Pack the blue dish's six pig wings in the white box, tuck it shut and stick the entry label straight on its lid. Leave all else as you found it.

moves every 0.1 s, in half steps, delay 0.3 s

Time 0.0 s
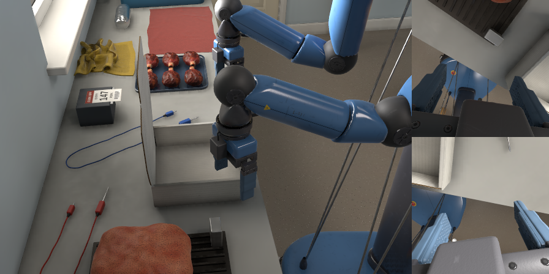C538 R511675543500600500453500588094e583641519 L509663423500600500453500588094e586626423

hold
R500496503500502503500 L507496490499504502500
R499490504501504506500 L517492473496512505500
R500482507501508508500 L529488454494520508500
R500476510499512512500 L539484440492528511500
R500472510499512514500 L545480432491532513500
R501470513501514516500 L547480430491532513500
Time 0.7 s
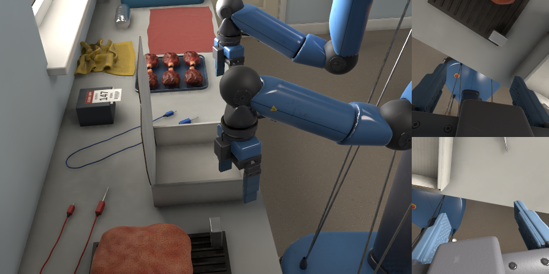C538 R511674544497600500455498589094e584642519 L511662419497600498459501591094e588627422

R499470514501514516500 L544480430491532513500
R498470516501514516500 L544480430491532513500
R497470515501516516500 L544482430489532512500
R498468513501516516500 L544482430489532512500
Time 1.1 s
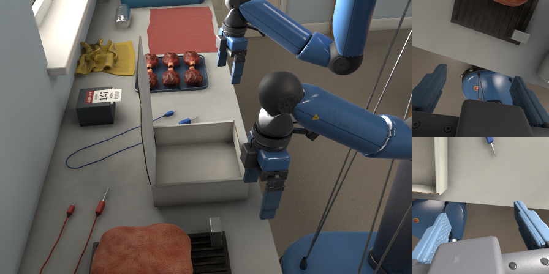C538 R511668546486599501465494593094e586642518 L521657404486599494482504598094e599633418

R501468513501514516500 L545480432491532513500
R499468514501514516500 L545480432491534513500
R498470516501514516500 L545480432489534514500
R499470514501514516500 L544478433489532514500
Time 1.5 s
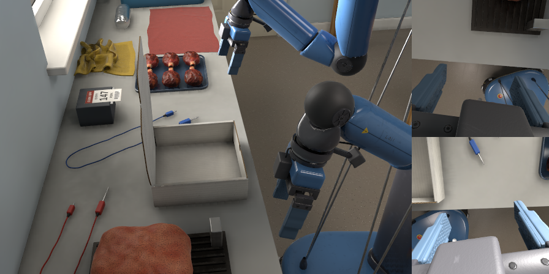C538 R510661550475597504477490597094e589641517 L531653388474596491506511599094e610637415

R501472513501512513500 L542480436489530512500
R499478512500510510500 L538482441490528510500
R498484509501508508500 L528486456494522508500
R499490504501506506500 L517492473496512505500
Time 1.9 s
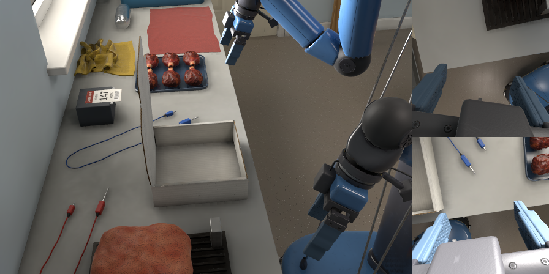C538 R510654553464593508489487599094e591641516 L541648373462592492529520594094e619639413

R499494502 L509496487496506502500
R499498502 L502498497
L499500502500500500500
L499500502
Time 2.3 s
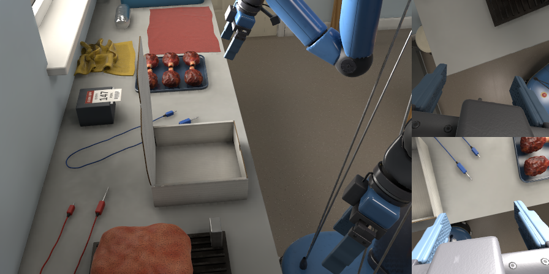C538 R510651554460591510495487599094e592641515 L547646364456590494540526588094e622639411

hold
R500504500 L501504498
R500518500e503518500 L500518500e498518499
R503534500e503536500 L500534500e498536499
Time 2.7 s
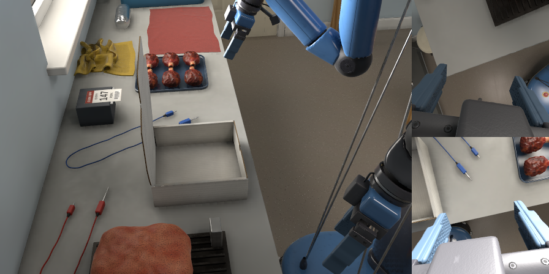C538 R510651555460591510495487599094e591641515 L547646365456589494541526587094e622640411

R500546500e504544498 L500546500e502544501
R500548500e505540496 L500548500e503542502
R500546500e505540496 L500546500e503540502
R500540500e503538500 L500540500e500540500
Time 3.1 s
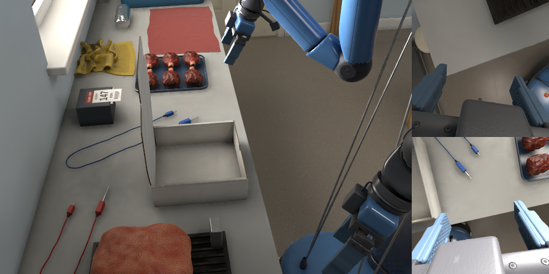C538 R510655554460591510495487599094e592645515 L547650364456590494541526587094e622643411

R500536500e500540500 L502536501e498538499
R500528500e496540502 L502528501e495538496
R500512500e495528504 L500514500e492526494
hold
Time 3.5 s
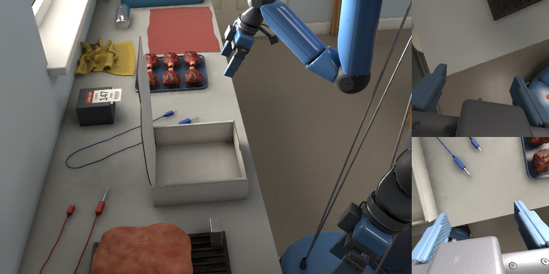C538 R510667554460591510495487599094e593654514 L547662364456589494541526587094e623653411

L500498500
hold
hold
hold
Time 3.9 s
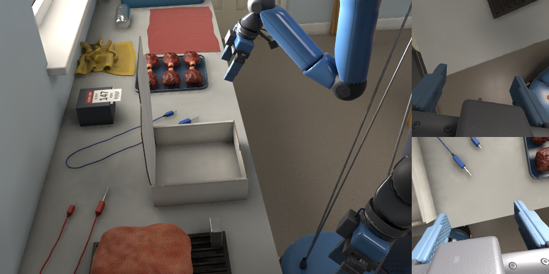C538 R510669554460591510495487599094e591660515 L547664364456589494541526587094e622658411

B499496500
B498490500
B497482500
B496474500
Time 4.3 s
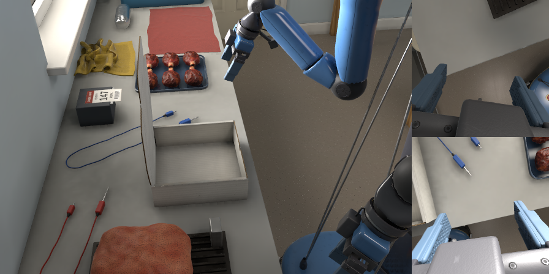C538 R510669554460591510495487599094e591660515 L547664364456589494541526587094e622658411

B494466500
R498504506 B493461499
B492457499
B491454500
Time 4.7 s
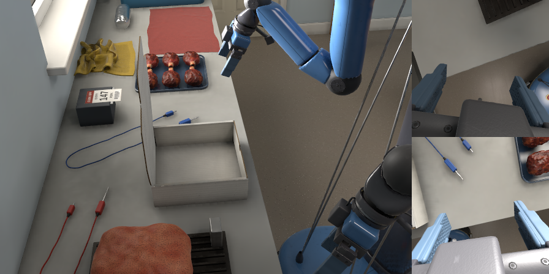C538 R507669563459591511495486599094e589660522 L544664373456589494541526588094e620658418

B491451500
B491450500
B491450499
B491451499
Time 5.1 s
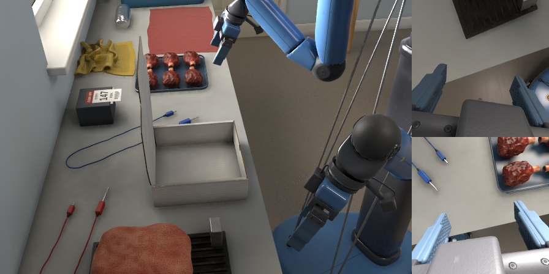C538 R501669583460591510495487599094e583660540 L538664393456589494541526587094e614658436

B492453500
B493457500
B493462500
B494467500
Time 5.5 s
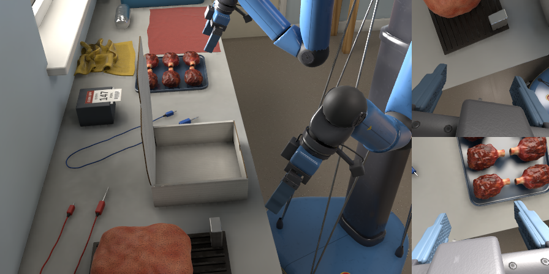C538 R494670605460591510495487599094e577660562 L530664415456589494541526587094e607658458

B495473500
B497481499
B498489499
R501498496502500501500
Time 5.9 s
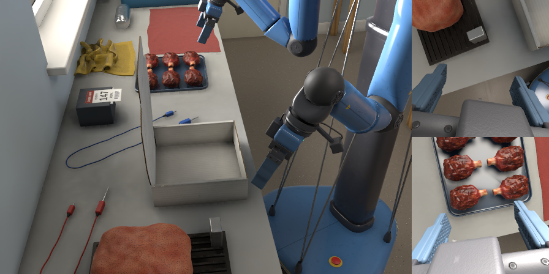C538 R489670619460591510495487599094e571660579 L526664429456589494541526587094e601658475

hold
hold
R501498498
hold
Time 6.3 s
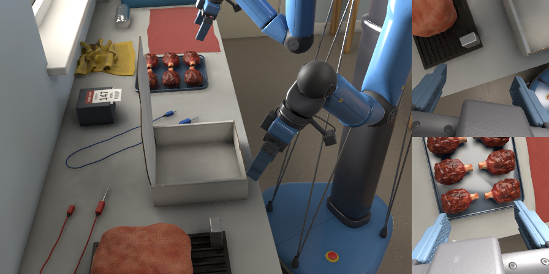C538 R488670625459591510495487599094e569660585 L524664435456589494541526587094e599658480

hold
hold
hold
hold
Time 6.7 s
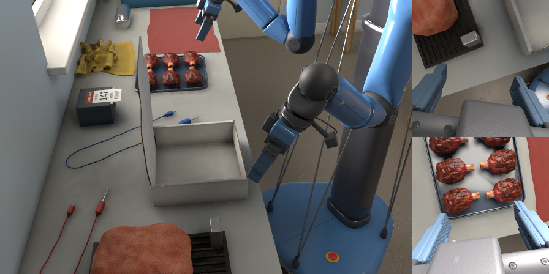C538 R488669624459591511495486599094e570660584 L524664434456589494541526587094e599658480

R496508495502484497482
R493518492505466496500
R489528492506452495500
R487534488509442492500
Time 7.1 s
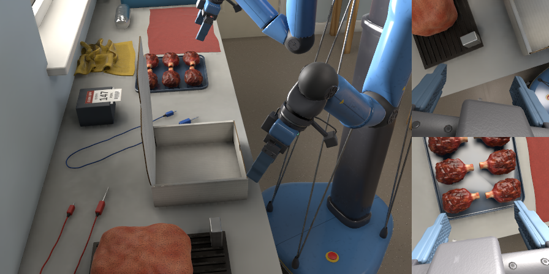C538 R488670624459591510494486599094e570660585 L524664434456589494541526587094e599658480

R487534488510436493500
R488534486510436493500
R488536486510436493500
R488536486510436493500
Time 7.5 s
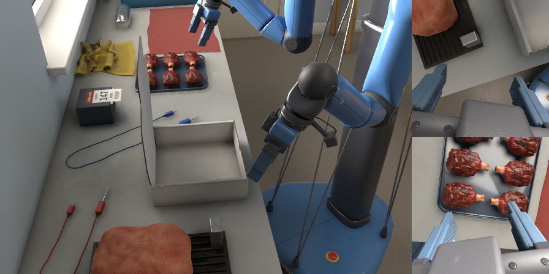C538 R485676622462593500455482588076e568660585 L524664434456589494541526587094e599658480

R488536489509436492500
R488534489509436492500
R490532490510438493500
R490530490509444494500
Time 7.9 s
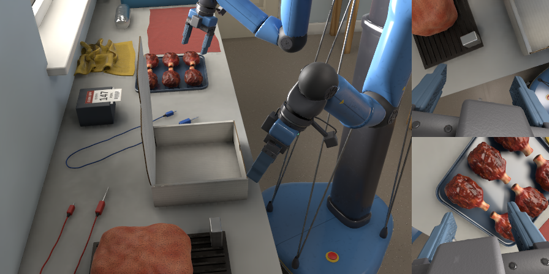C538 R483684619470595490418480554076e564660588 L524664434456589494541526587094e599658480

R493522492506460495500
R497512498505476496500
hold
R501502498500498500500
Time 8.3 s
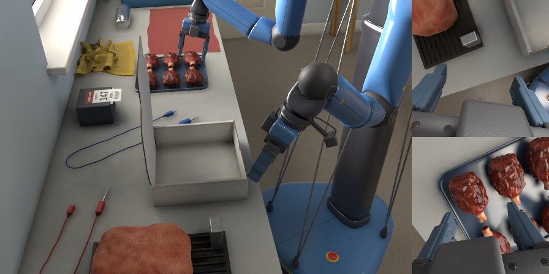C538 R480691617480597486403483516076e559660590 L524664434456589494541526587094e599658480

hold
hold
R504512491498496493500
R507528483495492486500
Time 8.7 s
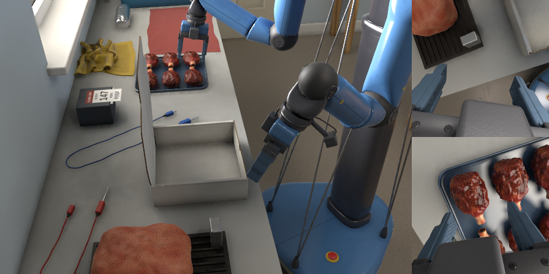C538 R480693616483598486401484504076e558660591 L524664434456589494541526587094e599658480

R510540480493490482500
R510544480493488480500
R506544485493492485500
R504542491498496493500
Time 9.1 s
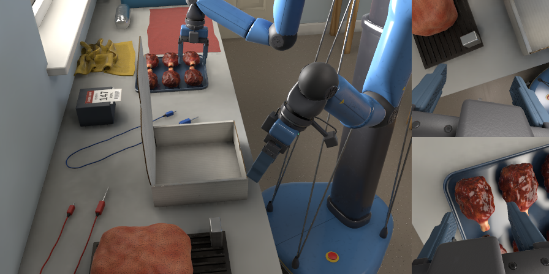C538 R481697614491598483400491501076e557660591 L524664434456589494541526587094e599658480

R502540494
R502534497
R501520498
hold
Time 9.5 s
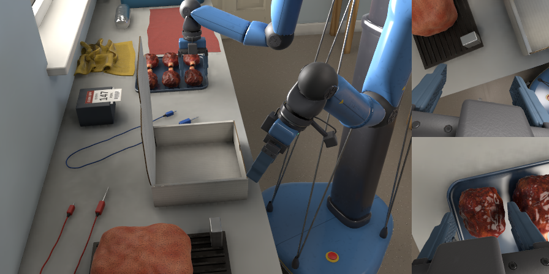C538 R482707611501598479400500495076e554659592 L524664434456589494541526587094e599658480

hold
R500500500500500500497
hold
hold
R500500500499500502497
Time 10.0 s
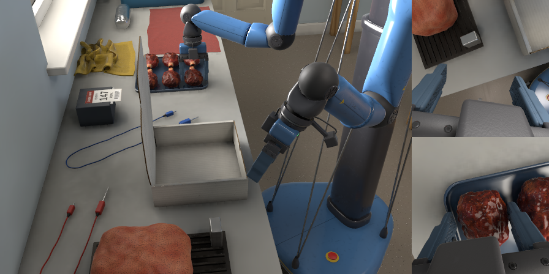C538 R483711611501598479400500495076e555659592 L524664434456589494541526587094e599658480

hold
R500500500500500500497
hold
R500500500500500500497
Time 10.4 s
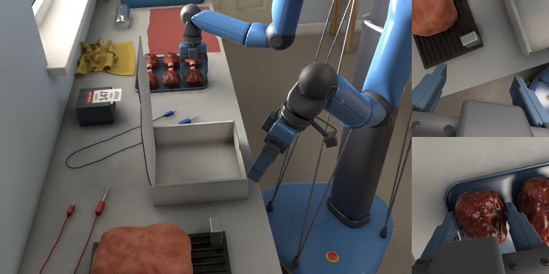C538 R483711611501598479400500495071e555659592 L524664434456589494541526587094e599658480

hold
R500500500500500500497
R500500500500500500497
R500500500500500500497
R498496499500500503497
R497472500503502510497
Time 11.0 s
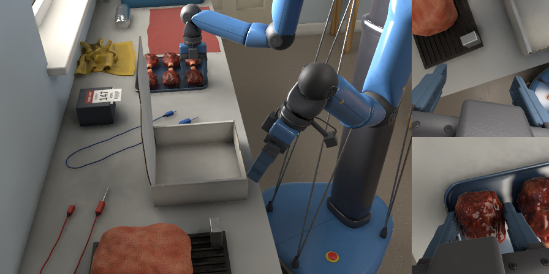C538 R483711611501598479400500495066e555659592 L524664434456589494541526587094e599658480

R496442502505504516497
R494418501508506523497
R494406495508508526497
R489410474507514525497
R488428449504522518500
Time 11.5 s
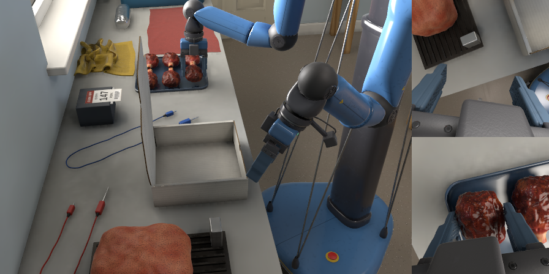C538 R482706611496598481400495496066e558660590 L524664434456589494541526587094e599658480

R486458425498530509497
R485484409494536501500
R485496402492538497500
R488500402491538496500
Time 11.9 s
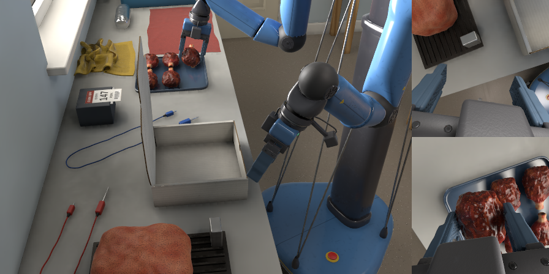C538 R480685605475596489403476507065e564660588 L524664434456589494541526587094e599658480

R487500403491536496500
R485500402492536497500
R486500401492536497500
R486502401491536496500
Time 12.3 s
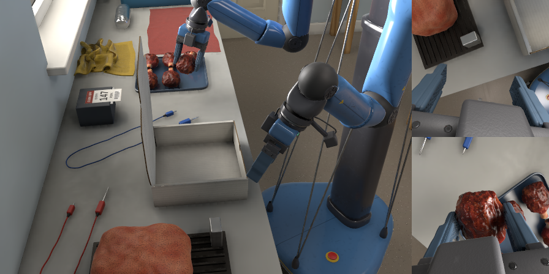C538 R477683584473596492409477535065e565660588 L524664434456589494541526587094e599658480

R485502402491536496500
R487500403494538495500
R488500402494538495500
R486500401491536496500
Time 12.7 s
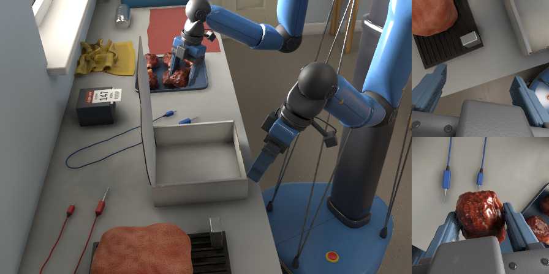C538 R474684562474596494422482560065e559660587 L524664434456589494541526587094e599658480

R486500401491536496500
R488500402492536497500
R487500403492536497500
R487498403492536497500
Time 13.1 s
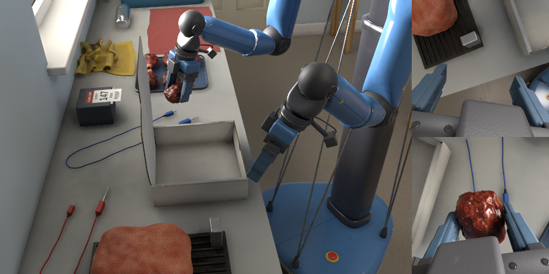C538 R471684540475597497442488581065e549658579 L524664434456589494541526587094e599658480

R487500403492538497500
R488506409492536497500
R493520435492532497500
R498532466492526497500
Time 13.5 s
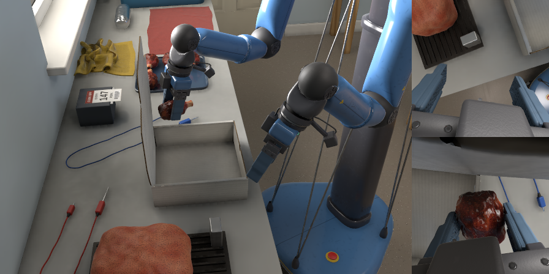C538 R468684518477597498467494594065e539654567 L524664434456589494541526587094e599658480

R498524489496514499500
hold
R500498503500500500497
hold
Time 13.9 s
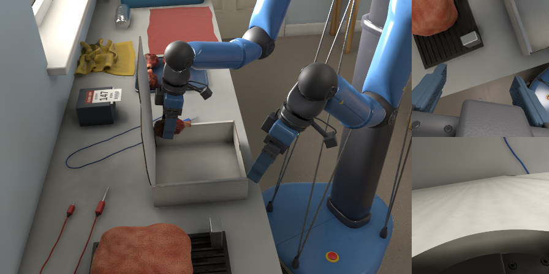C538 R466689503479598499491499600065e534650559 L524664434456589494541526587094e599658480

hold
hold
hold
hold
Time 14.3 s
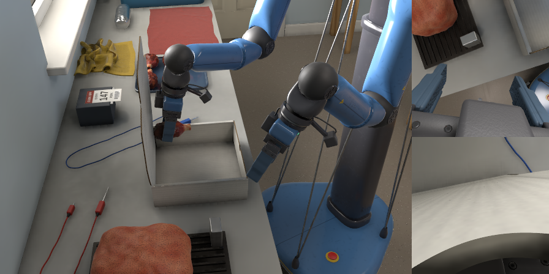C538 R466690503479598499493499600065e534650559 L524664434456589494541526587094e599658480

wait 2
R500528500
R500556500
R500570500
R500572500
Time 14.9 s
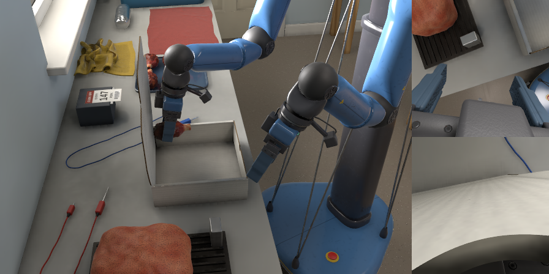C538 R466690503479598499493499600065e534650559 L524664434456589494541526587094e599658480

R502560501
R502544501
R501522498
hold
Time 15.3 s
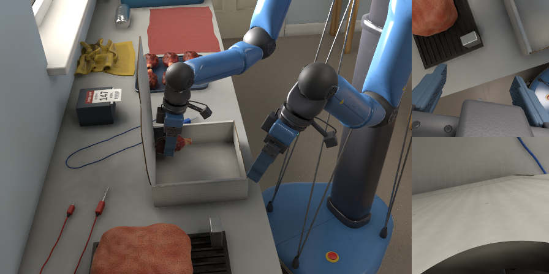C538 R466705503479598499493499600065e535651560 L524664434456589494541526587094e599658480

hold
hold
R500500500498500499507
hold
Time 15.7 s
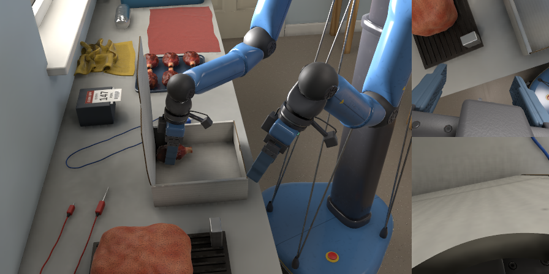C538 R466711503479598499493499600065e535651560 L524664434456589494541526587094e599658480

hold
hold
R500484500
R500456500
R500428500
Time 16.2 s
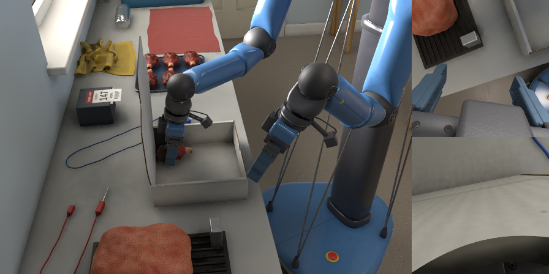C538 R466711503480598499493500600072e535651560 L524664434456589494541526587094e599658480

R500410500
R504412518502494501500
R508432546502484501500
R514460572502474501500
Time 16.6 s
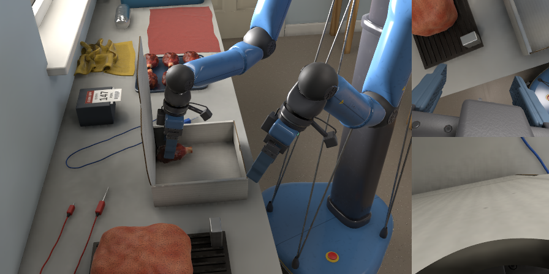C538 R466702503479598498492500600072e535651560 L524664434456589494541526587094e599658480

R518484590504466501500
R519498599504464501500
R514502599504464501500
R506504599503462502500
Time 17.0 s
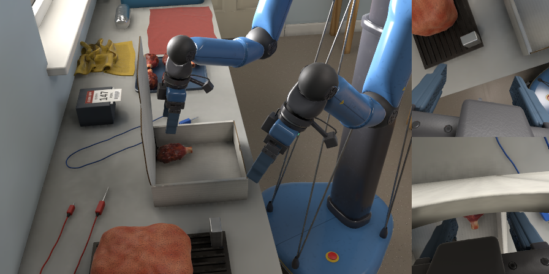C538 R468687512479598496481499598072e537653565 L524664434456589494541526587094e599658480

R498504600503462502500
R491504600504464501500
R486504599504464501500
R488502598503464502500
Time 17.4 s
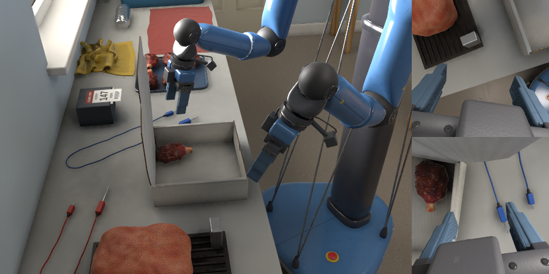C538 R471687534479597493454497589072e546658578 L524664434456589494541526587094e599658480

R489504599503464502500
R486504599504464501500
R486504599504464501500
R488502598504464501500
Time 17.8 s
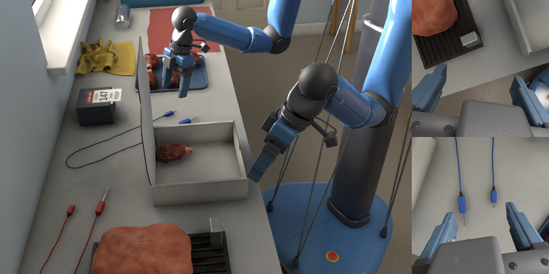C538 R468687556480597489431495572072e551659584 L524664434456589494541526587094e599658480

R488502598503464502500
R486504599503462502500
R486504599506462502500
R486502599506464502500
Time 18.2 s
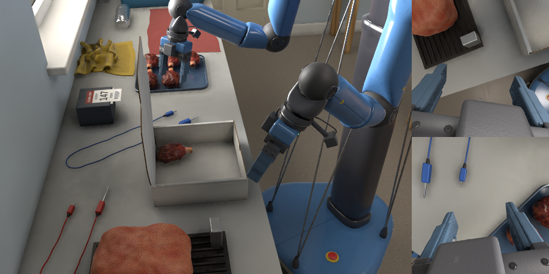C538 R465688578483598486414493550072e550659588 L524664434456589494541526587094e599658480

R489502599504464501500
R489510586503466502500
R491522560503470502500
R495522534503480500500
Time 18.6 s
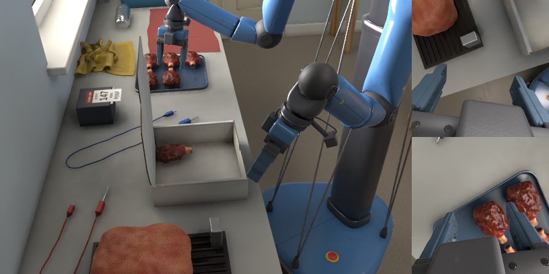C538 R462689600486598483403490524072e544658593 L524664434456589494541526587094e599658480

R499508512503492500500
R502500501502498501500
hold
hold
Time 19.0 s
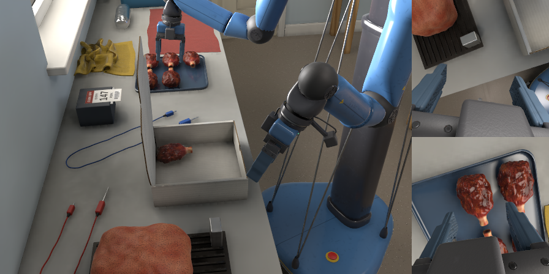C538 R461693615489598482401490502072e539656598 L524664435456589494541526587094e599658480

R503526485499498492504
R506552472495494484500
R505558474495494486500
R501556481497496490500
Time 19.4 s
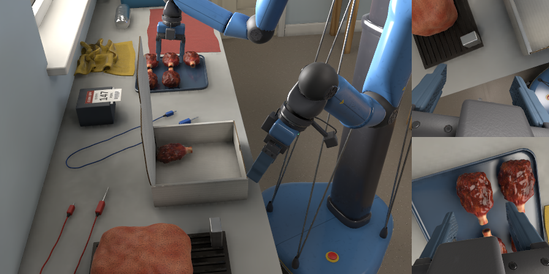C538 R461693615489598483401489501072e539656597 L524664434456589494541526587094e599658480

R503550490
R502540497
R501524498
hold
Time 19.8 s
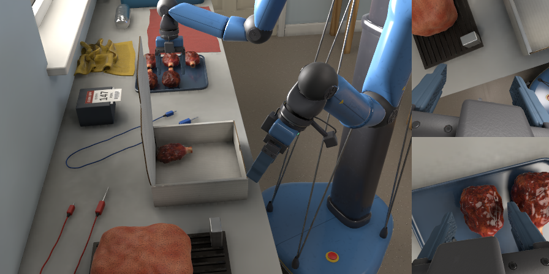C538 R462705610500598479400499497076e537656597 L524664434456589494541526587094e599658480

hold
hold
R502500501500500500497
hold
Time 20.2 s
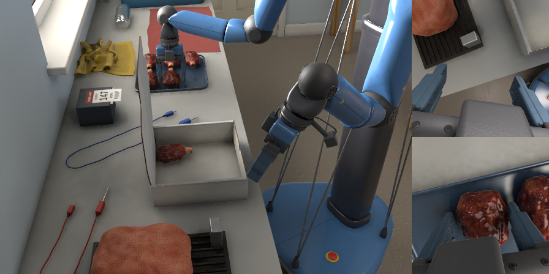C538 R462711609500598479400500497076e538656597 L524664434456589494541526587094e599658480

hold
R500498500
hold
R500500500500500500497
R500500500
R500500500500500500497
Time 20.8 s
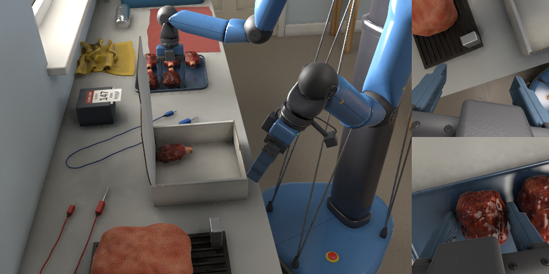C538 R462711609500598479400500497073e538656597 L524664434456589494541526587094e599658480

hold
R500498500500500500497
hold
R500498500500500500497
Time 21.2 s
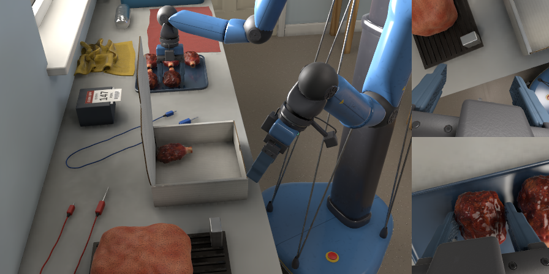C538 R462711609500598479400500497068e538656597 L524664434456589494541526587094e599658480

R500498500500500500497
R500498500500500500497
R500494500500500500497
R499468502502502507497
R497436500504504515497
R497412498505504521497
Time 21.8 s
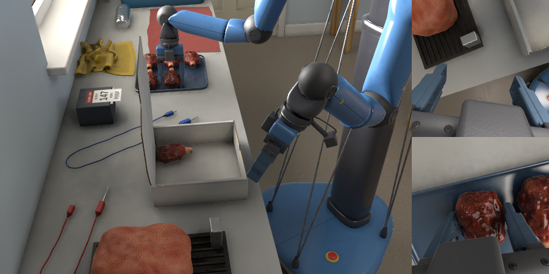C538 R462711609500598479400500497066e538656597 L524664434456589494541526587094e599658480

R499402492505506524497
R505412466503514520500
R511432438501522513497
R517462416498526506500
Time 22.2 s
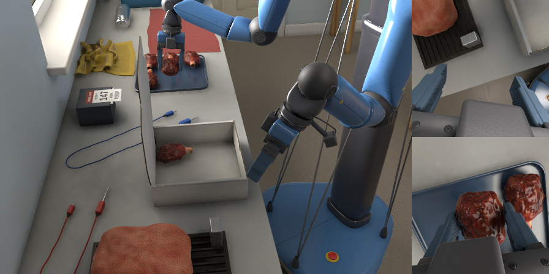C538 R461695609488598483401487500065e541657595 L524664434456589494541526587094e599658480

R522488402497528500500
R526498397495530496497
R528500399495530496500
R526502400495530496500
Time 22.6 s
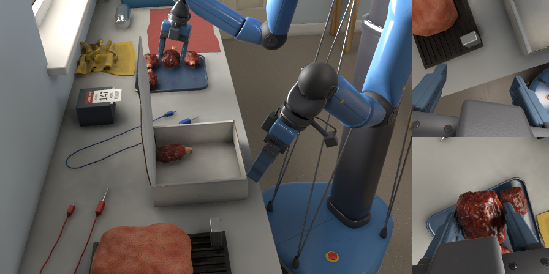C538 R464683594477596486404479517065e549659591 L524664434456589494541526587094e599658480

R525500399494530498500
R525500399494528498500
R526500397494528495500
R526500397494530495500
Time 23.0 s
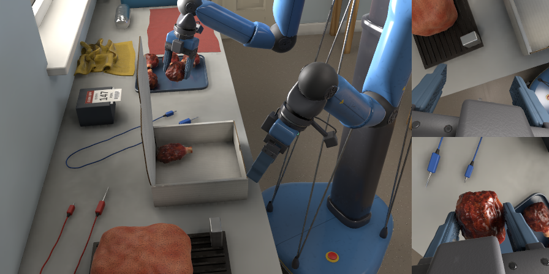C538 R469684574476597489409482537065e556660587 L524664434456589494541526587094e599658480

R525500399495530496500
R525500399495528496500
R526500397494528498500
R526500397494530498500
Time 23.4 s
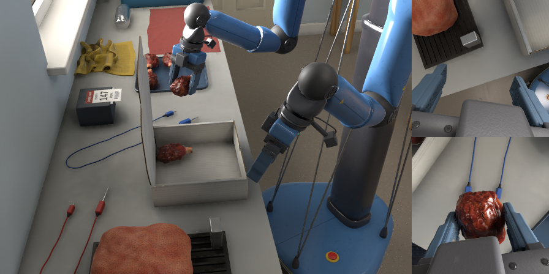C538 R476684549476597491421486560065e556660585 L524664434456589494541526587094e599658480

R525500399495530496500
R525500399494528495500
R526500397494528495500
R526498397495530496500
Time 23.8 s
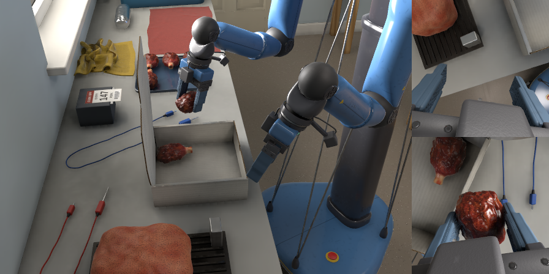C538 R481684529476597493434489574065e552659579 L524664434456589494541526587094e599658480

R526498400495530496500
R526500400494528498500
R525500399494528498500
R525500399495530496500
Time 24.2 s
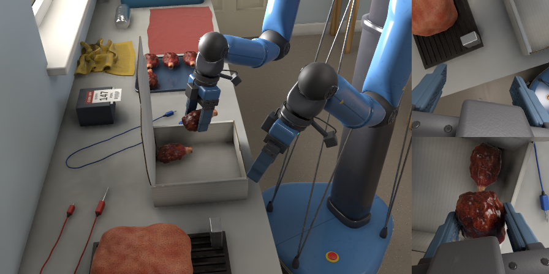C538 R487684503477597496455493589065e547656567 L524664434456589494541526587094e599658480

R526502405495530496500
R519518430495526496500
R511534461495520496500
R503526485496512499500
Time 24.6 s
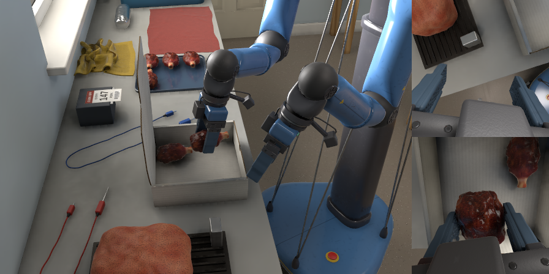C538 R493685481478598498476497597065e543650552 L524664434456589494541526587094e599658480

hold
hold
hold
R500528500
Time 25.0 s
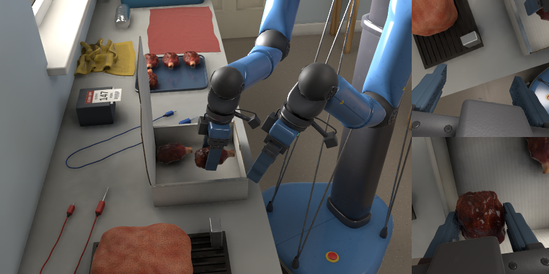C538 R495690473479598498489500599065e542646545 L524664434456589494541526587094e599658480

R500556500
R499570502
R499572502
R502562501
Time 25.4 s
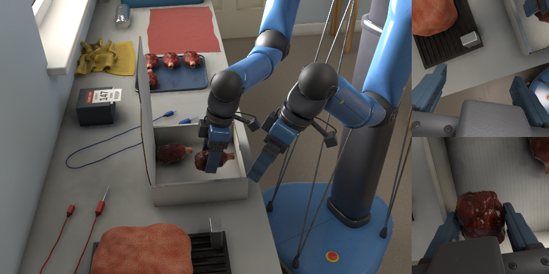C538 R495695473479598498489500599065e542646545 L524664434456589494541526587094e599658480

R502544501
R502522501
hold
R500498500
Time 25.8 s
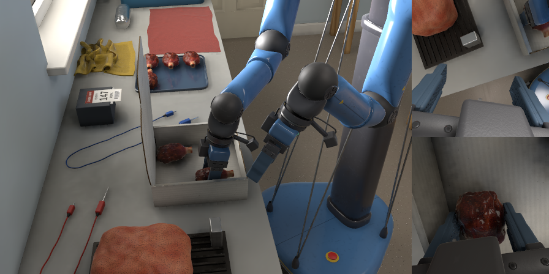C538 R495709473479598498489500599065e543647546 L524664434456589494541526587094e599658480

hold
R500498500500500500507
hold
hold
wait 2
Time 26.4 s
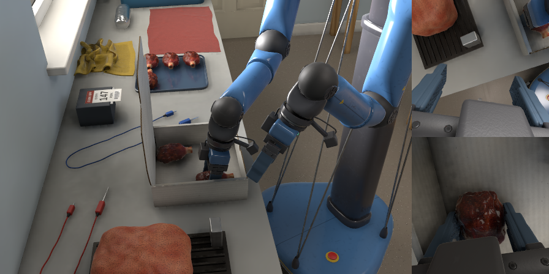C538 R495711473479598498489500599065e543647546 L524664434456589494541526587094e599658480

hold
R500496500
R500470500
R500440500
R502416501
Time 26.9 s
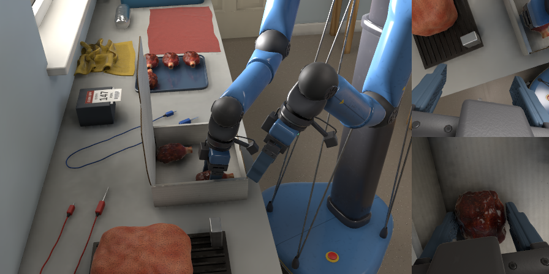C538 R495711473479598498489500599072e543647546 L524664434456589494541526587094e599658480

R498406506
R487424531501492498500
R475450561501482498500
R468476583500476500500
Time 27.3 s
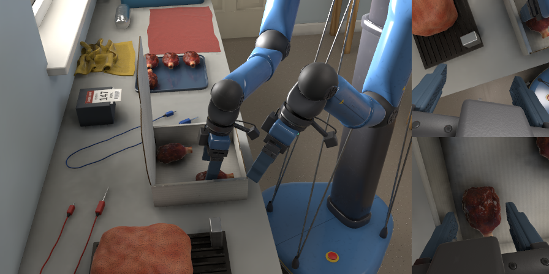C538 R495696473479598497489500599072e543647546 L524664434456589494541526587094e599658480

R464494593500474500500
R462502596502472501500
R462502596502472501500
R464502596500474500500
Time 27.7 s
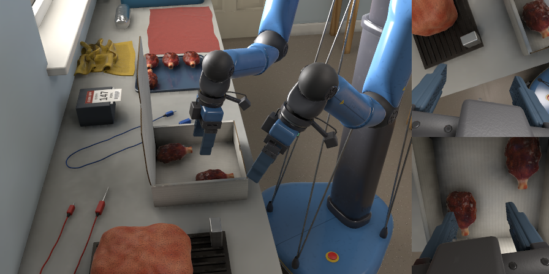C538 R490687487480598494475501597072e543650553 L524664434456589494541526587094e599658480

R463502594500474500500
R463502594502474501500
R463502594502474501500
R464502593502472501500
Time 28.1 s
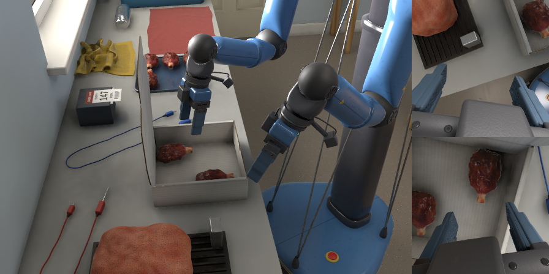C538 R481687509481598490455501589072e544655567 L524664434456589494541526587094e599658480

R464502596502472501500
R464502596503474500500
R463502594501474498500
R464502593500472500500
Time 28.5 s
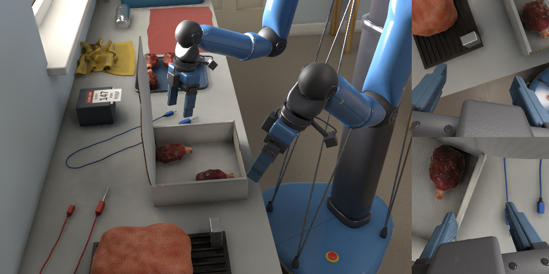C538 R474687527483598487439500579072e546658576 L524664434456589494541526587094e599658480

R463502594502472501500
R463502594502472501500
R464502596502474501500
R464502596502474501500
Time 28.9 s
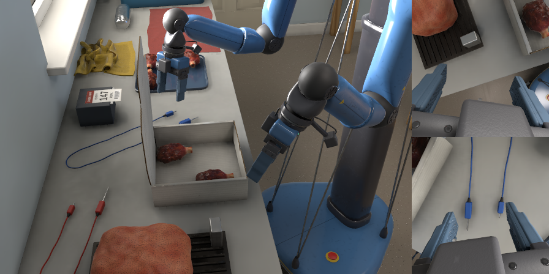C538 R465688551487598483422501563072e545658582 L524664434456589494541526587094e599658480

R464502596502472501500
R463500594500472500500
R463500594500474500500
R466502594502474501500
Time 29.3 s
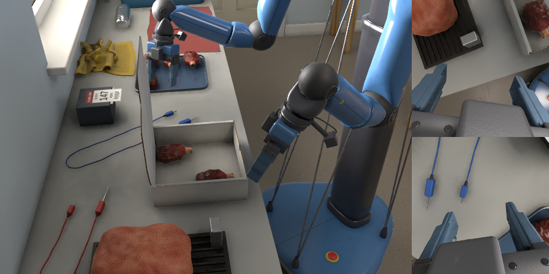C538 R457689572490598481411500545072e539657586 L524664434456589494541526587094e599658480

R466502594502472501500
R464500596502472501500
R466502594502474501500
R474514573503476500500
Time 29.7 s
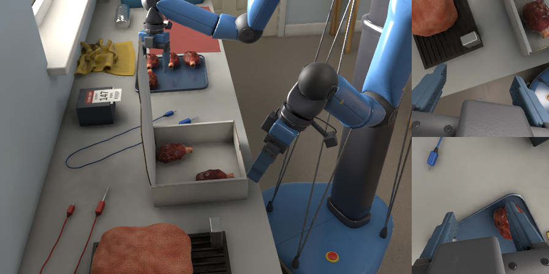C538 R449689593495598479403500526072e529653593 L524664434456589494541526587094e599658480

R483522547503480500500
R491516523
R498504506
R501498498500500500500
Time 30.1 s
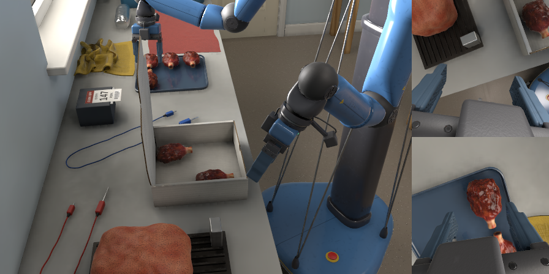C538 R442691610498598479400500508072e519647601 L524664434456589494541526587094e599658480

hold
hold
R498526486500500500504
R497552473500502500500
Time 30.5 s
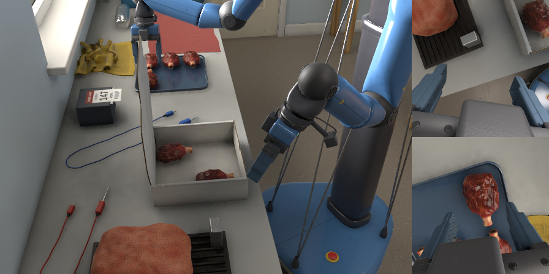C538 R441693613500598479400500503072e517646602 L524664434456589494541526587094e599658480

R499560474
R499556482
R500550490
R500542497500502503500
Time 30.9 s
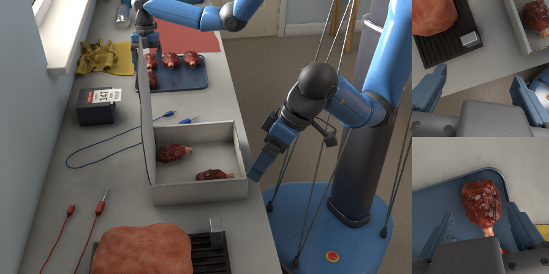C538 R441700609500598479400501504076e518647601 L524664434456589494541526587094e599658480

R500524500
R502506501500500500500
hold
R500498500
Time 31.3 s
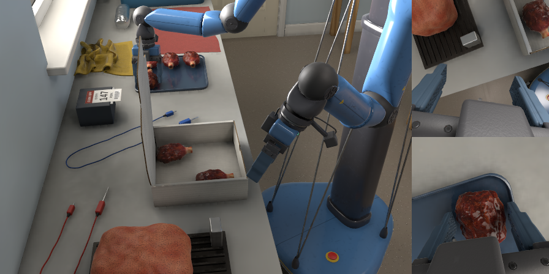C538 R441711607499598479400500505076e518647600 L524664434456589494541526587094e599658480

R500500500500500500497
hold
R500498500
hold
R501500498500500500497
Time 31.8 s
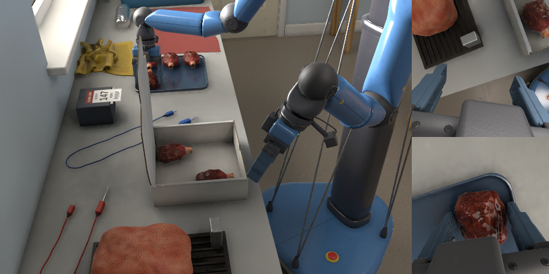C538 R441711607499598479400500505076e518647600 L524664434456589494541526587094e599658480

hold
R500500500500500500497
hold
R500498500500500500497
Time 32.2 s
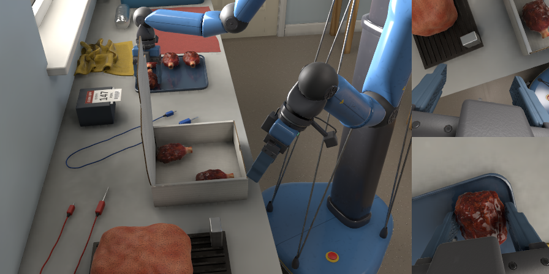C538 R441711607499598479400500505070e518647600 L524664434456589494541526587094e599658480

hold
R500494500500500500497
R500468500500502503497
R500436500501502506497
R500412500501502508497
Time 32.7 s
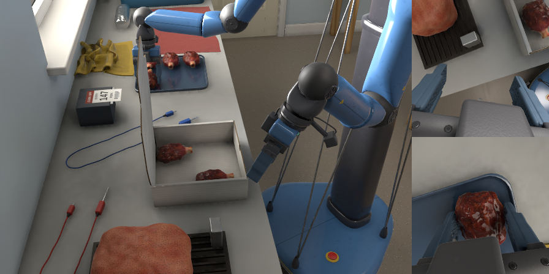C538 R441711607499598479400500505067e518647600 L524664434456589494541526587094e599658480

R502400491503504510497
R512412467501514508497
R524432441499526504497
R532462419499536502497
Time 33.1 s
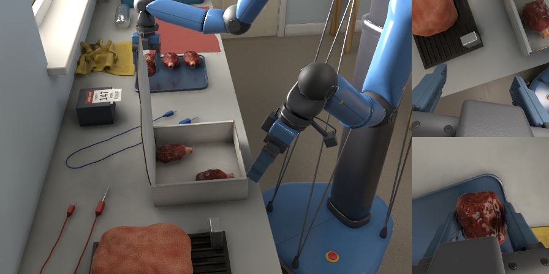C538 R440698607495598480400496506066e521648599 L524664434456589494541526587094e599658480

R539486407497540500500
R542498402498540499497
R541500404497540498500
R541500404496540499500
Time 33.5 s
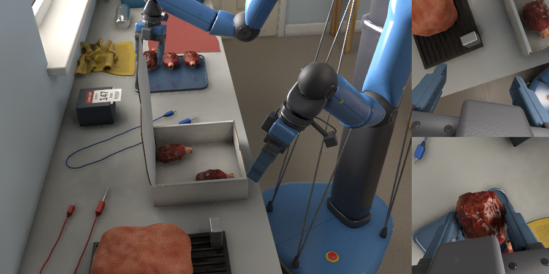C538 R446683593486598483404491528065e527652594 L524664434456589494541526587094e599658480

R541500404496542499500
R543500405497542498497
R543500405498540499500
R541498404497540500500
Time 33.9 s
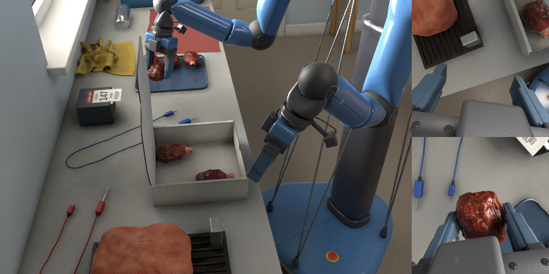C538 R455683571481597486418492556065e539656587 L524664434456589494541526587094e599658480

R542500406496540499500
R537500406497542498500
R531500401497542498500
R520498398496542499500
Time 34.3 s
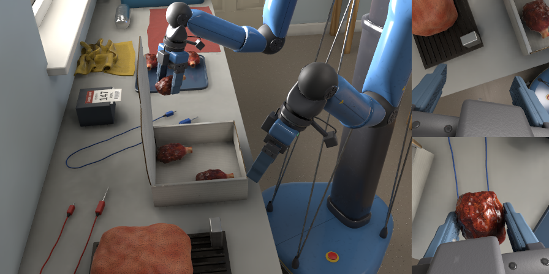C538 R464683553479597491436493577065e546658582 L524664434456589494541526587094e599658480

R510500398496540499500
R502500397497540498500
R497500396497542498500
R497500396497542500500
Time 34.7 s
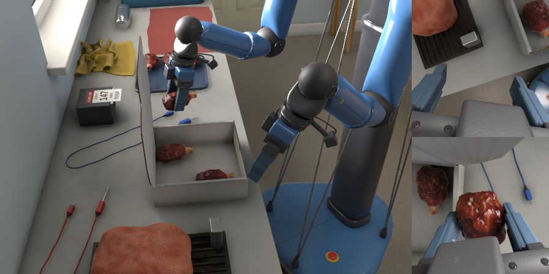C538 R471684528477597497468496595065e545657575 L524664434456589494541526587094e599658480

R497500396497540500500
R496500398496540499500
R496504398496540499500
R498514399496540499500
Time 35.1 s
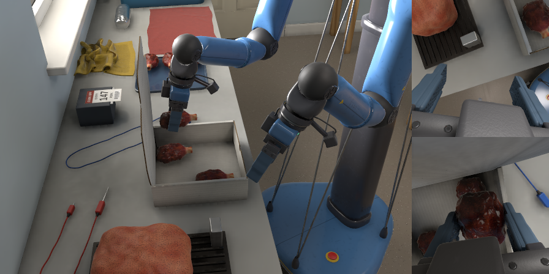C538 R470684505477597503499497600065e537652561 L524664434456589494541526587094e599658480

R498522404496540499500
R497520423498532499500
R498516446498522499500
R500508473497512500500
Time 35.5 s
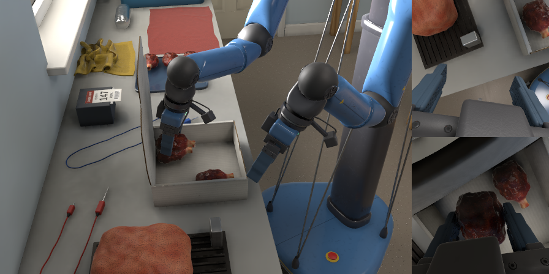C538 R470687482480598507530499595065e530641544 L524664434456589494541526587094e599658480

R499500494497504500500
hold
hold
hold
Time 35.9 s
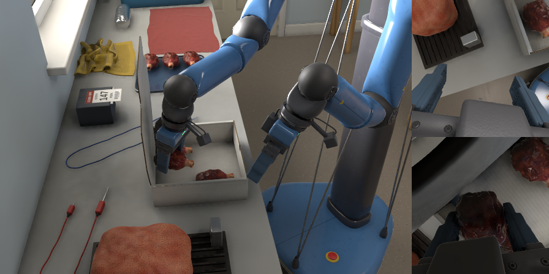C538 R470690472481598510543499590065e526630532 L524664434456589494541526587094e599658480

hold
R500528500
R500556500
R500570500
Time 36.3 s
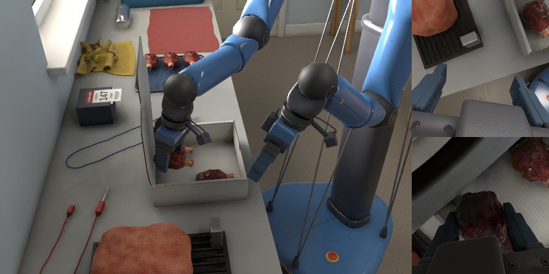C538 R469690472481598509543500590065e526630533 L524664434456589494541526587094e599658480

R500570500
R502562501
R500544500
R500522500
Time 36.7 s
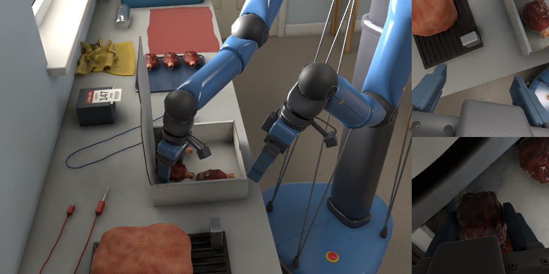C538 R469703472481598509543500590065e525629531 L524664434456589494541526587094e599658480

hold
hold
hold
hold
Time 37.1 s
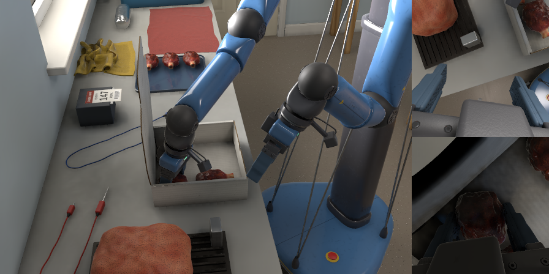C538 R469711472481598509543500590065e522623528 L524664434456589494541526587094e599658480

R500500500500500500507
hold
hold
hold
R500484500
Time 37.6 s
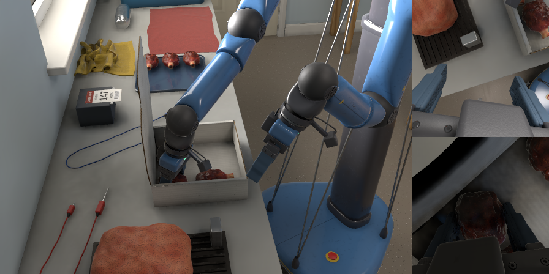C538 R469711472481598509543500590066e522623528 L524664434456589494541526587094e599658480

R500454500
R502426501
R502406501
R501410518501494498500
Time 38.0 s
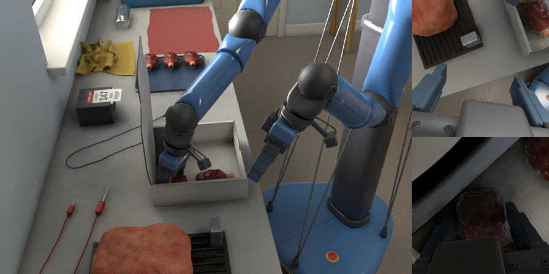C538 R469708472481598509543500590072e523624528 L524664434456589494541526587094e599658480

R501436556503484500500
R502466588504474501500
R504486602506468499500
R504498610506466499500
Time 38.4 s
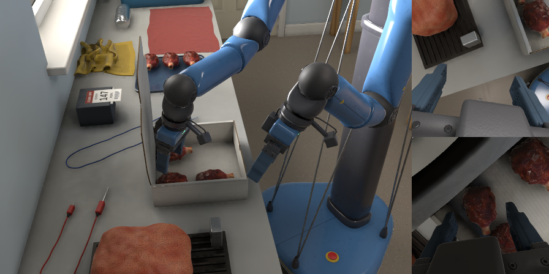C538 R469689475481598508540500592072e526632534 L524664434456589494541526587094e599658480

R504504610506466499500
R505504608506466499500
R503504607506466499500
R503504607506466499500
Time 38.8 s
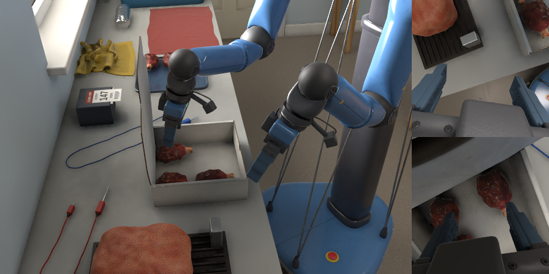C538 R470687497479598506517497599072e532646551 L524664434456589494541526587094e599658480

R505502608504466498500
R504502610504466498500
R505502608504466501500
R505502605504466501500
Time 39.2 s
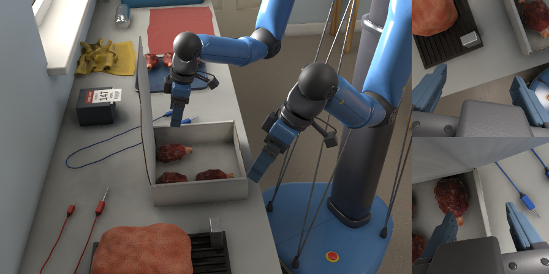C538 R471687521479598503490494599072e540654567 L524664434456589494541526587094e599658480

R505502605506466499500
R503502607506466499500
R503502607506466499500
R505502605504466501500
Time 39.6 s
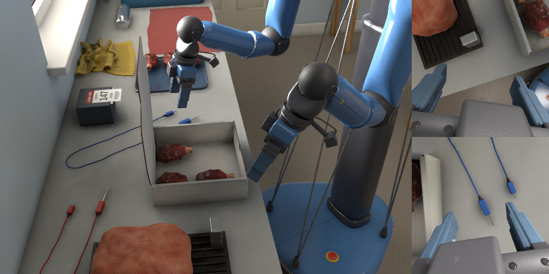C538 R472687545479598500464492593072e549658580 L524664434456589494541526587094e599658480

R505502605504466501500
R503502607506466499500
R505502608506466499500
R503502607506466499500
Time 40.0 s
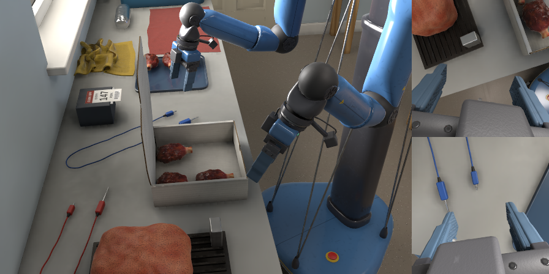C538 R473688568479598497441490580072e557660586 L524664434456589494541526587094e599658480

R505502605506466499500
R503502607506466499500
R503502607506466499500
R503502607506466499500
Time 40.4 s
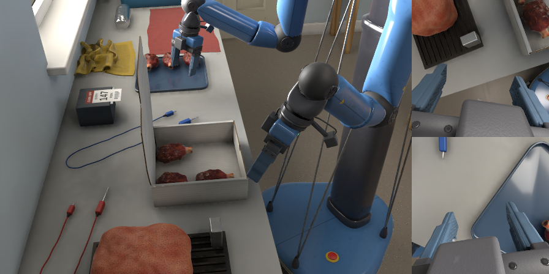C538 R474688592481598494422488562072e560660588 L524664434456589494541526587094e599658480

R505502608506466499500
R505502608506466499500
R503502607506466499500
R502502608506466499500
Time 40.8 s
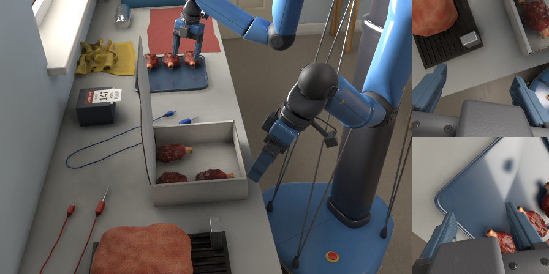C538 R475689616482598492409487539072e555660591 L524664434456589494541526587094e599658480

R504502610504466498500
R503506597504468498500
R503518574506472499500
R501520546504480501500
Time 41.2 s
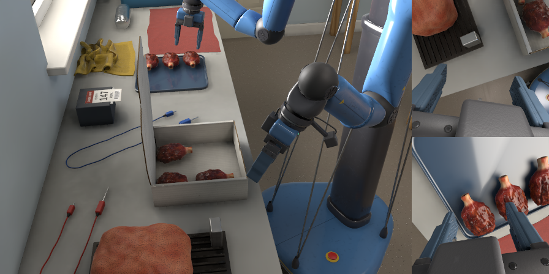C538 R476689640485598491402486513072e548658599 L524664434456589494541526587094e599658480

R500510520503490500500
hold
hold
hold
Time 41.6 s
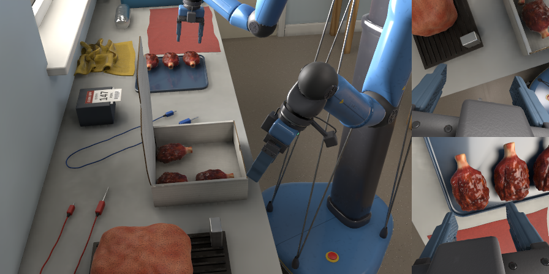C538 R477693654487599490401486495072e542655607 L524664435456589494541526587094e599658480

R504514491495502494504
R509530482488502489500
R509540477486504485500
R511544478486504482500
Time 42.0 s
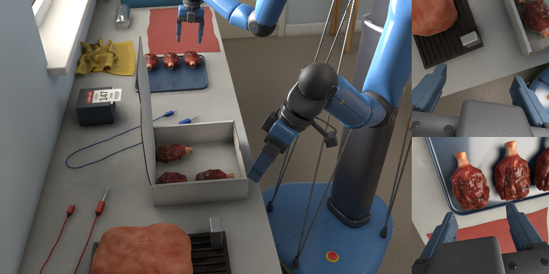C538 R477693654487599491401487494072e542655608 L524664434456589494541526587094e599658480

R507544483489502487500
R504542488
R503538492498500499500
R502534497
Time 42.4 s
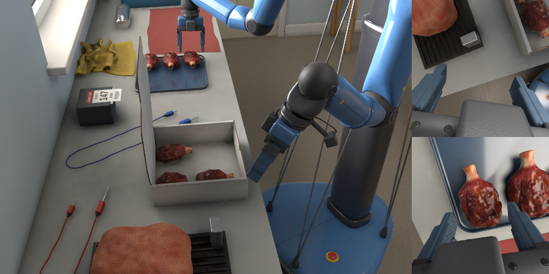C538 R479702649499598480400499498076e540654608 L524664434456589494541526587094e599658480

R500520500
hold
hold
R502500501500500500497
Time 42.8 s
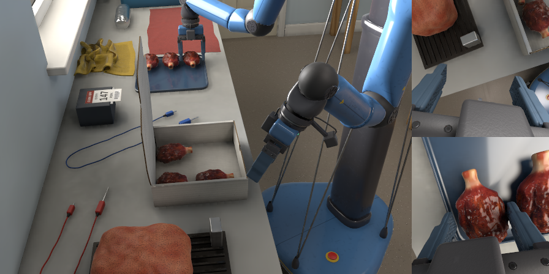C538 R480710648501598479400500498076e540655608 L524664434456589494541526587094e599658480

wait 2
R500500500500500500497
hold
R500500500500500500497
hold
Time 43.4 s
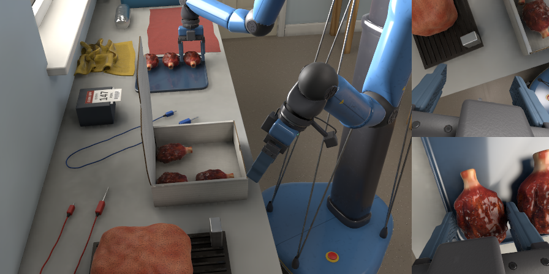C538 R480711648501598479400500498073e540655608 L524664434456589494541526587094e599658480

R500500500500500500497
hold
R500500500500500500497
R500500500499500502497
R500500500500500500497
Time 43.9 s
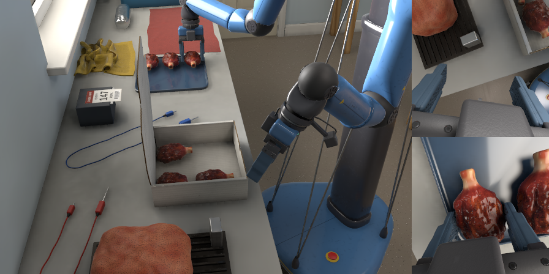C538 R480711648501598479400500498067e540655608 L524664434456589494541526587094e599658480

R500496500502500501497
R499470502506502509497
R496440502513504517497
R496414502516504522497
R495402496518506526497
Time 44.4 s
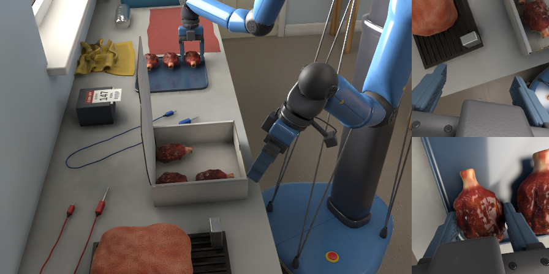C538 R480710648500598479400500498066e540655608 L524664434456589494541526587094e599658480

R500412473516510522500
R504430444511514516497
R509460420504518508500
R513486405496520502500
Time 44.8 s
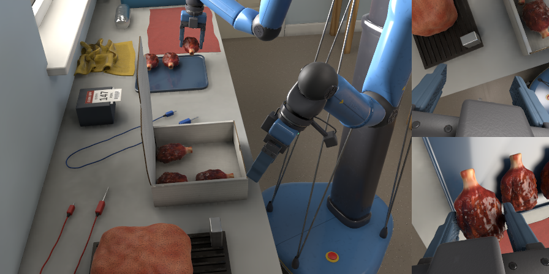C538 R479693648484598491401484501065e547657603 L524664434456589494541526587094e599658480

R516498397494520498500
R516500397494520498497
R518500399494518498500
R518500399492518497500
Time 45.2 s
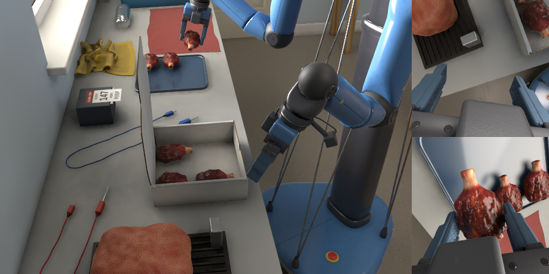C538 R481683631476597498404476513065e556659593 L524664434456589494541526587094e599658480

R518502399492520497500
R516502397491520498500
R516502397491518498500
R516500397494518498500
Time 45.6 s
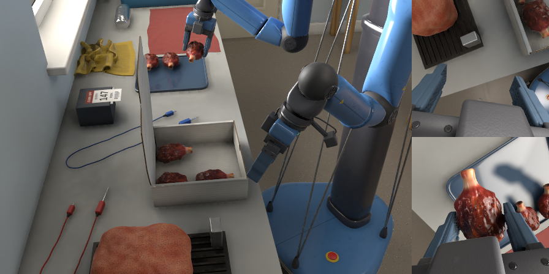C538 R484683612477597498406478526065e566660587 L524664434456589494541526587094e599658480

R516500397494518498500
R514500396492518497500
R514502396492520497500
R514502396492520497500
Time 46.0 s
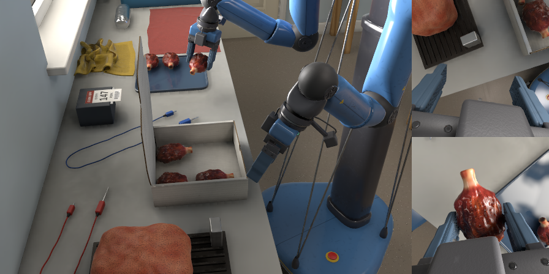C538 R488684586478598497411481542065e574659588 L524664434456589494541526587094e599658480

R516502397492518497500
R516500397494518498500
R516500397494520498500
R514500396492520497500
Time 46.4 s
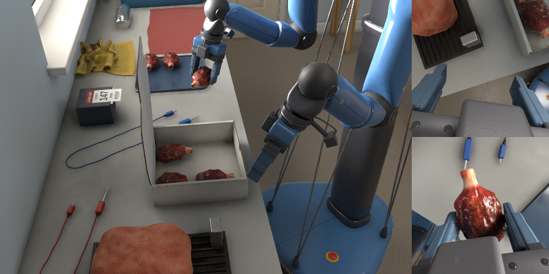C538 R492684563479598496419485556065e572659591 L524664434456589494541526587094e599658480

R514500396492518497500
R515500395492518497500
R515500395492518497500
R514500396494518498500
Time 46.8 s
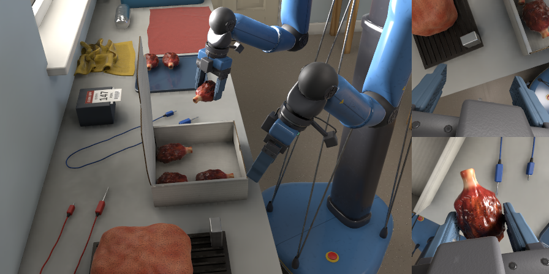C538 R495684541480598495428489568065e564660589 L524664434456589494541526587094e599658480

R514500396494520498500
R515500395492520497500
R515502395492518497500
R514506401494518498500
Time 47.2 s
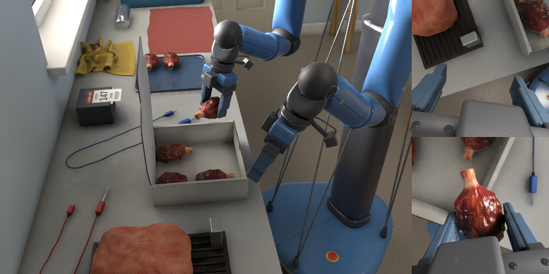C538 R499684518480598494438493578065e556659579 L524664434456589494541526587094e599658480

R509520430494518498500
R505532459494514498500
R503524482
hold
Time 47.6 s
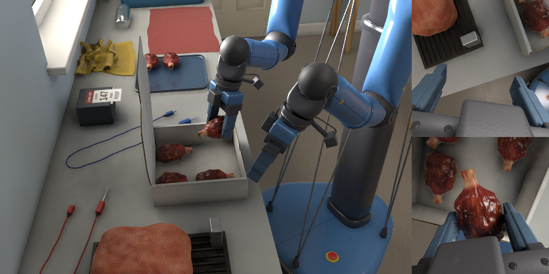C538 R503685496481598492451497587065e551656565 L524664434456589494541526587094e599658480

hold
hold
R498528499
R498556499
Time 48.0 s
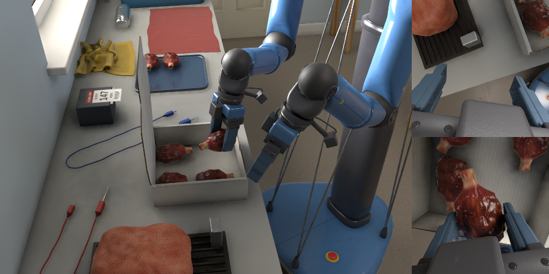C538 R503690490481598491456500590065e550655563 L524664434456589494541526587094e599658480

R499570502
R502572501
R502562501
R502544501
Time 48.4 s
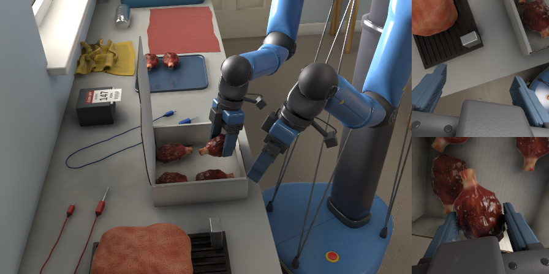C538 R503696490481598491456500590065e551656564 L524664434456589494541526587094e599658480

R500522500
hold
hold
R500500500500502500507
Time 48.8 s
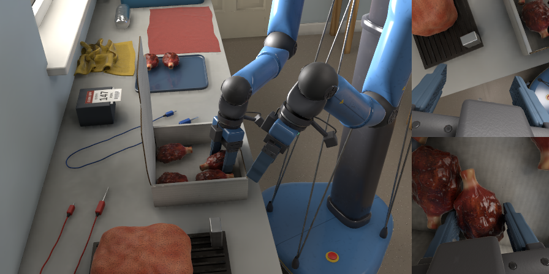C538 R503710490481598491456500590065e552656566 L524664434456589494541526587094e599658480

hold
hold
hold
hold
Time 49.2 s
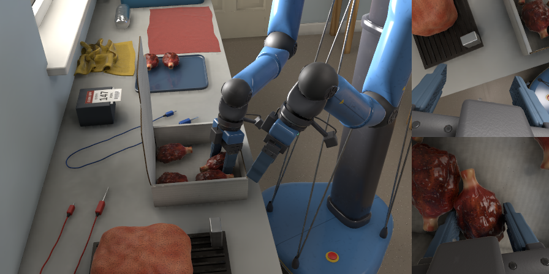C538 R503711490481598491457500590065e552656566 L524664434456589494541526587094e599658480

hold
R500494500
R500468500
R500436500
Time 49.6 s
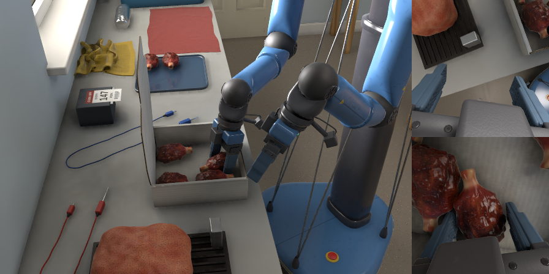C538 R503711490481598491457500590072e552656566 L524664434456589494541526587094e599658480

R500412500
R500406507500498500500
R490424537500492500500
R481452570502488501500
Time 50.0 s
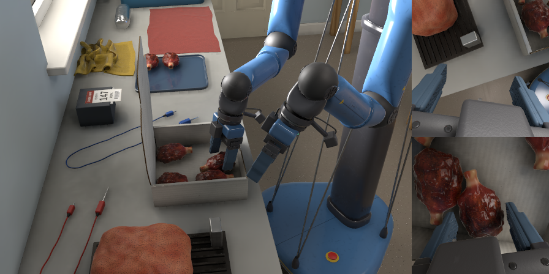C538 R503704490481598491457500590072e552656566 L524664434456589494541526587094e599658480

R475480591503484500500
R472496601503482500500
R471502603500482500500
R472502601500482500500
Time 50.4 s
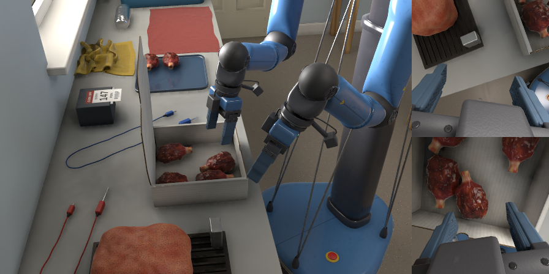C538 R501687498481598490452500588072e551657568 L524664434456589494541526587094e599658480

R474502600502480501500
R472504601502480501500
R472504601502482501500
R472502601502482501500
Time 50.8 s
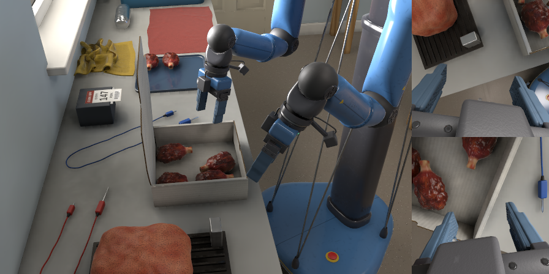C538 R495687521483598487440500580072e557659581 L524664434456589494541526587094e599658480

R472502601502482501500
R470502602502482501500
R471502603504482501500
R472502601504482501500
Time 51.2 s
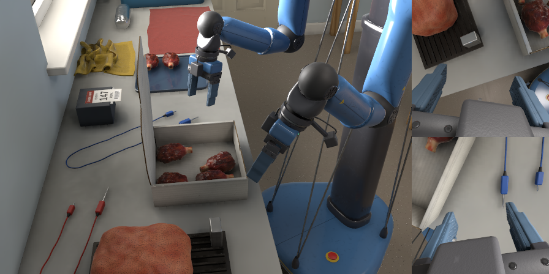C538 R489687543485598485429500570072e563660588 L524664434456589494541526587094e599658480

R471502600502482501500
R470504602502482501500
R471504603503482500500
R471502603503482500500
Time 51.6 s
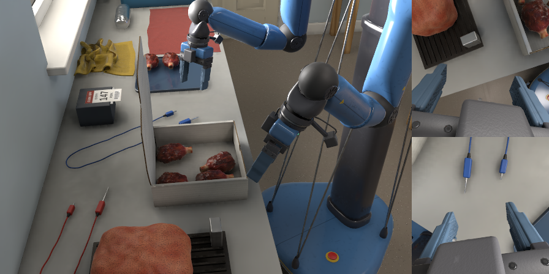C538 R483688566487598484419499559072e564660588 L524664434456589494541526587094e599658480

R471502603502480501500
R471502603502480501500
R471502603503482500500
R470502602503482500500
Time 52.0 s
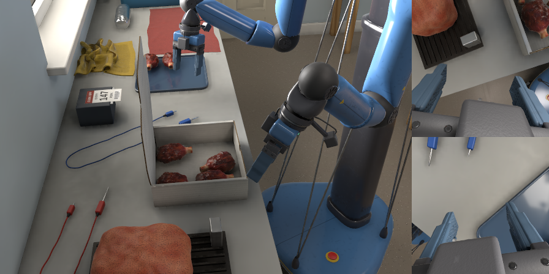C538 R477688588489598482412498547072e557660589 L524664434456589494541526587094e599658480

R470502602503482500500
R471502603503482500500
R471502603502482501500
R471500603502482501500
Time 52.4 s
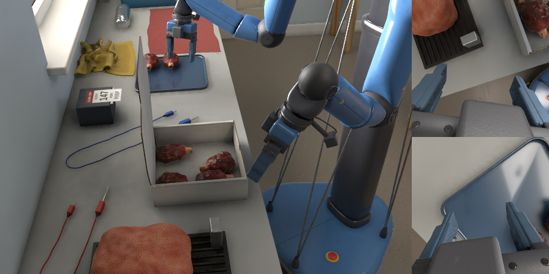C538 R471689608491598481406498535072e546658595 L524664434456589494541526587094e599658480

R471500603503482500500
R472502599503482500500
R479514579502484501500
R485522554502486501500
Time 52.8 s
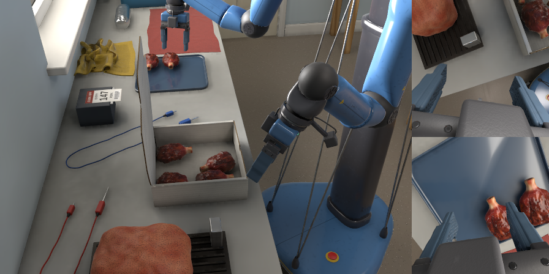C538 R464689634494598480402497519072e534653606 L524664434456589494541526587094e599658480

R493516527
hold
hold
hold
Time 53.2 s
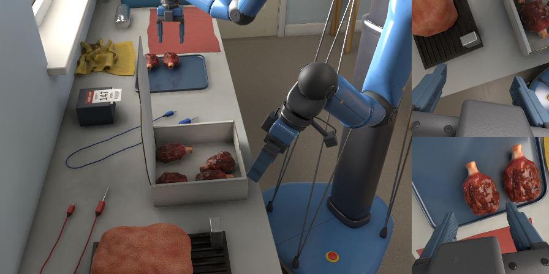C538 R459692651496598480400497506072e525647616 L524664435456589494541526587094e599658480

R501526486498498499504
R502552474498496496500
R502560474498496496500
R501556478
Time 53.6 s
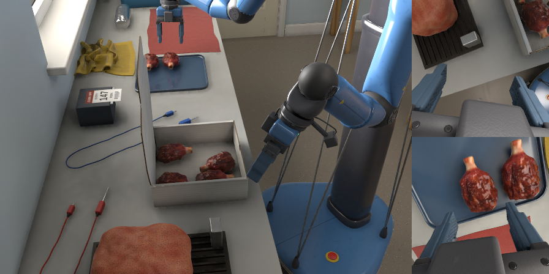C538 R459693652496598481400497506072e525646616 L524664434456589494541526587094e599658480

R502550487
R501542496500500500500
R500524500
hold
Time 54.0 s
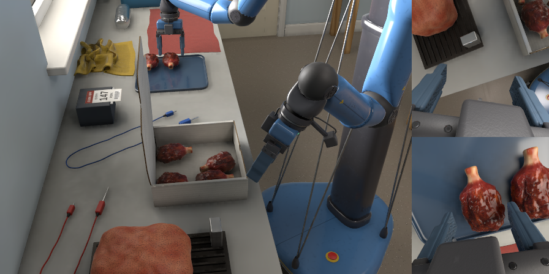C538 R459705647499598479400500503076e526648614 L524664434456589494541526587094e599658480

hold
hold
hold
hold
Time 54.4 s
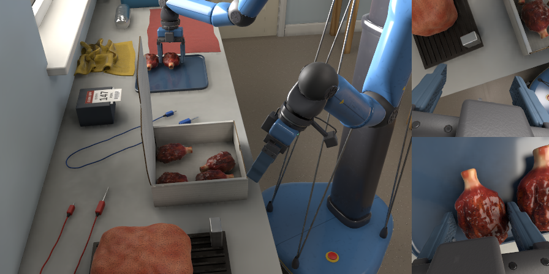C538 R460711646499598479400500503076e526648614 L524664434456589494541526587094e599658480

R500500500500500500497
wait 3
R500498500500500500497
R501498498500500500497
R501500498500500500497
R502500501500500500497
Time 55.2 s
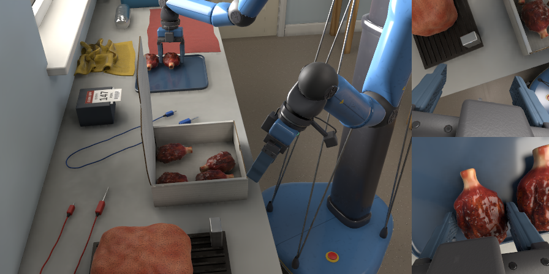C538 R459711646499598479400500503073e526648614 L524664434456589494541526587094e599658480

R502500501500500500497
R500500500500500500497
R500500500500500500497
R500500500500500500497
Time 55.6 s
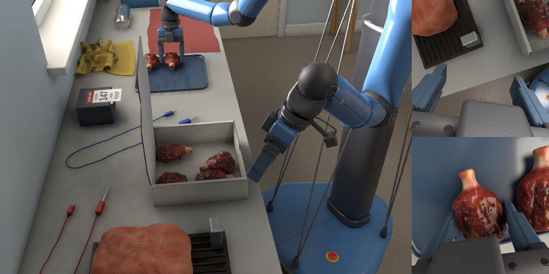C538 R460711646499598479400500503069e526648613 L524664434456589494541526587094e599658480

R500484500500500503497
R497456500504502508497
R496428502508504513497
R497408500511504516497
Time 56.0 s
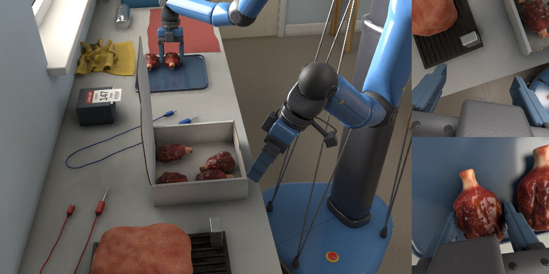C538 R460711646499598479400500503066e526648613 L524664434456589494541526587094e599658480

R501406486510508517497
R507418460507518515497
R514444433503526510497
R518472414498534503500
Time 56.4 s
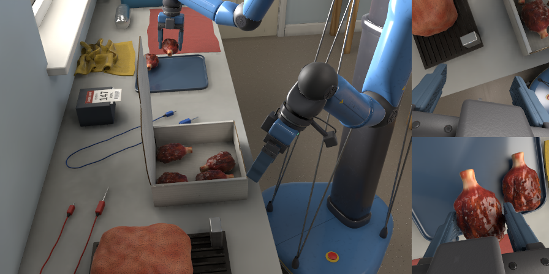C538 R459694646488598486401489506066e530651611 L524664434456589494541526587094e599658480

R523492405494538501497
R524498403493538500500
R524500403494536498500
R524502403494536498500
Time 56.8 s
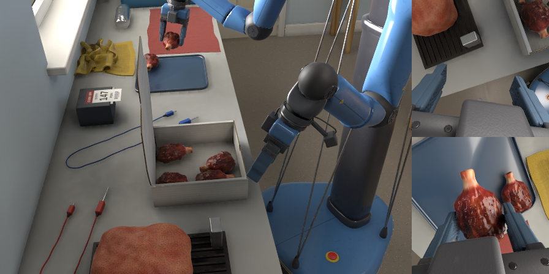C538 R462683630479597491405483528065e538655602 L524664434456589494541526587094e599658480

R522502402493538500500
R524500403493538500500
R524500403493536500500
R524500403493536500500
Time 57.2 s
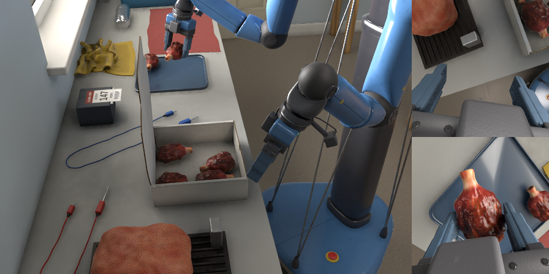C538 R468684609478597494417485554065e549659593 L524664434456589494541526587094e599658480

R524500403493536500500
R524500403493538500500
R524500403493538500500
R524500403493536500500
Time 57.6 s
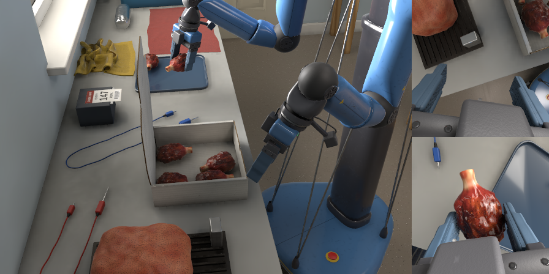C538 R473684587476597496436488576065e559660588 L524664434456589494541526587094e599658480

R524500403493536500500
R524500401494538498500
R522500402494538498500
R522500402493536500500
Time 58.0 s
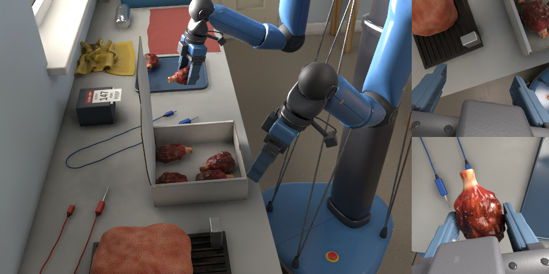C538 R479684566475597499460491591065e563660588 L524664434456589494541526587094e599658480

R525500402493536500500
R524500403493538500500
R524500403493538500500
R524498401494536498500
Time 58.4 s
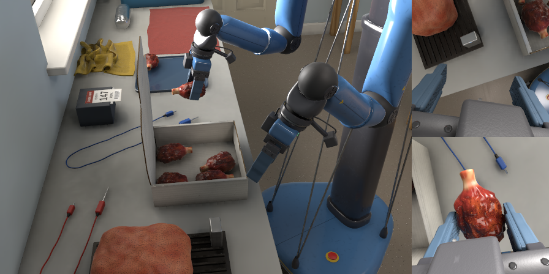C538 R484684544476597502488495599065e559660585 L524664434456589494541526587094e599658480

R524500403494536498500
R524502403493538500500
R521512421493536500500
R514528451494530498500
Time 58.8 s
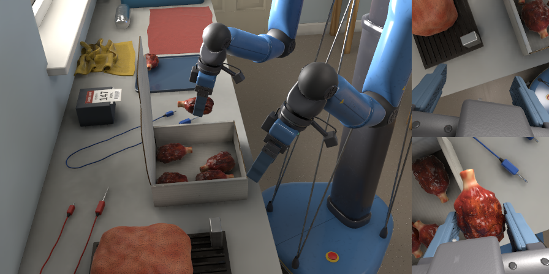C538 R489684522477597505517499599065e553659576 L524664434456589494541526587094e599658480

R505530476496520499500
R500516493497510500500
R500502500
R500498503
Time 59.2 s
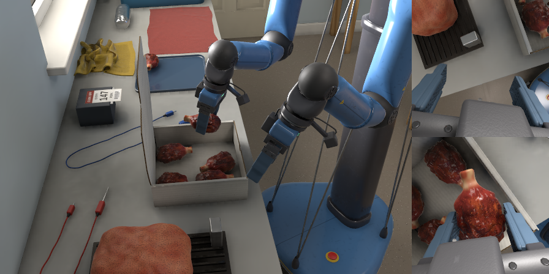C538 R493689508479597507541503591065e549656567 L524664434456589494541526587094e599658480

hold
hold
R500526500501500498500
R502556501502500497500
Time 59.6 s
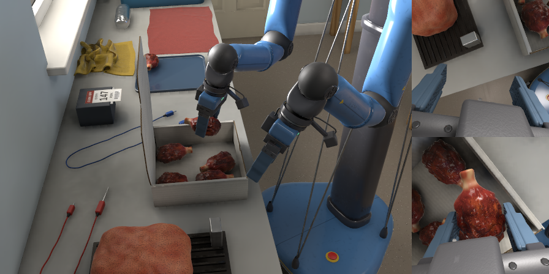C538 R493690507479597506543504590065e549656567 L524664434456589494541526587094e599658480

R502572501504500498500
R502572501504500498500
R502560501
R500544500
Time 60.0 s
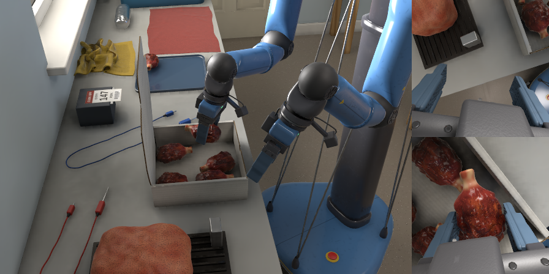C538 R493698507480598508543502590065e549656567 L524664434456589494541526587094e599658480

R500522500
hold
hold
hold
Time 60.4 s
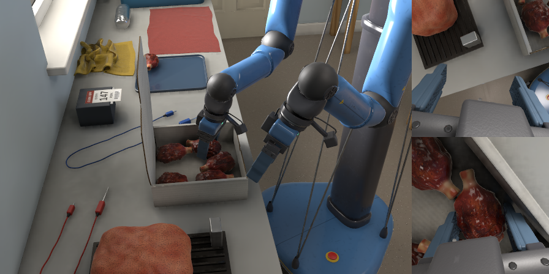C538 R494711507481598509543500590065e550657568 L524664434456589494541526587094e599658480

R500500500500502500507
hold
hold
hold
hold
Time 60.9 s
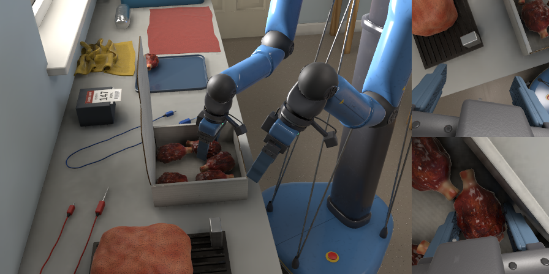C538 R493711507481598509544500590065e550657568 L524664434456589494541526587094e599658480

hold
R500494500
R500468500497498500500
R498438499495498504500
R498414499494498505500
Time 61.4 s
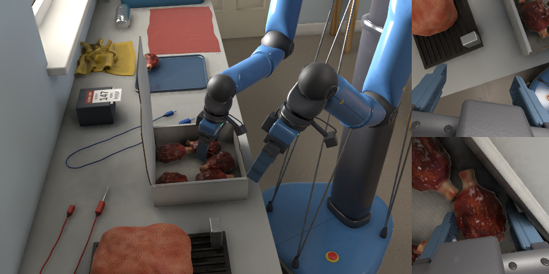C538 R493711507481598509544500590072e550657568 L524664434456589494541526587094e599658480

R496404505494496505500
R486424532496486505500
R474452565498474503500
R467478585499468502500
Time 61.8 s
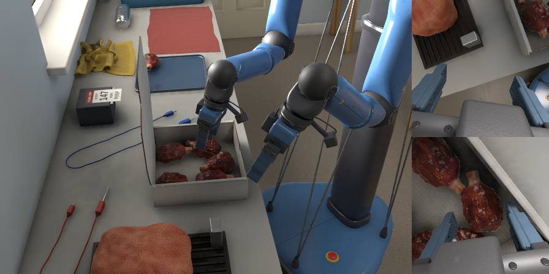C538 R493699507479598505543504590072e550657569 L524664434456589494541526587094e599658480

R463494594502466501500
R463502597504464501500
R463504597503462502500
R463502597502464501500
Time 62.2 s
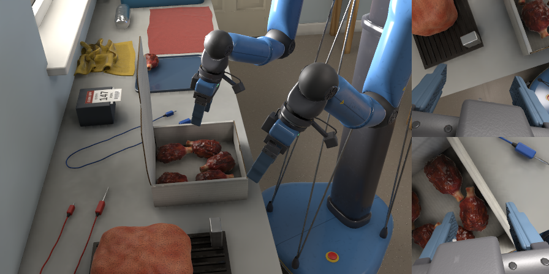C538 R488687519476597499526508596072e552658576 L524664434456589494541526587094e599658480

R463502597503464500500
R462502596503464502500
R462502596503464502500
R464502596504464501500
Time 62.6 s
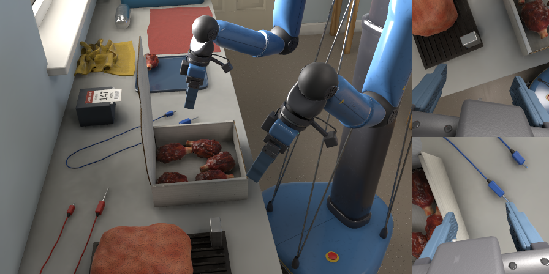C538 R480687541477597493498507600072e557660584 L524664434456589494541526587094e599658480

R464502596504464501500
R463502597503464500500
R463502597502462501500
R463502597503462502500
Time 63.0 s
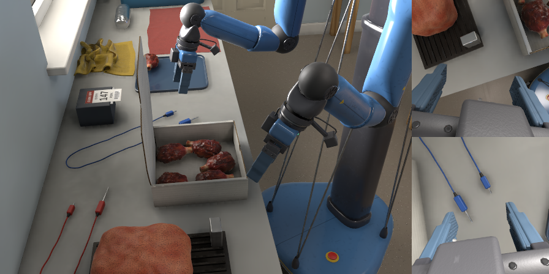C538 R472687562478597488471505596072e557660586 L524664434456589494541526587094e599658480

R463502597504464501500
R464502596504464501500
R464502596504464501500
R463500597502464501500
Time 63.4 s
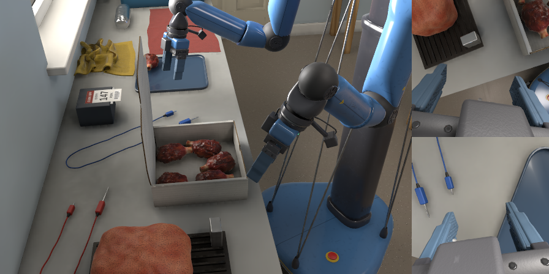C538 R464688584482597483445504583072e549659589 L524664434456589494541526587094e599658480

R463500597502464501500
R466502597504464501500
R465502598504464501500
R463500597503464502500
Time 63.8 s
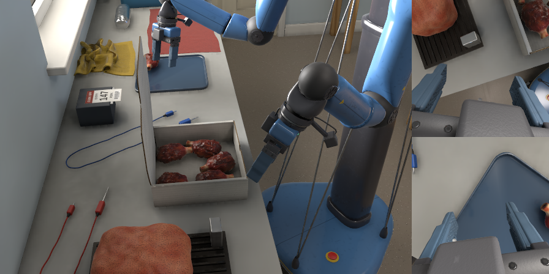C538 R455689606486597480424503565072e537655596 L524664434456589494541526587094e599658480

R464500596503462502500
R466500597504462501500
R466502594504464501500
R471514576502468501500
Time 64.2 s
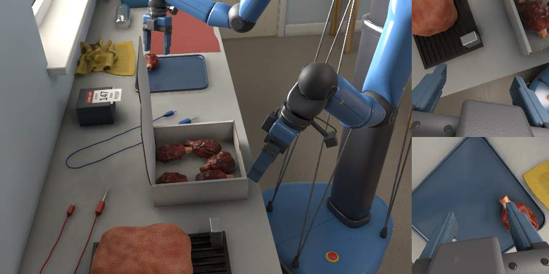C538 R447689628491597479409501541072e523648607 L524664434456589494541526587094e599658480

R482522551502474501500
R492516524503486502500
R498504506
hold
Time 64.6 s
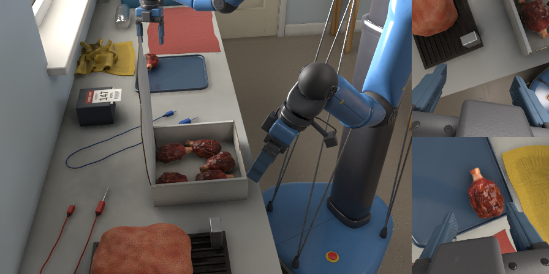C538 R440691647497598478401500515072e511636619 L524664434456589494541526587094e599658480

R501498498501500498500
hold
R498500499500500500500
R500504497500500500504
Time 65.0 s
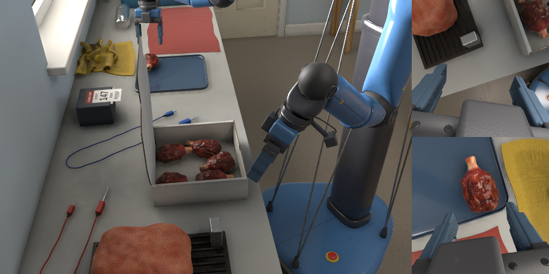C538 R439693651498598479400499509072e509634621 L524664434456589494541526587094e599658480

R498526486
R498548476
R498558476
R496556482
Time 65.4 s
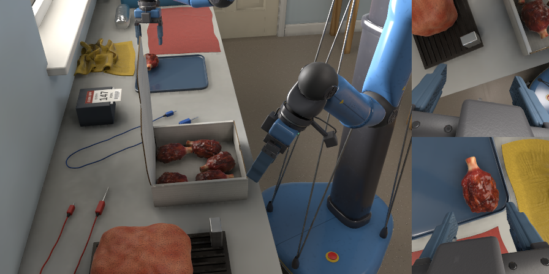C538 R439693650498598479400500508072e509634621 L524664434456589494541526587094e599658480

R498550489
R501542496
R500524500
hold
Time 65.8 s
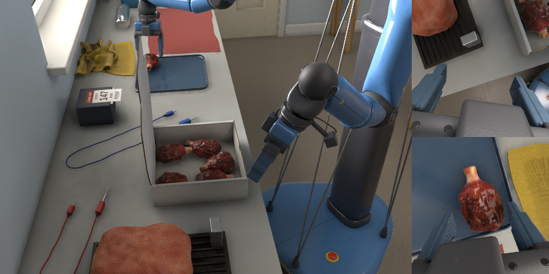C538 R439703646499598479400501508076e508634619 L524664434456589494541526587094e599658480

hold
hold
hold
R500500500500500500497
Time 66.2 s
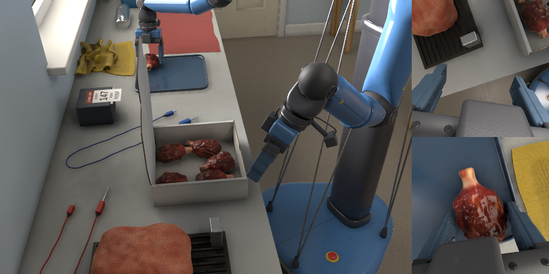C538 R438711645498598479400500508076e507633620 L524664434456589494541526587094e599658480

hold
hold
R500498500500500500497
hold
R501500498500500500497
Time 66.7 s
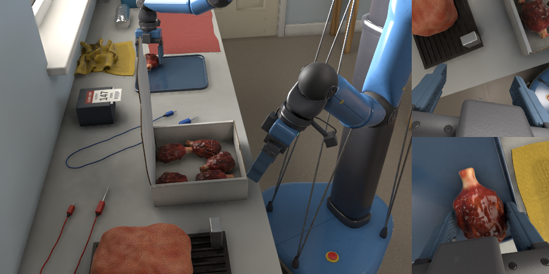C538 R438711645498598479400500508073e507633620 L524664434456589494541526587094e599658480

hold
R502500501500500500497
hold
R500500500500500500497
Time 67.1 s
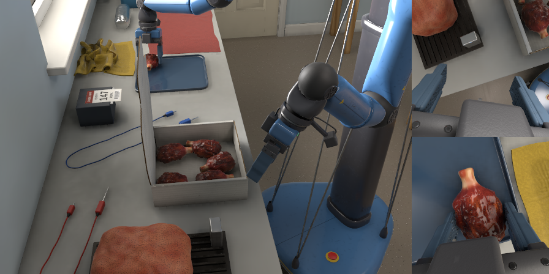C538 R438711645498598479400500509068e507633620 L524664434456589494541526587094e599658480

R500500500500500500497
R500500500500500500497
R500484500500500500497
R500454500500500500497
R500426500499500502497
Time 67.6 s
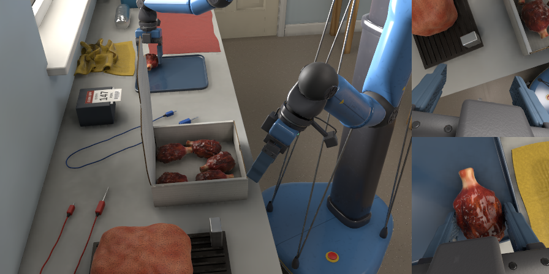C538 R439711645498598479400500508066e507633620 L524664434456589494541526587094e599658480

R502406497499500502497
R507404480500504500497
R513416455500512500500
R519444430498522499497
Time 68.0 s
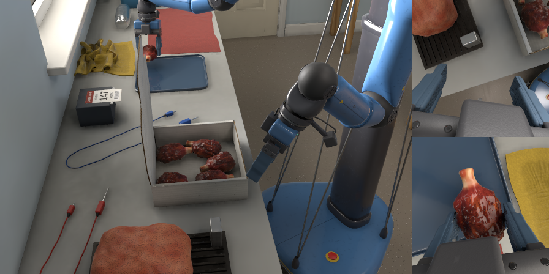C538 R439699645498598479400500509066e509635618 L524664434456589494541526587094e599658480

R524474411498528499500
R528492401498528499500
R529498400498528499497
R529500400500530500500
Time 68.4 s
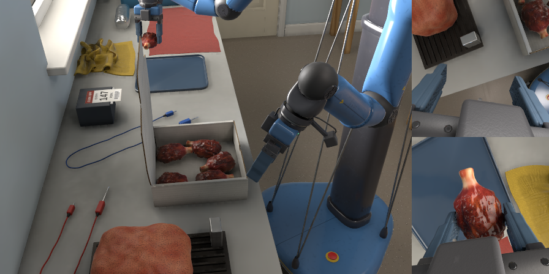C538 R441684636495598480402499518065e514641613 L524664434456589494541526587094e599658480

R531502401500530500500
R530500403498528499500
R528498401498528499500
R528500401498530499500
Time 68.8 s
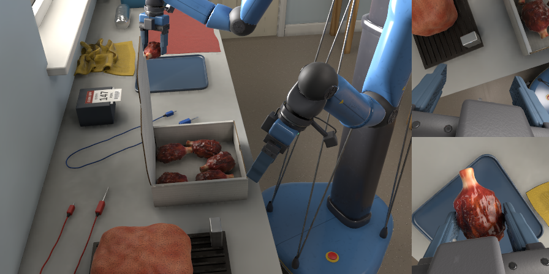C538 R447683614491598481408499540065e525650601 L524664434456589494541526587094e599658480

R530500403498530499500
R530498403500528500500
R530498403499528502500
R530500403497528500500
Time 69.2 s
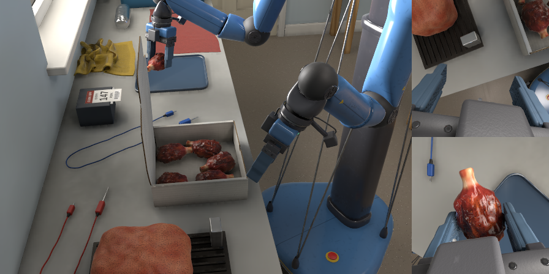C538 R455683589487598484421500562065e535655592 L524664434456589494541526587094e599658480

R528500404498530499500
R528498404498530499500
R530498403498528499500
R530498403500528500500
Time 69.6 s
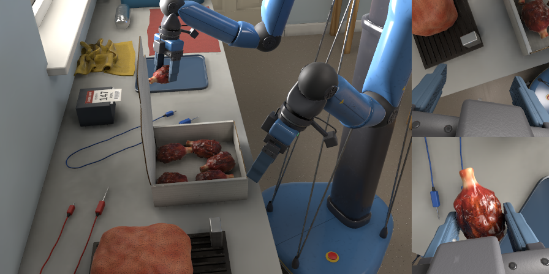C538 R461683568483598487437499577065e543658586 L524664434456589494541526587094e599658480

R527500403499530502500
R525500402497530500500
R525500402498528499500
R522500402498528499500
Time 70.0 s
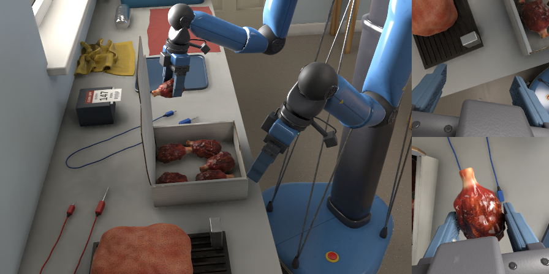C538 R468683546481598492456499590065e546658581 L524664434456589494541526587094e599658480

R518500401498530499500
R518500401500530500500
R519502400500528500500
R518508401497528500500
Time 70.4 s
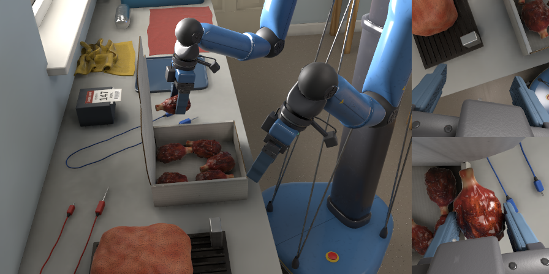C538 R473684524480598496477500597065e544657574 L524664434456589494541526587094e599658480

R517516406497530500500
R516522417500526500500
R512522437500520500500
R507514460497512500500
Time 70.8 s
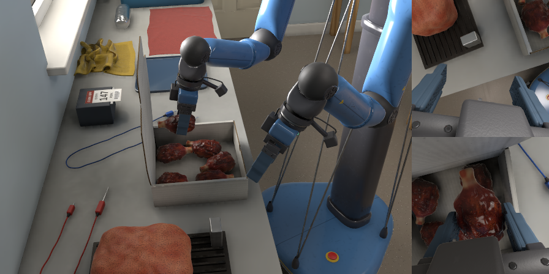C538 R477686502479598500500500600065e539652561 L524664434456589494541526587094e599658480

R503504485
hold
hold
hold
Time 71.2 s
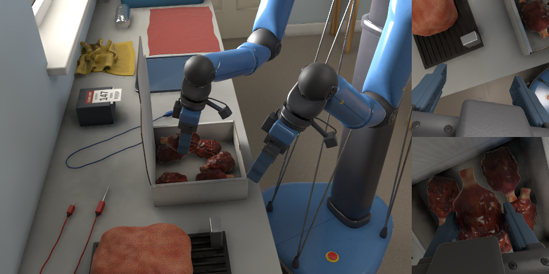C538 R479690489479598503513500599065e537648552 L524664434456589494541526587094e599658480

R500528500
R500558500
R499572502
R499572502
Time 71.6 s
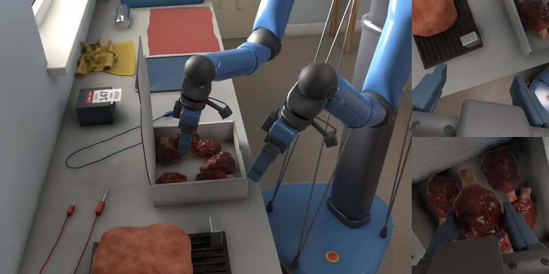C538 R479690490479598503512500599065e537648552 L524664434456589494541526587094e599658480

R502560501
R502544501
R501522498
hold
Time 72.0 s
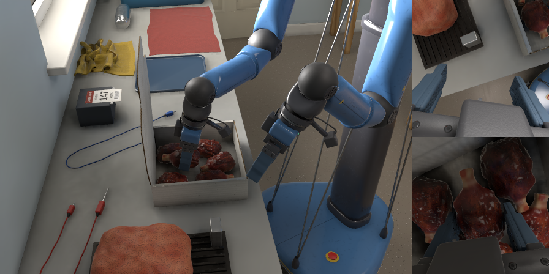C538 R479707490479598503512500599065e538649553 L524664434456589494541526587094e599658480

hold
hold
R500500500500500500507
hold
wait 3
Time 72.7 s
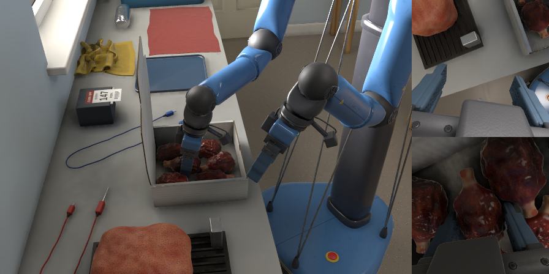C538 R479711490479598503512500599065e538649553 L524664434456589494541526587094e599658480

hold
R500486500
R500460500
R500436500
R500420500
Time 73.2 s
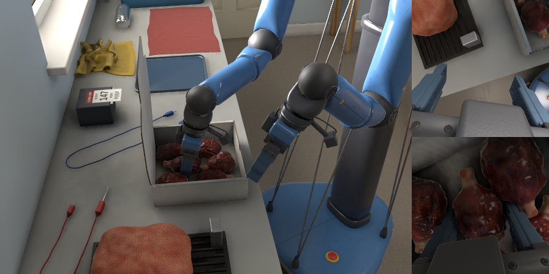C538 R479711490479598503512500599072e538649553 L524664434456589494541526587094e599658480

R502414507500498500500
R504416518502490501500
R509432534500476503500
R514448552498458506500
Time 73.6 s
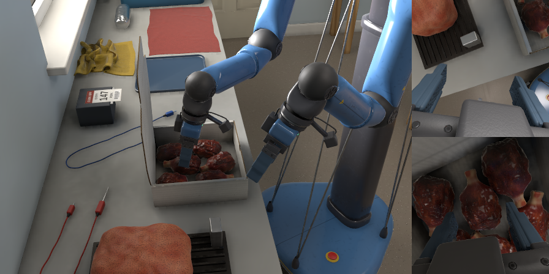C538 R479698490479598502512500599072e538649553 L524664434456589494541526587094e599658480

R519458566498448509500
R521462570500448507500
R518470560500454507500
R514480542501466506500
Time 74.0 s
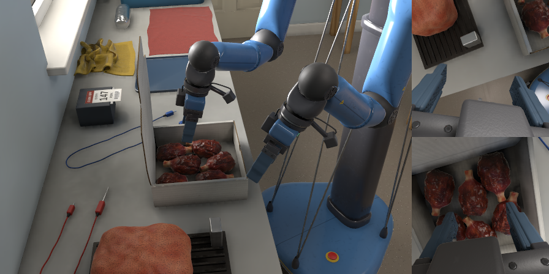C538 R481683497476597497494501600072e541652558 L524664434456589494541526587094e599658480

R507488525500480503500
hold
hold
hold
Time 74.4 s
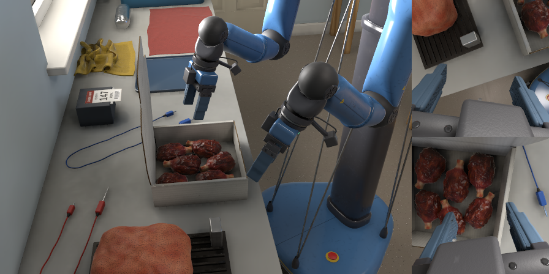C538 R485675509473596488461501592072e547656569 L524664435456589494541526587094e599658480

R502500501
R502496501 L500494500
R500484500e500484500 L500484500e500484500
R500468500e500466500 L500468500e502466501
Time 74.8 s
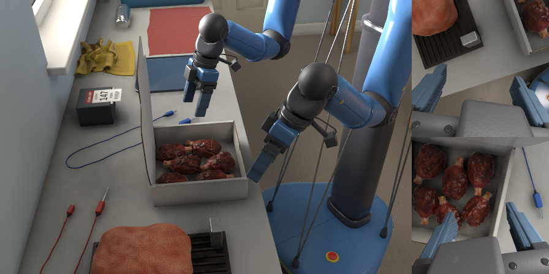C538 R485675510474596487458501591072e548657570 L524664434456589494541526587094e599658480

R500454500e500458500 L502456501e500458500
R502448501e498458496 L502448501e495458496
R500452500e497458498 L500450500e495458496
R500458500e500458500 L500458500e500458500
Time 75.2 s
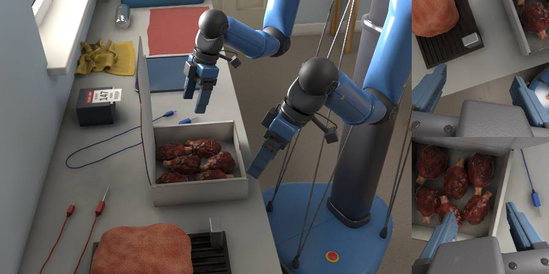C538 R485671510474596487458501591072e548653570 L524660434456589494541526587094e599654480

R500460500e500458500 L500460500e502460501
R500460500e500460500 L500460500e502460501
R500470500e503462502 L500468500e505462504
R500486500e504474505 Le506474505
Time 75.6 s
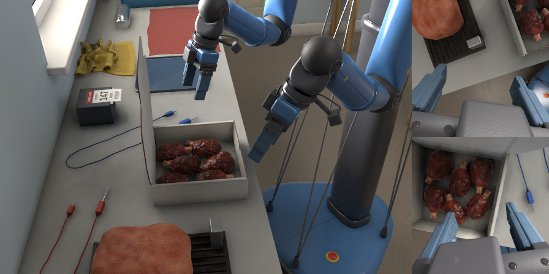C538 R485660510474596487458501591072e547644570 L524650434456589494541526587094e599645480

hold
hold
L500498500
hold
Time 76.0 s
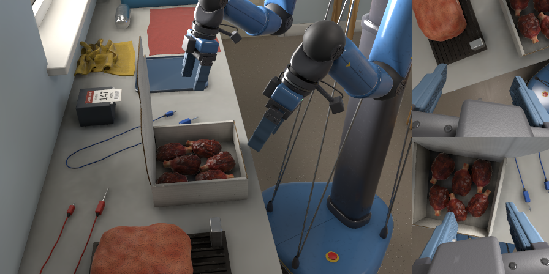C538 R485654510474596487458501591072e548636570 L524643434456589494541526587094e599637480

hold
B501505494
B502516481
B504529466
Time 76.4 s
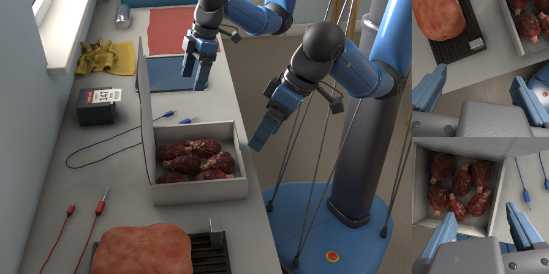C538 R485654510474596487458501591072e548636570 L524644434456589494541526587094e599637480

B505540454
B507548447
B508552443
B508551442
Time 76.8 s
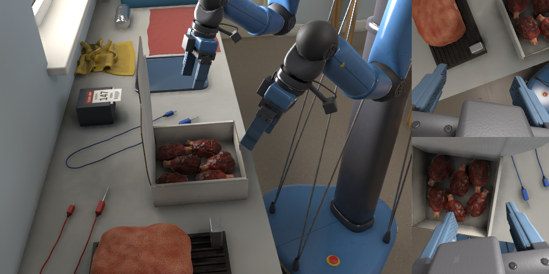C538 R485654513473596488463501593072e551636568 L519643434456589496546527585094e598637475

B507545447
B506536456
B505526468
B502514483
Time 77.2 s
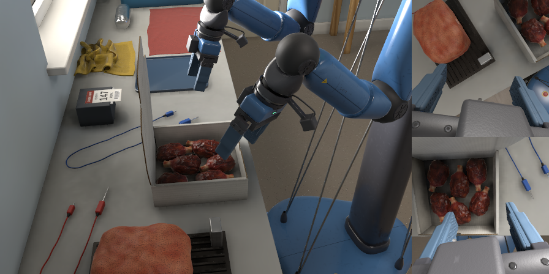C538 R488654510471596494479500598072e562636555 L508643427455589505560526576094e592637456

hold
hold
hold
R500498503
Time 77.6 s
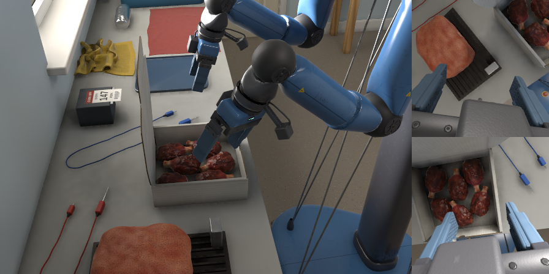C538 R488654511471596497490500599072e566636548 L499644426456589509568526569094e586637446

hold
hold
hold
hold
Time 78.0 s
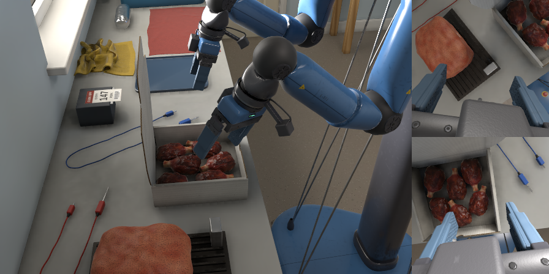C538 R488654512471596496489501599072e566636548 L500643428456589509567526569094e586637446

hold
hold
R493500512500484503460 L490504507503510502460
R484500525504466505500 L477512515506520502460
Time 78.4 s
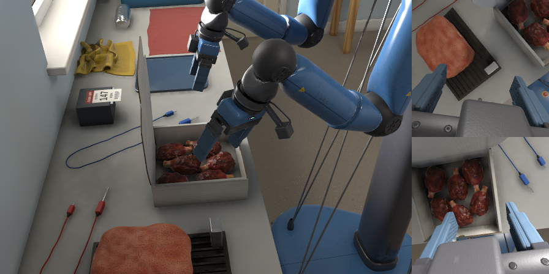C538 R488654511471596496489501599072e566636548 L500644427456589509567526569094e586637446

R478500536504452508500 L467518521508530503460
R474500545504444511500 L460520528511538506460
R472498549504440511500 L457518528512540507460
R472498549506438509500 L457518525512540507471
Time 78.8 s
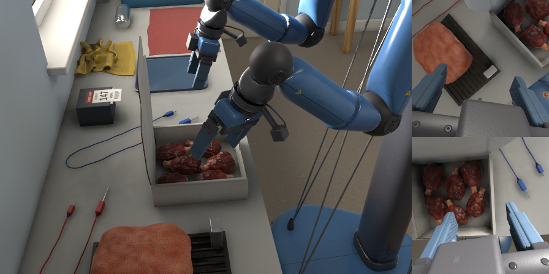C538 R486654514470595494477499597072e567636549 L498645429456589514572525564090e585637445

R473500547506438512500 L456516520511540506500
R472500544506438512500 L455512514512540504500
R470498540507438510500 L451508506511532498500
R465494534506438509500 L446508500508524489500
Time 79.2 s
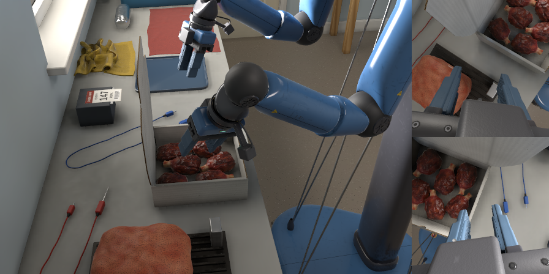C538 R480654525468593482437493577032e567637554 L488649435460585535587524542051e578635442

R456494532505440504500 L442504492507518483500
R445492531506444495500 L440498483507514480500
R429486522506450485500 L444494478504512481500
R419482512507458478500 L451494479503510482500
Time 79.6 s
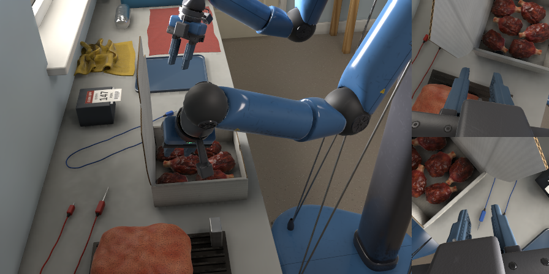C538 R474653534472592471409484539032e561635557 L477652436473582551596519520032e563628436

R430482503504470481500 L463496483502508487500
R453484500502480487500 L477496488502504491500
R480490500502490494500 L492496494
hold
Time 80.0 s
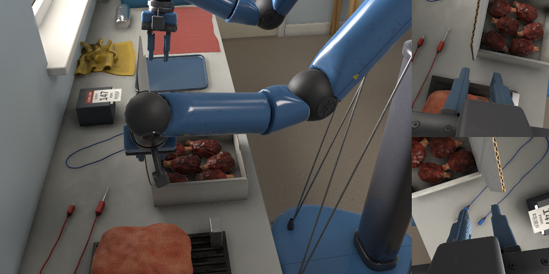C538 R458651539494594468400494501032e537624559 L465651432490582556599504511032e544612429

hold
R503500500
hold
hold
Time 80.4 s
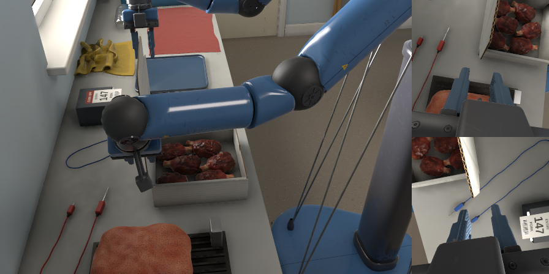C538 R452649539503595469400500491032e527616558 L461650430495582557600500509032e538606427

R498502499
R498500499 L500500500
L500500500
hold
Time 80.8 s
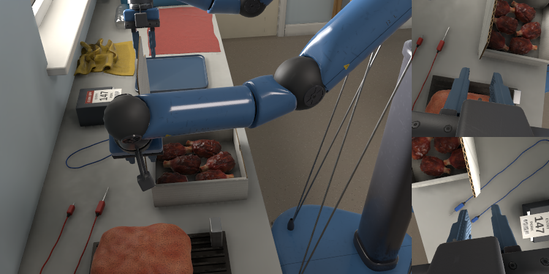C538 R452649539503595469400500491032e527616558 L461650431495582557600500509032e539606427

hold
hold
R503500472 L497500528
R506500445 L495500554
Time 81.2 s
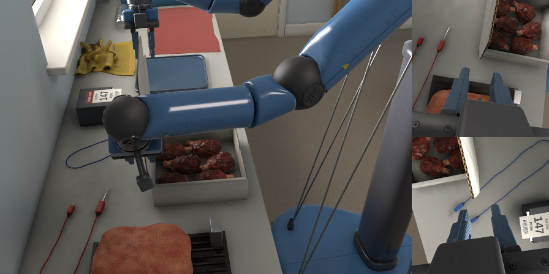C538 R451649538502595469400500491032e527616558 L461651430495582557600500509032e538606427

R507500440 L496498559
R505498449 L498498550
R503498470 L499500532
R502498491500500500500
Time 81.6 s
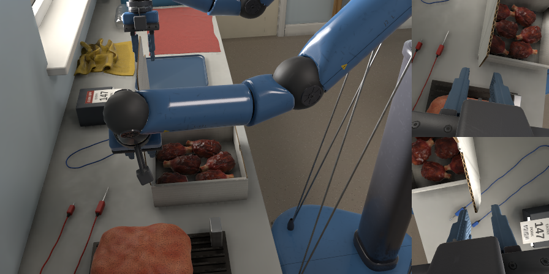C538 R452649532503595469400500491032e527616556 L460651436495582557600500509032e539607430

hold
R500500500
hold
hold
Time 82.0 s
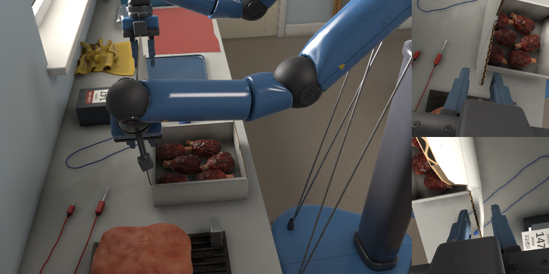C538 R453649525503595469400500491032e527616552 L460651444495582557600500509032e539609433

R502498501 L503498500500502500500
R503496502 L503496500
hold
hold
hold
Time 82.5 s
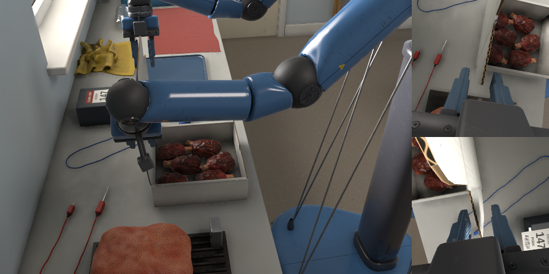C538 R453649525503595469400500491032e527616552 L460651443495582557600500509032e539609433

R500500500500500500468 L500500500500500500468
hold
hold
hold
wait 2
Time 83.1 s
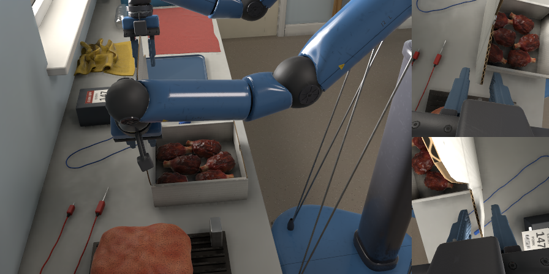C538 R453649526503595469400500491032e527616553 L460650443495582557600500508025e539609433

hold
hold
R503498500500504500500 L504498501500496500500
R506498499500512500500 L507498500500488500500
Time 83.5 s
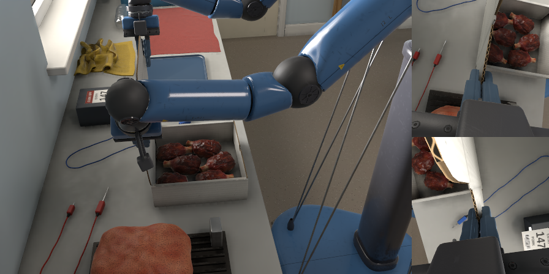C538 R453649526503595469400500491007e527616553 L460650443495582557600500508006e539609433

R510498500500520500500 L513498502500480503500
R513498499499528502500 L518500503500472503500
R516500499499534502500 L521500505502468501500
R516500499499536502500 L522500507502466501500
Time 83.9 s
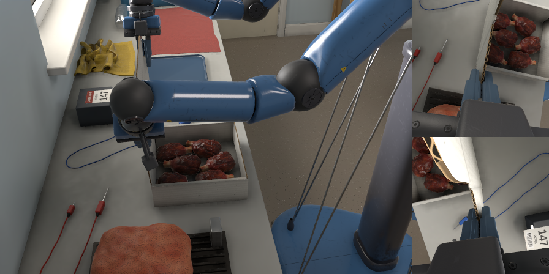C538 R453649526501595469400500497007e528617553 L461650443491582556599500515006e541611434

R516500499499536502500 L523500509500466503500
R517500497499536502500 L522500511500466503500
R517500497499536502500 L522502514500466503500
R518500496498536503500 L521502515500466503500
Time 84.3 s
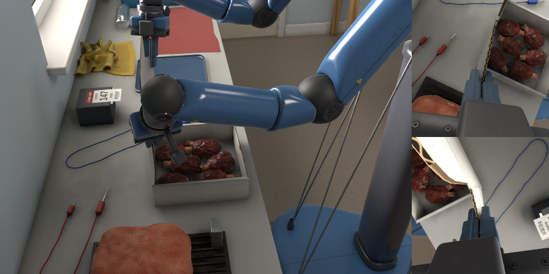C538 R457649525491595470402498522007e535622553 L465650444476582553592502539006e552621436

R518500496498534503500 L523502517502466504500
R519502494498534503500 L520502517502466504500
R518502493496536505500 L519504519502468504500
R519502491496534505500 L520504520501468506500
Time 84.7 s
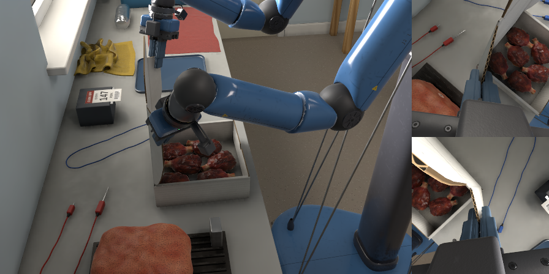C538 R460649525481594472412496547007e542627552 L470651446461581544578504562006e564629441

R519502491495532506500 L520506520502468507500
R520504493495532506500 L520506520502468507500
R522504491494534508500 L520508520502466507500
R520504490494534508500 L520508520504466508500
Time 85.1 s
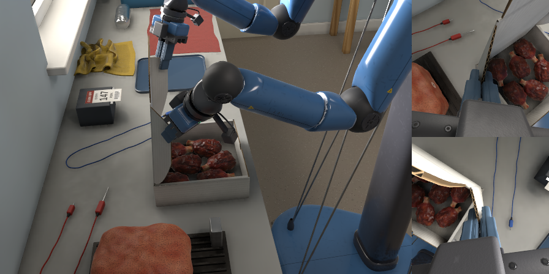C538 R464650523471593477427494569007e550631552 L474651449447578533559506580006e576634446

R520506490494532508500 L519508521503468510500
R520506490494532508500 L519510521503468510500
R523508489493532510500 L520512520506470512500
R527512490492530514500 L523516519507472515500
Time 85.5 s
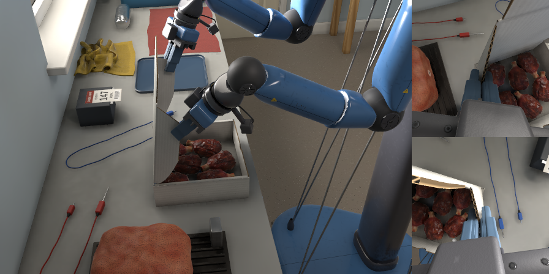C538 R469650522460590483448493585007e559634552 L479652452435574520536507593006e589638451

R530514490491528516500 L526520519505472516500
R530516490489526514500 L526522519505472516500
R529520491491524516500 L526524519506474519500
R533524492491522518500 L527528517506476522500
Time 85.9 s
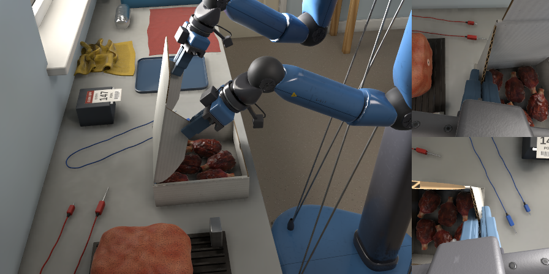C538 R474652520447584489471494596007e570637553 L484654456425565506513505599006e603639453

R536530494491518523500 L531534515504482525500
R538534496491514526500 L533540512504486528500
R537536497492508524500 L530542510503490527500
R531536498495504521500 L524540508499496524500
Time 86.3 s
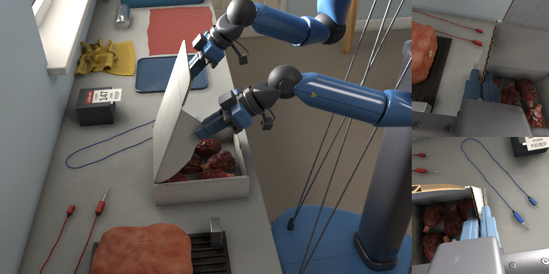C538 R481656519433574494490499599007e584639558 L490659460415552493492501600006e617638451

R526534499499500519500 L519538504499500522500
R523534499499500519500 L516538505497500520500
R520534500500500517500 L514538505499500519500
R518532499500500517500 L512538504499502519500
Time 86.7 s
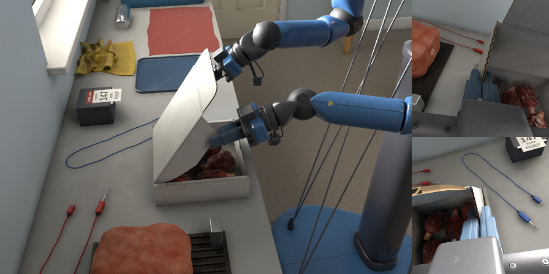C538 R489663519419558495496503600007e599638568 L497666461406532488486497599006e627636446

R517534500500498517500 L510540503497502518500
R517536500500498517500 L512542501496500519500
R517538500500498520500 L512544501496502522500
R516538499502496521500 L509542502495504521500
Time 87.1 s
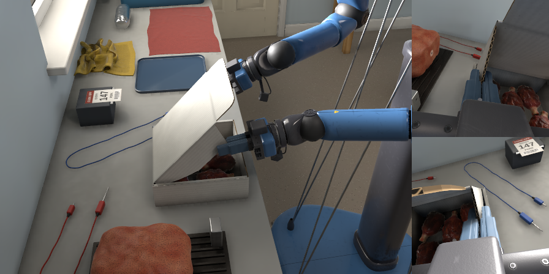C538 R494669519410543494496504600007e605636575 L501673462402516488487497599006e629635444

R512532501504494518500 L506538499493506517500
R509526502508494513500 L504532498492506514500
R507522500507496508500 L501526498493506510500
R503514500504498505500 L501518498494504505500
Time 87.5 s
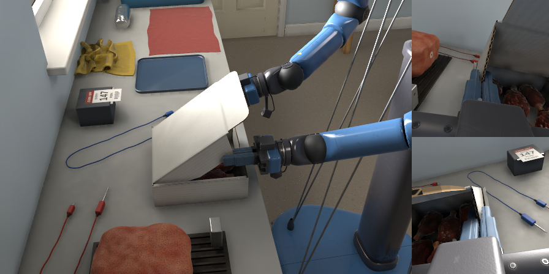C538 R497676520405529493493503600007e606635579 L504680462401501488488498599006e626636445

R500506500
L498506499
hold
hold
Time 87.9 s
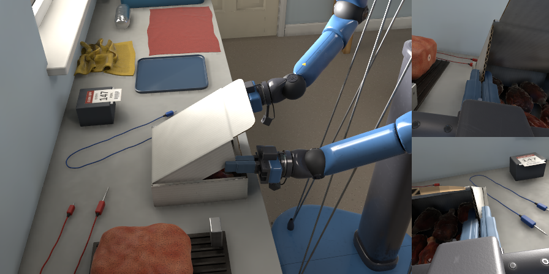C538 R499680520402520490489498599007e605635579 L505684461401491493492502600002e621637447

R498500499500500497515
hold
hold
hold
hold
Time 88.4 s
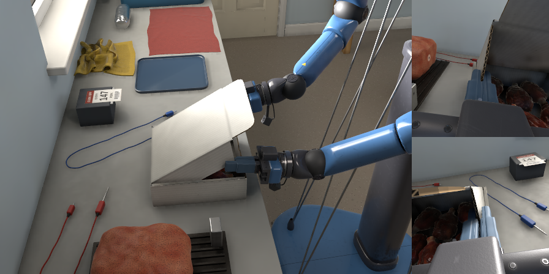C538 R499680520403520490489498599007e605635579 L505684461401491493493502600002e621637448

hold
R510500503
R531494505
R548490506
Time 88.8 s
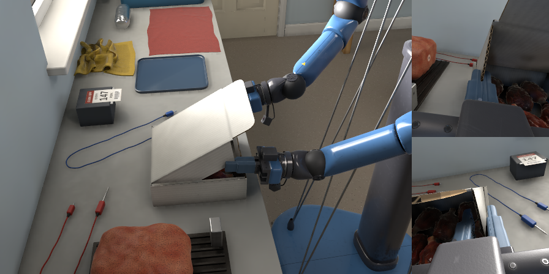C538 R499680520403521490489498599022e605635579 L505685461401491493493502600002e621637448

R556488504
R549484511500502497500
R528480526500508490500
R514474538500512480500
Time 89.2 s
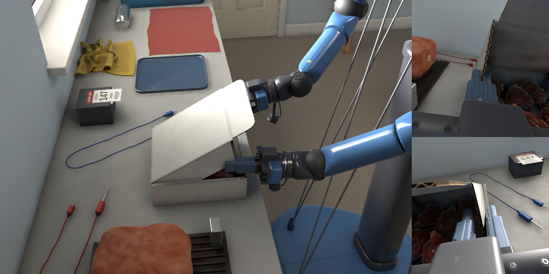C538 R504679521403521490490498599022e606634584 L505685461401491493493502600002e621637448

R510468547499514474500
R512460548500516470500
R511450543498516469500
R508438526498510469500
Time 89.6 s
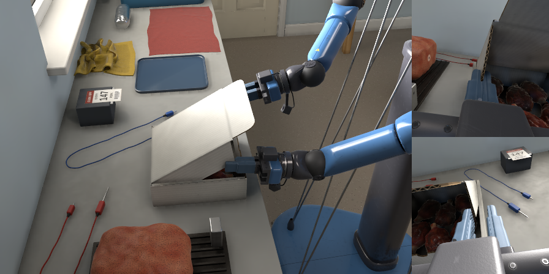C538 R513675526404529495494499600022e607630593 L505685461401491493493502600002e621637448

R503424502498504469500
R501420478500500470500
R500434453500496473500
R498460432501494478500
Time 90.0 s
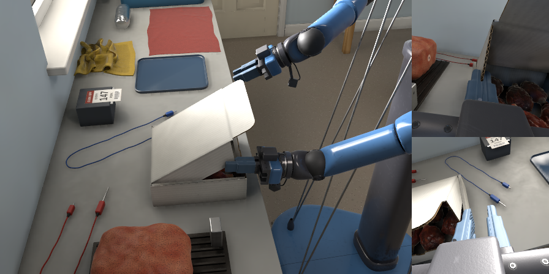C538 R516663535414550504505500600022e615627595 L505685461401491493493502600002e621637448

R494490414499490487500
R494510404500488493500
R497516403501488496500
R497514413500490497500
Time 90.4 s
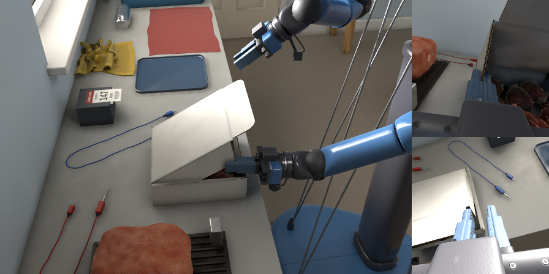C538 R516649526426567502502500600022e607633584 L505685461401491493493502600002e621637448

R497512436500492497500
R503514462500494497500
R515526486
R520536500
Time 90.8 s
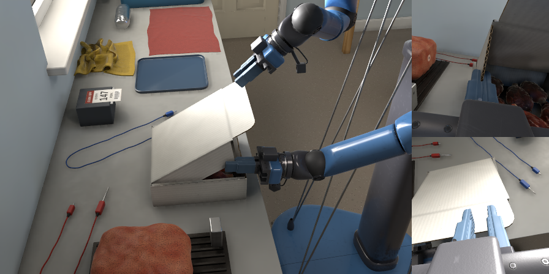C538 R515652505428570496494500600022e595638573 L505685461401491493493502600002e621637448

R519542504
R513548502
R504554501
R494556501
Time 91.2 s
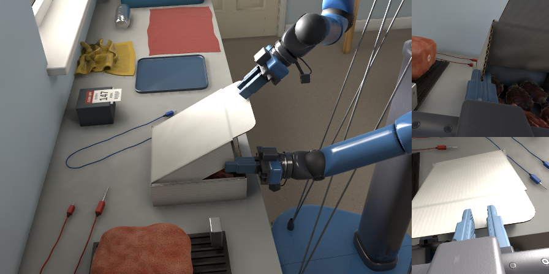C538 R518657500429570494491500600022e594638572 L506685461401490493493502600002e621637448

R482554501
R474546501
R473532500
R477520501
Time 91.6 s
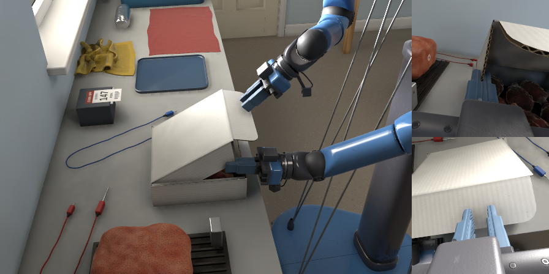C538 R519668500429570494491500600022e595637575 L506685461401490493493502600002e621637448

R483512500
hold
R503504502
R515500506
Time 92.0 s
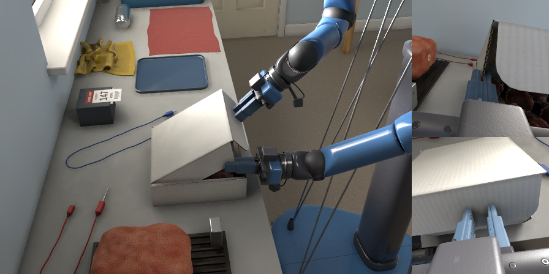C538 R514674500429570494491500600022e595638573 L505685461401491493493502600002e621637448

R523494517
R520492520
hold
R502500504
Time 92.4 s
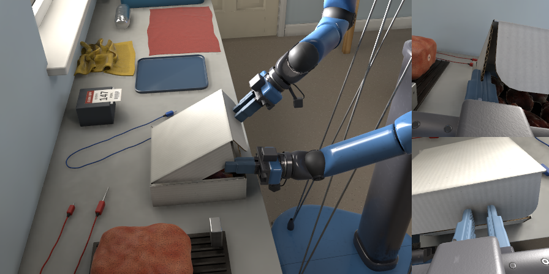C538 R515675500429570494491500600022e595638574 L505685461401491493493503600002e621637448

R499500502
hold
L498502499501500498520
hold
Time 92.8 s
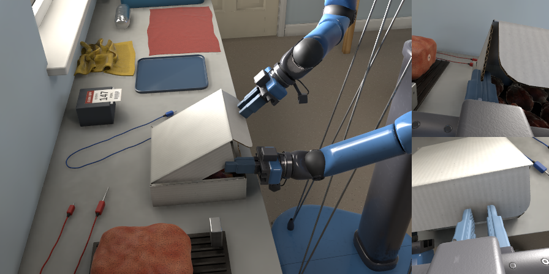C538 R518673503429570494491500600022e596637577 L505685461401491493493503600002e621637448

hold
hold
hold
hold
L509500502
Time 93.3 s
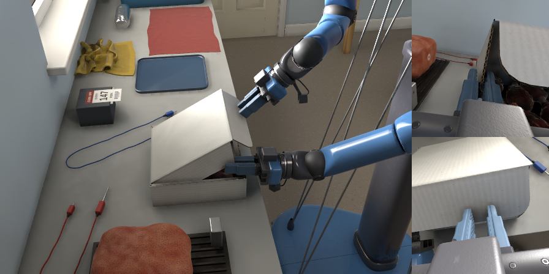C538 R518673503429571494491500600022e596637577 L505685461401491493493502600012e621637448

L526500502
L542502504
L551506505
L542500494500496497500
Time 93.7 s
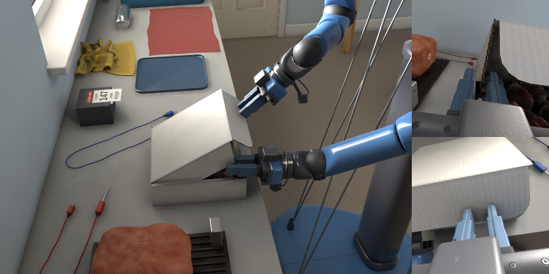C538 R518673503430571494491500600022e596637577 L507685461401492493493502600022e621637447

L521490468503488490500
L504482448505482484500
L499472437507476478500
L497468443507476473500
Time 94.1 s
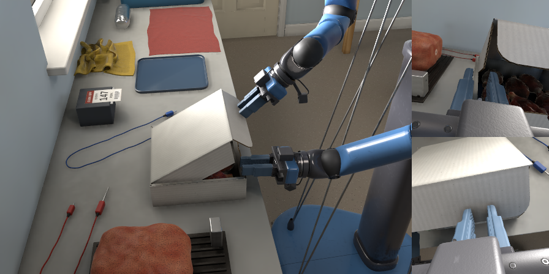C538 R518673503429571494491500600022e596637577 L516685460401494490490502600022e627635443

L495468466509484474500
L491468481509490474500
L491468488509490474500
L492468491509490474500
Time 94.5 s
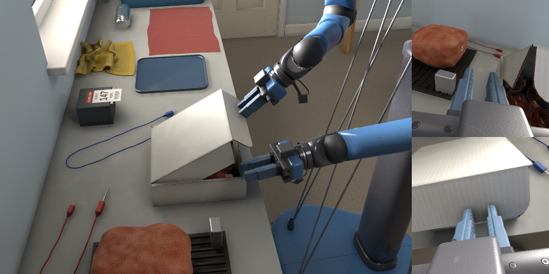C538 R518673503429571494491500600022e596637577 L516679448404512475474500597022e637632442

L490468493509490472500
L488464493510490470500
L485464497512490467500
L482470504513488465500
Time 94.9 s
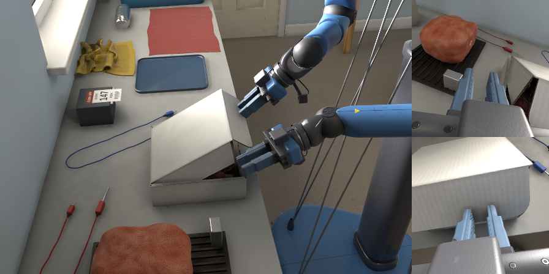C538 R518673503429571494491500600022e596637577 L514672445411533469467499594022e640631443

L477476511512492464500
L466480522511502466500
L457486535511510466500
L448498546511514466500
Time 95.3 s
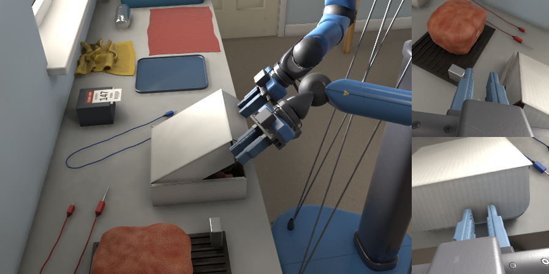C538 R518673503429571494491500600022e596637577 L510664445425557467459499591022e634634446

L444506553511516466500
L441510556511516466500
L441512556512516467500
L444518553511516468500
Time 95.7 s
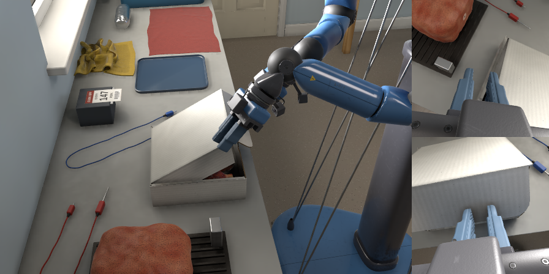C538 R518673503429571494491500600022e596637577 L500662454440577477467502594022e614638451

L444528546510516470500
L439548535505516479500
L438562524502516491500
L451558516502514497500
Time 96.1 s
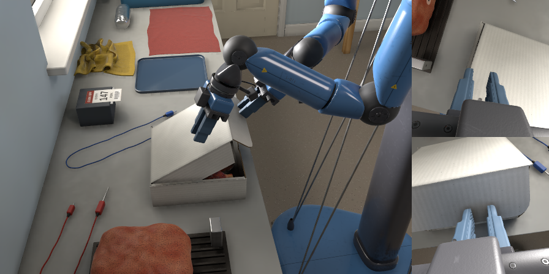C538 R518673503430571494491500600022e596637577 L487666466459591491479501598022e589638456

L468544509501508498500
L486522502500504500500
L497506500
hold
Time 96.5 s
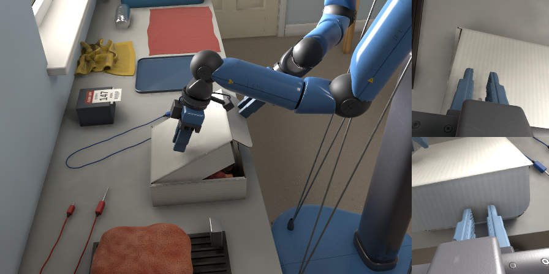C538 R518673503430571494491500600022e596637577 L475678471466594497490500600022e574634459

hold
R493506500 L503508500
R488512499 L507516500
R488530499 L509516502
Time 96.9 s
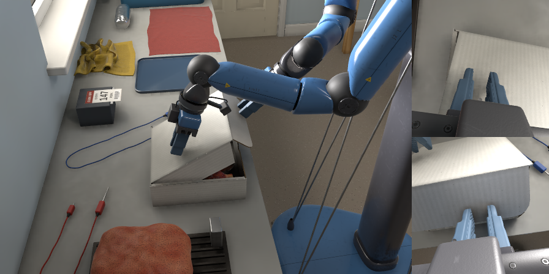C538 R518673503429571494491500600022e596637577 L474680471466594497491500600022e572633459

R488546499 L507514500
R488550499 L507516500
R488546499 L507516500
R488538499 L507514500
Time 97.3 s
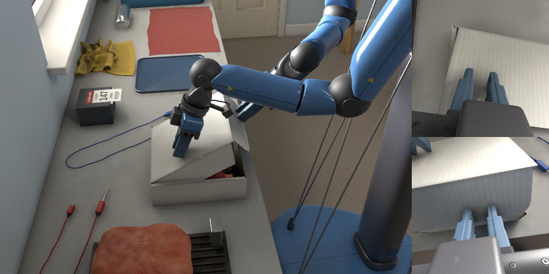C538 R516678503429571494491500600022e596637576 L476682471466594497491500600022e574634459

R490528500 L506514499
R493522500 L507514500
R497518500 L507514500
R501514498 L506516499
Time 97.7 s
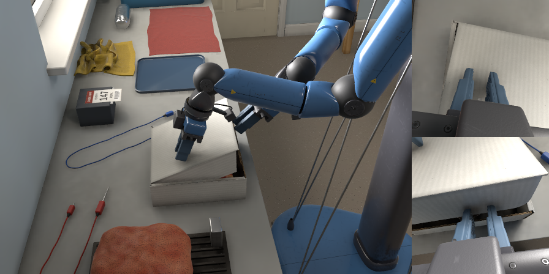C538 R515687503430571494491500600022e596637575 L477685471466594497491500600022e575634458

R501512498 L506516499
R501508498 L504512501
R500506500 L504512501
hold
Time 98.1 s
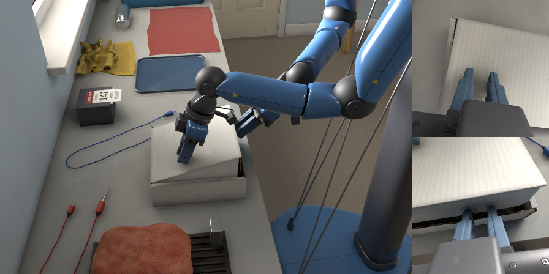C538 R515691503430571494491500600022e596637575 L478687472466594497491500600022e577635458

L503506500
hold
hold
R504490498500500500496 L503510500501500498478
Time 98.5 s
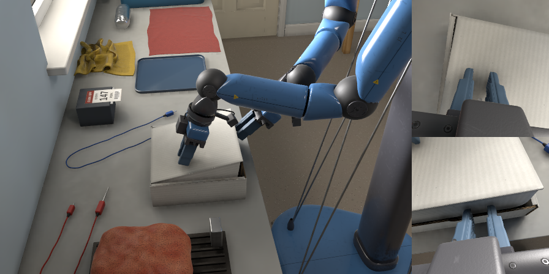C538 R516692503430571494491500600022e596637575 L478689472465594497491500600022e577635458

R512480501 L506516499
R512470507 L506518499
R511462513 L504518501
R507456520 L503520502
R498456526500498500500 L502522501
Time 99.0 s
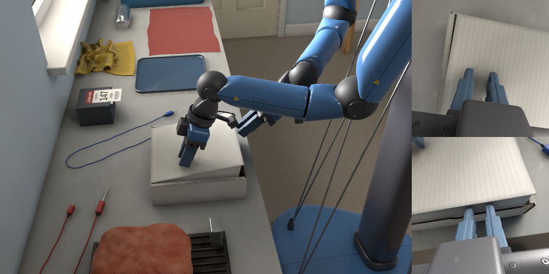C538 R518689503430571494491500600018e596637576 L479691471466594497491500600015e578635458

R477472531506492502500 L502516501
R456490532515486503500 L502504501
R438498541525480503500 L502490501
R424496549529474504500 L501476498498502499500
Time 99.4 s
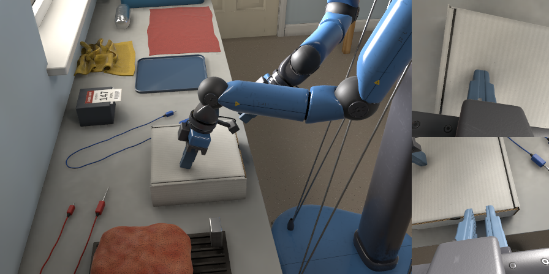C538 R518680508430571493489499599018e599636580 L479694471466594497491500600000e578635458

R418494554529472504500 L501462488500518497500
R418494554529472504500 L505458479499536494500
R416494553529472504500 L511462468499550492500
R416496553531472505500 L514472461497554490500
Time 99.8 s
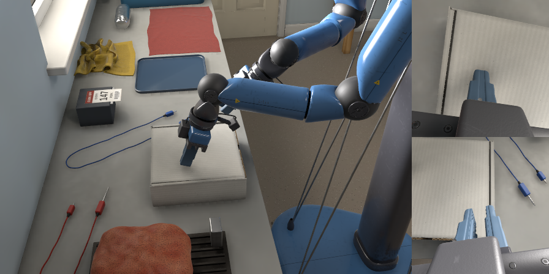C538 R503680517429570494473481594018e604636576 L480691471466594497494501600000e578635458

R416498553531470505500 L511488461499548492500
R418500551531470505500 L510502470499536494500
R418504554531472505500 L507504483500518497500
R418508554530472503500
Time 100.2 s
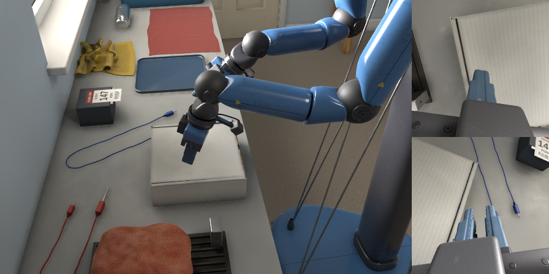C538 R485679529428569494455460579018e601638566 L482684464473596508530501595000e578635455

R419512552530472503500 L500500500
R419514552531472505500 L500500500498500499500
R419516552531472505500
R420518551530472503500 L498500499500500500500
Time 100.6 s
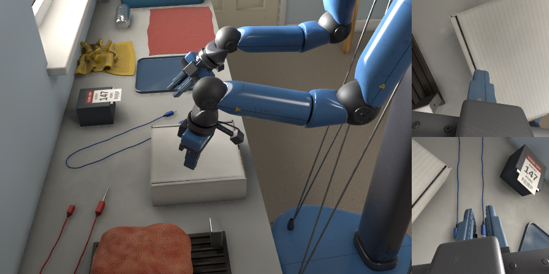C538 R466680541428569494441443556018e589639560 L484684461476596511542500591000e577635453

R420518551530472503500
R422518552531472505500
R424516549529472504500
R430514545528474503500
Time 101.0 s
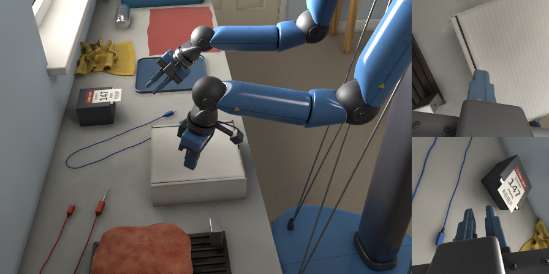C538 R448684553427568493433431528018e573638559 L483684461477597511542500591000e577635453

R448512534520482503500
R470508520513488502500
R487502508
L502498501
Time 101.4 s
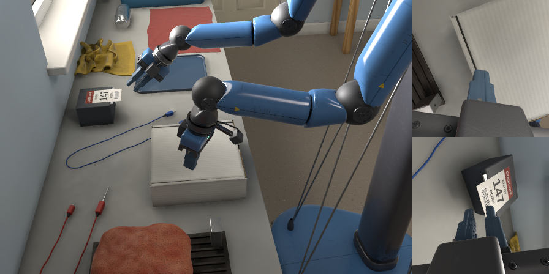C538 R432688564426567493433426499018e555633562 L483684461477597511542500591000e577635453

hold
hold
R487512498
R472524497
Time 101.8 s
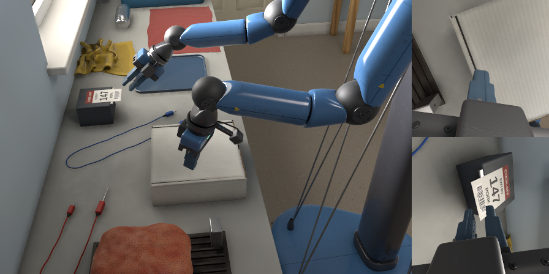C538 R429688565426567493433426494018e550631563 L483684461477597511542500591000e577635453

R468530496
R471530496
R475520497
R480508497
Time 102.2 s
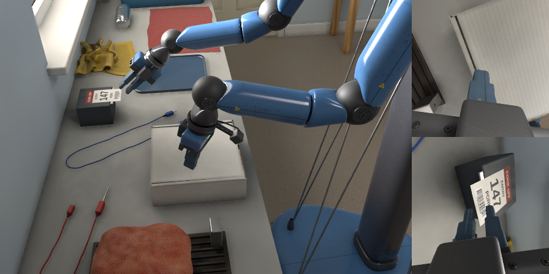C538 R425692565426567493434425494018e546629563 L483684461477597511542500591000e577635453

R487500498
R490492500
R488484499
R488474499
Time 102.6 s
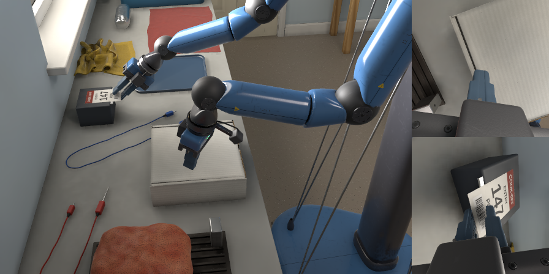C538 R420696564426567493433426494018e536623563 L483684461477597511542500591000e577635453

R494482498
hold
hold
hold
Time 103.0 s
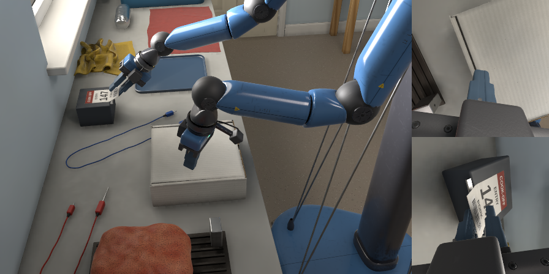C538 R418692564426567493434426494018e535623563 L483684461477597511542500591000e577635453

R502500501500500500482
hold
R500500500
hold
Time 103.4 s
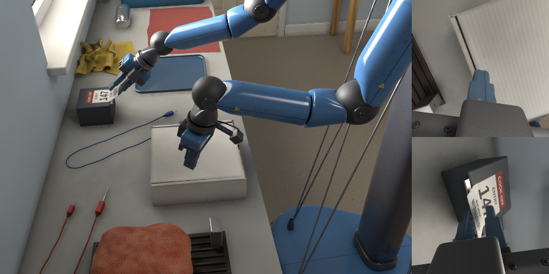C538 R418692564426567493434426494018e535623563 L483684461477597511542500591000e577635453

hold
hold
R503486500
R512470501
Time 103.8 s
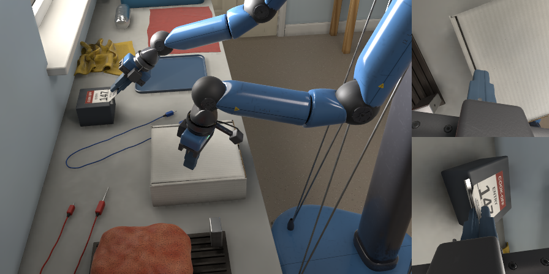C538 R418692564426567493433426494000e535623563 L483684461477597511542500591000e577635453

R522458501
R522448504
R523448502
R523448502
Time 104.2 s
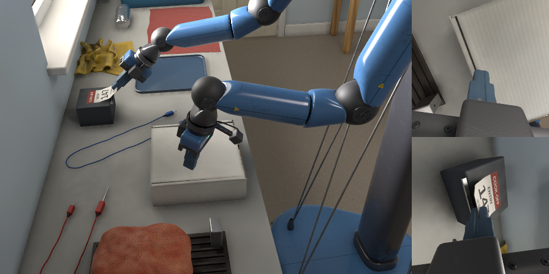C538 R419688564426567493433426494000e538625563 L483684461477597511542500591000e577635453

R532452491
R549462471500500503500
R560476449
R563490432499500504500
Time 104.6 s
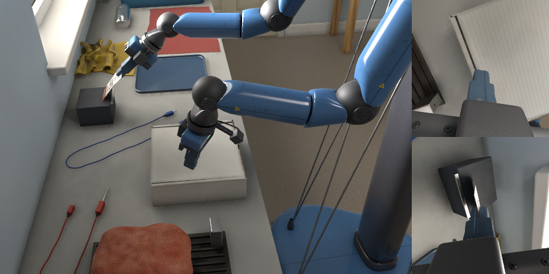C538 R425676564426567493434426494000e547629563 L483684461477597511542500591000e577635453

R563498422
R563504422499500504500
R560504422
R560504422499500504500
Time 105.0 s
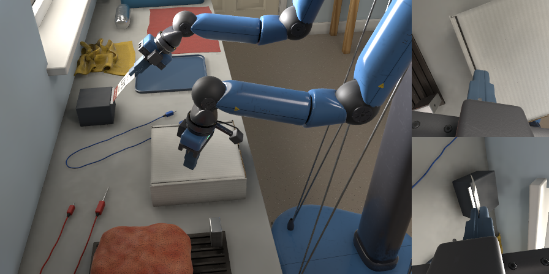C538 R438672552424565493435424494000e560635559 L483684461477597511542500591000e577635453

R563502422
R563502422
R563502422499500504500
R563504422
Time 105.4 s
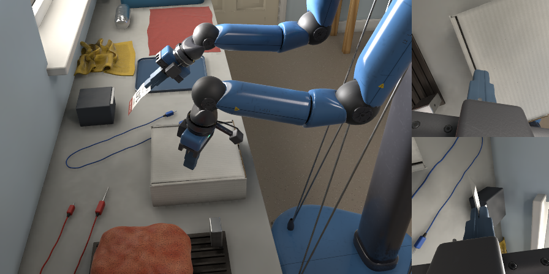C538 R452672535422563493437422494000e574638557 L483684461477597511542500591000e577635453

R563504422498498503500
R561502423
R561502423500500503500
R561504421500500503500
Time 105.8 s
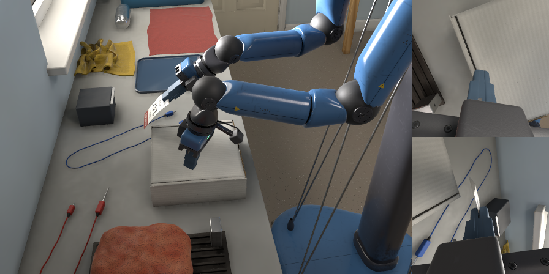C538 R466673517421561493439421495000e583639557 L483684461477597511542500591000e577635453

R557504426499500504500
R551502434
R541500448
R525500469
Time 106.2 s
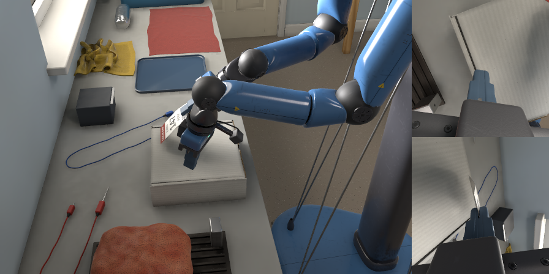C538 R480673500419559493442419495000e586639558 L483684461477597511542500591000e577635453

R512502487
R504502495
hold
hold
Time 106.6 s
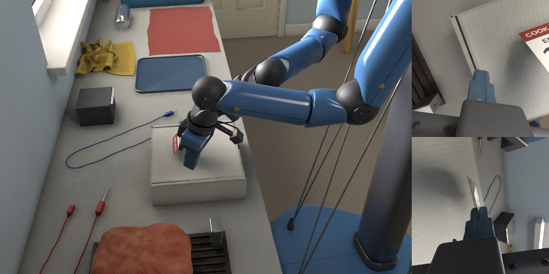C538 R487673490419558493443418495000e585639557 L483684461477597511542500591000e577635453

R510524503
R520546503
R526552502499500502500
R526546502
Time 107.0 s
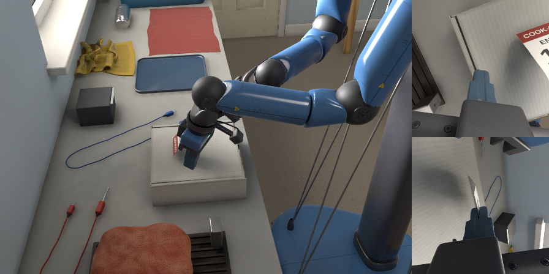C538 R488674490419558493442418495000e585639557 L483684461477597511542500591000e577635453

R520540503
R516534502
R512530501
R507524500
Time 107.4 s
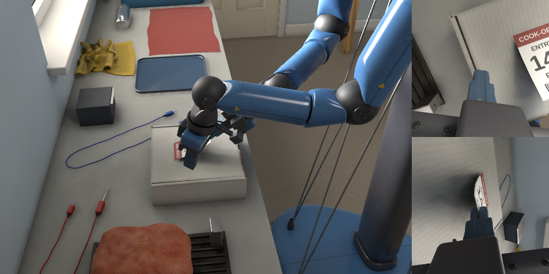C538 R493685491418557493443418495000e587639559 L483684461477597511542500591000e577635453

R503512500
hold
hold
R501500498500500500510 L494502525496514495500
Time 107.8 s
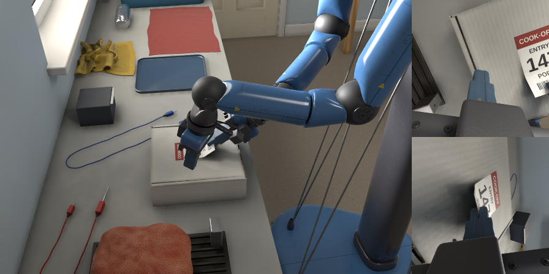C538 R495691491418557493443418496000e587639559 L483684461477597511542500591000e577635453

R501500498500500500509 L485506551492530491500
L478510571489542487500
L477512582489550484500
L477512585486552485500
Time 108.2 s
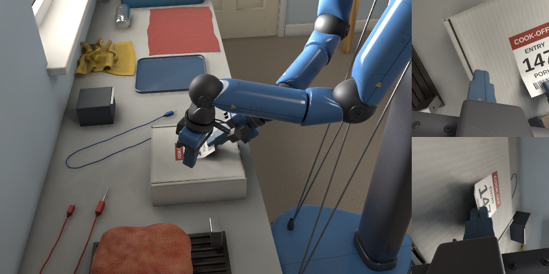C538 R495692491418557493443418496000e587639559 L482685465480597510549501587000e575634454

L479516579488546486500
L486526559493528492500
L494534535
L499536514500500500500
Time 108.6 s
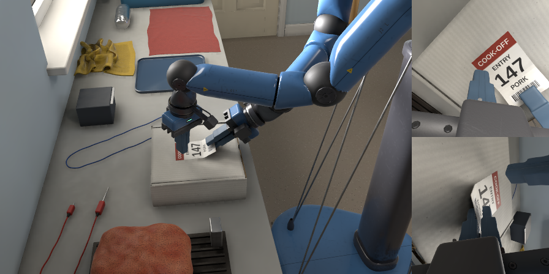C538 R495692491418557493443418496009e587639559 L477688482494600506577501563000e561628461

L499530504
L500518500
L503508500
L510496500501500498500
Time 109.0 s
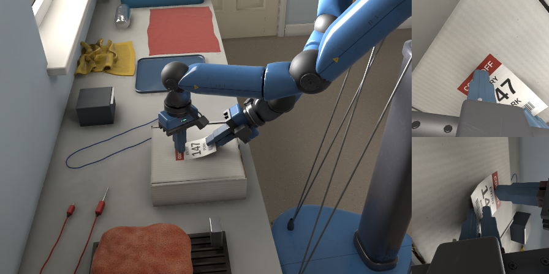C538 R495692491418557493443418496009e587639559 L475694489497600504582500557000e554623466

L519484501
L530484503
L540496502
L532512501
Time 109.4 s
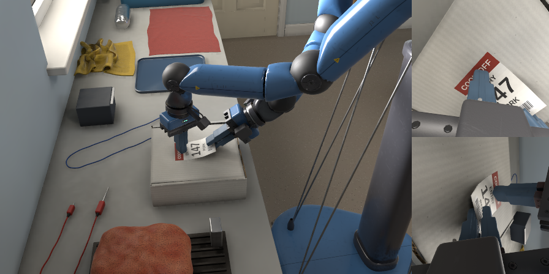C538 R495692491418557493443418496009e587639559 L477695489497600504582500557000e554623466

L512522501
L500518500
R500500503
R510492503 L497510500
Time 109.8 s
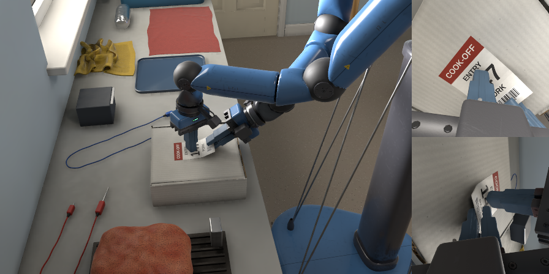C538 R496691491418557493443418496009e587639559 L483695490497600504582500557000e561627465

R526482502
R533476502
R535474506 L500508500
R539480521494508495500 L504496501
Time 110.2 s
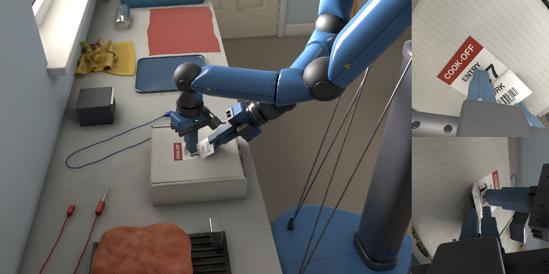C538 R498690491418557493443418495009e588639560 L483695490497600504582500557000e561627465

R542486538486516489500 L512484501
R541482555478522486500 L528484503
R541478572475528484500 L542494504
R531478583473528483500 L530512503
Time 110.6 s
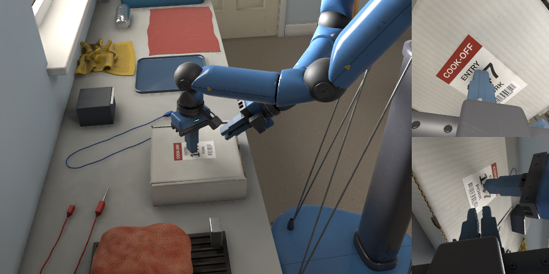C538 R506685495420559494441420501009e591639566 L484695490498600504582500557000e561628465

R517478585473528483500 L509524502
R507478585475528484500 L500518500
R503480580476526485500
R502486561483520490500 L503496500
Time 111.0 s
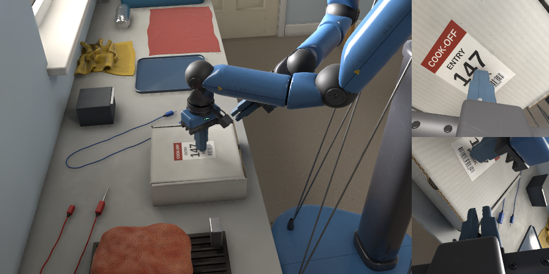C538 R514681508426567497434429525009e599636578 L490694490497600504582500557000e568631464

R500490540489512492500 L512484501
R500494520495506496500 L526484502
R501496506 L540496502
L528512503
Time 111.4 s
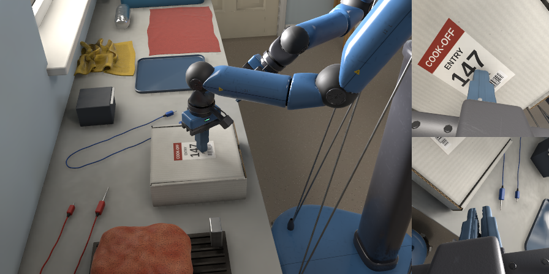C538 R515677526434575497434444550009e611633583 L491695490497600504582500557000e568631464

L509524502
L500518500
hold
R497502500
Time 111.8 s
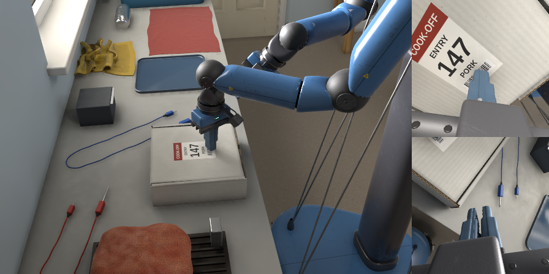C538 R516676528434575497435445552009e613632583 L497695491497600504582500557000e574633463

hold
hold
hold
hold
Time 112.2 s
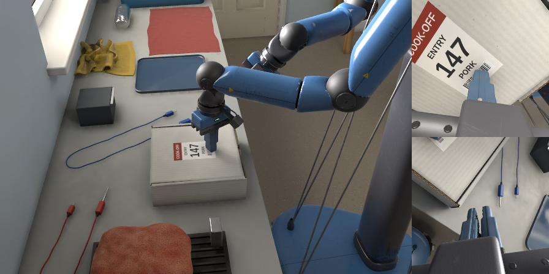C538 R516676528434575497435445552009e613632583 L497696491497600504582500557000e574633463

hold
R496502502
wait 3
R497498500497504498540 L500480497502500501540
R496498502495508494540 L503450492502498501540
R498496503493510492540 L510442483502490504540
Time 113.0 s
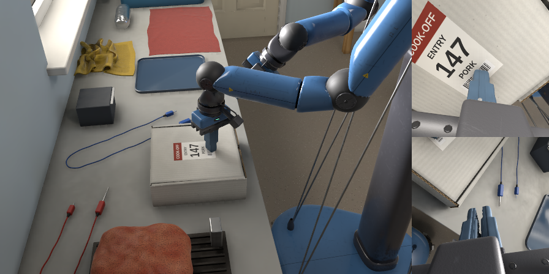C538 R515676528434575498435445552009e613632583 L497696491497600504582500557000e574633463

R499494504493512492540 L520452470504478508540
R501492508492514491540 L528464459506472512540
R500492507490514490534 L532474454508470513540
R500494507488514489500 L533480452508468513534
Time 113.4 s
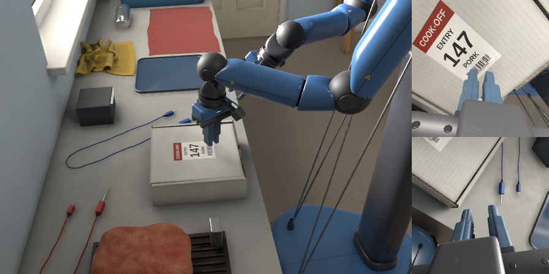C538 R515676529437578498435449557031e613633581 L498688489496600505580501560018e576634462

R498494509488516489500 L531482451508466513500
R497492508490516490500 L530482450508468513500
R498494506490516490500 L531482448506468512500
R500494507490516490500 L532482449506468512500
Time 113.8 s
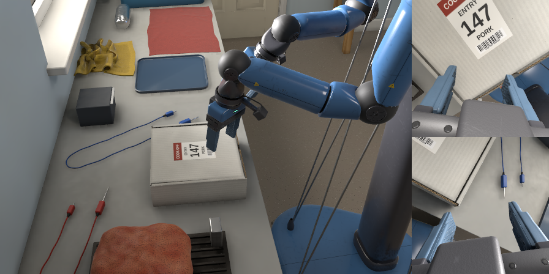C538 R515674530443582498439459567080e613634578 L504681479485598508564504577075e590638456

R498492509490514490500 L532480449508468513500
R498492506491514488500 L532480449508468513500
R498494506491514488500 L532482449506468512500
R498496506492512491500 L528482451506470512500
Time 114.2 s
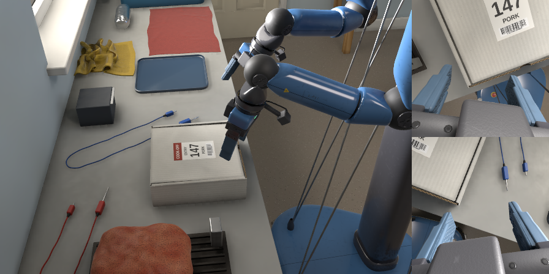C538 R514673532449586498445469578080e611635574 L511677468473596508542504590080e604639453

R499496504494510495500 L525484459506474509500
R500496503495508496500 L519490471502482507500
R500498503 L510494483502488504500
R499500502500502497500 L504496491
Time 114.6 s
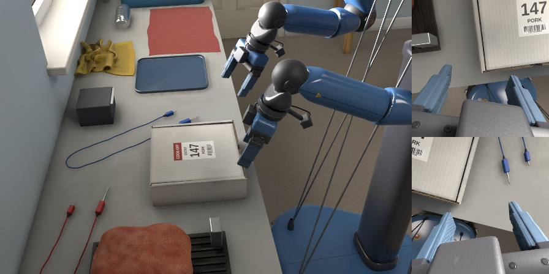C538 R514672533456590496451479585080e609636571 L518672457462592506519502598080e618638453

hold
hold
hold
hold
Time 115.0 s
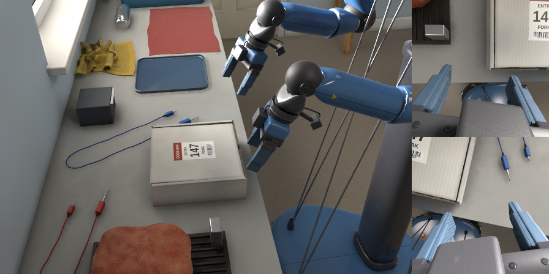C538 R514671534458591496454482587080e609636570 L521671452458591504509500600080e623637454

hold
R503498500
hold
hold
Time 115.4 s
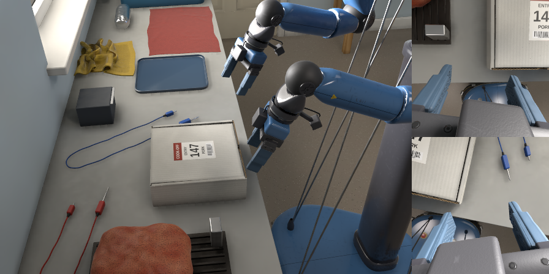C538 R514671534458591496454482587080e608636570 L521671452458591504509500600080e623637454

hold
hold
hold
hold
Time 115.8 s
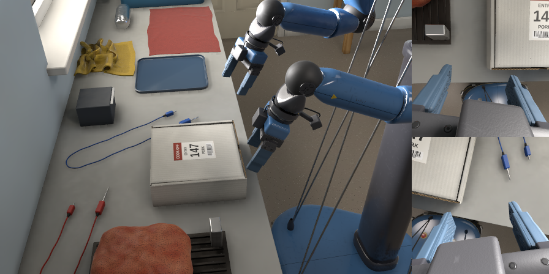C538 R514671534458591496454482587080e609636570 L521671452458591504509500600080e623637454

hold
hold
hold
hold
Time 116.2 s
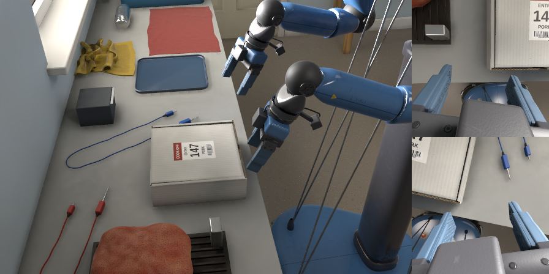C538 R514671534458591496454482587080e609636570 L521671452458591504509500600080e623637454

hold
hold
hold
hold
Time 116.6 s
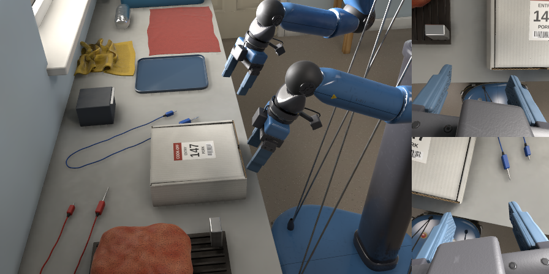C538 R514671534458591496454482587080e609636570 L521671452458591504509500600080e623637454

done
